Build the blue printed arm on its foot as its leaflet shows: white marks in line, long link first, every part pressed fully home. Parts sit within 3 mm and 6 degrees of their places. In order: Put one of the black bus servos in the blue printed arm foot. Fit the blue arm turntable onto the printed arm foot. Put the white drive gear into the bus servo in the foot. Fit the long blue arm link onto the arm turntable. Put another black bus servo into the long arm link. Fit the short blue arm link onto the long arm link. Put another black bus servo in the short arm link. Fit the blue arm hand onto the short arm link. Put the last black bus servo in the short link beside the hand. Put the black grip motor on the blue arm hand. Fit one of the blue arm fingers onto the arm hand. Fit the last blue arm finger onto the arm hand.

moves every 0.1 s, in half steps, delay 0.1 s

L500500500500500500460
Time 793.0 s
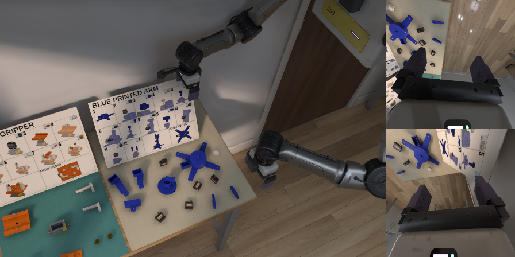C555 R510781489500600500456500590094e565751547 L572789405500600500544500410094e649737378

R498494494500500503500 L501502502500500500460
R494486482495498506500 L501504504500498500460
R488472461491494514500 L502508506500496500500
R483454438485492524500 L503514510500492500500
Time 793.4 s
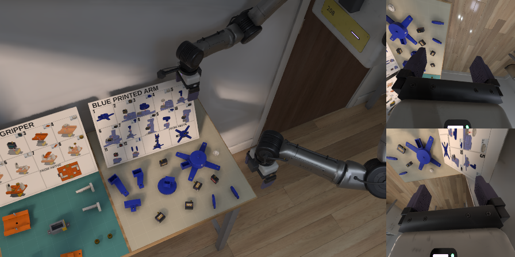C555 R509779487496600497455501589094e565751546 L572789405500600500545500411089e649738378

R480434417478490531500 L505520514500490500460
R480420407475490536500 L504524519500488500461
R487412400475490539500 L507530522500484500500
R493408398474490542500 L509536526500480500500
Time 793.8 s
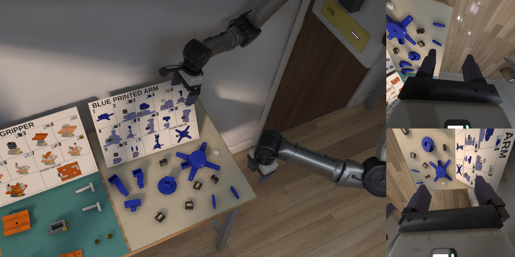C555 R505764469473595481448503586094e563749540 L573794409500600500552500415054e650740380

R502408400474492542500 L510540530500478500500
R510404404471492542500 L511546534500476500500
R519402408471492542500 L511548534500474500500
R527402412473494540500 L512548536500474500500
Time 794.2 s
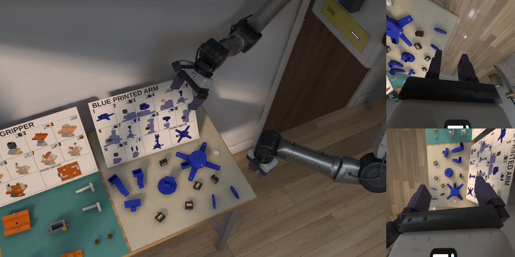C555 R506744447448576461442502582094e563748530 L575803415500600500566500425037e651745387

R533400415472494539500 L509544536498476501500
R541398419471494537500 L510542533498476501500
R547400422471496537500 L509538528500480500500
R551400421471496537500 L509534526500482500500
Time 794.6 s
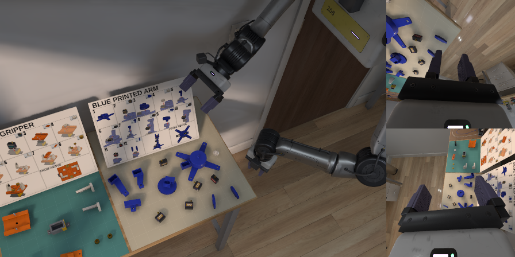C555 R514722429432549446438502579094e565746520 L577813422500600500579500438037e653751394

R551400424473496538500e510484450 L508530521500484500500
R549402428475496536500e507480450 L504526519501486502500
R545412436477498532500e511480452 L504520515501488502500
R537428447479498526500 L504516512500492500500
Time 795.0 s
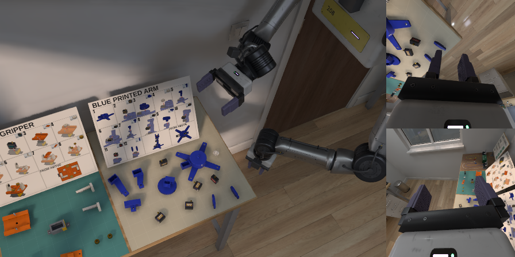C555 R524701414424518437436500577094e568743508 L579819427500600500585500447037e654754400

R527448462484498519500 L502510509500494500500
R518468477490498513500 L500508507500496500500
R510482487495500506500
R502494496498500504500
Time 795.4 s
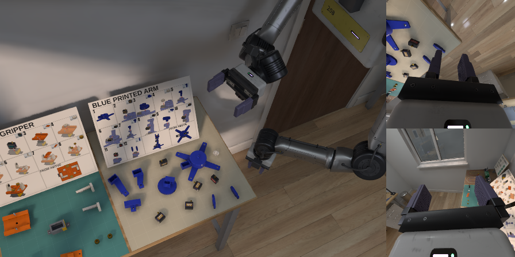C555 R530691406424502435435500576094e570740501 L579821429500600500587500451037e654755402

hold
hold
hold
B503500496
B511500486
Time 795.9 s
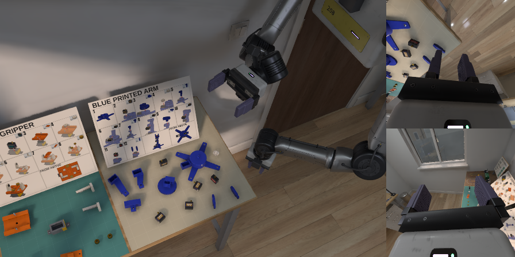C555 R530690406424500435435499576094e570739501 L579821429500600500587500451037e654755403

B522500473
B534501459
B544502447
R499498498 B551503438
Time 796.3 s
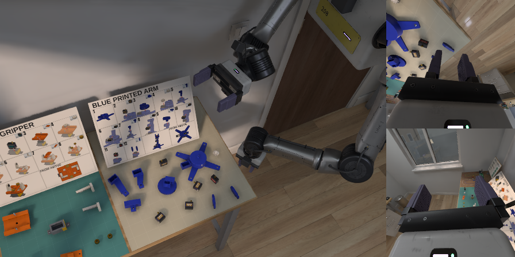C555 R516691411419501441441500581094e563739503 L567822430500600500583500445037e639755399

B556506431
L500500500 B560510426
B561514425
B560517426
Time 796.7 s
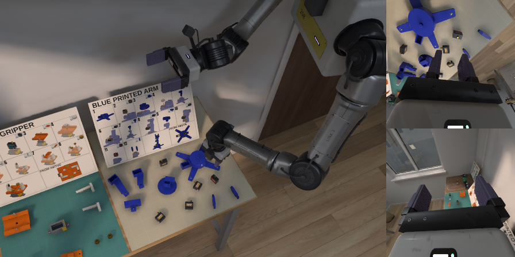C555 R480690428409501459459500591094e544739508 L534821436500600500570500429037e599755391

B555519430
B549520436
B540519445
B531516456
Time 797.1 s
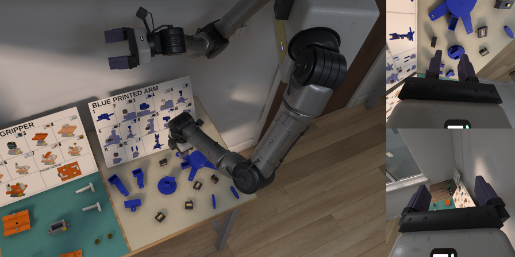C555 R448690447402500479479500598094e528739512 L502821444500600500554500416037e556755386

B521512469
B511507483
hold
hold
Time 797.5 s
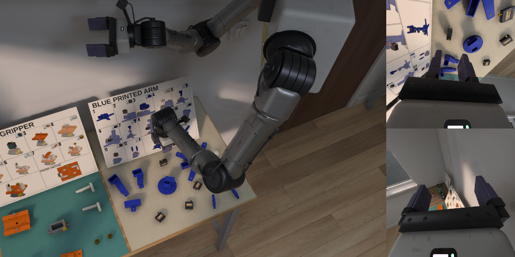C555 R436690457401500489489500599094e522739514 L489821448500600500545500411037e537755385

hold
hold
hold
R500504500 L500504500
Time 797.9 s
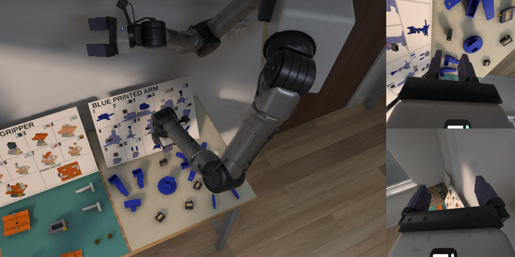C555 R436690457401500489489499599094e522739514 L490821449500600500545500411037e538755385

R500516500e500516500 L500516500e500516500
R500532500e500534500 L501532502e500534500
R500546500e500544500 L503546500e500544500
R500552500e504546502 L500552500e500544503
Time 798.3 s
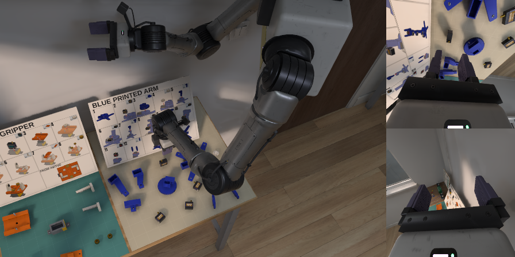C555 R436695457401501489489499599094e522743514 L490826449500600500545500411037e538759386

R500550500e504546502 L499550498e500542503
R500542500e500542500 L500542500e501542502
R500536500e497540500 L500536500e502542499
R500526500e493534498 L500526500e499538496
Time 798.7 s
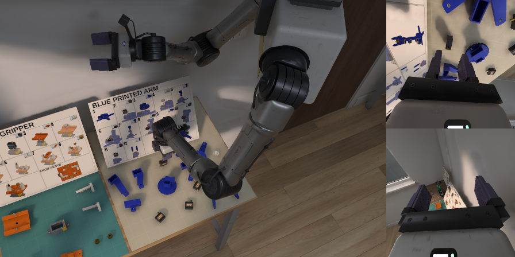C555 R436706457401500489489499599094e523753514 L490837449500600500545500411037e538768386

R500512500 L500512500
hold
hold
hold
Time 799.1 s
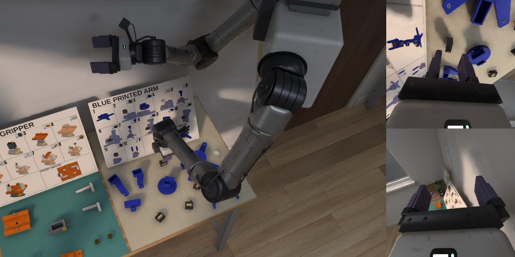C555 R436708457401500489489500599094e522757514 L490839449500600500545500411037e538773385

hold
L500504500
L500508500
L500508500
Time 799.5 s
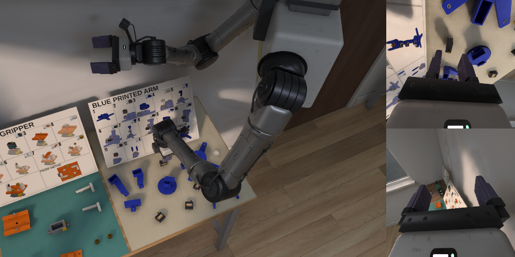C555 R436708457401500489489499599094e522757514 L490840449500600500545500411037e538773386

hold
L500502500
L500502500
hold
hold
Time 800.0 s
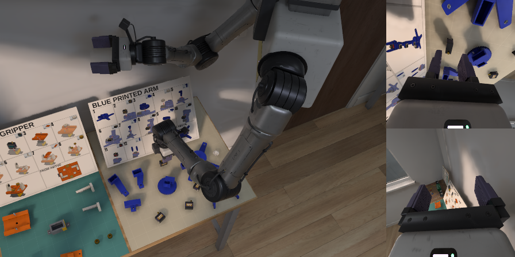C555 R436708457401500489489499599094e522757514 L490841449500600500545500411037e538773386

L497508500
L497516500
L496530501
L493542500
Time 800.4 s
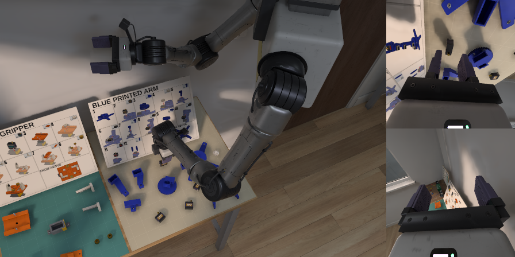C555 R436708457401500489489499599094e522757514 L489843449500600500545500411037e538773387

L494544502
L497538500
L500528500
L500518500
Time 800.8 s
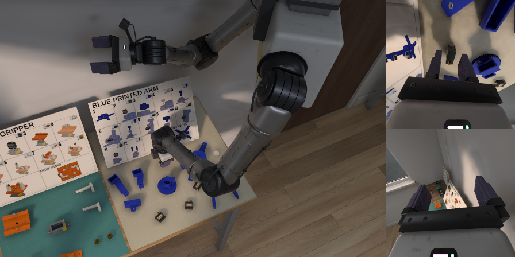C555 R436708457401500489489499599094e522757514 L489852449500600500545500411037e537774391

hold
L500502500
L500500500500502500464
hold
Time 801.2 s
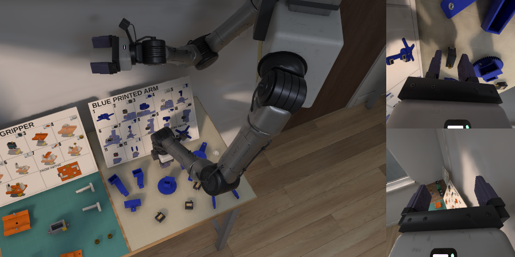C555 R436708457401500489489499599094e522757514 L488853449500600500545500411037e537774392

L500500500500500500500
hold
hold
hold
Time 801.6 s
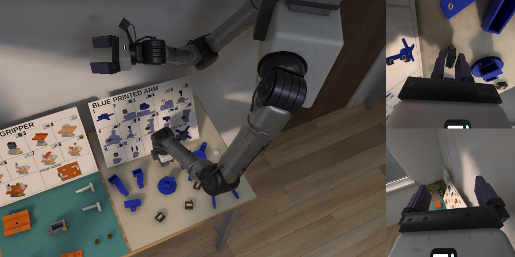C555 R436708457401500489489499599094e522757514 L488853449500600500545500411020e537774392

hold
hold
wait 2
L500486500
L500470500500504500500
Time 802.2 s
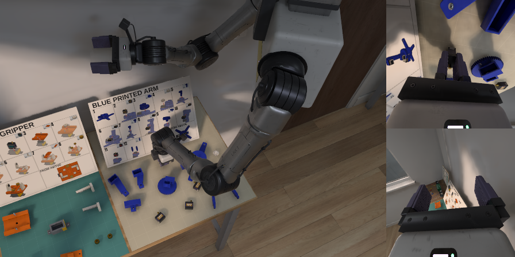C555 R436708457401500489489499599094e522757514 L489853449500600500545500411015e537774392

L503454498500516500500
L509450498500532500500
L512466499500548500500e480484467
L514486499499558498500
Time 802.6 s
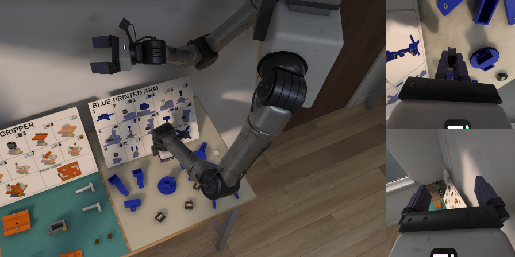C555 R436708457401500489489499599094e522757514 L489845449500600500534500406015e537773387

L516496498499562498500
L517498500500564500500
L516498498500564500500
L517498500500564500500
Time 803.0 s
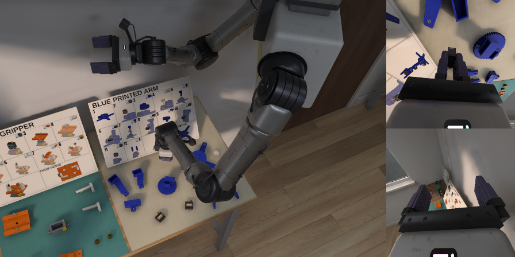C555 R436708457401500489489499599094e522757514 L493843448500600500488500401015e532770382

L517498500500564500500
L516498498500564500500
L514498499500562497500
L516498498500562497500e474482489
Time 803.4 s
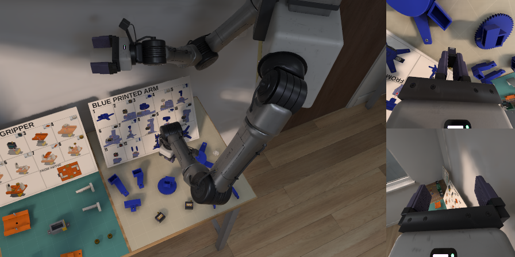C555 R436708457401500489489499599094e522757514 L496842448499600500444499417015e529767379

L517498500500564500500e474480489
L516498498500564500500
L516498498500564500500
L516498498500564500500
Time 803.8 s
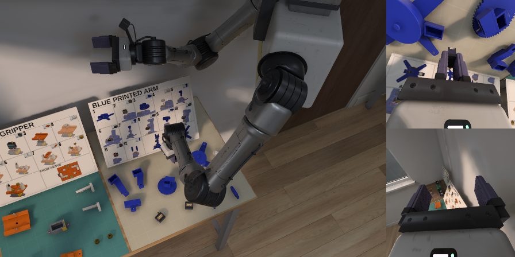C555 R436708457401500489489500599094e522757514 L500842448500600500412500452015e524763377

L517498500500562500500
L517496500500562500500
L517498500499564498500
L516498498499564498500
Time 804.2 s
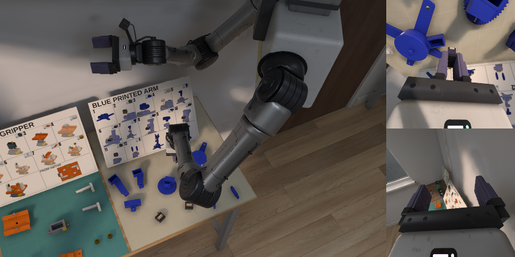C555 R436708457401500489489499599094e522757514 L504841448500600500400500498015e520760376

L516498498500564500500
L516498498500562500500
L516498498500562500500e472482503
L516496501500564500500
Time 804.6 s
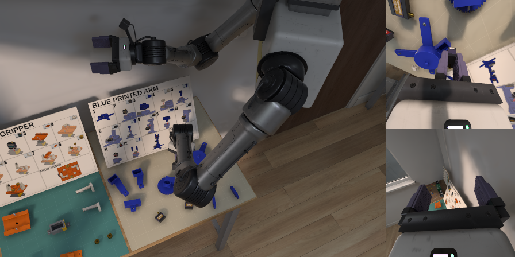C555 R436708457401500489489500599094e522757514 L507841447500600500410500544015e516757376

L514496499500562500500
L517500500500560497500
L514510499499550498500
L510520500500538500500
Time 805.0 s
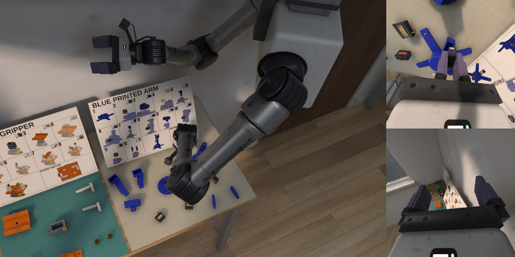C555 R436708457401500489489499599094e522757514 L511841447500600500440500580015e510753377

L504526499500522500500
L502526499
L500516500
L501506502
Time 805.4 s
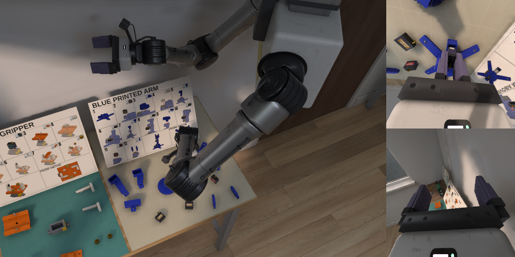C555 R436708457401500489489499599094e522757514 L512846447500600500456501590015e510754379

L500502500
hold
hold
hold
L500500500500502500500
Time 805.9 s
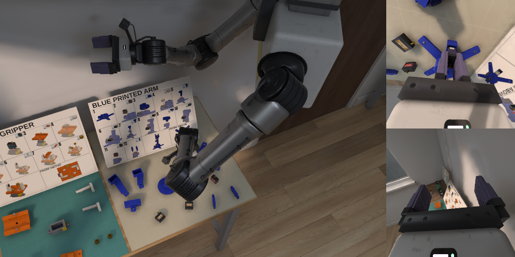C555 R436708457401500489489499599094e522757514 L512847447500600500456500590015e510754380

hold
hold
hold
L500502500501500502500
L500504500
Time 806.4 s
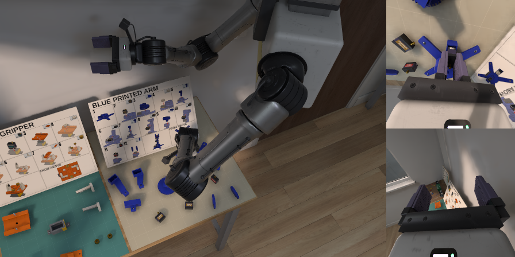C555 R436708457401500489489499599094e522757514 L512847447500600500456500590015e510754380

L500508500
L500508500502500499500
L501508502
L500510500
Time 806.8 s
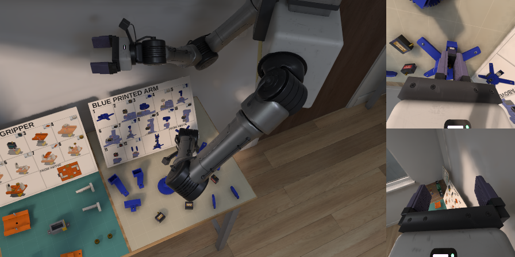C555 R436708457401500489489499599094e522757514 L512848447500600501456499590015e510755380

L500512500
L500510500
L500508500
L500508500
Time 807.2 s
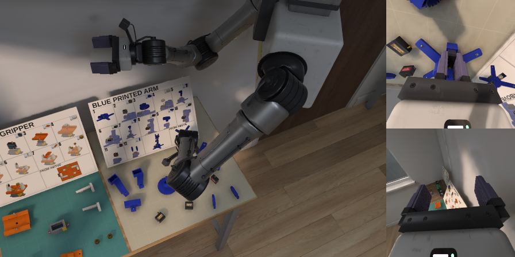C555 R436708457401500489489499599094e522757514 L512851447500600501456499590015e511756381

L500510500
L500510500
hold
L500500500
hold
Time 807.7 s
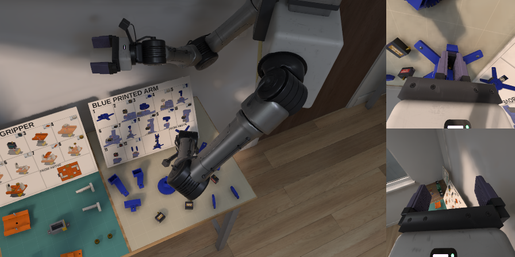C555 R436708457401500489489500599094e522757514 L512852447500600501456499590015e511757382

hold
hold
hold
hold
L500500500500500500514
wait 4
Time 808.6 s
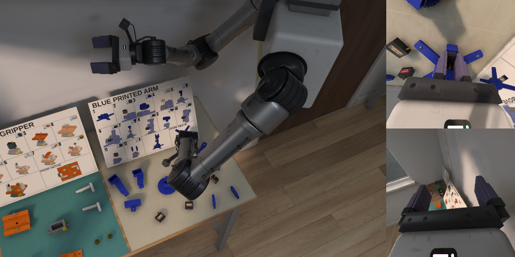C555 R436708457401500489489499599094e522757514 L512852447500600501456499590022e511757382

hold
L500500500500500500504
hold
hold
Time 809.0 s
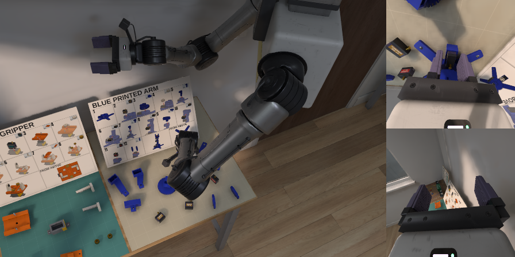C555 R436708457401500489489499599094e522757514 L512852447500600501456499590033e511757382

hold
L499484498
L496466495500504500500
L481452474500518500500
L465446451498536501525
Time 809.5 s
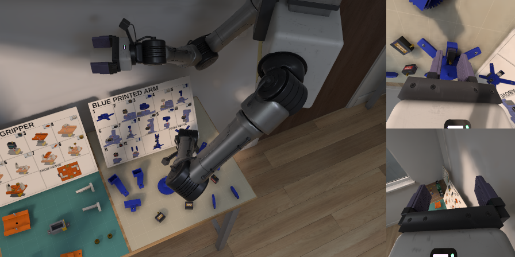C555 R436708457401500489489499599094e522757514 L512847446500600501459499591033e510755380

L447458427498552501500
L440480417499560498500
L445500424499556498500
L457512440500544500500
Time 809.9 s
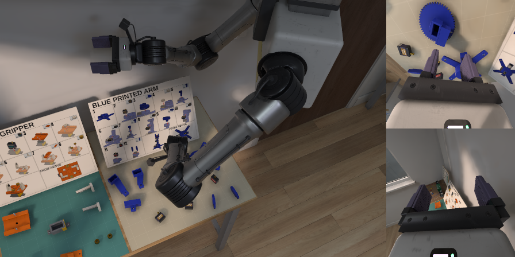C555 R436708457401500489489500599094e522757514 L500840431500600500496500600052e504742370

L477524467500526500500
L490526487
L499518498
L500508500
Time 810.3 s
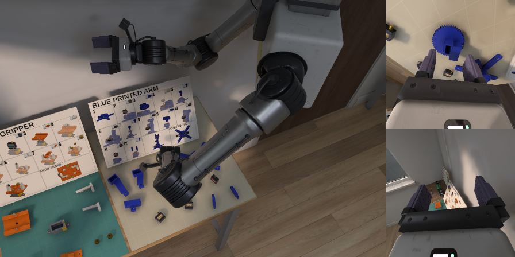C555 R436708457401500489489499599094e522757514 L496845425500600500512500599058e502739368

hold
hold
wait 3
L500508500
L500520500
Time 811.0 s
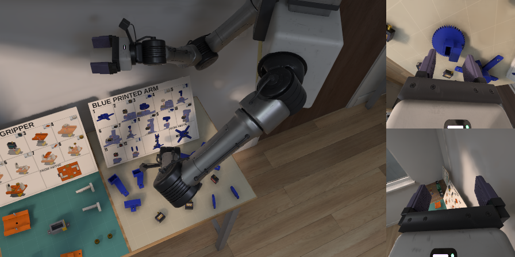C555 R436708457401500489489499599094e522757514 L496845425500600500512500599058e503740369

L500532503
L501538502
L501532502
L500522500
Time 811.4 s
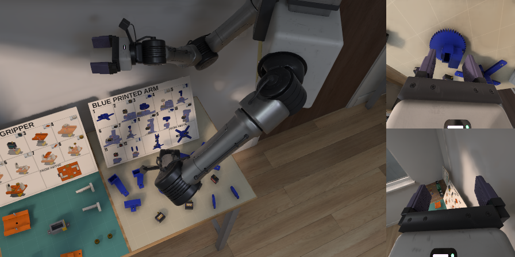C555 R436708457401500489489499599094e522757514 L496851425500600500512500599058e503743372

L499510498
hold
hold
L500500500500502500460
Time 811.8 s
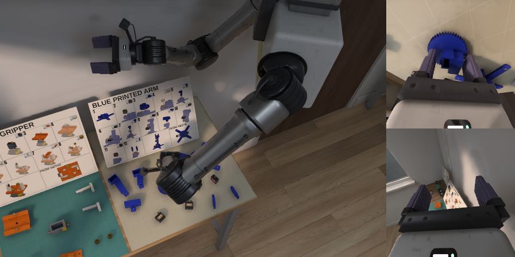C555 R436708457401500489489499599094e522757514 L496854425500600500512500599058e504745374

L500500500500502500460
L498500501500500500460
L500500500500500500460
L500500500500500500460
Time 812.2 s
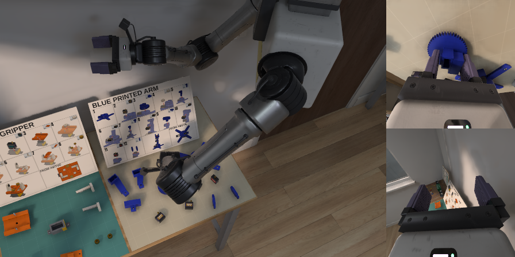C555 R436708457401500489489499599094e522757514 L496854425500600500513500599040e504745374

L500500500500500500490
L500500500500500500490
L500500500500500500490
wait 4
L500486500
L501468502500496500500
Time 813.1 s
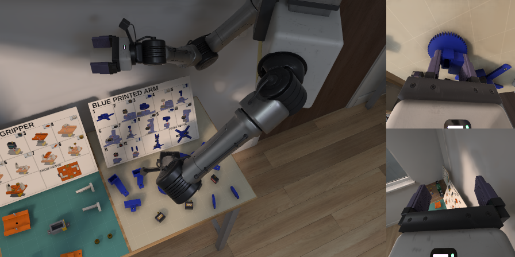C555 R436708457401500489489499599094e522757514 L496854425500600500513500599038e504745374

L504452505500482500500
L509448508500466500500
L514464512500450500500
L515486514500440500500
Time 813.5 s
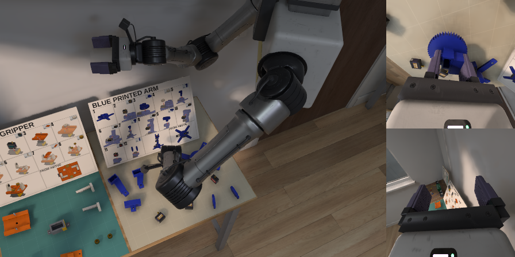C555 R436708457401500489489500599094e522757514 L497844426500600500495500600038e504741369

L518496517500436500500
L518496517500434500500e520518497
L518494514500434500500
L518494517500436500500
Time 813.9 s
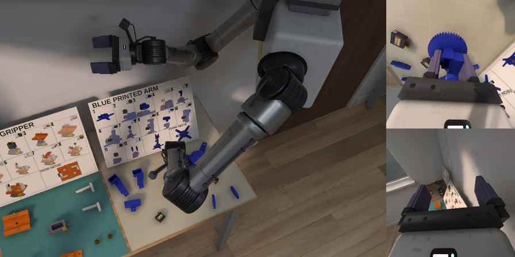C555 R436708457401500489489500599094e522757514 L501843430500600500449500586038e509745367

L518496517500436500500
L518496517500436500500
L516496515500436500500
L518494517501434502500
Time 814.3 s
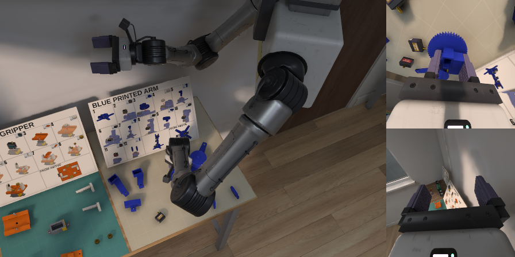C555 R436708457401501489489499599094e522757514 L505842433500600500415500553038e514750366

L518494517501434502500
L519496516500434500500
L516496515500436500500
L518496517500436500500e524520505
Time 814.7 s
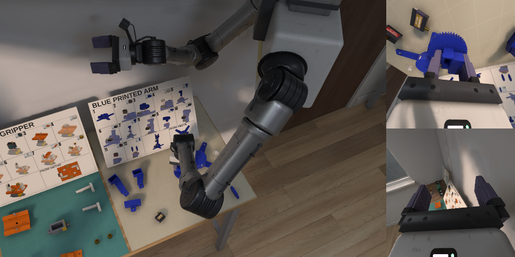C555 R436708457401500489489499599094e522757514 L508841436500600500400500506038e521755366

L518494517500436500500
L518494517500436500500
L518494517500434500500
L516496515500434500500
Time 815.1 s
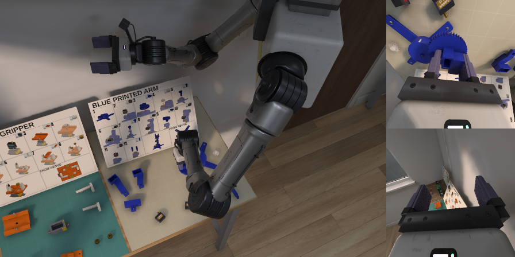C555 R436708457401500489489499599094e522757514 L512839440500600500409500459038e527759367

L516496515500436500500
L518494517500436500500
L518494517501436502500
L518496517500434500500e536522511
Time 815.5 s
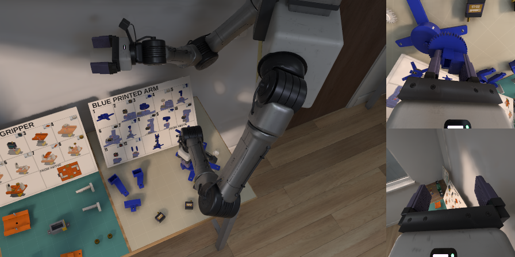C555 R436708457401500489489499599094e522757514 L516838443500600500439500421038e535764369

L518496517500434500500e535520513
L515494516500436500500e539520515
L516494515500436500500e542520516
L518496517500436500500e543522517
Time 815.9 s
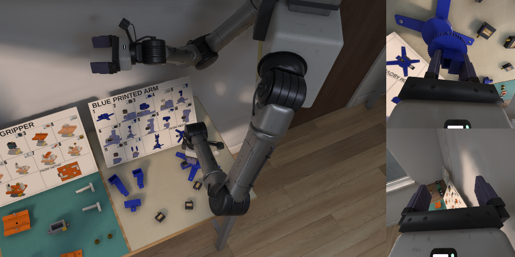C555 R436708457401500489489500599094e522757514 L519837447500600500483500401038e543769371

L518496517500436500500e544520519
L516496515500438500500e546518521
L514506512498448501500e540516520
L510518510498460501500
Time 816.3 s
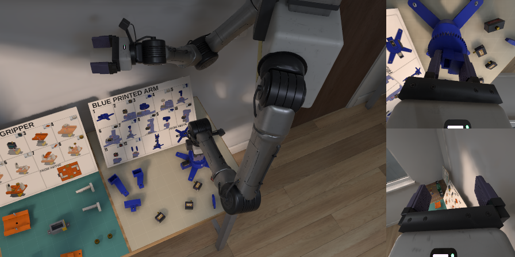C555 R436708457401500489489500599094e522757514 L523836450500600500530500405038e553773376

L506526505500476500500
L502526503
L500516500
hold
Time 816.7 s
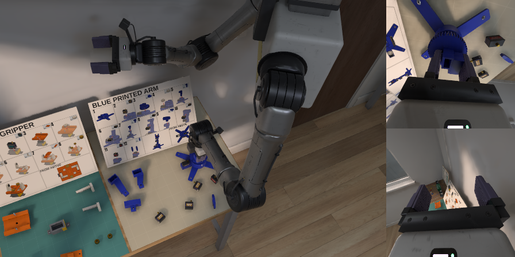C555 R436708457401500489489499599094e522757514 L524842451500600500544500410038e557776379

L500502500
L500502500
hold
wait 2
L500500500500498500500
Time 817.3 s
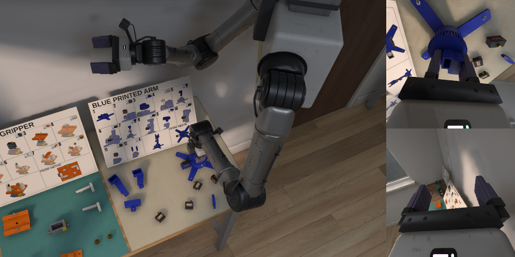C555 R436708457401500489489499599094e522757514 L524842451500600500543500410038e557776379

L500502500
L500506500
L500510500
L500512500
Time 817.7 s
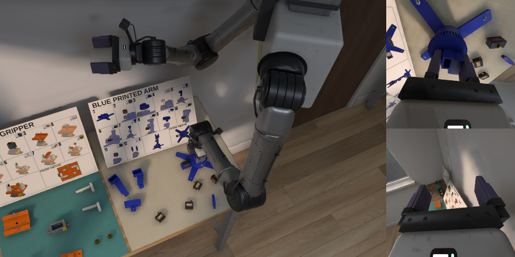C555 R436708457401500489489499599094e522757514 L524843451500600500544500410038e558776380

L500512500
L500508500
L500502500501500502500
hold
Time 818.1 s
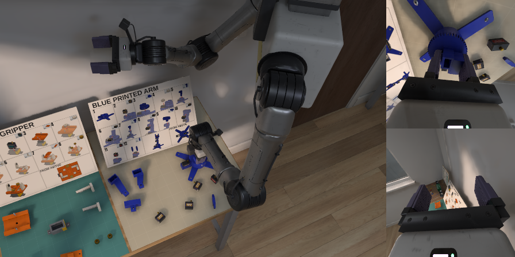C555 R436708457401500489489499599094e522757514 L524845451500600500544500410038e558776380

hold
L500508500
L500516500
L500520500
L500522500
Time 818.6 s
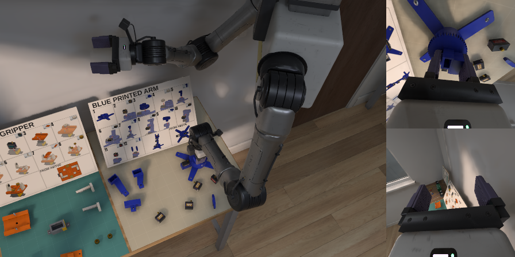C555 R436708457401500489489500599094e522757514 L524845451500600501544500410038e558776380

L500522500
hold
L500516500
L500510500
L500508500
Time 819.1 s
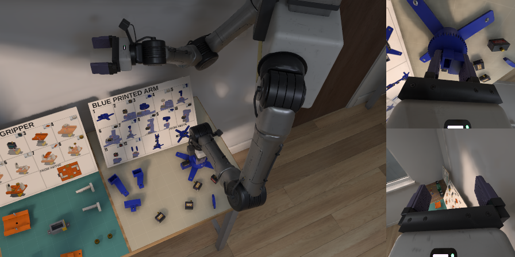C555 R436708457401500489489500599094e522757514 L524846451500600500544500410038e558776380

hold
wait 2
L500502500
L500498500
L500496500
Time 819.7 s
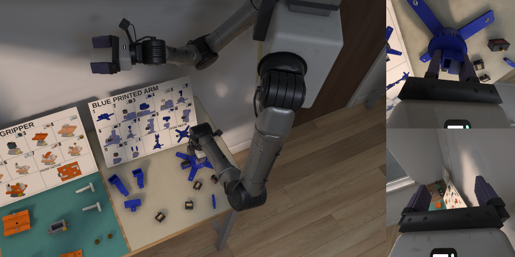C555 R436708457401500489489499599094e522757514 L524846451500600500544500410038e558776380

hold
hold
L500498500500500500513
L500500500500500500517
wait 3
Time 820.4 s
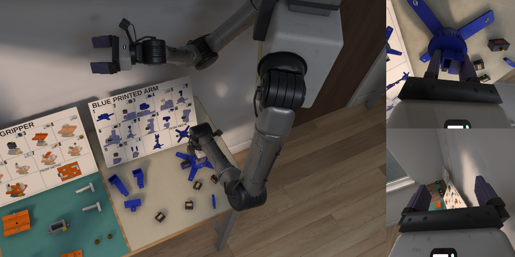C555 R436708457401500489489500599094e522757514 L524846451500600500544500410044e558776380

hold
hold
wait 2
L500486500
L504472502500496500500
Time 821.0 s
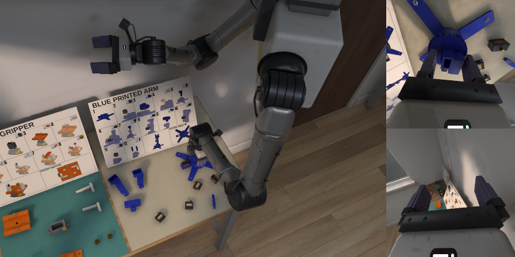C555 R436708457401500489489499599094e522757514 L524845451500600500544500410055e558776380

L522456513500486500500e513500498
L546452528498474501487e533506510
L571474544498460501500e561514531
L583506550500450500500e581518547
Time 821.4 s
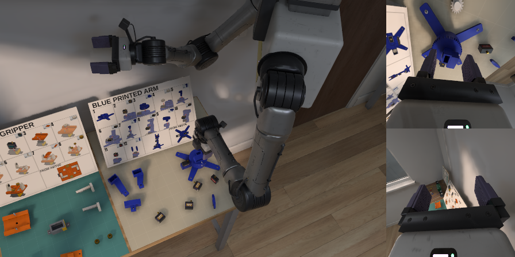C555 R436708457401500489489500599094e522757514 L531836455499600500556500417055e562776380

L567538539500460500500e565512543
L538554521500478500500
L513548508500490500500
L504532502
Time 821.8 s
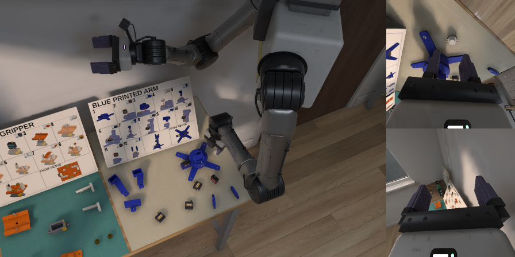C555 R436708457401500489489499599094e522757514 L543845462500600500575500434042e575779389

L500516500
L500506500
hold
hold
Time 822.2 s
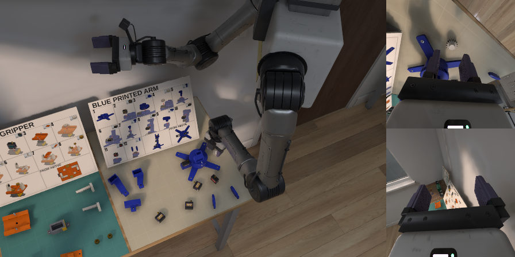C555 R436708457401500489489499599094e522757514 L543848462500600500575500434042e575779390

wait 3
L499504498500504500500
L499510498500508500500
L498518501500514500500
L498526501500518500500
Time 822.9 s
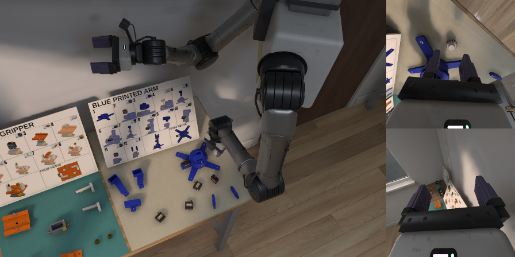C555 R436708457401500489489499599094e522757514 L543849462500600500573500432042e575779390

L498534501500516500500
L500536500500510500500
L501528502
L500516500
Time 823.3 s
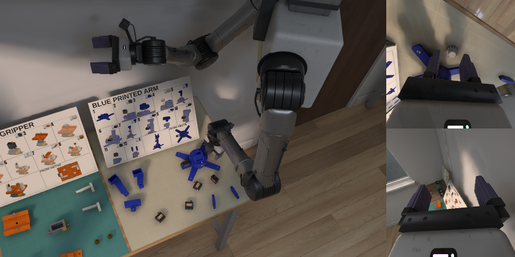C555 R436708457401500489489499599094e522757514 L543856462500600500566500425042e572780392

L499506498
hold
hold
L500500500500500500460
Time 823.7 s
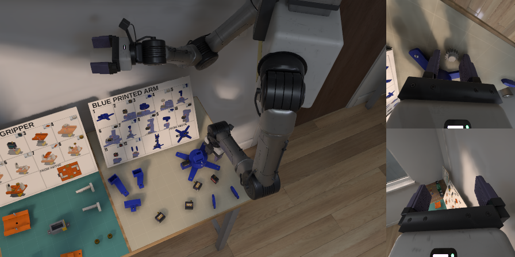C555 R436708457401500489489499599094e522757514 L543858462500600500565500424042e572780393

L500500500500500500460
L500500500500500500460
L500500500500500500462
hold
hold
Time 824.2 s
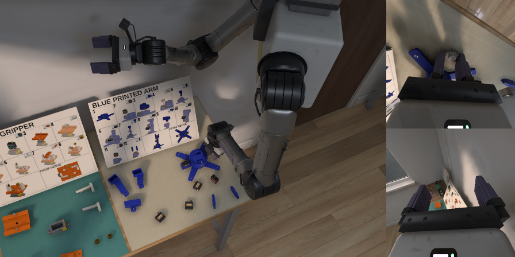C555 R436708457401500489489499599094e522757514 L543858462500600500565500424023e572780393

hold
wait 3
L500484500e494500492
L499464498
L486436495500504500500
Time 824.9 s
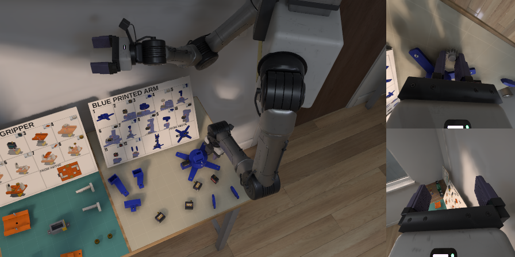C555 R436708457401501489489499599094e522757514 L543857462500600500565500424022e572780392

L470414487500508500500
L438410471500514500500e457488457
L410422457500520500500e432484453
L390454448500524500500e420480457
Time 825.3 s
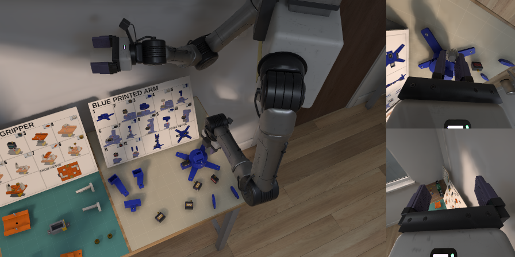C555 R436708457401501489489499599094e522757514 L536840459500600500561500421022e568778385

L391492449500524500500e423478465
L414532459500520500500
L442554473500514500500
L474552485
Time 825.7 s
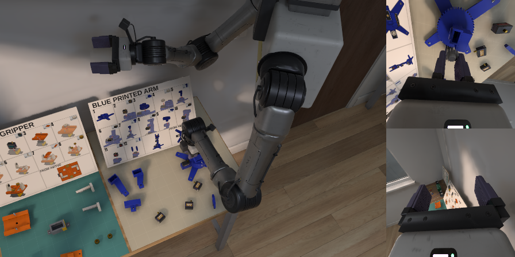C555 R436708457401500489489500599094e522757514 L515837449500600500547500412022e553774378

L491536494
L499518498
L501506502
hold
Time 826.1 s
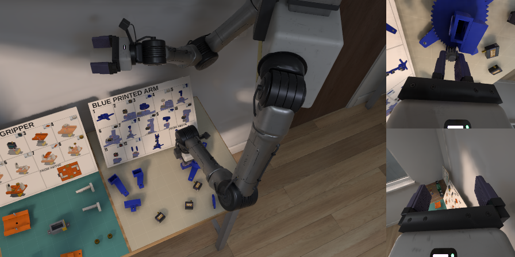C555 R436708457401500489489499599094e522757514 L511845447500600500544500410022e551775380

L500502500
hold
L500500500
hold
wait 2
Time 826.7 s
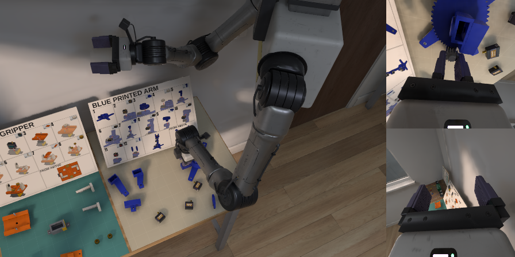C555 R436708457401500489489499599094e522757514 L511846447500600500544500410022e551775380

L500502500498502501500
L500504500
L500506500
L500508500
L500508500
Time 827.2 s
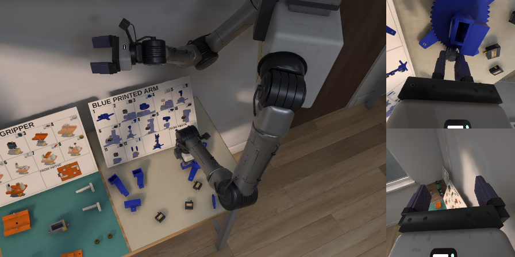C555 R436708457401500489489499599094e522757514 L511846447499600500543500410022e551775380

L500508500
L500508500
L500508500
hold
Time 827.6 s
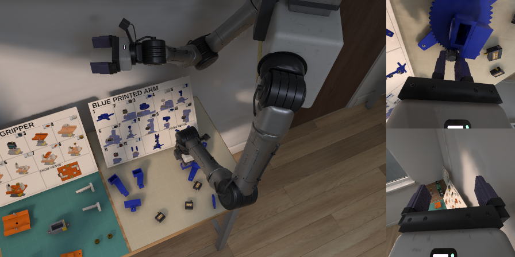C555 R436708457401500489489499599094e522757514 L511848447499600500544500410022e551775381

hold
hold
L500508500
L500516500
L500520500
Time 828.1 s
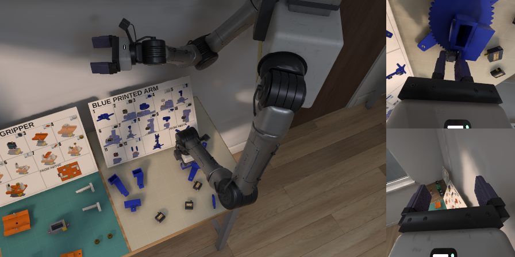C555 R436708457401500489489500599094e522757514 L511849447499600500543500410022e551775381

L500522500
L500522500
L500518500
L500510500
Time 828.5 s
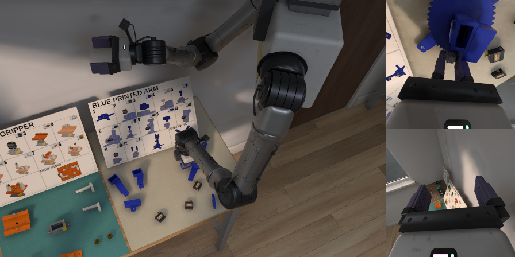C555 R436708457401500489489500599094e522757514 L511850447500600500543500410022e551775382

L500504500
L500502500500498503500
hold
hold
L500502500500500500511
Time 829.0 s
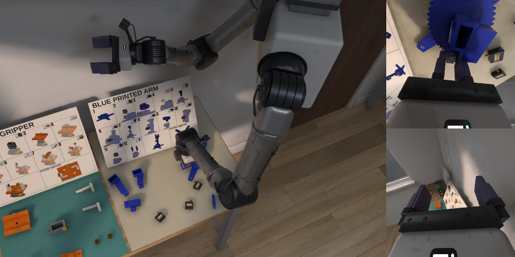C555 R436708457401500489489500599094e522757514 L511850447499600500544500410022e551775381

L500500500500500500515
hold
hold
hold
hold
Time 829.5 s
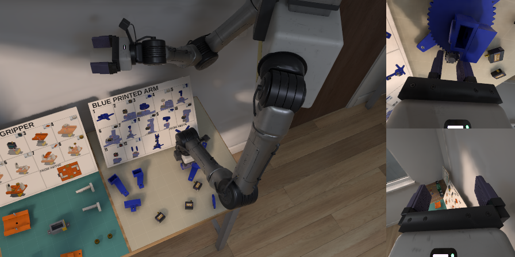C555 R436708457401500489489499599094e522757514 L511850447499600500544500410035e551775381

hold
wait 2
L500486500
L493468498500502500500
L467454490502514503500
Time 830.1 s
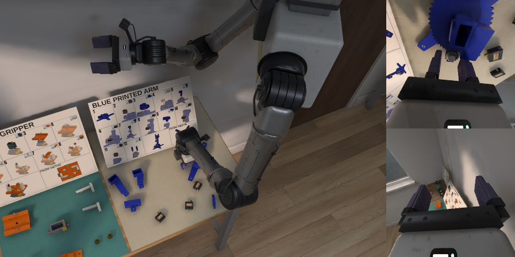C555 R436708457401500489489499599094e522757514 L511848447499600500543500410037e551775381

L437450483504530505520e447476467
L401464472503546508500e424466469
L378484464506558511500
L371494462506562511500
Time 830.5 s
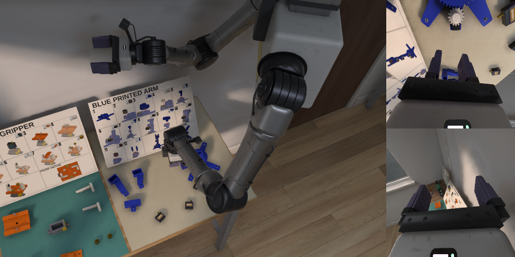C555 R436708457401500489489499599094e522757514 L495839442494600503518504402037e541770375

L370496460504564512500
L367494463504564515500
L368494462502562516500
L371494462500562517500
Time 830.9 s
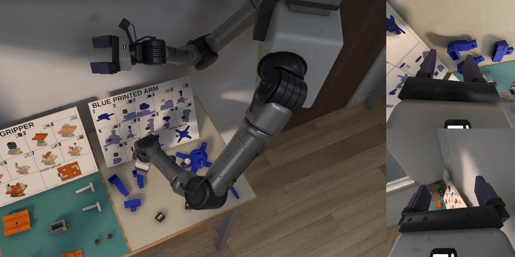C555 R436708457401500489489499599094e522757514 L467838434488599511471507405057e525762373

L378496464500560517500
L397506470499550516500
L423518478500536513500
L460526490499520508500
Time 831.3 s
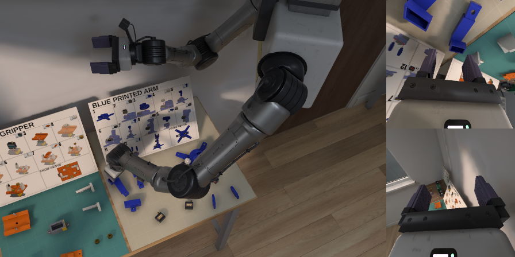C555 R436708457401500489489500599094e522757514 L442839427482597517436501423057e512755379

L486526495498508504500
L500518500
L501508502
L500502500500500500500
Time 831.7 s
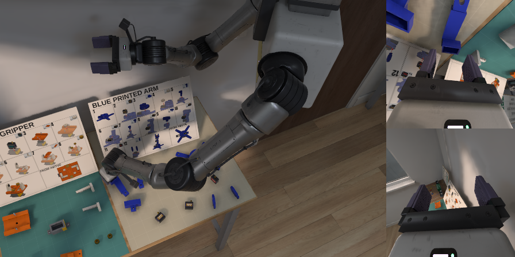C555 R436708457401500489489499599094e522757514 L439843426481597517431499427057e509756385

L502502499
hold
hold
hold
L500508500
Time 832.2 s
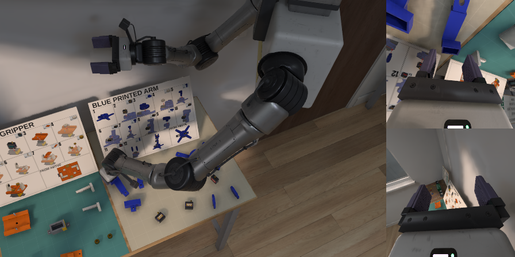C555 R436708457401500489489499599094e522757514 L439843426481597517431499427057e509756385

L501518502
L501530502
L503538500502502499500
L503532500
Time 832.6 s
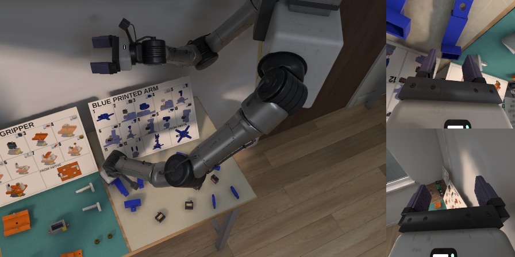C555 R436708457401500489489499599094e522757514 L439848426481597518431500428057e509757388

L500520500
hold
L500502500
hold
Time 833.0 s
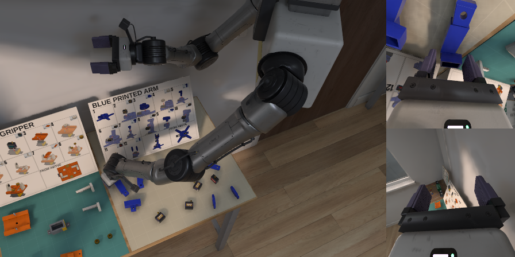C555 R436708457401500489489499599094e522757514 L439852426481597518431500428057e509758394

L502500499499500498460
L500500500499500498460
L500500500500500500460
L500500500
hold
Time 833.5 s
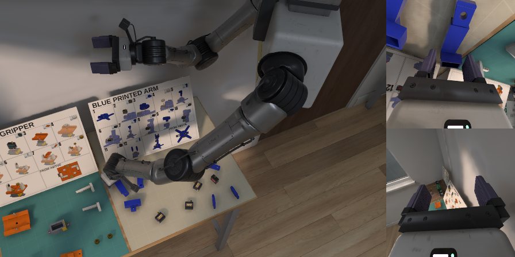C555 R436708457401500489489499599094e522757514 L439852426482597518431500428056e508758394

L500500500500500500460
L498500501500500500462
L500500500
hold
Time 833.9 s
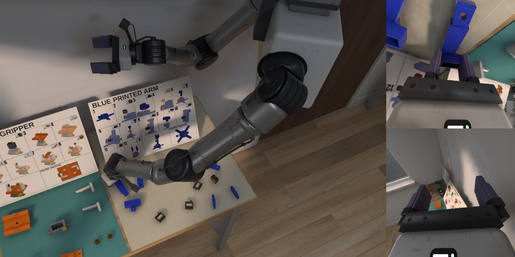C555 R436708457401500489489499599094e522757514 L439852426482597518431500428038e508758394

hold
hold
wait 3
L500484500
L506466501
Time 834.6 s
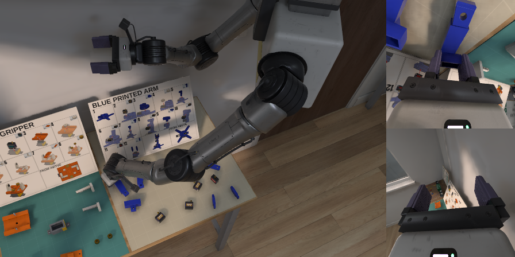C555 R436708457401500489489499599094e522757514 L439852426482597518431500428038e508758394

L525448496e515484421
L551438494500500500500e525480401
L586444491
L616462490
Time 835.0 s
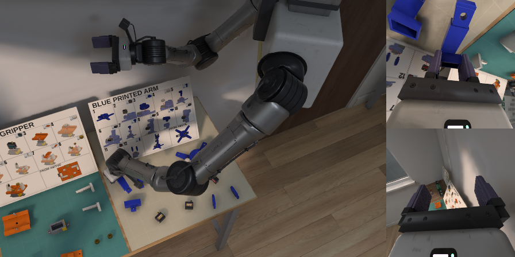C555 R436708457401500489489499599094e522757514 L444842425481597517431499428038e512755378

L633498490
L631530491
L611552494
L582558496
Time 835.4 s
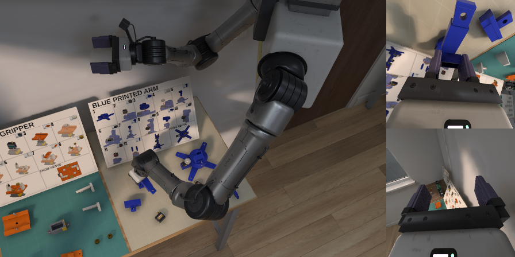C555 R436708457401501489489500599094e522757514 L470840423481597517431500428038e526755362

L548550497
L520538497
L504524499
L500510500
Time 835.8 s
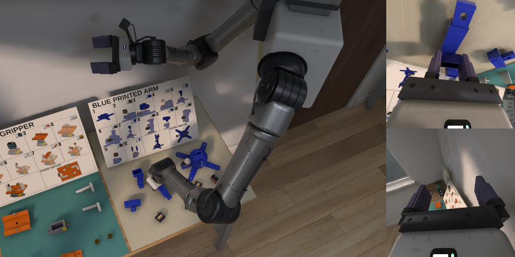C555 R436708457401501489489499599094e522757514 L482851422481597518431500428038e533760362

L500502500
hold
hold
L500500500500500500519
hold
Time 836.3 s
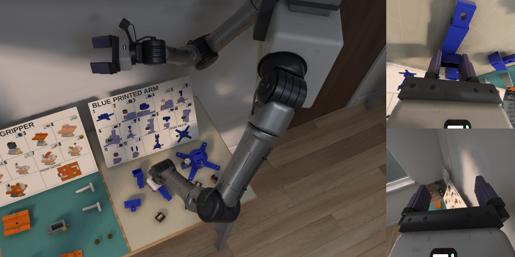C555 R436708457401500489489499599094e522757514 L482852422481597518431500428038e534760363

hold
hold
hold
hold
hold
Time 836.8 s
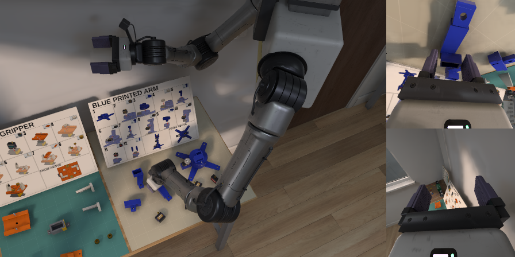C555 R436708457401500489489499599094e522757514 L482852422481597518431500428056e534760363

hold
L500486500
L500470500500498500500
L499454498502484496500
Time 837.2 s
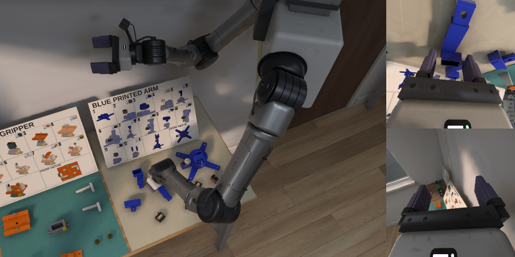C555 R436708457401500489489499599094e522757514 L483850422481597518431500428057e534760362

L500450500504468492500
L500466500507454490500e510498490
L500488500508444487500e512508503
L500498500506438485500e516516511
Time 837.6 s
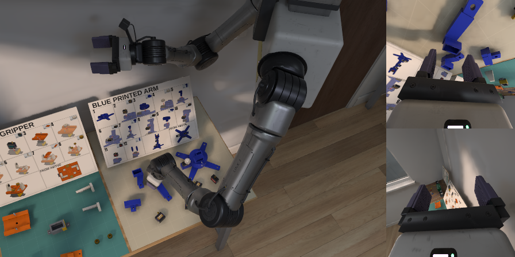C555 R436708457401500489489500599094e522757514 L483842422483597516452506412057e535758358

L501498502505438486500
L501498502506438488500
L500498500506438488500
L499498498504438489500
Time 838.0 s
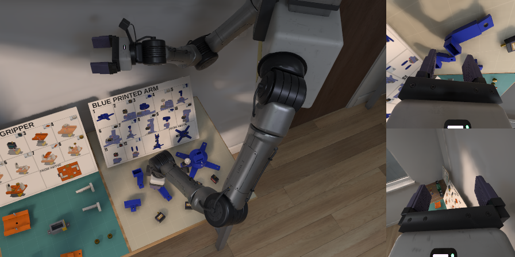C555 R436708457401500489489499599094e522757514 L483841422486598514498514401057e539762361

L499498498504438489500
L500498500504438489500
L500498500504438489500e516516518
L501498502503438490500
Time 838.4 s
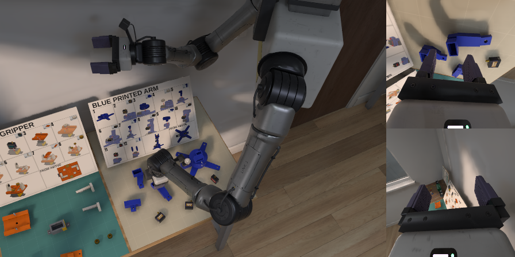C555 R436708457401500489489499599094e522757514 L482841422489599511544515412057e544766365

L500498500503438490500
L501498502503438490500
L500498500501436492500
L500498500501436492500
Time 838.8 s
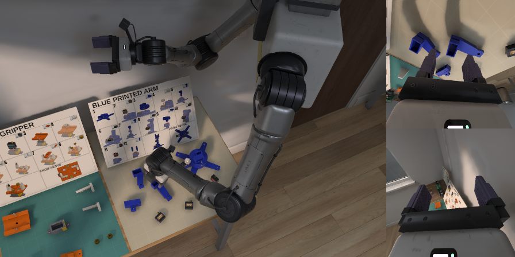C555 R436708457401500489489500599094e522757514 L483840422491599508580512442057e548769369

L500498500501438492500e515514526
L500498500500438493500
L499498498500436493500
L501498502500436493500
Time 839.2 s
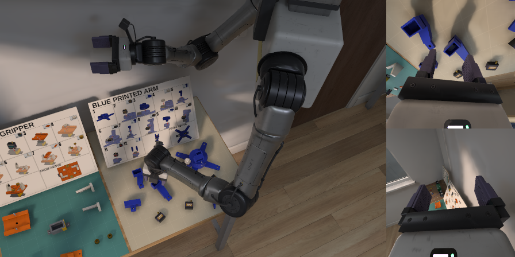C555 R436708457401500489489500599094e522757514 L483840422494600505599507485057e551773376

L500498500498438494500
L500498500499438496500e513514530
L500498500499438496500
L499496498496438495500
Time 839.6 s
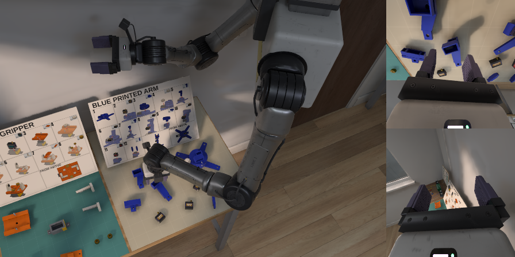C555 R436708457401501489489499599094e522757514 L483839422497600503595502532057e555777383

L500500500496440495500
L501510502498450497500
L500522500499462498500
L500526500499478498500e507508535
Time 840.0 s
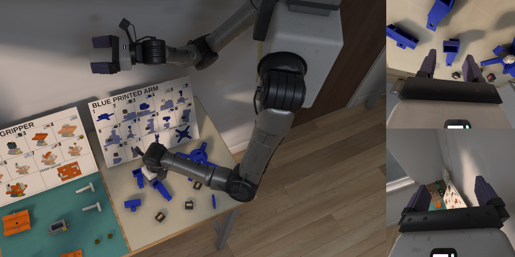C555 R436708457401500489489499599094e522757514 L483841422499600500574500567057e558779391

L500526500e506506531
L501516502
L499506498
hold
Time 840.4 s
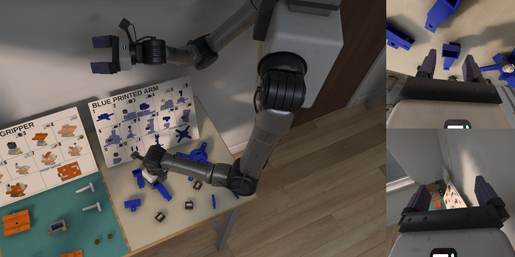C555 R436708457401500489489499599094e522757514 L483845422500600500570500572057e558780397

hold
L501500502
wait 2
L500508500
L500518503
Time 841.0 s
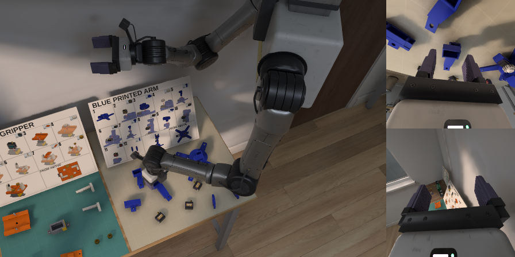C555 R436708457401500489489499599094e522757514 L483845422500600500570500572057e558780397

L500528503
L500532503
L500528500
L500518500
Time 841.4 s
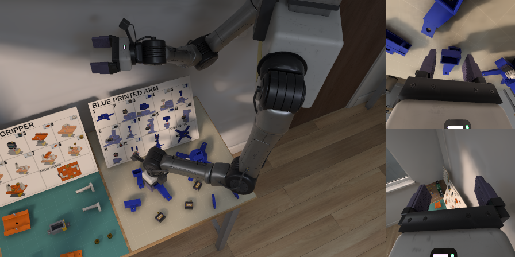C555 R436708457401500489489499599094e522757514 L483850422500600500570500572057e557781399

hold
hold
L500500500500500500460
L500500500500500500460
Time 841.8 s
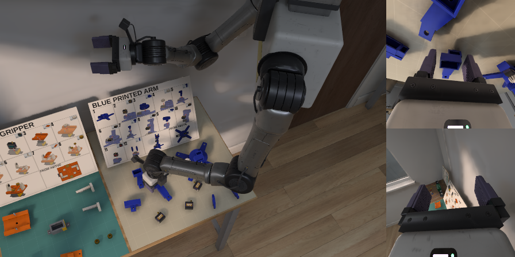C555 R436708457401500489489499599094e522757514 L483853422500600500570500572057e557781399

L500500500500500500460
L500500500500500500460
L500500500500500500460
L500500500500500500490
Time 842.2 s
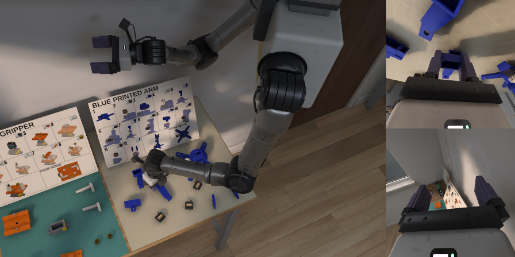C555 R436708457401500489489499599094e522757514 L483853422500600500570500572038e557781399

L500500500500500500490
L500500500500500500490
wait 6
L500484500
L501464502504500502500
L504444505516504508500
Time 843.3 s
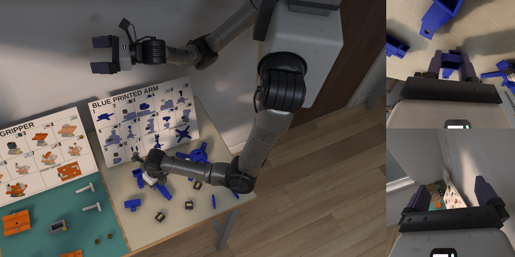C555 R436708457401500489489499599094e522757514 L483850422500600500570500572038e557781399

L508432511532508516500e548498464
L512436516545512523500e560494457
L516448521554514529500e567492459
L522456526558514534500e571490464
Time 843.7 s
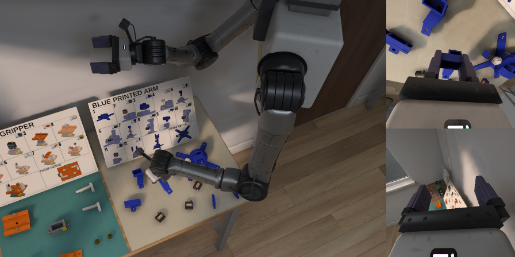C555 R436708457401500489489499599094e522757514 L485837425487596526575492565038e567780393

L529454528559512535500
L544452535559512538500
L559452541557510539500
L580454550557510539500
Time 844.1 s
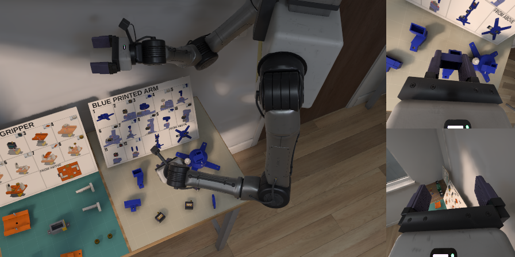C555 R436708457401500489489500599094e522757514 L492827432469570564584488553038e582778386

L596454558557508539500e601476521
L607454562556506541500e605476549
L608456564556504541500e596476568
L594470552548502537500
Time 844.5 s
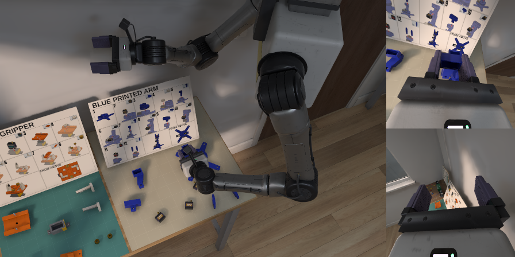C555 R436708457401501489489499599094e522757514 L513817444459528587589494544038e603773390

L575488539537500529500
L544508525523500518500
L518520511
L501516502
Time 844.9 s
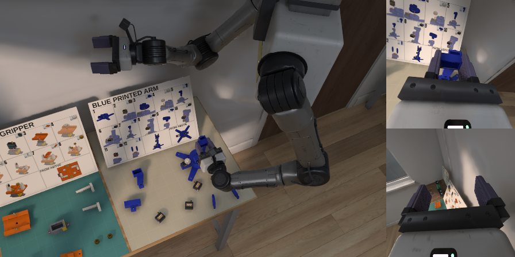C555 R436708457401501489489499599094e522757514 L526816451456500590590500544038e614770402

L500508500500500500500
hold
hold
L500502500
hold
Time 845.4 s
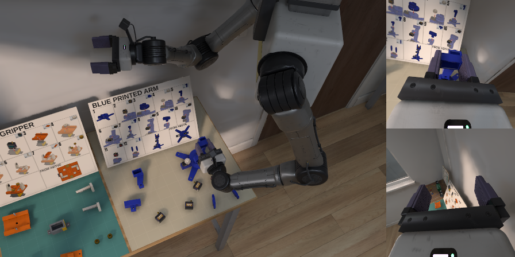C555 R436708457401500489489499599094e522757514 L526817451456500590590500544038e613770403

hold
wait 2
L500502500
L499506498
L499510498
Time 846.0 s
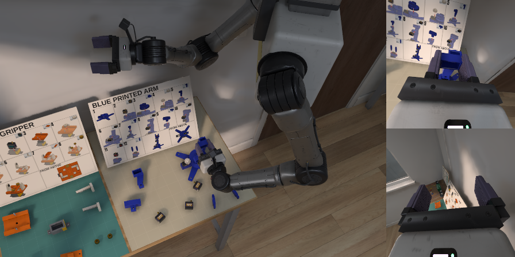C555 R436708457401500489489499599094e522757514 L526818451456500590590500544038e613771403

L500510500
L500510500
L501512502
L500510500
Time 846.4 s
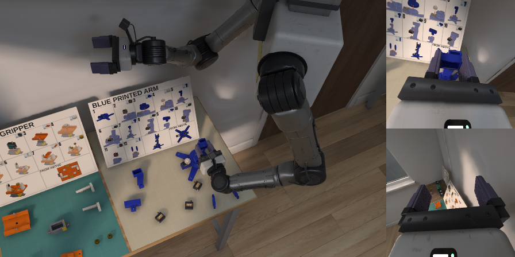C555 R436708457401500489489499599094e522757514 L526820451456500590590500544038e612771403

L500510500
L500510500
L500510500
L500510500
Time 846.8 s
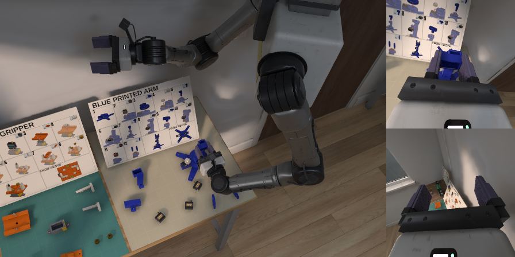C555 R436708457401500489489499599094e522757514 L526822451456500590590500544038e610772404

L500508500
hold
hold
hold
L500506500
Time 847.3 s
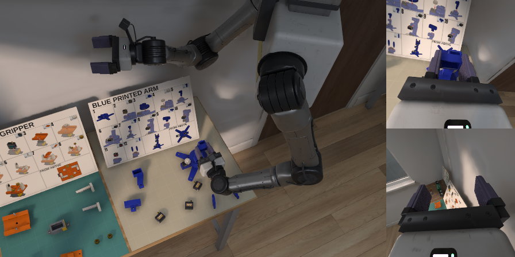C555 R436708457401500489489499599094e522757514 L526824451456500590590500544038e610772404

L500512500
L500516503
L500518503
hold
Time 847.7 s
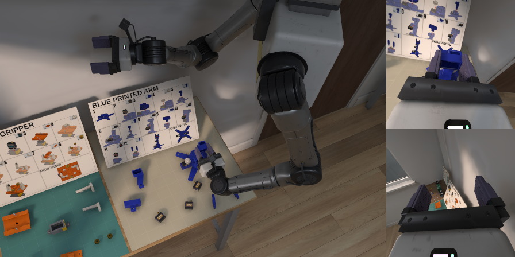C555 R436708457401500489489500599094e522757514 L526824451457498590590500543038e609772404

hold
L500512503
L500508503
hold
hold
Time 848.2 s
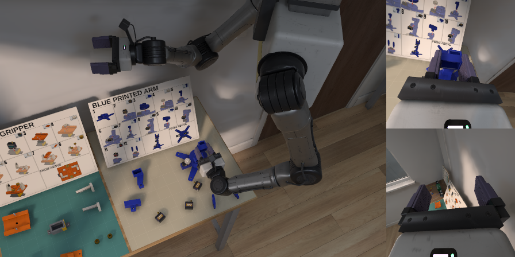C555 R436708457401501489489499599094e522757514 L526824451457499590590500543038e609773404

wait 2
L501502502
L501498502
L501498502499500498500
hold
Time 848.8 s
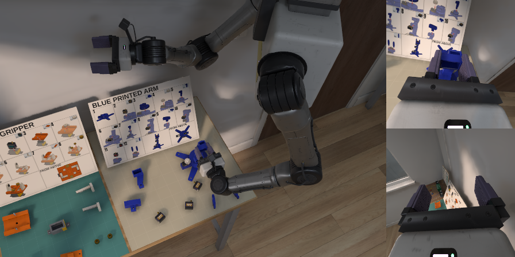C555 R436708457401500489489499599094e522757514 L526824451457499590590500543038e609773404

hold
hold
L501498502499500498513
L501500502499500498517
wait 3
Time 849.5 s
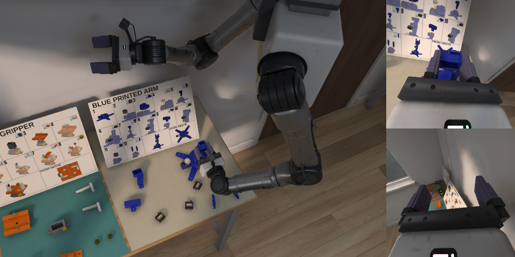C555 R436708457401500489489500599094e522757514 L526824451457499590590500543045e609772404

hold
L499500498500500500500
hold
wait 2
L506502488
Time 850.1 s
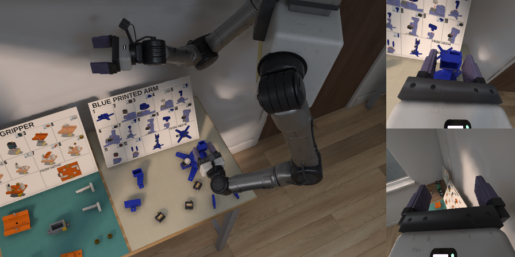C555 R436708457401500489489499599094e522757514 L526824451456500590590500544055e609772404

L511502472497500500500
L514506442492504499500
L507514417483508498495
L491522402471514494500
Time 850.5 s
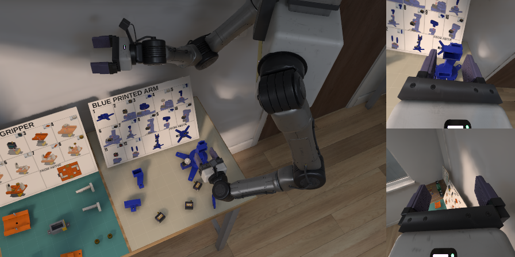C555 R436708457401501489489499599094e522757514 L528825442458504591591501542055e611771400

L475530401461522492500
L465532401458526491500
L465532401460528490500
L469530403464530489500
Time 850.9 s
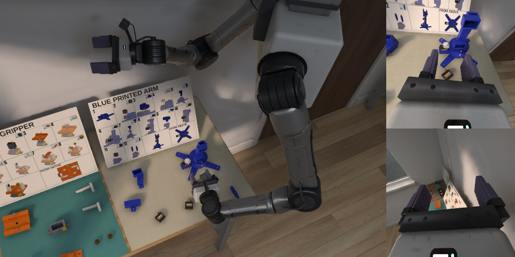C555 R436708457401500489489500599094e522757514 L523831421474531591597505525050e603770381

L470532407467532490500
L474536422473528490500
L482540443481520492500
L493536470489510496500
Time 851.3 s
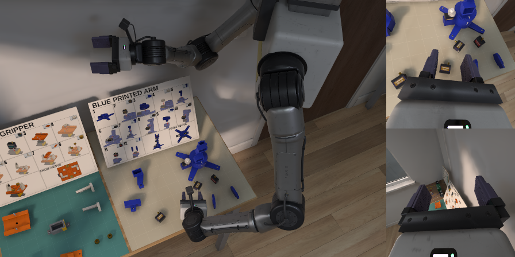C555 R436708457401500489489500599094e522757514 L517839403496552585600501504050e587767365

L497528490
L500518500500502500500
hold
hold
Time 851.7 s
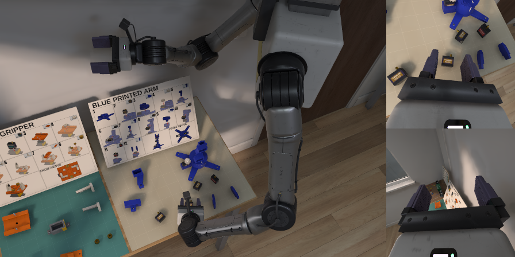C555 R436708457401500489489499599094e522757514 L517844400500554584600500500050e581768365

L500500500
hold
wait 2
L500510500
L500522500498500501500
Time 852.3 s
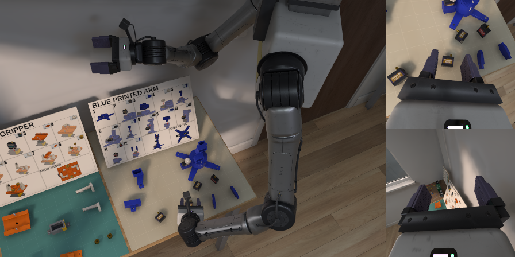C555 R436708457401500489489499599094e522757514 L517844400500554584600500500050e581768365

L498536501
L500544500
L499536498
L500524500
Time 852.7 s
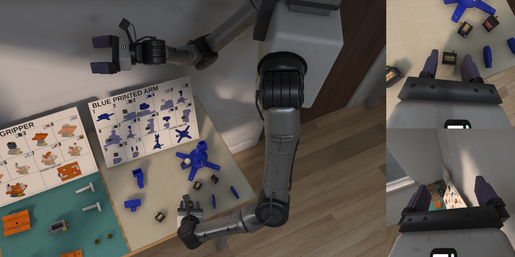C555 R436708457401500489489499599094e522757514 L517852400499555584600500500050e577771368

L500512500
hold
hold
L499500498500500500460
L500500500500500500460
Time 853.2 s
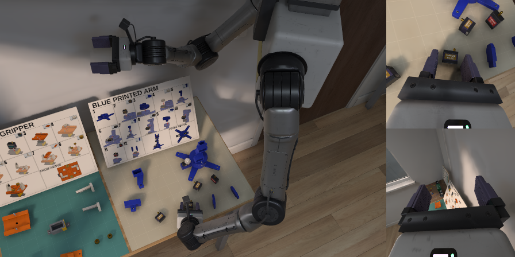C555 R436708457401500489489499599094e522757514 L516854400499555584600500500050e575772370

L500500500500500500460
L500500500500500500460
L500500500500500500463
hold
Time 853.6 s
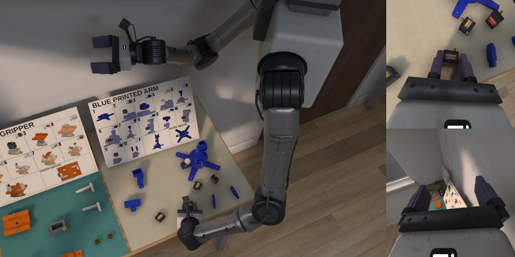C555 R436708457401500489489499599094e522757514 L516854400499555584600500500031e575772370

hold
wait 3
L500486500
L501470504500498500500
L511454522497492500500
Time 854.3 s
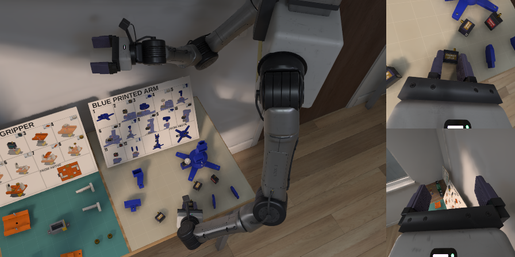C555 R436708457401500489489499599094e522757514 L516852401499555584600500500031e576772369

L521446547497482500500
L536460581497470500500
L546478603500462500500
L548488614503460500500
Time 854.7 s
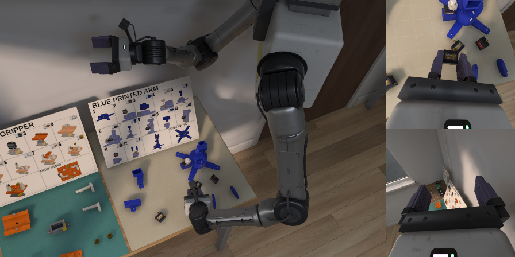C555 R436708457401500489489500599094e522757514 L522843413486557581599500517031e591769369

L545488609504462502500
L530490593504470502500
L513494578503478500500
L497496552
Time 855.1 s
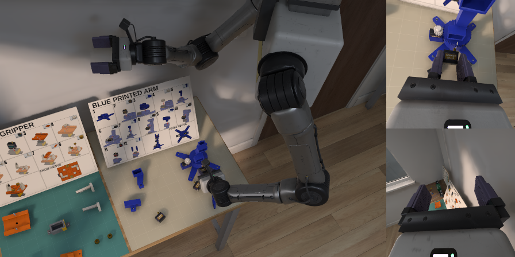C555 R436708457401501489489499599094e522757514 L530841435466555576591500541031e610768385

L494498532
L494500512500500500500
L498500504
hold
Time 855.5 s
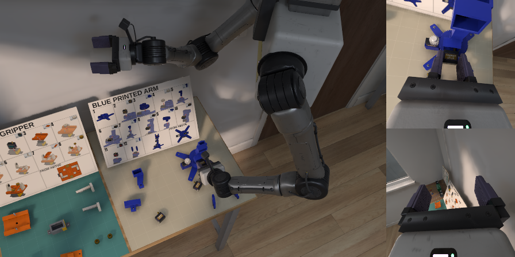C555 R436708457401500489489499599094e522757514 L529841441464555575590500544031e611769390

L500500500
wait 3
L498500501
L498500504
L498500507
L497500510
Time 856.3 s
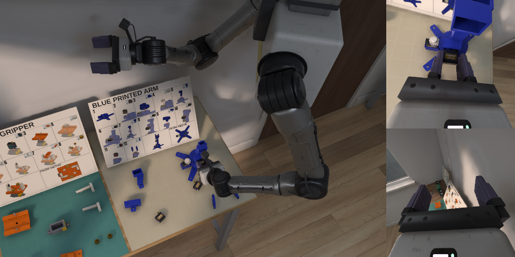C555 R436708457401500489489499599094e522757514 L529841441464555575590500543031e611769391

L496500511
L494500509
L494500509501500502500
L496500511
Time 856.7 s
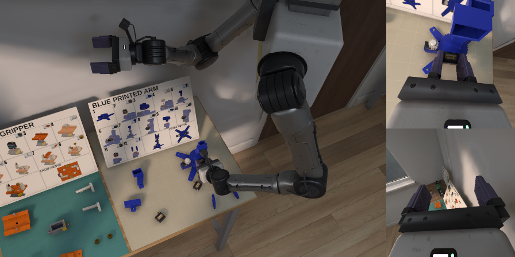C555 R436708457401500489489499599094e522757514 L528841443464555575590500543031e610770392

L496500511
L496500511
L494500509
L494500509
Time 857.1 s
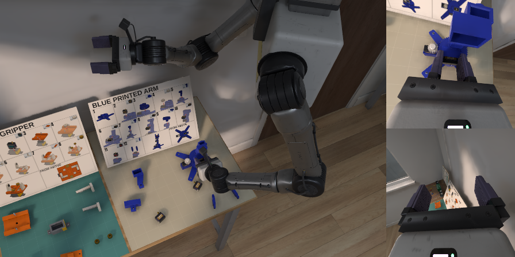C555 R436708457401500489489499599094e522757514 L527841446463554576590500543031e610770393

L498500507
hold
L496500508500500500500
hold
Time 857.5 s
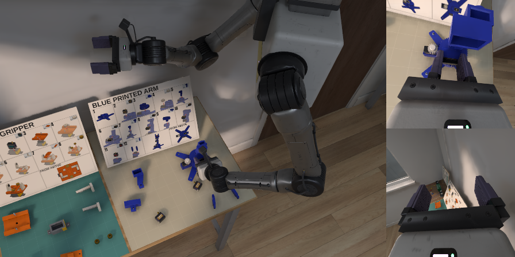C555 R436708457401500489489500599094e522757514 L526841446463555575590500544031e609771394

hold
L498500504501500502512
L500500503501500502516
hold
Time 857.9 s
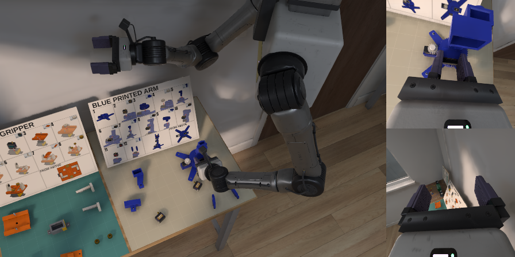C555 R436708457401500489489500599094e522757514 L527841446463555575590501544031e609771394

hold
hold
hold
hold
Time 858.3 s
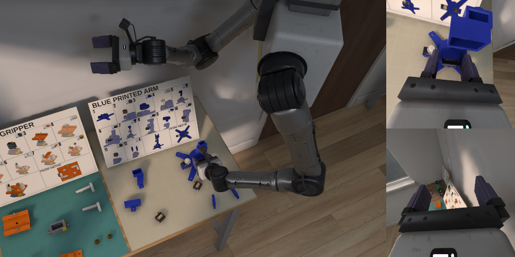C555 R436708457401500489489499599094e522757514 L526841446463555575590501543047e609771394

L499500498
hold
L502498493
L508492481499500498500
L497484467492500496500
L469474456481500492500
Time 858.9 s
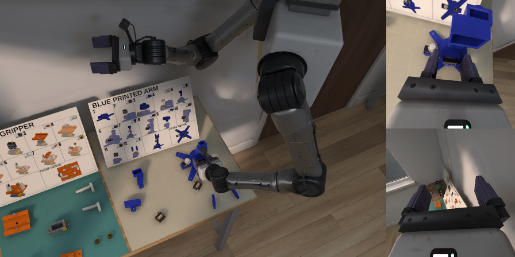C555 R436708457401500489489499599094e522757514 L527840445463555575590500544047e610770393

L434472462471502484509e464516489
L398476477460502480500e429536519
L376478491453500478500e395548537
L371478495450500477500e373546538
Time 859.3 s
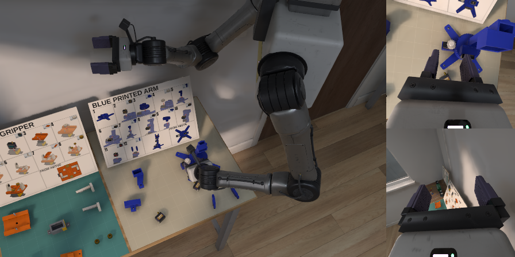C555 R436708457401501489489500599094e522757514 L515835437471573562591500542047e603773391

L373482491450500477500e357538536
L371490492450500477500e341524535
L374506492453500478500e337508536
L380526490454500479500
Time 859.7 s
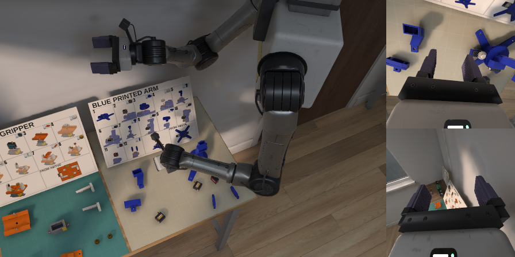C555 R436708457401500489489499599094e522757514 L487832435485594532591500542056e572781399

L398542492460502480500
L425550497469502486500
L456548498481500492500
L483538498
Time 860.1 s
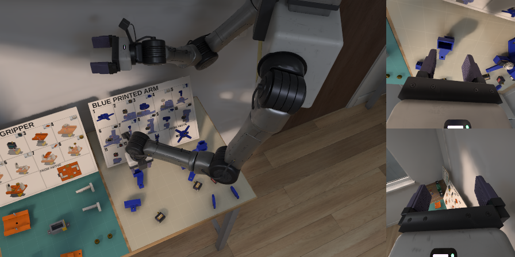C555 R436708457401500489489499599094e522757514 L465839434499600504591499542056e542778407

L497524500
L503512500
hold
L500502500
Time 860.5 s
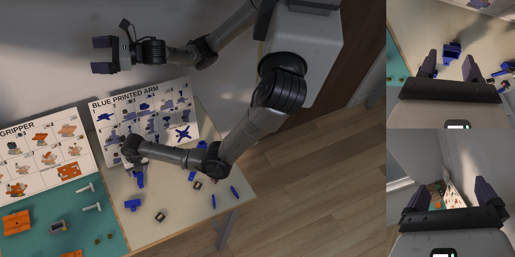C555 R436708457401500489489499599094e522757514 L463845434501600500591499542056e537777410

hold
hold
hold
hold
L502508499498502501500
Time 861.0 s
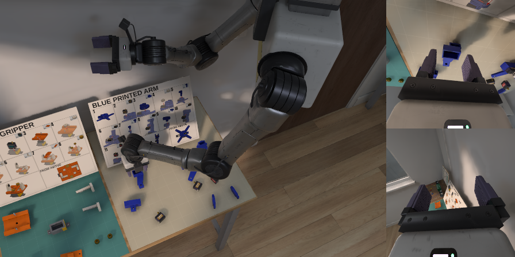C555 R436708457401500489489499599094e522757514 L462845434500600500591499542056e537777410

L502516499
L501526502
L500532503
L500528500
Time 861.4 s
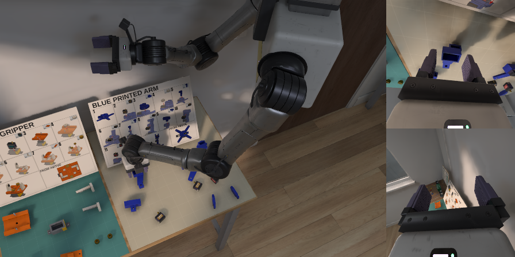C555 R436708457401500489489499599094e522757514 L463849434500600500591500541056e537777411

L500516500
L500506500
hold
hold
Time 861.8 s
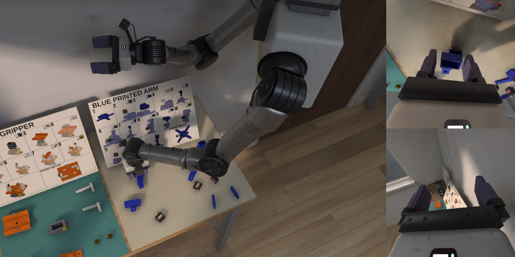C555 R436708457401500489489499599094e522757514 L463853434500600500591500541056e535776412

L500500500500500500460
L500500500500500500460
L500500500500500500460
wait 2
L500500500500500500460
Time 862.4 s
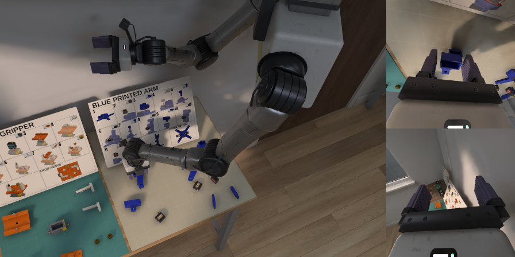C555 R436708457401500489489499599094e522757514 L463853434500600500591500541049e535776412

L500500500500500500460
hold
hold
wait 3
L500484500
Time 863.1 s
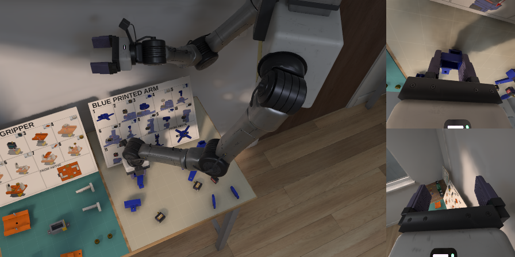C555 R436708457401500489489499599094e522757514 L463853434500600500591500541038e535776412

L504464502504500502500
L520438507515500506500e552518469
L545418513527500512500e586524458
L574412522543500520500e623524457
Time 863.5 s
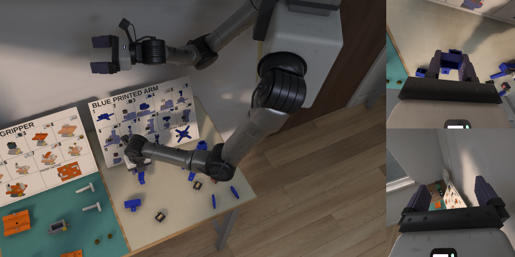C555 R436708457401500489489499599094e522757514 L465843435496600507591501541038e541778409

L593416530556500525500e647516462
L600418530562500526500
L600414530563500527500
L598412531564500529500
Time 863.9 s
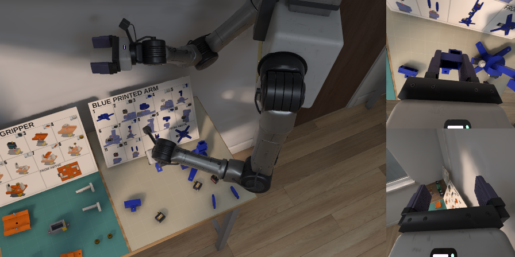C555 R436708457401501489489499599094e522757514 L485824441479587545591501542038e570781400

L600414530564500529500
L602420528564500529500
L602430528564500529500
L602448526564500529500
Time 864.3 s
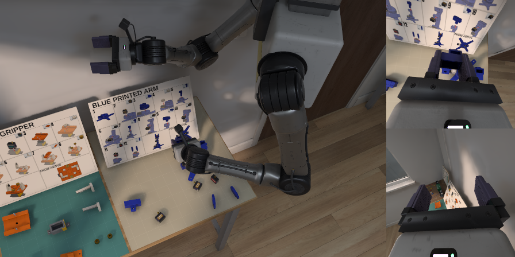C555 R436708457401501489489500599094e522757514 L506806447464551578591501542038e600775397

L598466524560500527500e592454513
L586488518552498523500
L566504515544498519500
L538518507527500512500
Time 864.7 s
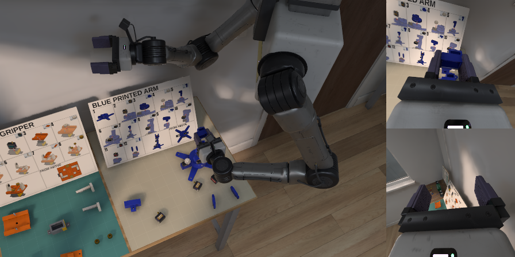C555 R436708457401501489489499599094e522757514 L526801452458509590590500543038e619766399

L514524502
L501518502
hold
hold
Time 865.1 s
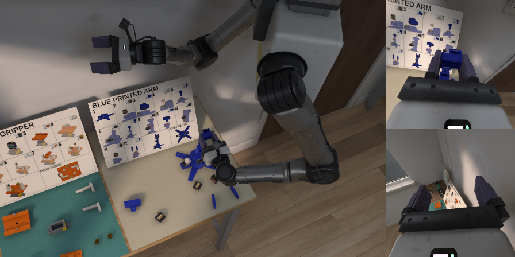C555 R436708457401500489489499599094e522757514 L529804452458500591591500542038e620766402

L500502500
hold
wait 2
L500500500500498500500
hold
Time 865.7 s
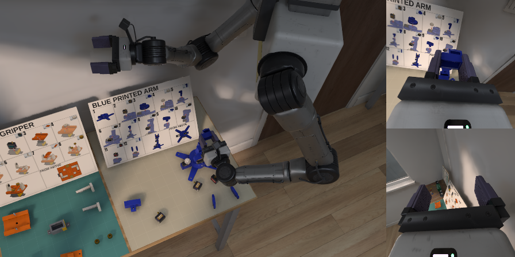C555 R436708457401500489489499599094e522757514 L529805452458500591591500542038e620766403

L502502499502498499500
L502506499
L500508500
L498510501
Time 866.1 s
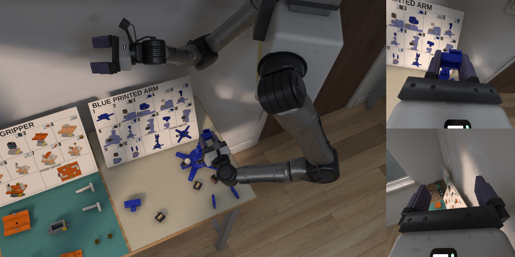C555 R436708457401500489489500599094e522757514 L529805452456500590590499544038e621766403

L500510500
L500510500
L500510500
L500510500
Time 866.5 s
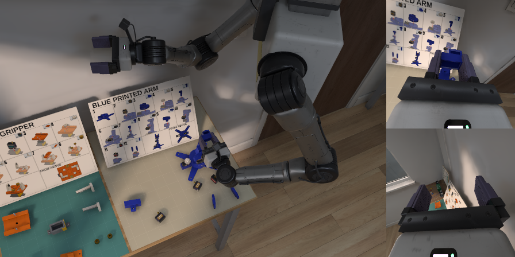C555 R436708457401500489489500599094e522757514 L529807452456500590590500544038e620766404

L500510500
L500510500
L500510500
L500510500
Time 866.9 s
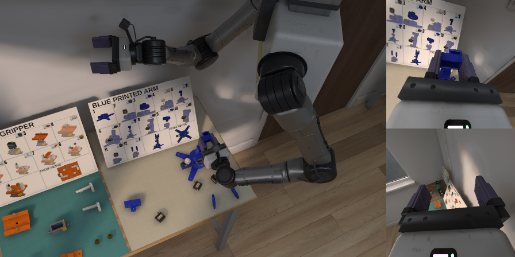C555 R436708457401500489489499599094e522757514 L529810452456500590590499544038e619767404

hold
L500502500
hold
hold
L500508500
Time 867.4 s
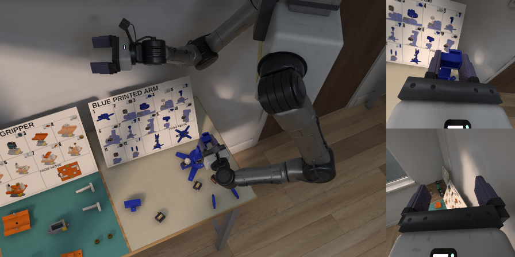C555 R436708457401500489489499599094e522757514 L529811452456500590590499544038e618768404

L500514500
L500516500
L501518502
hold
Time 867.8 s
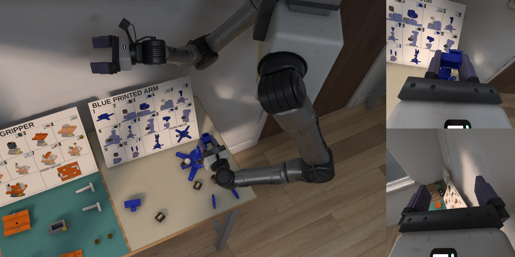C555 R436708457401500489489500599094e522757514 L529811452457499590590500543038e617768404

L500516503
L500512503
L500508503
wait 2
L500502500
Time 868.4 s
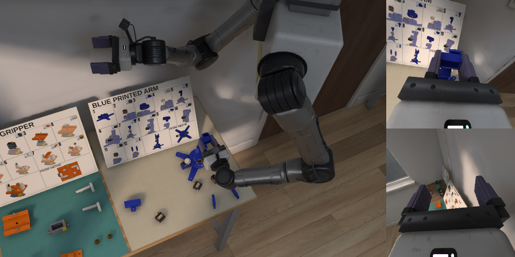C555 R436708457401500489489500599094e522757514 L529811452457499590590500543038e618768404

L500498500
hold
L500498500
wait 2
L500500500500500500513
L500500500500500500517
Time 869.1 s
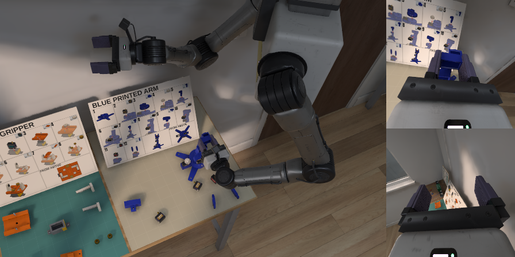C555 R436708457401500489489499599094e522757514 L529811452457500590590500543038e618768404

hold
hold
hold
hold
hold
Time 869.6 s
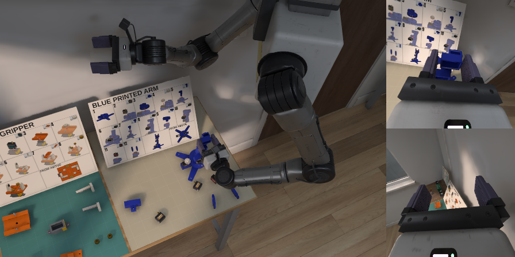C555 R436708457401500489489499599094e522757514 L529811452457500590590500543055e618768404

hold
hold
L508502487
L514504472498498497500
L518512451489498488500
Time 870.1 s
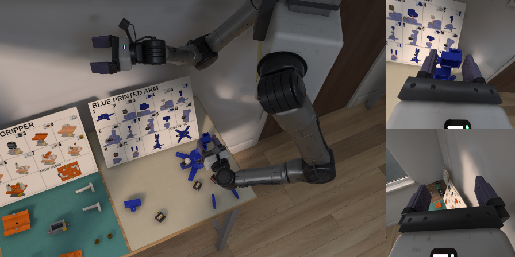C555 R436708457401500489489499599094e522757514 L530812450456500590590500544055e618767404

L517524440478496477495
L509534446467494467500
L501544462461490459500e511484459
L494546469457488457500e504488469
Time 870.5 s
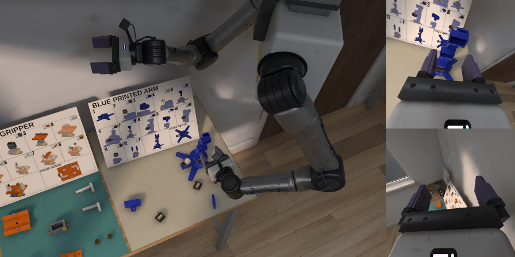C555 R436708457401500489489500599094e522757514 L533817439456526586587491548051e622763395

L494546469456484458500e501494482
L495544466456480458500e502500506
L496544465455478461500e502510539
L493544465454476462500
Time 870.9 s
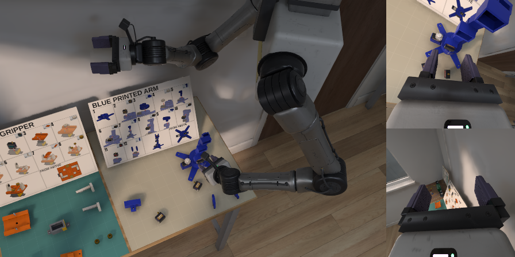C555 R436708457401500489489500599094e522757514 L532827433460564566576482562050e623762391

L495544464453474465500
L497542462453472468500
L498540464454472469500
L498544471461476475500
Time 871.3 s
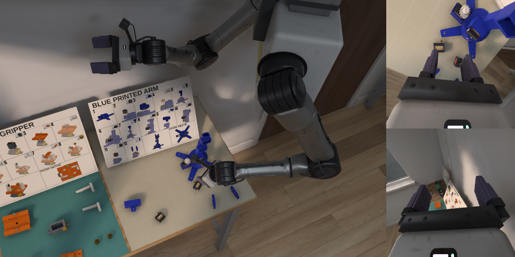C555 R436708457401500489489499599094e522757514 L531836425470589533558490581050e622766407

L499546478470482483500
L500542487481490492500
L500532497
L502518499499500498500
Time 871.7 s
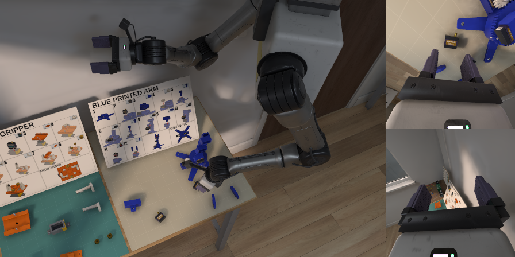C555 R436708457401500489489499599094e522757514 L530845421477596513548500588050e616769420

L500506500
hold
hold
hold
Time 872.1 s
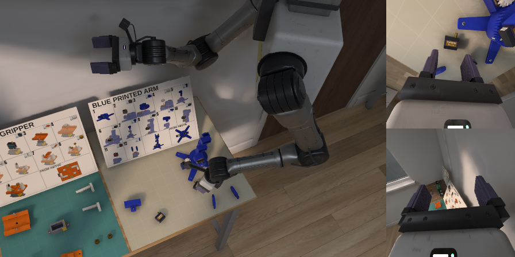C555 R436708457401500489489499599094e522757514 L530847421478597513548500588050e615769420

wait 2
L500510500
L500522500e493504490
L499536498
L500544497498500501500
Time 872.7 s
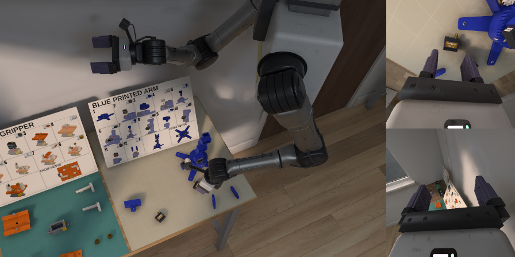C555 R436708457401500489489499599094e522757514 L530850421478597513548500588050e615770420

L500536500
L498522501
L500512500
hold
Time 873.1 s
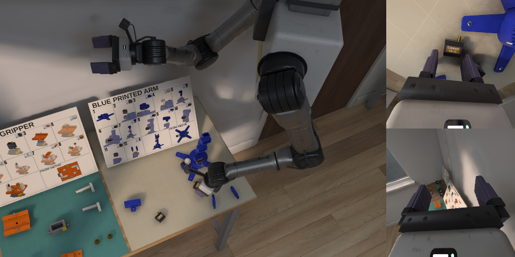C555 R436708457401500489489499599094e522757514 L530857420477597512548501588050e612771419

hold
L500498500500500500460
L500498500500500500460
L500500500500500500460
hold
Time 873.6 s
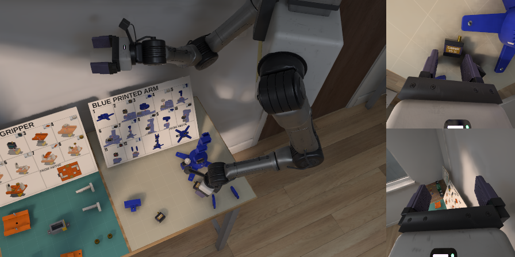C555 R436708457401500489489499599094e522757514 L530857420477597512548501588050e612771419

L500500500500500500460
L500500500500500500463
hold
hold
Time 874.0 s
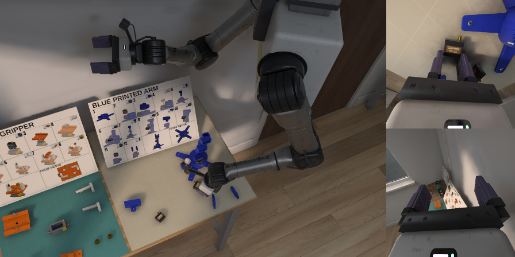C555 R436708457401500489489499599094e522757514 L530857420477597512548501588031e612771419

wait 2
L500488500
L501470502500502500500
L502444506499510498500e523488490
L505424514499522498500e527486480
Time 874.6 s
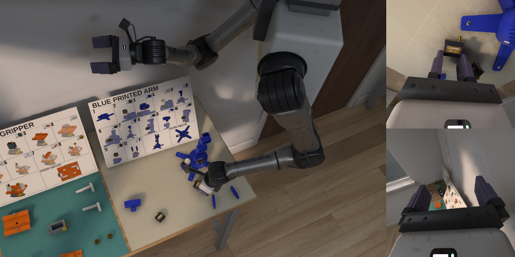C555 R436708457401500489489499599094e522757514 L530854421477597512549501587031e613771420

L510420523500538497500e526486465
L515424534502550499500e521490452
L517428535502556499500e515492444
L515434536502554499500e505496446
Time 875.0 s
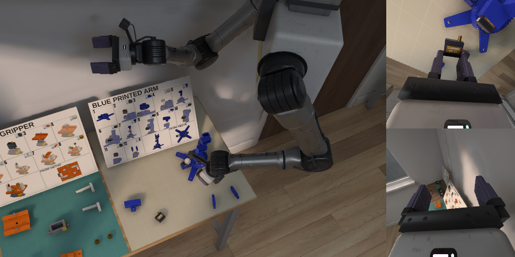C555 R436708457401500489489499599094e522757514 L532837425482597517569500572031e618768413

L507446540503544500500
L499462541503532500500
L492480536503518500500
L490492527500508500500
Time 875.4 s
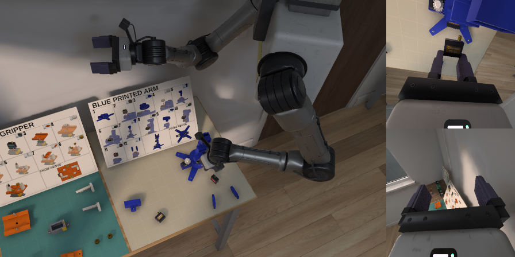C555 R436708457401500489489500599094e522757514 L534826434488597523589500546031e618768405

L494498515500502500500
L498500507
hold
hold
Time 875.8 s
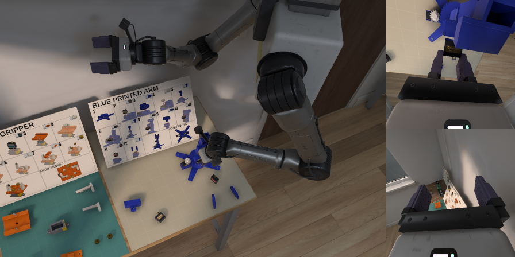C555 R436708457401500489489499599094e522757514 L533825437489597523590500543031e616769407

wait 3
L498500501
L498502504
L498502507501500502500
L496500508
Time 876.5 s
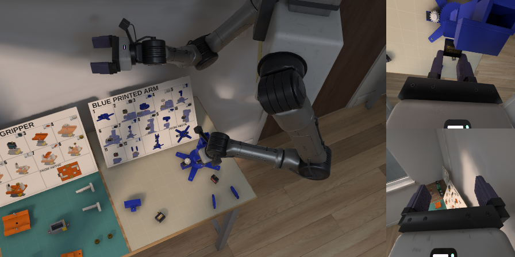C555 R436708457401500489489499599094e522757514 L533825438489597524590500543031e616769407

L494500509
L494500509
L496500511
L494500509
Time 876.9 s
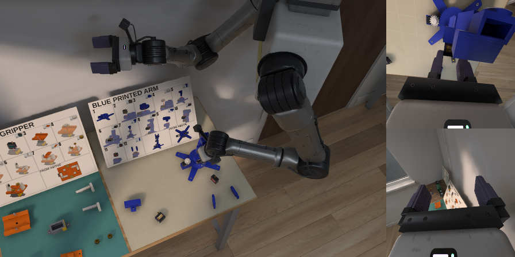C555 R436708457401500489489499599094e522757514 L532825440488596524590500543031e615770409

L494500509
L496500511
L496500511
L494500509
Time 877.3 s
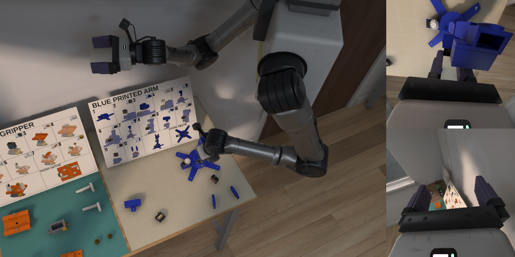C555 R436708457401500489489499599094e522757514 L531825442488596524590500543031e614770410

L496500508
hold
hold
L498500504500500500512
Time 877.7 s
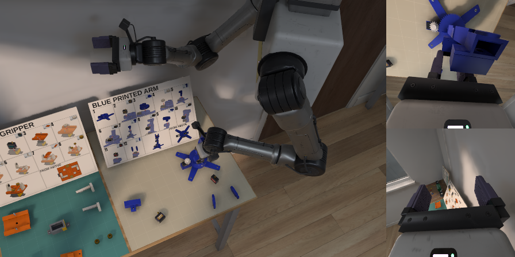C555 R436708457401500489489500599094e522757514 L530825443489597524590500543031e614771412

L498500501500500500516
hold
hold
hold
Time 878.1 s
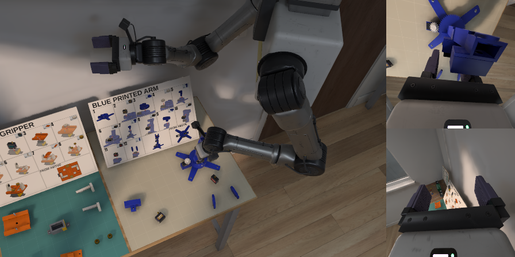C555 R436708457401500489489499599094e522757514 L530825443489597524590500543047e614771412

hold
hold
L504490492
L504480479e506496478
L487476460497502500500
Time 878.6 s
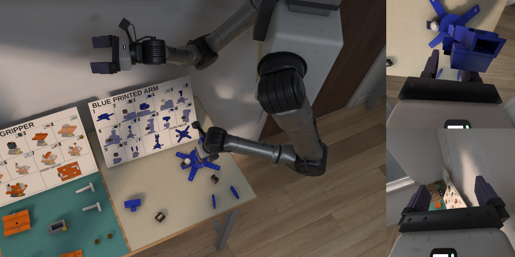C555 R436708457401500489489499599094e522757514 L530824442489596524590500543047e614770411

L459482443494506499537
L424502439492508499500
L399524443490510497500e396540466
L387536447489510496500e382538466
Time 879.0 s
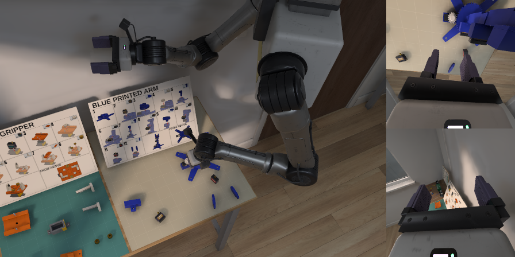C555 R436708457401500489489500599094e522757514 L519822430490598520592501539051e606774404

L386538446488510497500e380528470
L389536446488510497500e384520475
L389534446489510496500e383510478
L388536444489510496500e383502481
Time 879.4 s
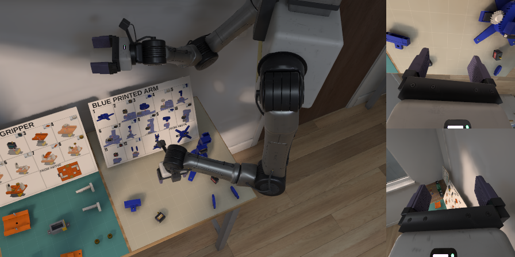C555 R436708457401500489489499599094e522757514 L495830419495599512595501532084e581780398

L388536444489510498500e382494484
L390534448489510498500e384488485
L397534450490508497500
L417538460492508496500
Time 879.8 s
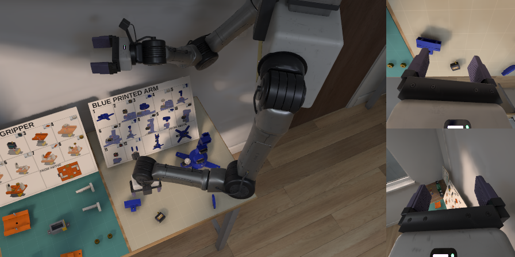C555 R436708457401500489489499599094e522757514 L471838407498600504597501525084e555779394

L444542475493506498500
L473538488
L492528496
L500516500
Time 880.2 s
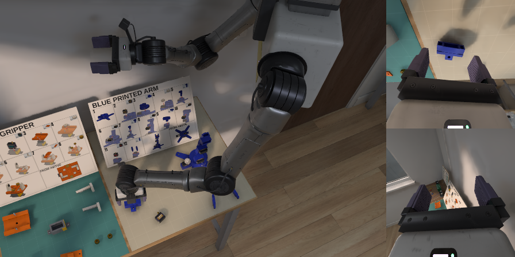C555 R436708457401500489489499599094e522757514 L461846402500600501598500521084e538776395

hold
L500502500
hold
hold
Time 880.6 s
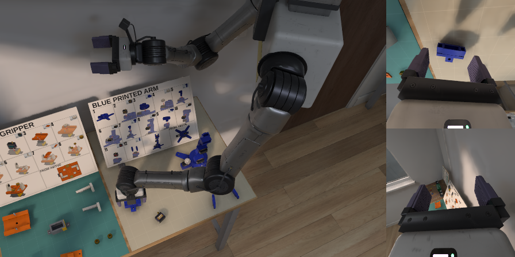C555 R436708457401500489489500599094e522757514 L460848402500600501598500521084e538775395

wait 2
L503510500
L503522500
L502534499497500500500
L500540500
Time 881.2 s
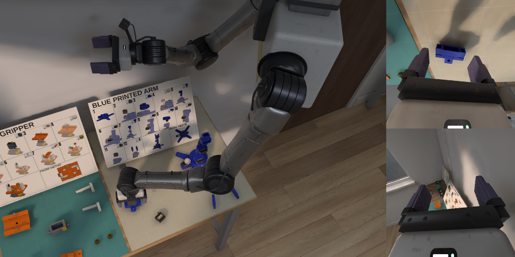C555 R436708457401500489489499599094e522757514 L461850402500600501598500521084e537775396

L500534500
L500522500
L500510500
L500504500
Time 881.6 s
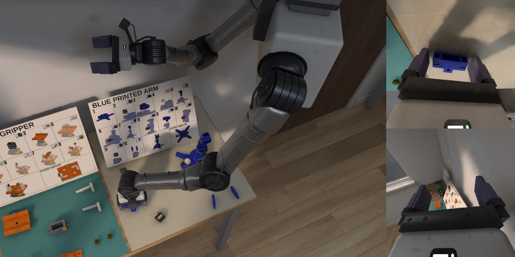C555 R436708457401500489489499599094e522757514 L461857402500600500598500522084e534774398

hold
L499500498500500500460
L500498500500500500460
L500498500500500500460
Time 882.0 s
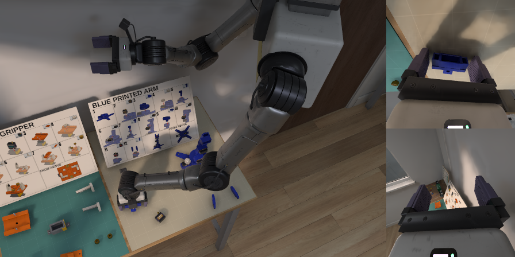C555 R436708457401500489489499599094e522757514 L461858402500600499598500521084e534774398

L500500500
L500500500500500500460
L500500500500500500460
L500500500500500500460
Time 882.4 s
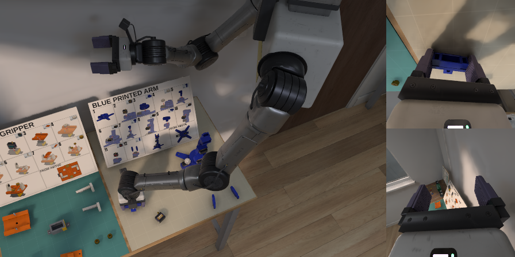C555 R436708457401500489489499599094e522757514 L461857402500600499598500521064e534774398

L500500500500500500490
L500500500500500500490
L500500500500500500490
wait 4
L500486500
L502468503503500500500
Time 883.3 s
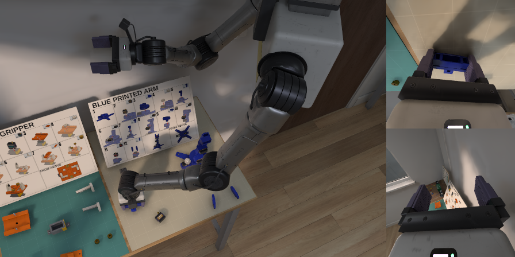C555 R436708457401500489489499599094e522757514 L461857402500600499598500521064e534774398

L515442514511498504500
L533422527522496509500e581520474
L559414548534496515500
L577416565547494519500
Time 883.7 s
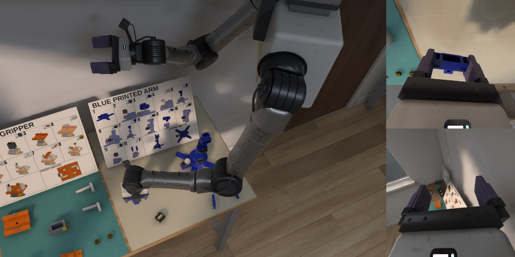C555 R436708457401500489489499599094e522757514 L466843406495599510597503523064e544777395

L587418575553492520500
L587416575556492521500
L585414573556494521500
L588414574556494521500
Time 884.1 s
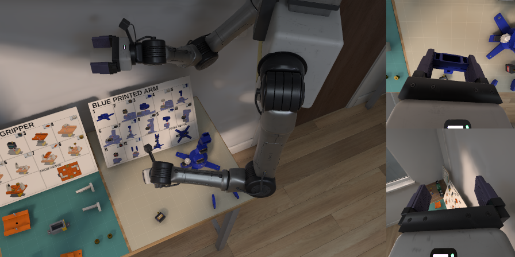C555 R436708457401500489489499599094e522757514 L483825421478587545595508531064e572781396

L588414574557494519500
L588414574559494518500
L589418575559494518500
L595428576562496519500
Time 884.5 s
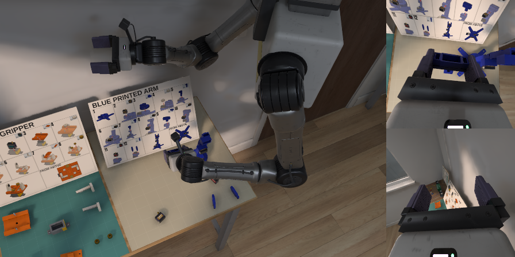C555 R436708457401500489489499599094e522757514 L502806437465558574592507538064e597777404

L598442576564496519500
L595456573562496519500
L580478563552498516500
L561498547541500511500e537474509
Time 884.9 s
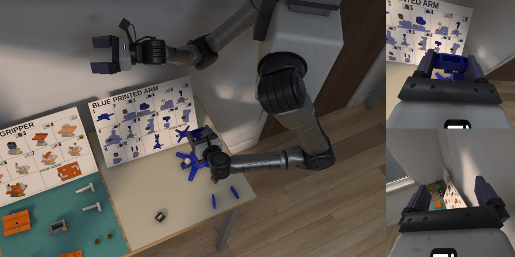C555 R436708457401501489489499599094e522757514 L523795452458516589591502542064e619767416

L535514526525500506500e514490489
L515524506510500503500
L501518502
hold
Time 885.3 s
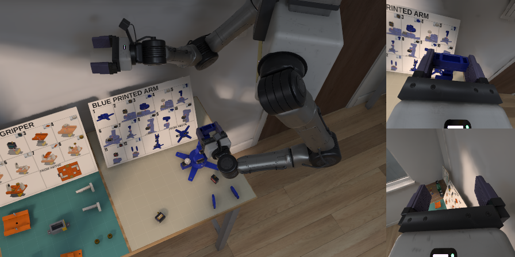C555 R436708457401500489489499599094e522757514 L529798457457500590590500543064e623764417

hold
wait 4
L501502502
L502502503497498500500
L501502504
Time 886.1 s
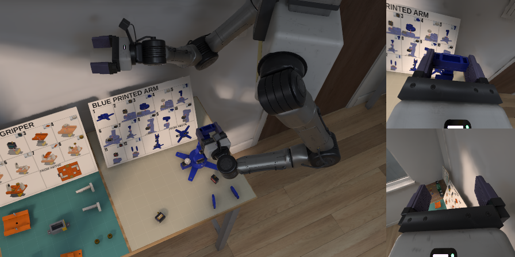C555 R436708457401500489489499599094e522757514 L529799457457501590590500543064e623765417

L500506503
L499510498
L499510498
L500510500
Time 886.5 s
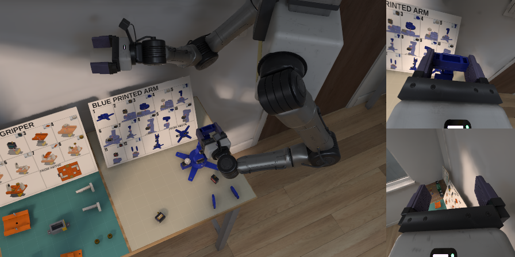C555 R436708457401500489489499599094e522757514 L529800457457501590590500543064e623764417

L500510500
L500510500
L500512500
L500510500
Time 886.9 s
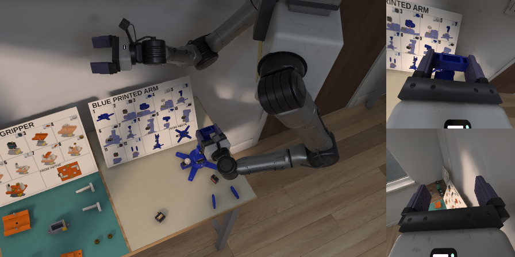C555 R436708457401500489489499599094e522757514 L529802457457501590590500543064e622765417

L500510500
L500510500
L500510500
L500508500
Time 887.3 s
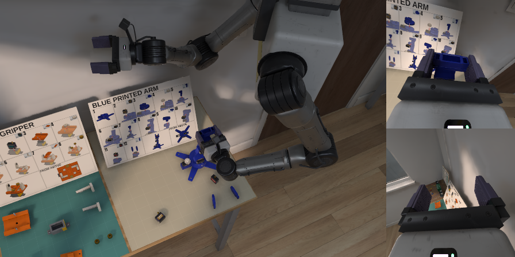C555 R436708457401500489489499599094e522757514 L529805457457501590590500543064e621766417

hold
hold
hold
L500508500
L500514500
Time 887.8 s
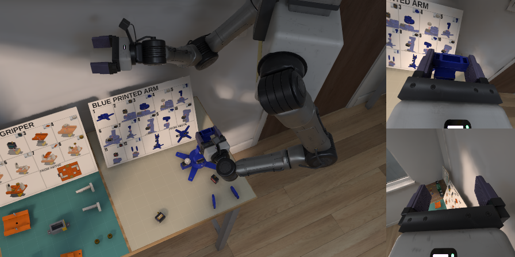C555 R436708457401500489489499599094e522757514 L529806457457501590590500543064e621766417

L500516500
L500520500
L501518502
hold
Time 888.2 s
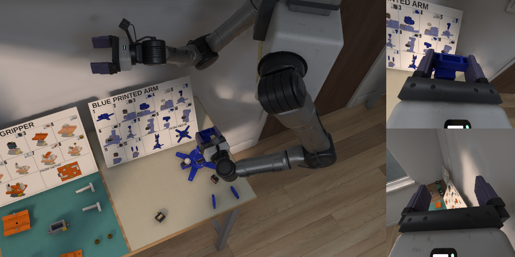C555 R436708457401500489489500599094e522757514 L529806457457500590590500543064e620766417

L501514502
L501510502
L500508500
hold
hold
L501504502
L501500502
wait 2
L500500500497500500513
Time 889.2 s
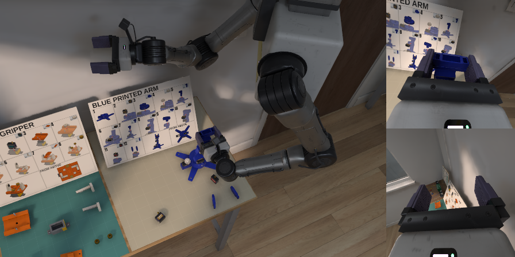C555 R436708457401500489489499599094e522757514 L529806457457500590590500543064e620766417

L500502500497500500518
hold
hold
hold
hold
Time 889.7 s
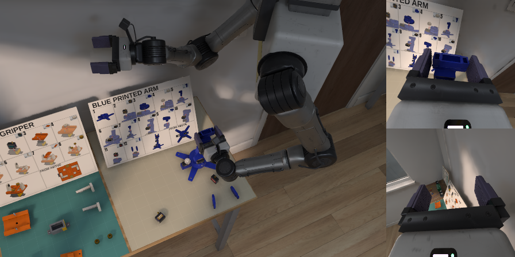C555 R436708457401500489489500599094e522757514 L529806458457501590590500543079e620766417

hold
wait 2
L506500488
L513502470
L517506442498500497500
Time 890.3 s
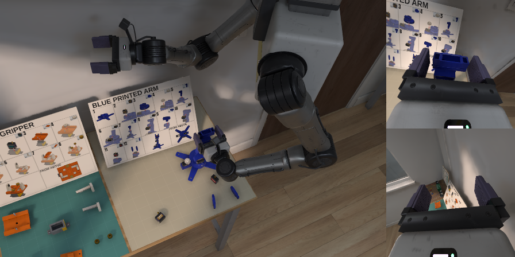C555 R436708457401500489489499599094e522757514 L529806457457502590590501543082e621766416

L513512420496498495500
L490526400488494491500e493504455
L463540395482490486468
L438548399480486483500
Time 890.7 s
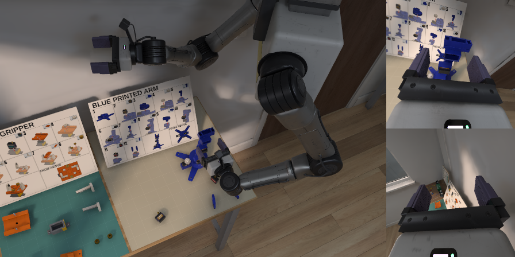C555 R436708457401501489489500599094e522757514 L531809440455507589589499545082e622765408

L426554403477486482500
L420554407477484482500
L419554406475482484500
L420554405475480484500
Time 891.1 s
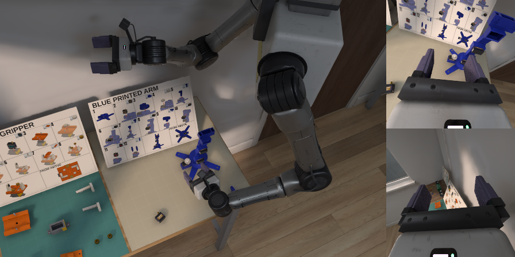C555 R436708457401500489489499599094e522757514 L516820419449527581584496554060e611771397

L422554406476480485500
L422552406478478487500
L428552411480480487500
L444552429483484490500
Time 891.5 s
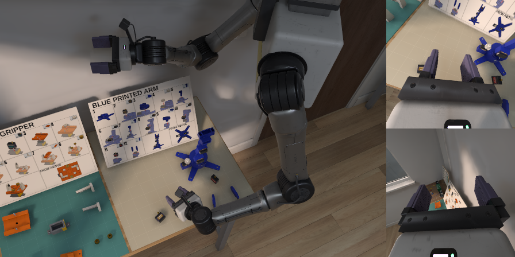C555 R436708457401500489489499599094e522757514 L499831399442546567575497567050e597775388

L462550453487488492500
L482542479
L494530492
L499516498
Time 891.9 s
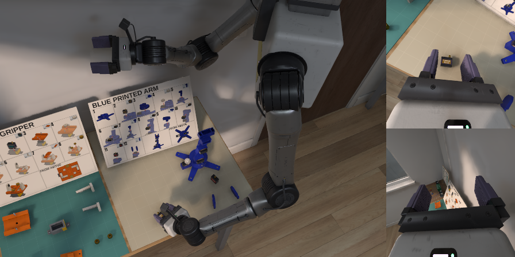C555 R436708457401500489489499599094e522757514 L490842388439554558568499573050e585777385

L500508500
hold
hold
hold
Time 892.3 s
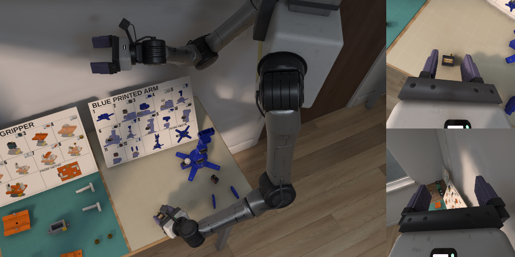C555 R436708457401500489489499599094e522757514 L490844387439555557568500573050e584777386

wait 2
L500510500500498500500
L500522500498498501500
L498534501
L498542501
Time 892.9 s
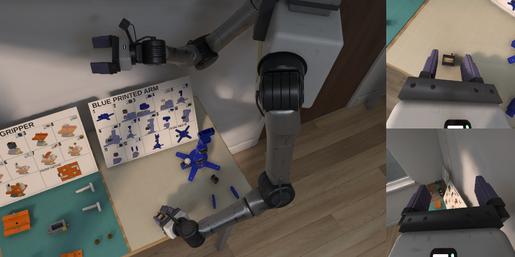C555 R436708457401500489489499599094e522757514 L490846387438555557568500574050e583778387

L500536500
L500524500
L500512500
hold
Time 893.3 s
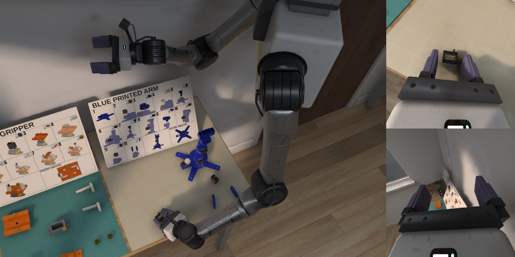C555 R436708457401500489489499599094e522757514 L490854388438554557568500574050e577779388

L502500499
L502500499500500500460
L500500500500500500460
L500500500500500500460
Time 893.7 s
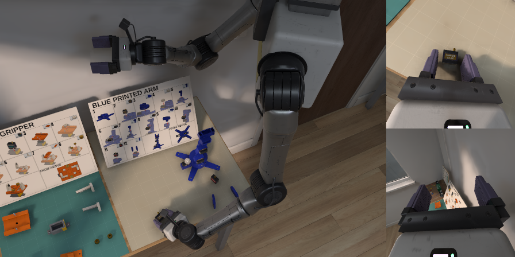C555 R436708457401500489489499599094e522757514 L490854387438554557568500574050e577779388

L500500500500500500460
L500500500500500500464
hold
hold
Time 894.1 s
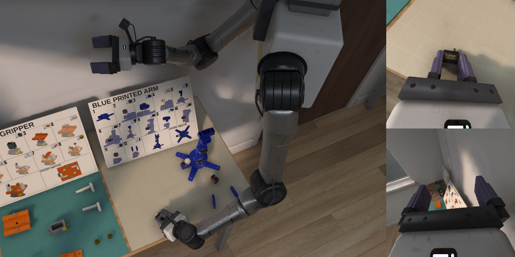C555 R436708457401500489489499599094e522757514 L490854388438554557568500574031e577779388

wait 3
L500484500
L504466502
L519442518499504498500
L537424539499508498500
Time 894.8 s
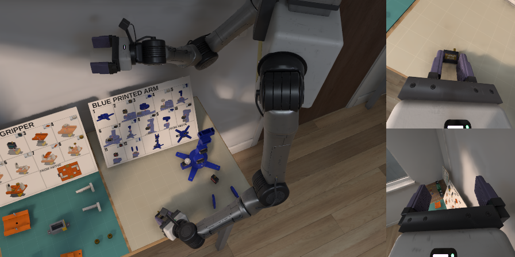C555 R436708457401500489489499599094e522757514 L490851388438555556568500574031e580778388

L559422565500514500500
L578430584500518500500
L587434595500522500500
L587436595502522499500e587468522
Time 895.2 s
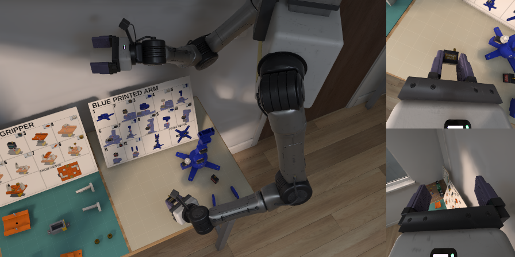C555 R436708457401500489489500599094e522757514 L501835400444556561574501567031e599774388

L585434593503522500500
L587434595503522500500
L587436595503522500500
L581438591503520500500
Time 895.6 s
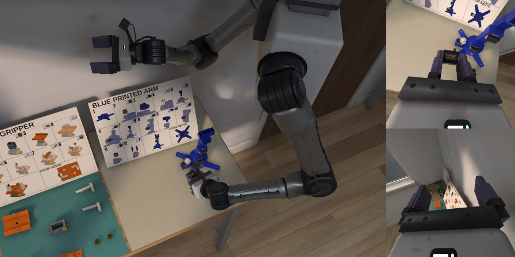C555 R436708457401500489489499599094e522757514 L520821420455557569584500555031e617766393

L564448585504516502500
L541462574504512502500
L514478555503508500500
L497492535
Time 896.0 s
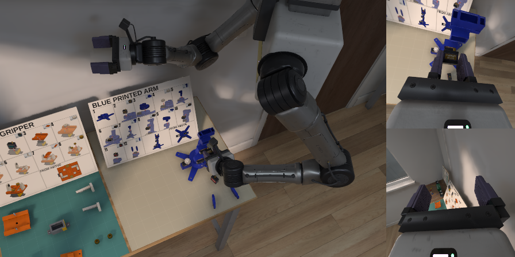C555 R436708457401501489489499599094e522757514 L534810438463555575590500544031e628759398

L493498518
hold
hold
hold
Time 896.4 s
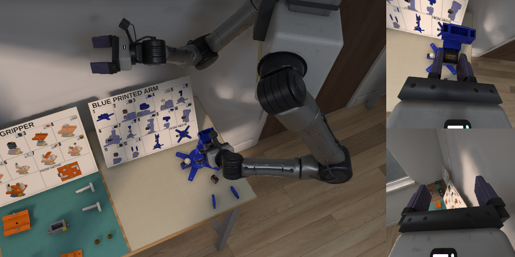C555 R436708457401500489489499599094e522757514 L533809443464555576590500543031e628760400

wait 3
L498500501
L498502504
L498502507498500501500
L496500508
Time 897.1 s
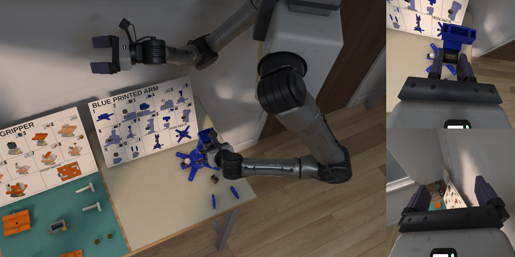C555 R436708457401500489489499599094e522757514 L533809444464555576590500543031e628760401

L496498508
L494500509
L496500511
L496500511
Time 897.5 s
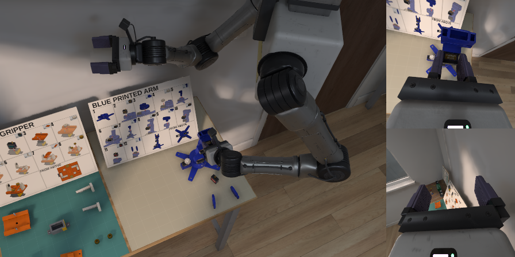C555 R436708457401500489489499599094e522757514 L532809446464555575590501543031e627761402

L494500509
L494500509
L496500511
L496500511
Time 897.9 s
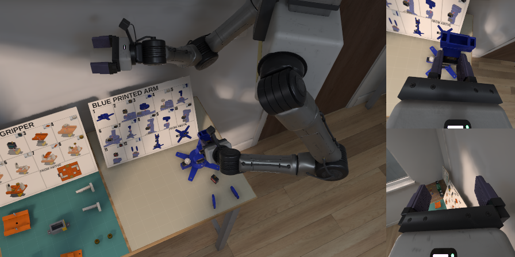C555 R436708457401500489489499599094e522757514 L531809448464555575590501543031e626762404

hold
L496500505
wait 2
L498500504500500500512
L498500501500500500516
hold
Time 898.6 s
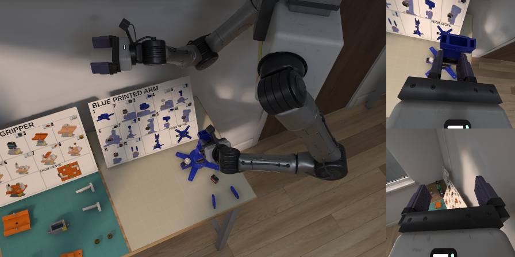C555 R436708457401501489489500599094e522757514 L531809448464555575590501543031e626762404

hold
hold
hold
hold
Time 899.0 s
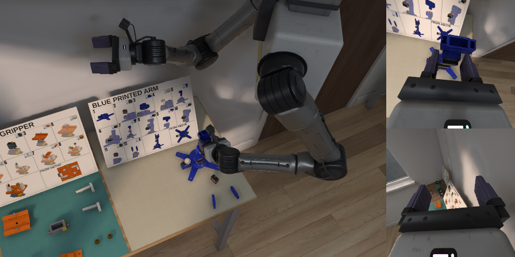C555 R436708457401500489489499599094e522757514 L531809449464555575590500543047e626762404

L506496488
L514492475500502500500
L521494459493510500500
L525502454486520501503e504490452
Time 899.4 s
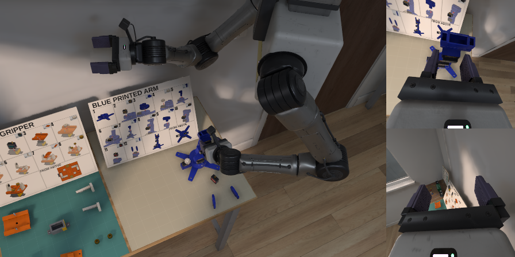C555 R436708457401500489489499599094e522757514 L532808446464555575591500542047e627761402

L523520465480530500500
L518536481477538500500
L513542490477544500500
L511542492480548500500
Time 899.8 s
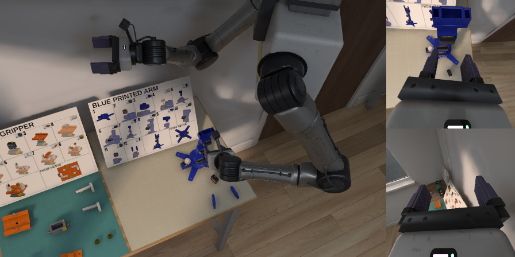C555 R436708457401501489489499599094e522757514 L537812439480565573597505522050e624761391

L513540490483548500500
L513540490486548498500
L516540491489548496500
L513538490494550495500
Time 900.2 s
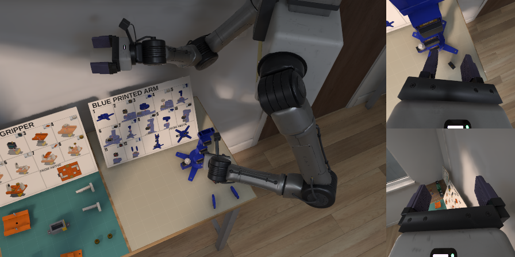C555 R436708457401500489489500599094e522757514 L540821437505575567599506486050e612765381

L513538490496550495500
L513538490500550493500
L514536489504548492500
L513536490507544492500
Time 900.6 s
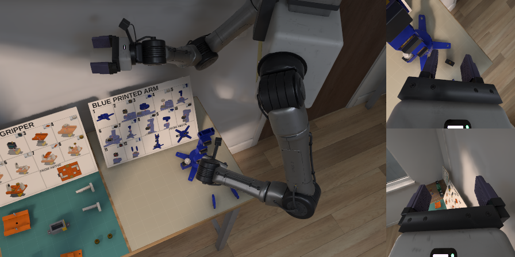C555 R436708457401500489489499599094e522757514 L543829435531576557587501451050e598769374

L511540492507536492500
L506544495505528494500
L503538498502516496500
L502528499
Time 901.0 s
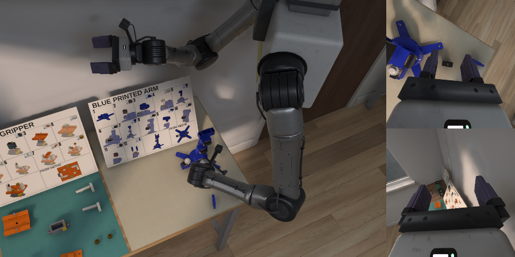C555 R436708457401500489489499599094e522757514 L545838433550571550570500429050e587772373

L502516499
hold
hold
hold
hold
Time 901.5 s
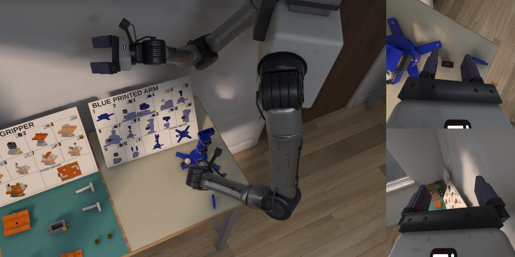C555 R436708457401500489489499599094e522757514 L545842433551571549569500428050e585773375

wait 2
L498510501
L498520501
L498532501501500502500
L498538501
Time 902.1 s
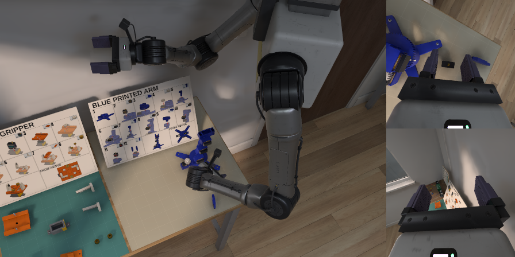C555 R436708457401500489489499599094e522757514 L545845433551571549569500428050e584773375

L500532500
L500520500
L500510500
hold
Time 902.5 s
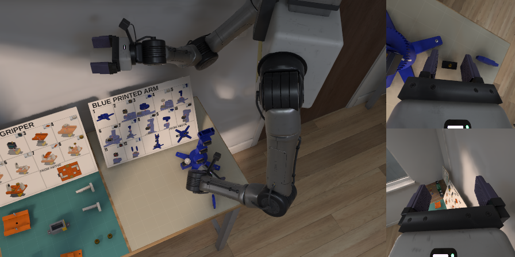C555 R436708457401500489489499599094e522757514 L545851433551571549569500428050e582775378

hold
L499500498500500500460
L499500498500500500460
L500500500500500500460
hold
L500500500500500500460
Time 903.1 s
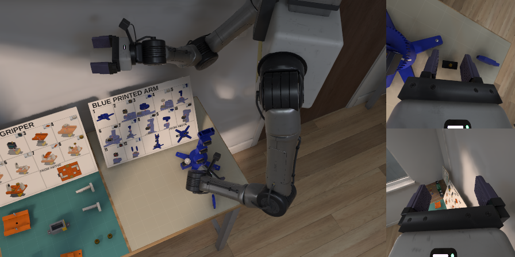C555 R436708457401500489489499599094e522757514 L545851433551571549569501428043e582775378

L500500500500500500466
hold
hold
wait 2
L500484500
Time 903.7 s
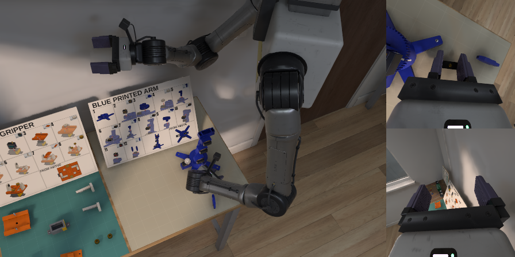C555 R436708457401500489489499599094e522757514 L545851433551571549569501428031e582775378

L502464496500498500500
L507438482494488502500
L515418466491476504500
L521414452489462506500e588450451
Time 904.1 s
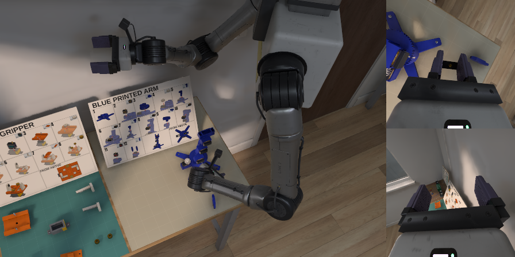C555 R436708457401500489489499599094e522757514 L545841431547573550573499432031e586772374

L520420450488452507500e599444462
L508422477489446506500e592452489
L488422511492444506500e579470518
L469422548495444506500e561494551
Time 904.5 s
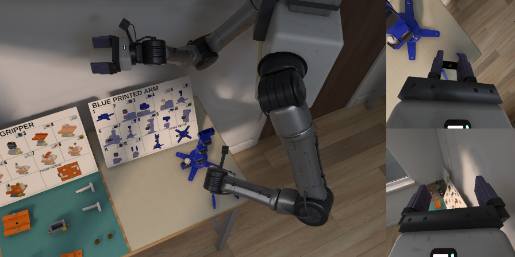C555 R436708457401500489489500599094e522757514 L548823424524579556592499462031e606762367

L460422573499444506500e549512578
L454422585505444504500e539522598
L452422586508444504500
L451420585512446503500
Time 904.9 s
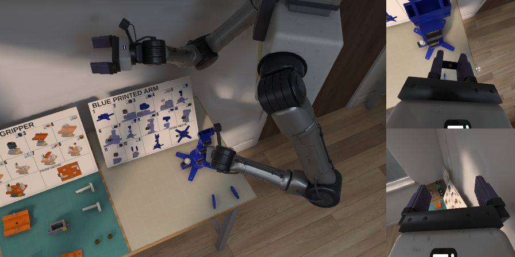C555 R436708457401501489489499599094e522757514 L539807439497579561600501502031e617763382

L453422583515448504500
L459442571515456504500
L468464557514464502500
L483494533510480500500
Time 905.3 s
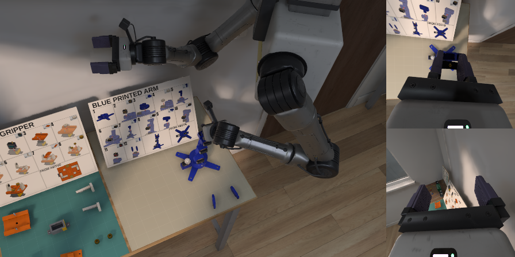C555 R436708457401500489489499599094e522757514 L530793455473573564593501537031e622766407

L495516514504492499500
L498518501
hold
hold
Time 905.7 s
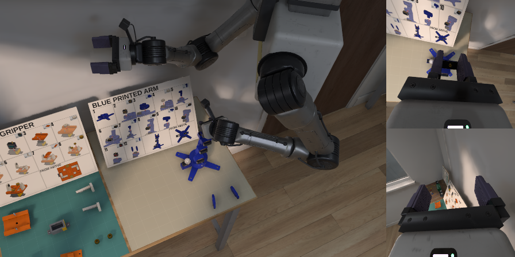C555 R436708457401500489489499599094e522757514 L528794458469571564590500543031e623765414

hold
hold
L500502500
hold
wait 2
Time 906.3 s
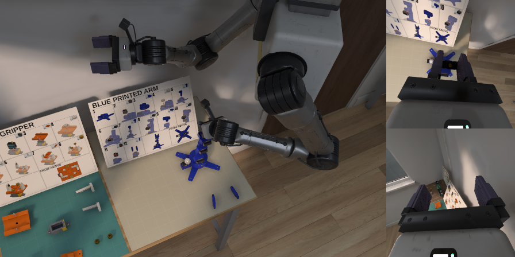C555 R436708457401500489489499599094e522757514 L528795458469571564590500543031e623765414

hold
L500502500498500501500
L502506499
L503510500
L500512500
L500512500
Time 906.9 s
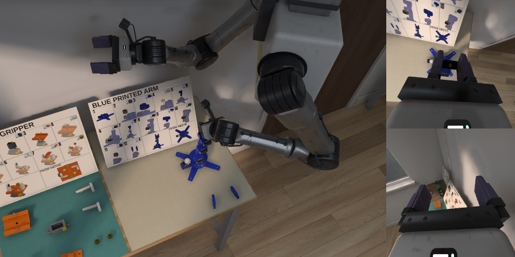C555 R436708457401500489489499599094e522757514 L529796458469571563590501543031e623765414

L500510500
L500510500
L500510500
L500512500
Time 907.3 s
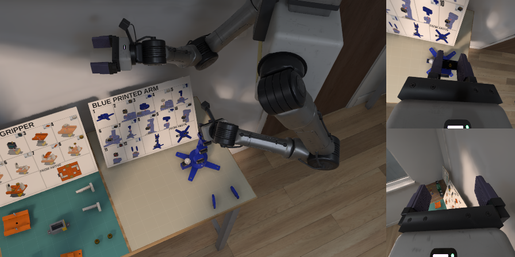C555 R436708457401500489489499599094e522757514 L529798458469571563590501543031e623765414

L500508500
L500504500
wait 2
L500502500500500500512
L500500500500500500516
hold
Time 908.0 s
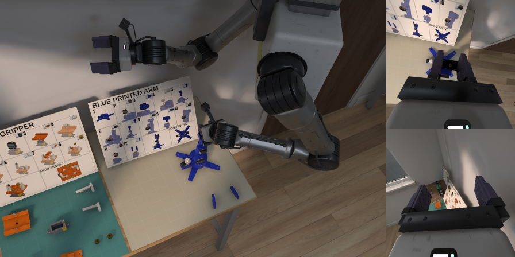C555 R436708457401500489489499599094e522757514 L529800458469571564590500543031e623765414

hold
hold
hold
hold
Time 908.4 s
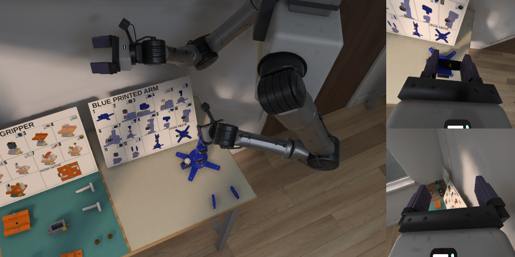C555 R436708457401500489489499599094e522757514 L529800458469571564590501543047e623765414

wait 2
L504490489
L512484476497500500500
L532500453488500494500
L551528434478498487481
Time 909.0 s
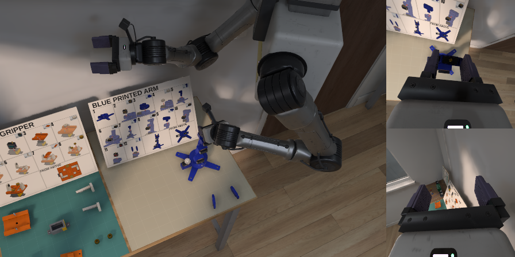C555 R436708457401500489489499599094e522757514 L530798455469572562590501543047e624764412

L560566427466496481500
L563596430458496477500e527476492
L565612433454496475500
L565614431454496475500
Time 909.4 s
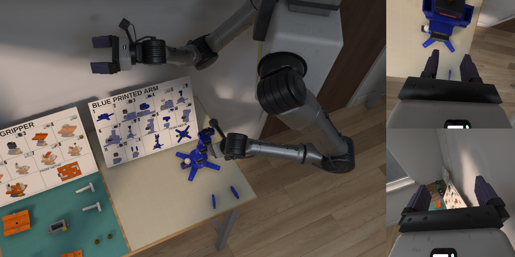C555 R436708457401500489489499599094e522757514 L543813440480589540589499546047e631758408

L564610432455496477500
L562604436456496478500e499500518
L551592449464496482500e492506513
L535578463474498489500
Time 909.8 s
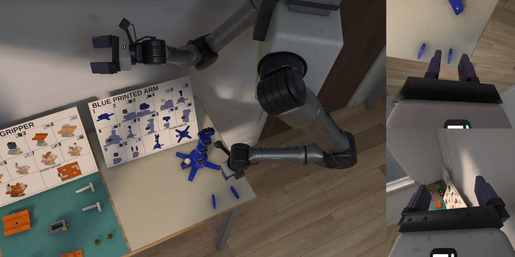C555 R436708457401500489489500599094e522757514 L557837425496599509588500548034e633757411

L518556481485500494500
L507536492
L500518497
hold
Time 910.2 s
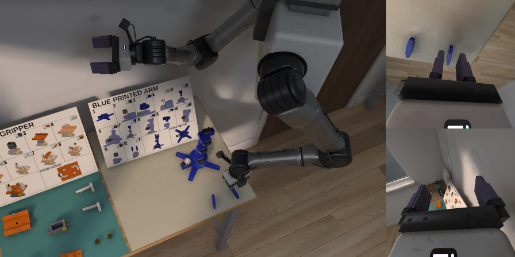C555 R436708457401500489489499599094e522757514 L560848422500600500587500549028e630759414

hold
hold
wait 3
L500510500
L500522500
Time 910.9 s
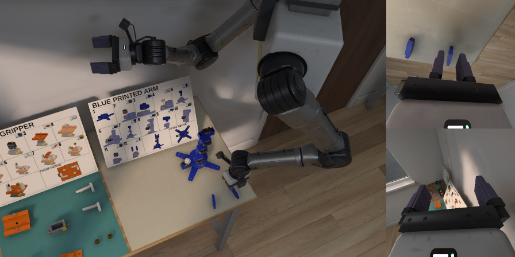C555 R436708457401500489489499599094e522757514 L560848422500600500587500549028e630759413

L501534502
L501542502500498500500
L500536500
L500522500
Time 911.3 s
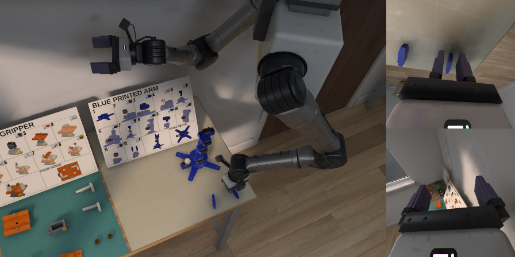C555 R436708457401500489489499599094e522757514 L561856422500600500587500550028e627761414

L502510499
hold
hold
L500500500500500500472
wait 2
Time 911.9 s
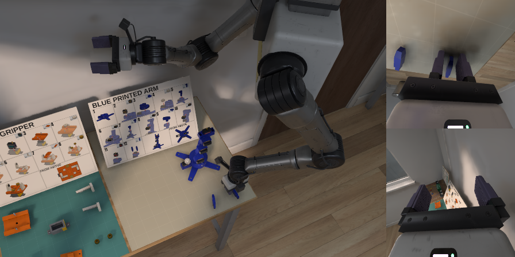C555 R436708457401500489489499599094e522757514 L561858422500600500587500550028e626763414

hold
hold
hold
hold
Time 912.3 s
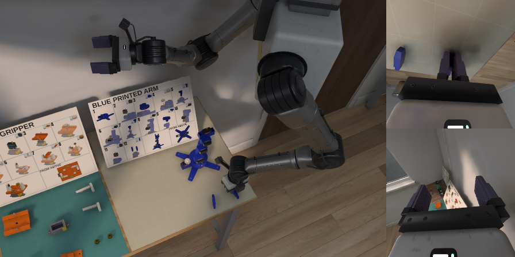C555 R436708457401500489489499599094e522757514 L561858422500600500587500550010e626763414

hold
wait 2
L500484500e506496491
L497462502503500500500
L489430506514502505500
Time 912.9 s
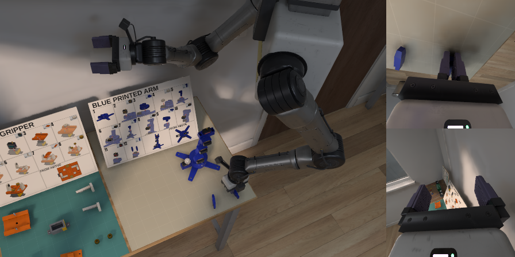C555 R436708457401500489489499599094e522757514 L561857422500600500587500550009e626762414

L480404513527502512500
L469390518543502520500e535466436
L458388524556502528500e524468412
L453386528563504530500e513470405
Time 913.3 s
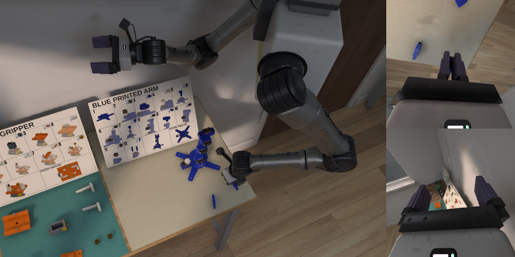C555 R436708457401500489489499599094e522757514 L556838424491598519587499549009e633756406

L452384529563504530500e503472405
L452382529564502532500
L452382529564502532500
L448390537563502533500
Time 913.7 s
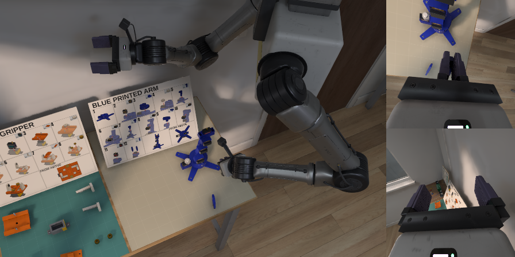C555 R436708457401500489489499599094e522757514 L547813430472576559589497545009e634750387

L442400549563500533500e470514467
L433418568563500533500e460544510
L429436579561500531500e452564546
L432458576553500527500e451568567
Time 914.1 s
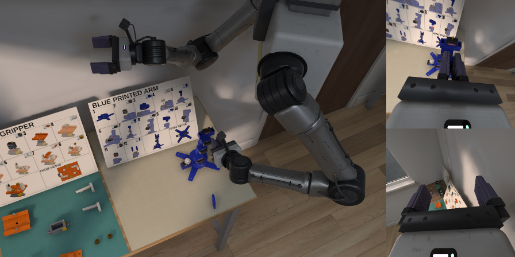C555 R436708457401500489489500599094e522757514 L535792441460534585590498543009e628753380

L445482564540500523500
L469506538522500513500
L488520514
L498518501502500499500
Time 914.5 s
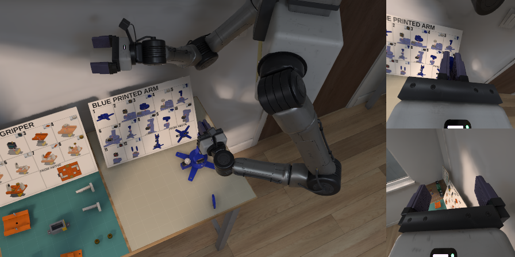C555 R436708457401500489489499599094e522757514 L523787454457500590590500543009e619765393

L500510500
L500504500500500500500
hold
hold
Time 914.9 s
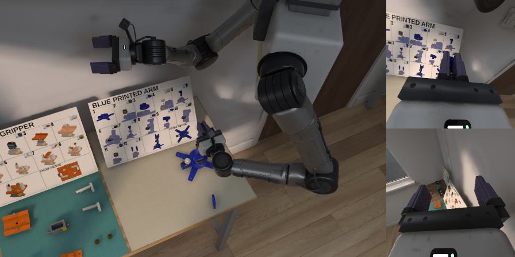C555 R436708457401500489489499599094e522757514 L523790454457500590590500543009e618766394

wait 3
L503502500
L503506500
L503510500
L500512500
L500512500
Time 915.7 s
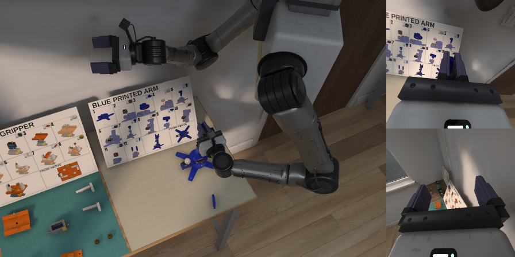C555 R436708457401500489489499599094e522757514 L523791454457500590590500543009e619766394

L500514500498500501500
L500510500
L500508500500500500500
hold
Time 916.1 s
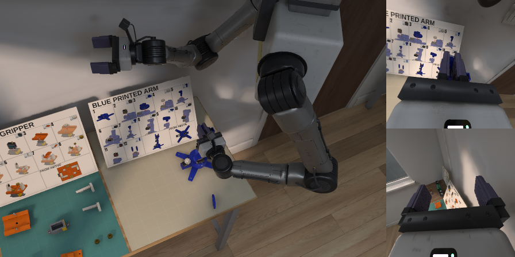C555 R436708457401500489489499599094e522757514 L523793454457500590590501543009e618766395

hold
hold
L500506500
L500512500
L500516500
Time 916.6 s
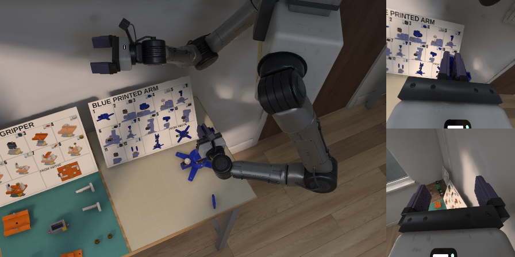C555 R436708457401500489489500599094e522757514 L523794454457499590590500543009e618766395

L501518502
L501518502
hold
L501512502
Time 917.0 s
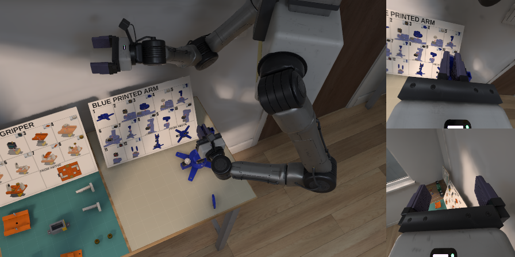C555 R436708457401500489489500599094e522757514 L523794454457498590590500543009e617767395

L501508502
hold
hold
L503502500
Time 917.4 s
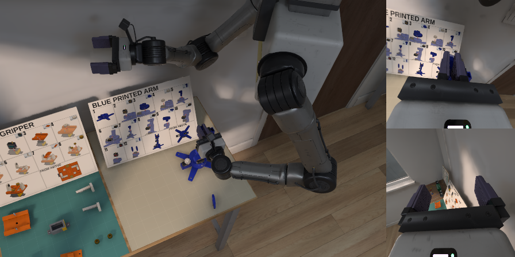C555 R436708457401500489489499599094e522757514 L523794454457499590590500543009e618767395

L503498500
hold
hold
L500498500500500500510
L500500500500500500512
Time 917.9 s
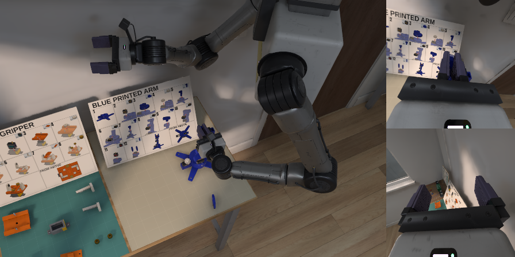C555 R436708457401500489489499599094e522757514 L523794454457499590590501543009e618766395

hold
hold
hold
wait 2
L506502488
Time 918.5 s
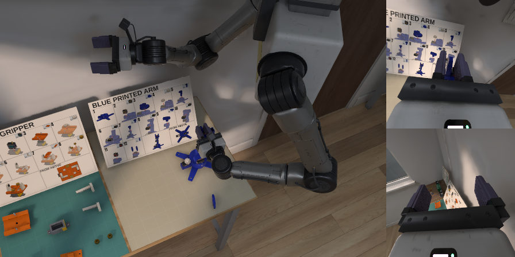C555 R436708457401500489489499599094e522757514 L523794454457499590590501543021e618766395

L512504473497500500500
L523514450486500495500
L530528437474500492507
L527548440459502489500
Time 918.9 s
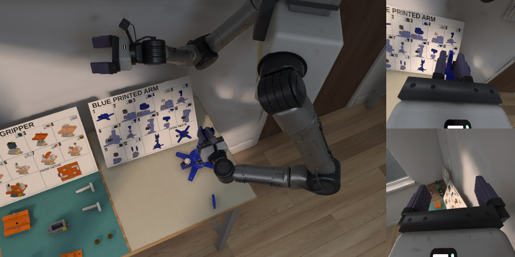C555 R436708457401500489489499599094e522757514 L526795449457504590590501543021e620764391

L519562453448502487500e505476446
L514566459442504486500e499482456
L517566460441506485500e496488468
L516566455440506483500e496496485
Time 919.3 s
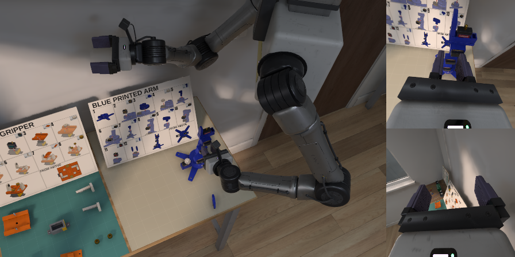C555 R436708457401500489489499599094e522757514 L531807438461539583592508539028e622758380

L518564454440508483500e499504506
L518564454440508483500e497510520
L518564454441510482500
L519564453442510479500
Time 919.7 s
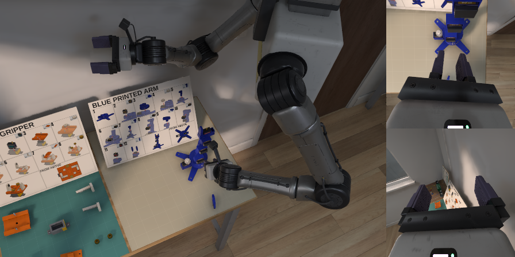C555 R436708457401500489489499599094e522757514 L535821428472575559595512530028e621759379

L519562453442512479500
L519558453443512478500
L516556455446512478500
L515556464457510483500
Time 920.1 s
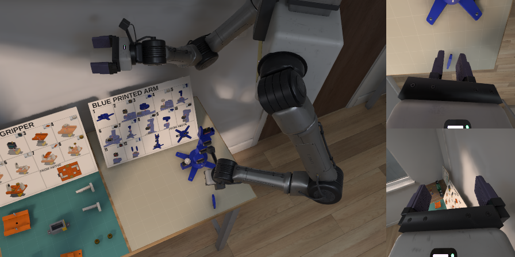C555 R436708457401500489489499599094e522757514 L539834418489597524598507518028e618763385

L511554474469508486500
L508544487483504490500e478516507
L502530496
L502516499
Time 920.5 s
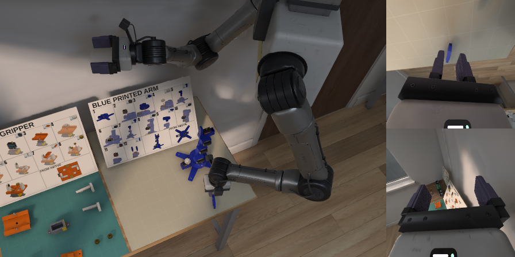C555 R436708457401500489489499599094e522757514 L541846412500600500599500512028e612768388

L500506500
hold
hold
hold
hold
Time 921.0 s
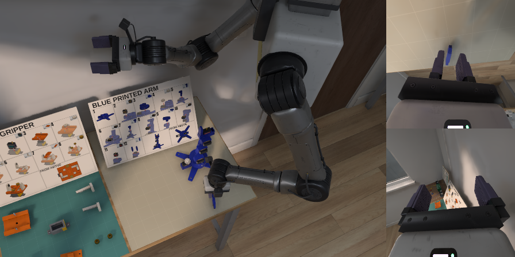C555 R436708457401500489489499599094e522757514 L541848412501600500599499512028e612768388

hold
L500510500
L500522500
L498534501
L497542500498502501500
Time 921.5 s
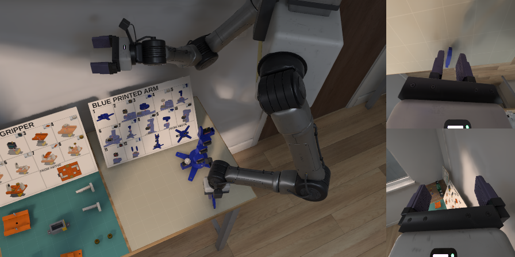C555 R436708457401500489489499599094e522757514 L541851412501600500599499512028e611769389

L499536498
L500524500
L500510500
hold
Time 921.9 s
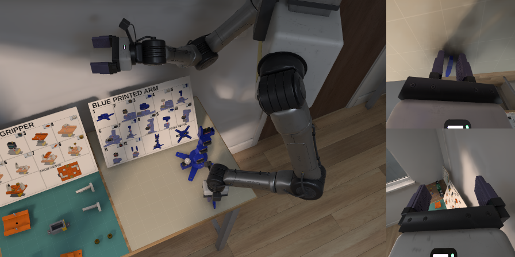C555 R436708457401500489489499599094e522757514 L541858412500600499599500511028e608771391

hold
L502500499500500500472
hold
hold
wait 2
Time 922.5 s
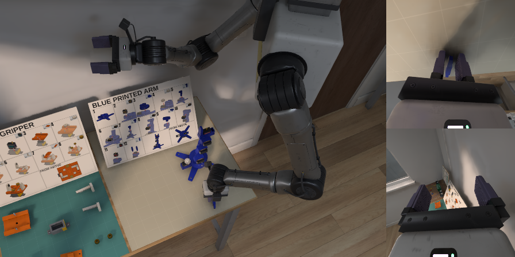C555 R436708457401500489489499599094e522757514 L541858412500600499599500511020e608771391

hold
hold
hold
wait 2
L500488500
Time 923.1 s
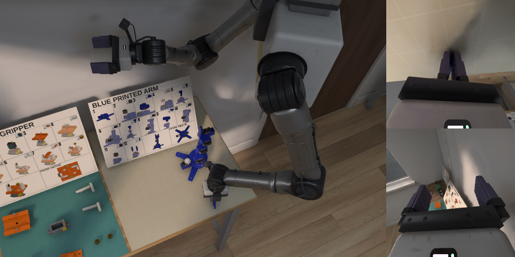C555 R436708457401500489489499599094e522757514 L541858412500600499599500511009e608771391

L500468500503498500500
L501440502508498504500e526480478
L504414505517496510500e540468467
L508394511534492515500e556452458
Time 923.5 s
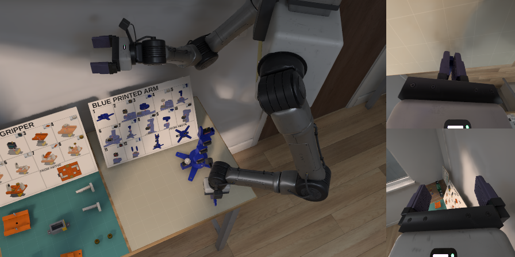C555 R436708457401500489489499599094e522757514 L541848412498600504599502512009e611768389

L512382519547488519500e565438451
L510382530557488522500
L504392542560488523500
L493406560560488523500
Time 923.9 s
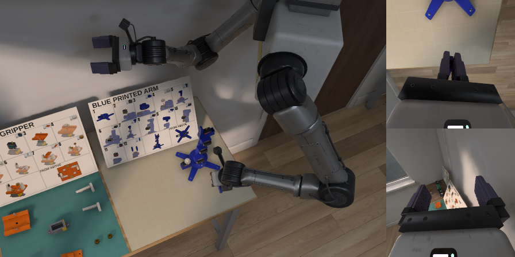C555 R436708457401501489489500599094e522757514 L543824417482591537597510522009e624756379

L487418575560490520500
L483426583562490519500
L481428584562490519500
L482428586562492519500
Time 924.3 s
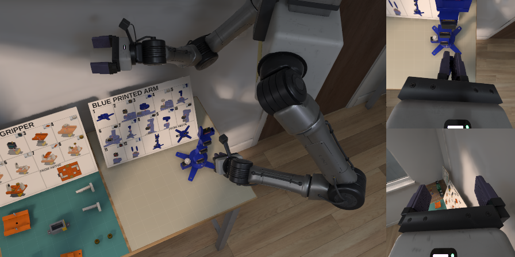C555 R436708457401500489489499599094e522757514 L540806433467564569593511534009e629750375

L481428587563494517500
L480430583562494516500e490526530
L483434578558496514500e497530555
L488454567550498513500
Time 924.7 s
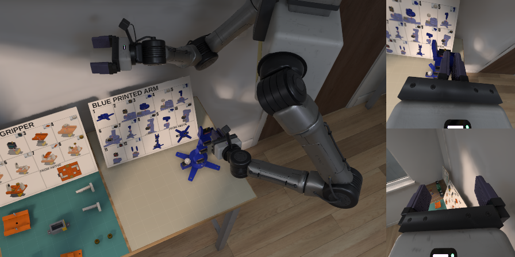C555 R436708457401500489489500599094e522757514 L536791450458524588591505542009e627753377

L490478550537498509500
L493502528522500506500
L497516510
L498514501
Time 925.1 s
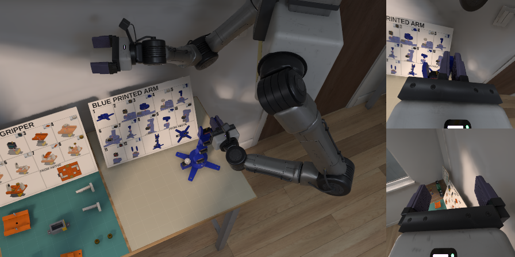C555 R436708457401500489489499599094e522757514 L535788460457500590590501543009e626759389

L500508500
hold
hold
L500500500502500499500
hold
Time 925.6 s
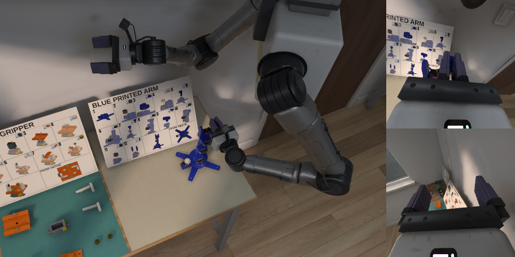C555 R436708457401500489489500599094e522757514 L535789460457500590590501543009e626760390

hold
hold
L500502500498500501500
L500506500
L502508499
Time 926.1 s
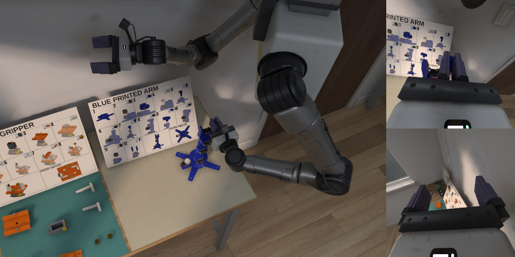C555 R436708457401500489489499599094e522757514 L535790460457500590590501543009e626760390

L500508500
L501508502
L501508502
L500510500
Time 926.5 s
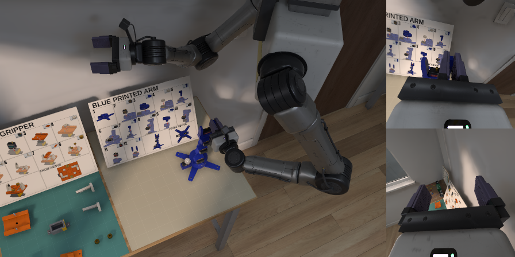C555 R436708457401500489489499599094e522757514 L535791460457500590590501543009e625760391

L499510498
L500508500
L500508500
hold
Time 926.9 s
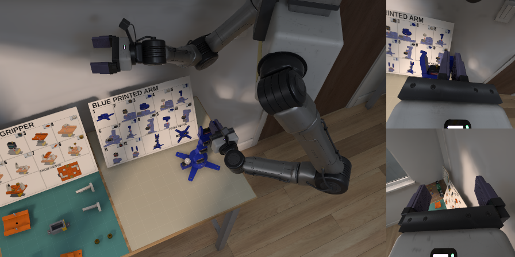C555 R436708457401500489489499599094e522757514 L535793460457500590590501543009e625760392

hold
L500500500
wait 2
L500506500
L500512500
L500516500
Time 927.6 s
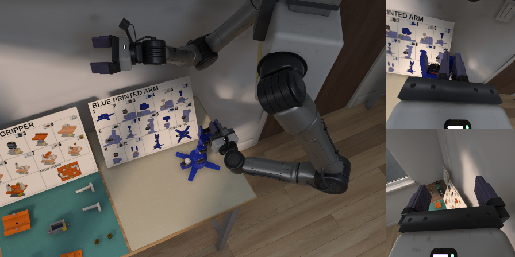C555 R436708457401500489489500599094e522757514 L535794460457500590590501543009e625761392

L500518500
hold
hold
L500512500
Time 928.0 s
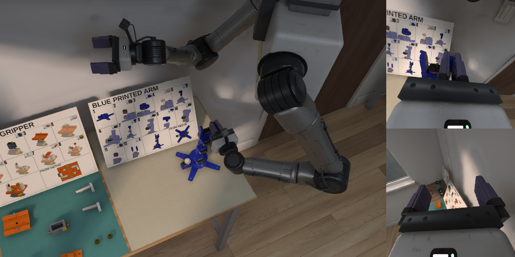C555 R436708457401500489489500599094e522757514 L535794460457499590590501543009e625761392

L500508500
hold
hold
L499502498
L499500498
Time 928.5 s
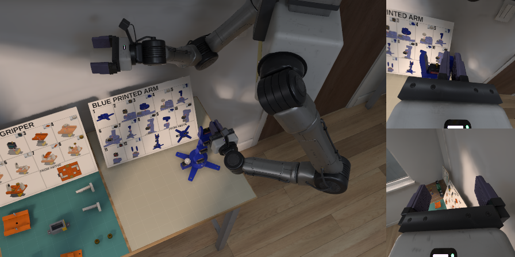C555 R436708457401500489489499599094e522757514 L535794460457500590590501543009e625761392

L500498500
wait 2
L500500500500500500510
L500500500500500500512
hold
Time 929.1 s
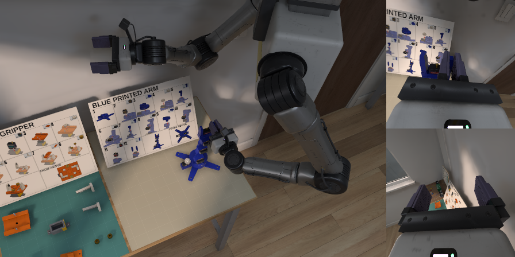C555 R436708457401500489489499599094e522757514 L535794460457500590590500543009e625761392

hold
hold
L500502497
L505502486
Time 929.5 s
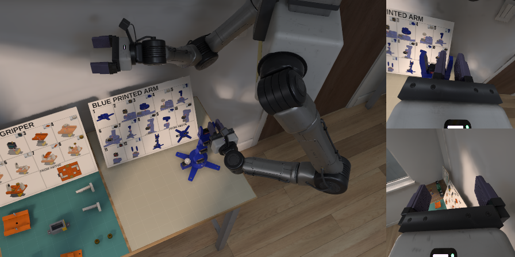C555 R436708457401500489489499599094e522757514 L535794460457500590590501543021e625761392

L514500472
L527494447
L536490425
L537484422
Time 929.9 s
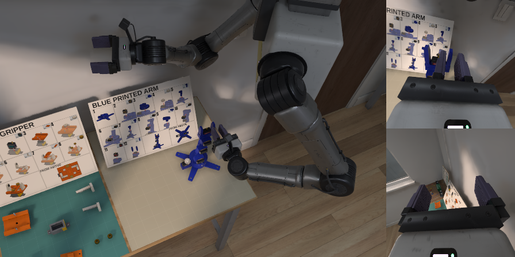C555 R436708457401500489489499599094e522757514 L539794451457500590590501543021e627757388

L532480433500500500539
L522482453
L514488469
L505494486
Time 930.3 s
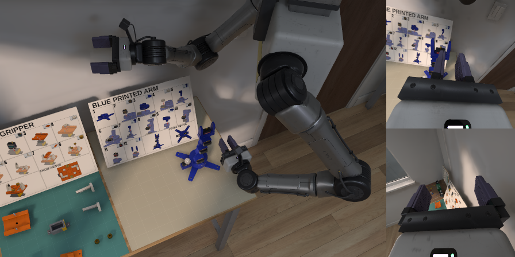C555 R436708457401501489489500599094e522757514 L545790438457501590590501543029e633749381

L502498496
L500500500
hold
hold
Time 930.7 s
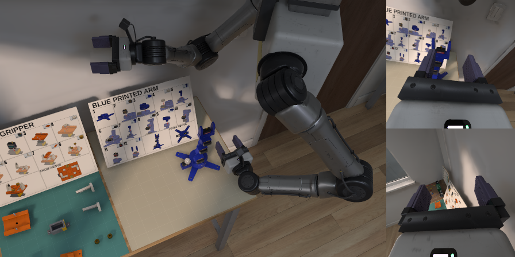C555 R436708457401500489489499599094e522757514 L546789437457500590590501543060e634747380

L500500500
hold
hold
hold
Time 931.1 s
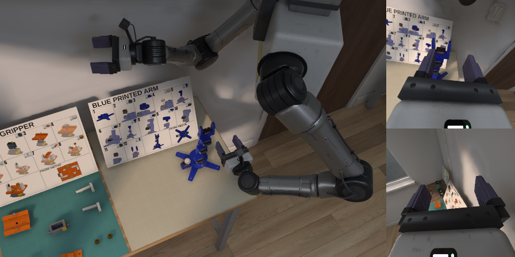C555 R436708457401500489489499599094e522757514 L546789437457500590590501543060e634747380

hold
hold
hold
hold
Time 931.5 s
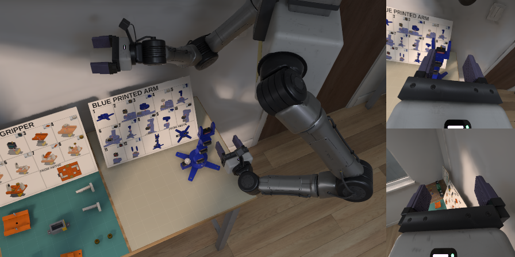C555 R436708457401500489489499599094e522757514 L546789437457500590590501543060e634747380

done
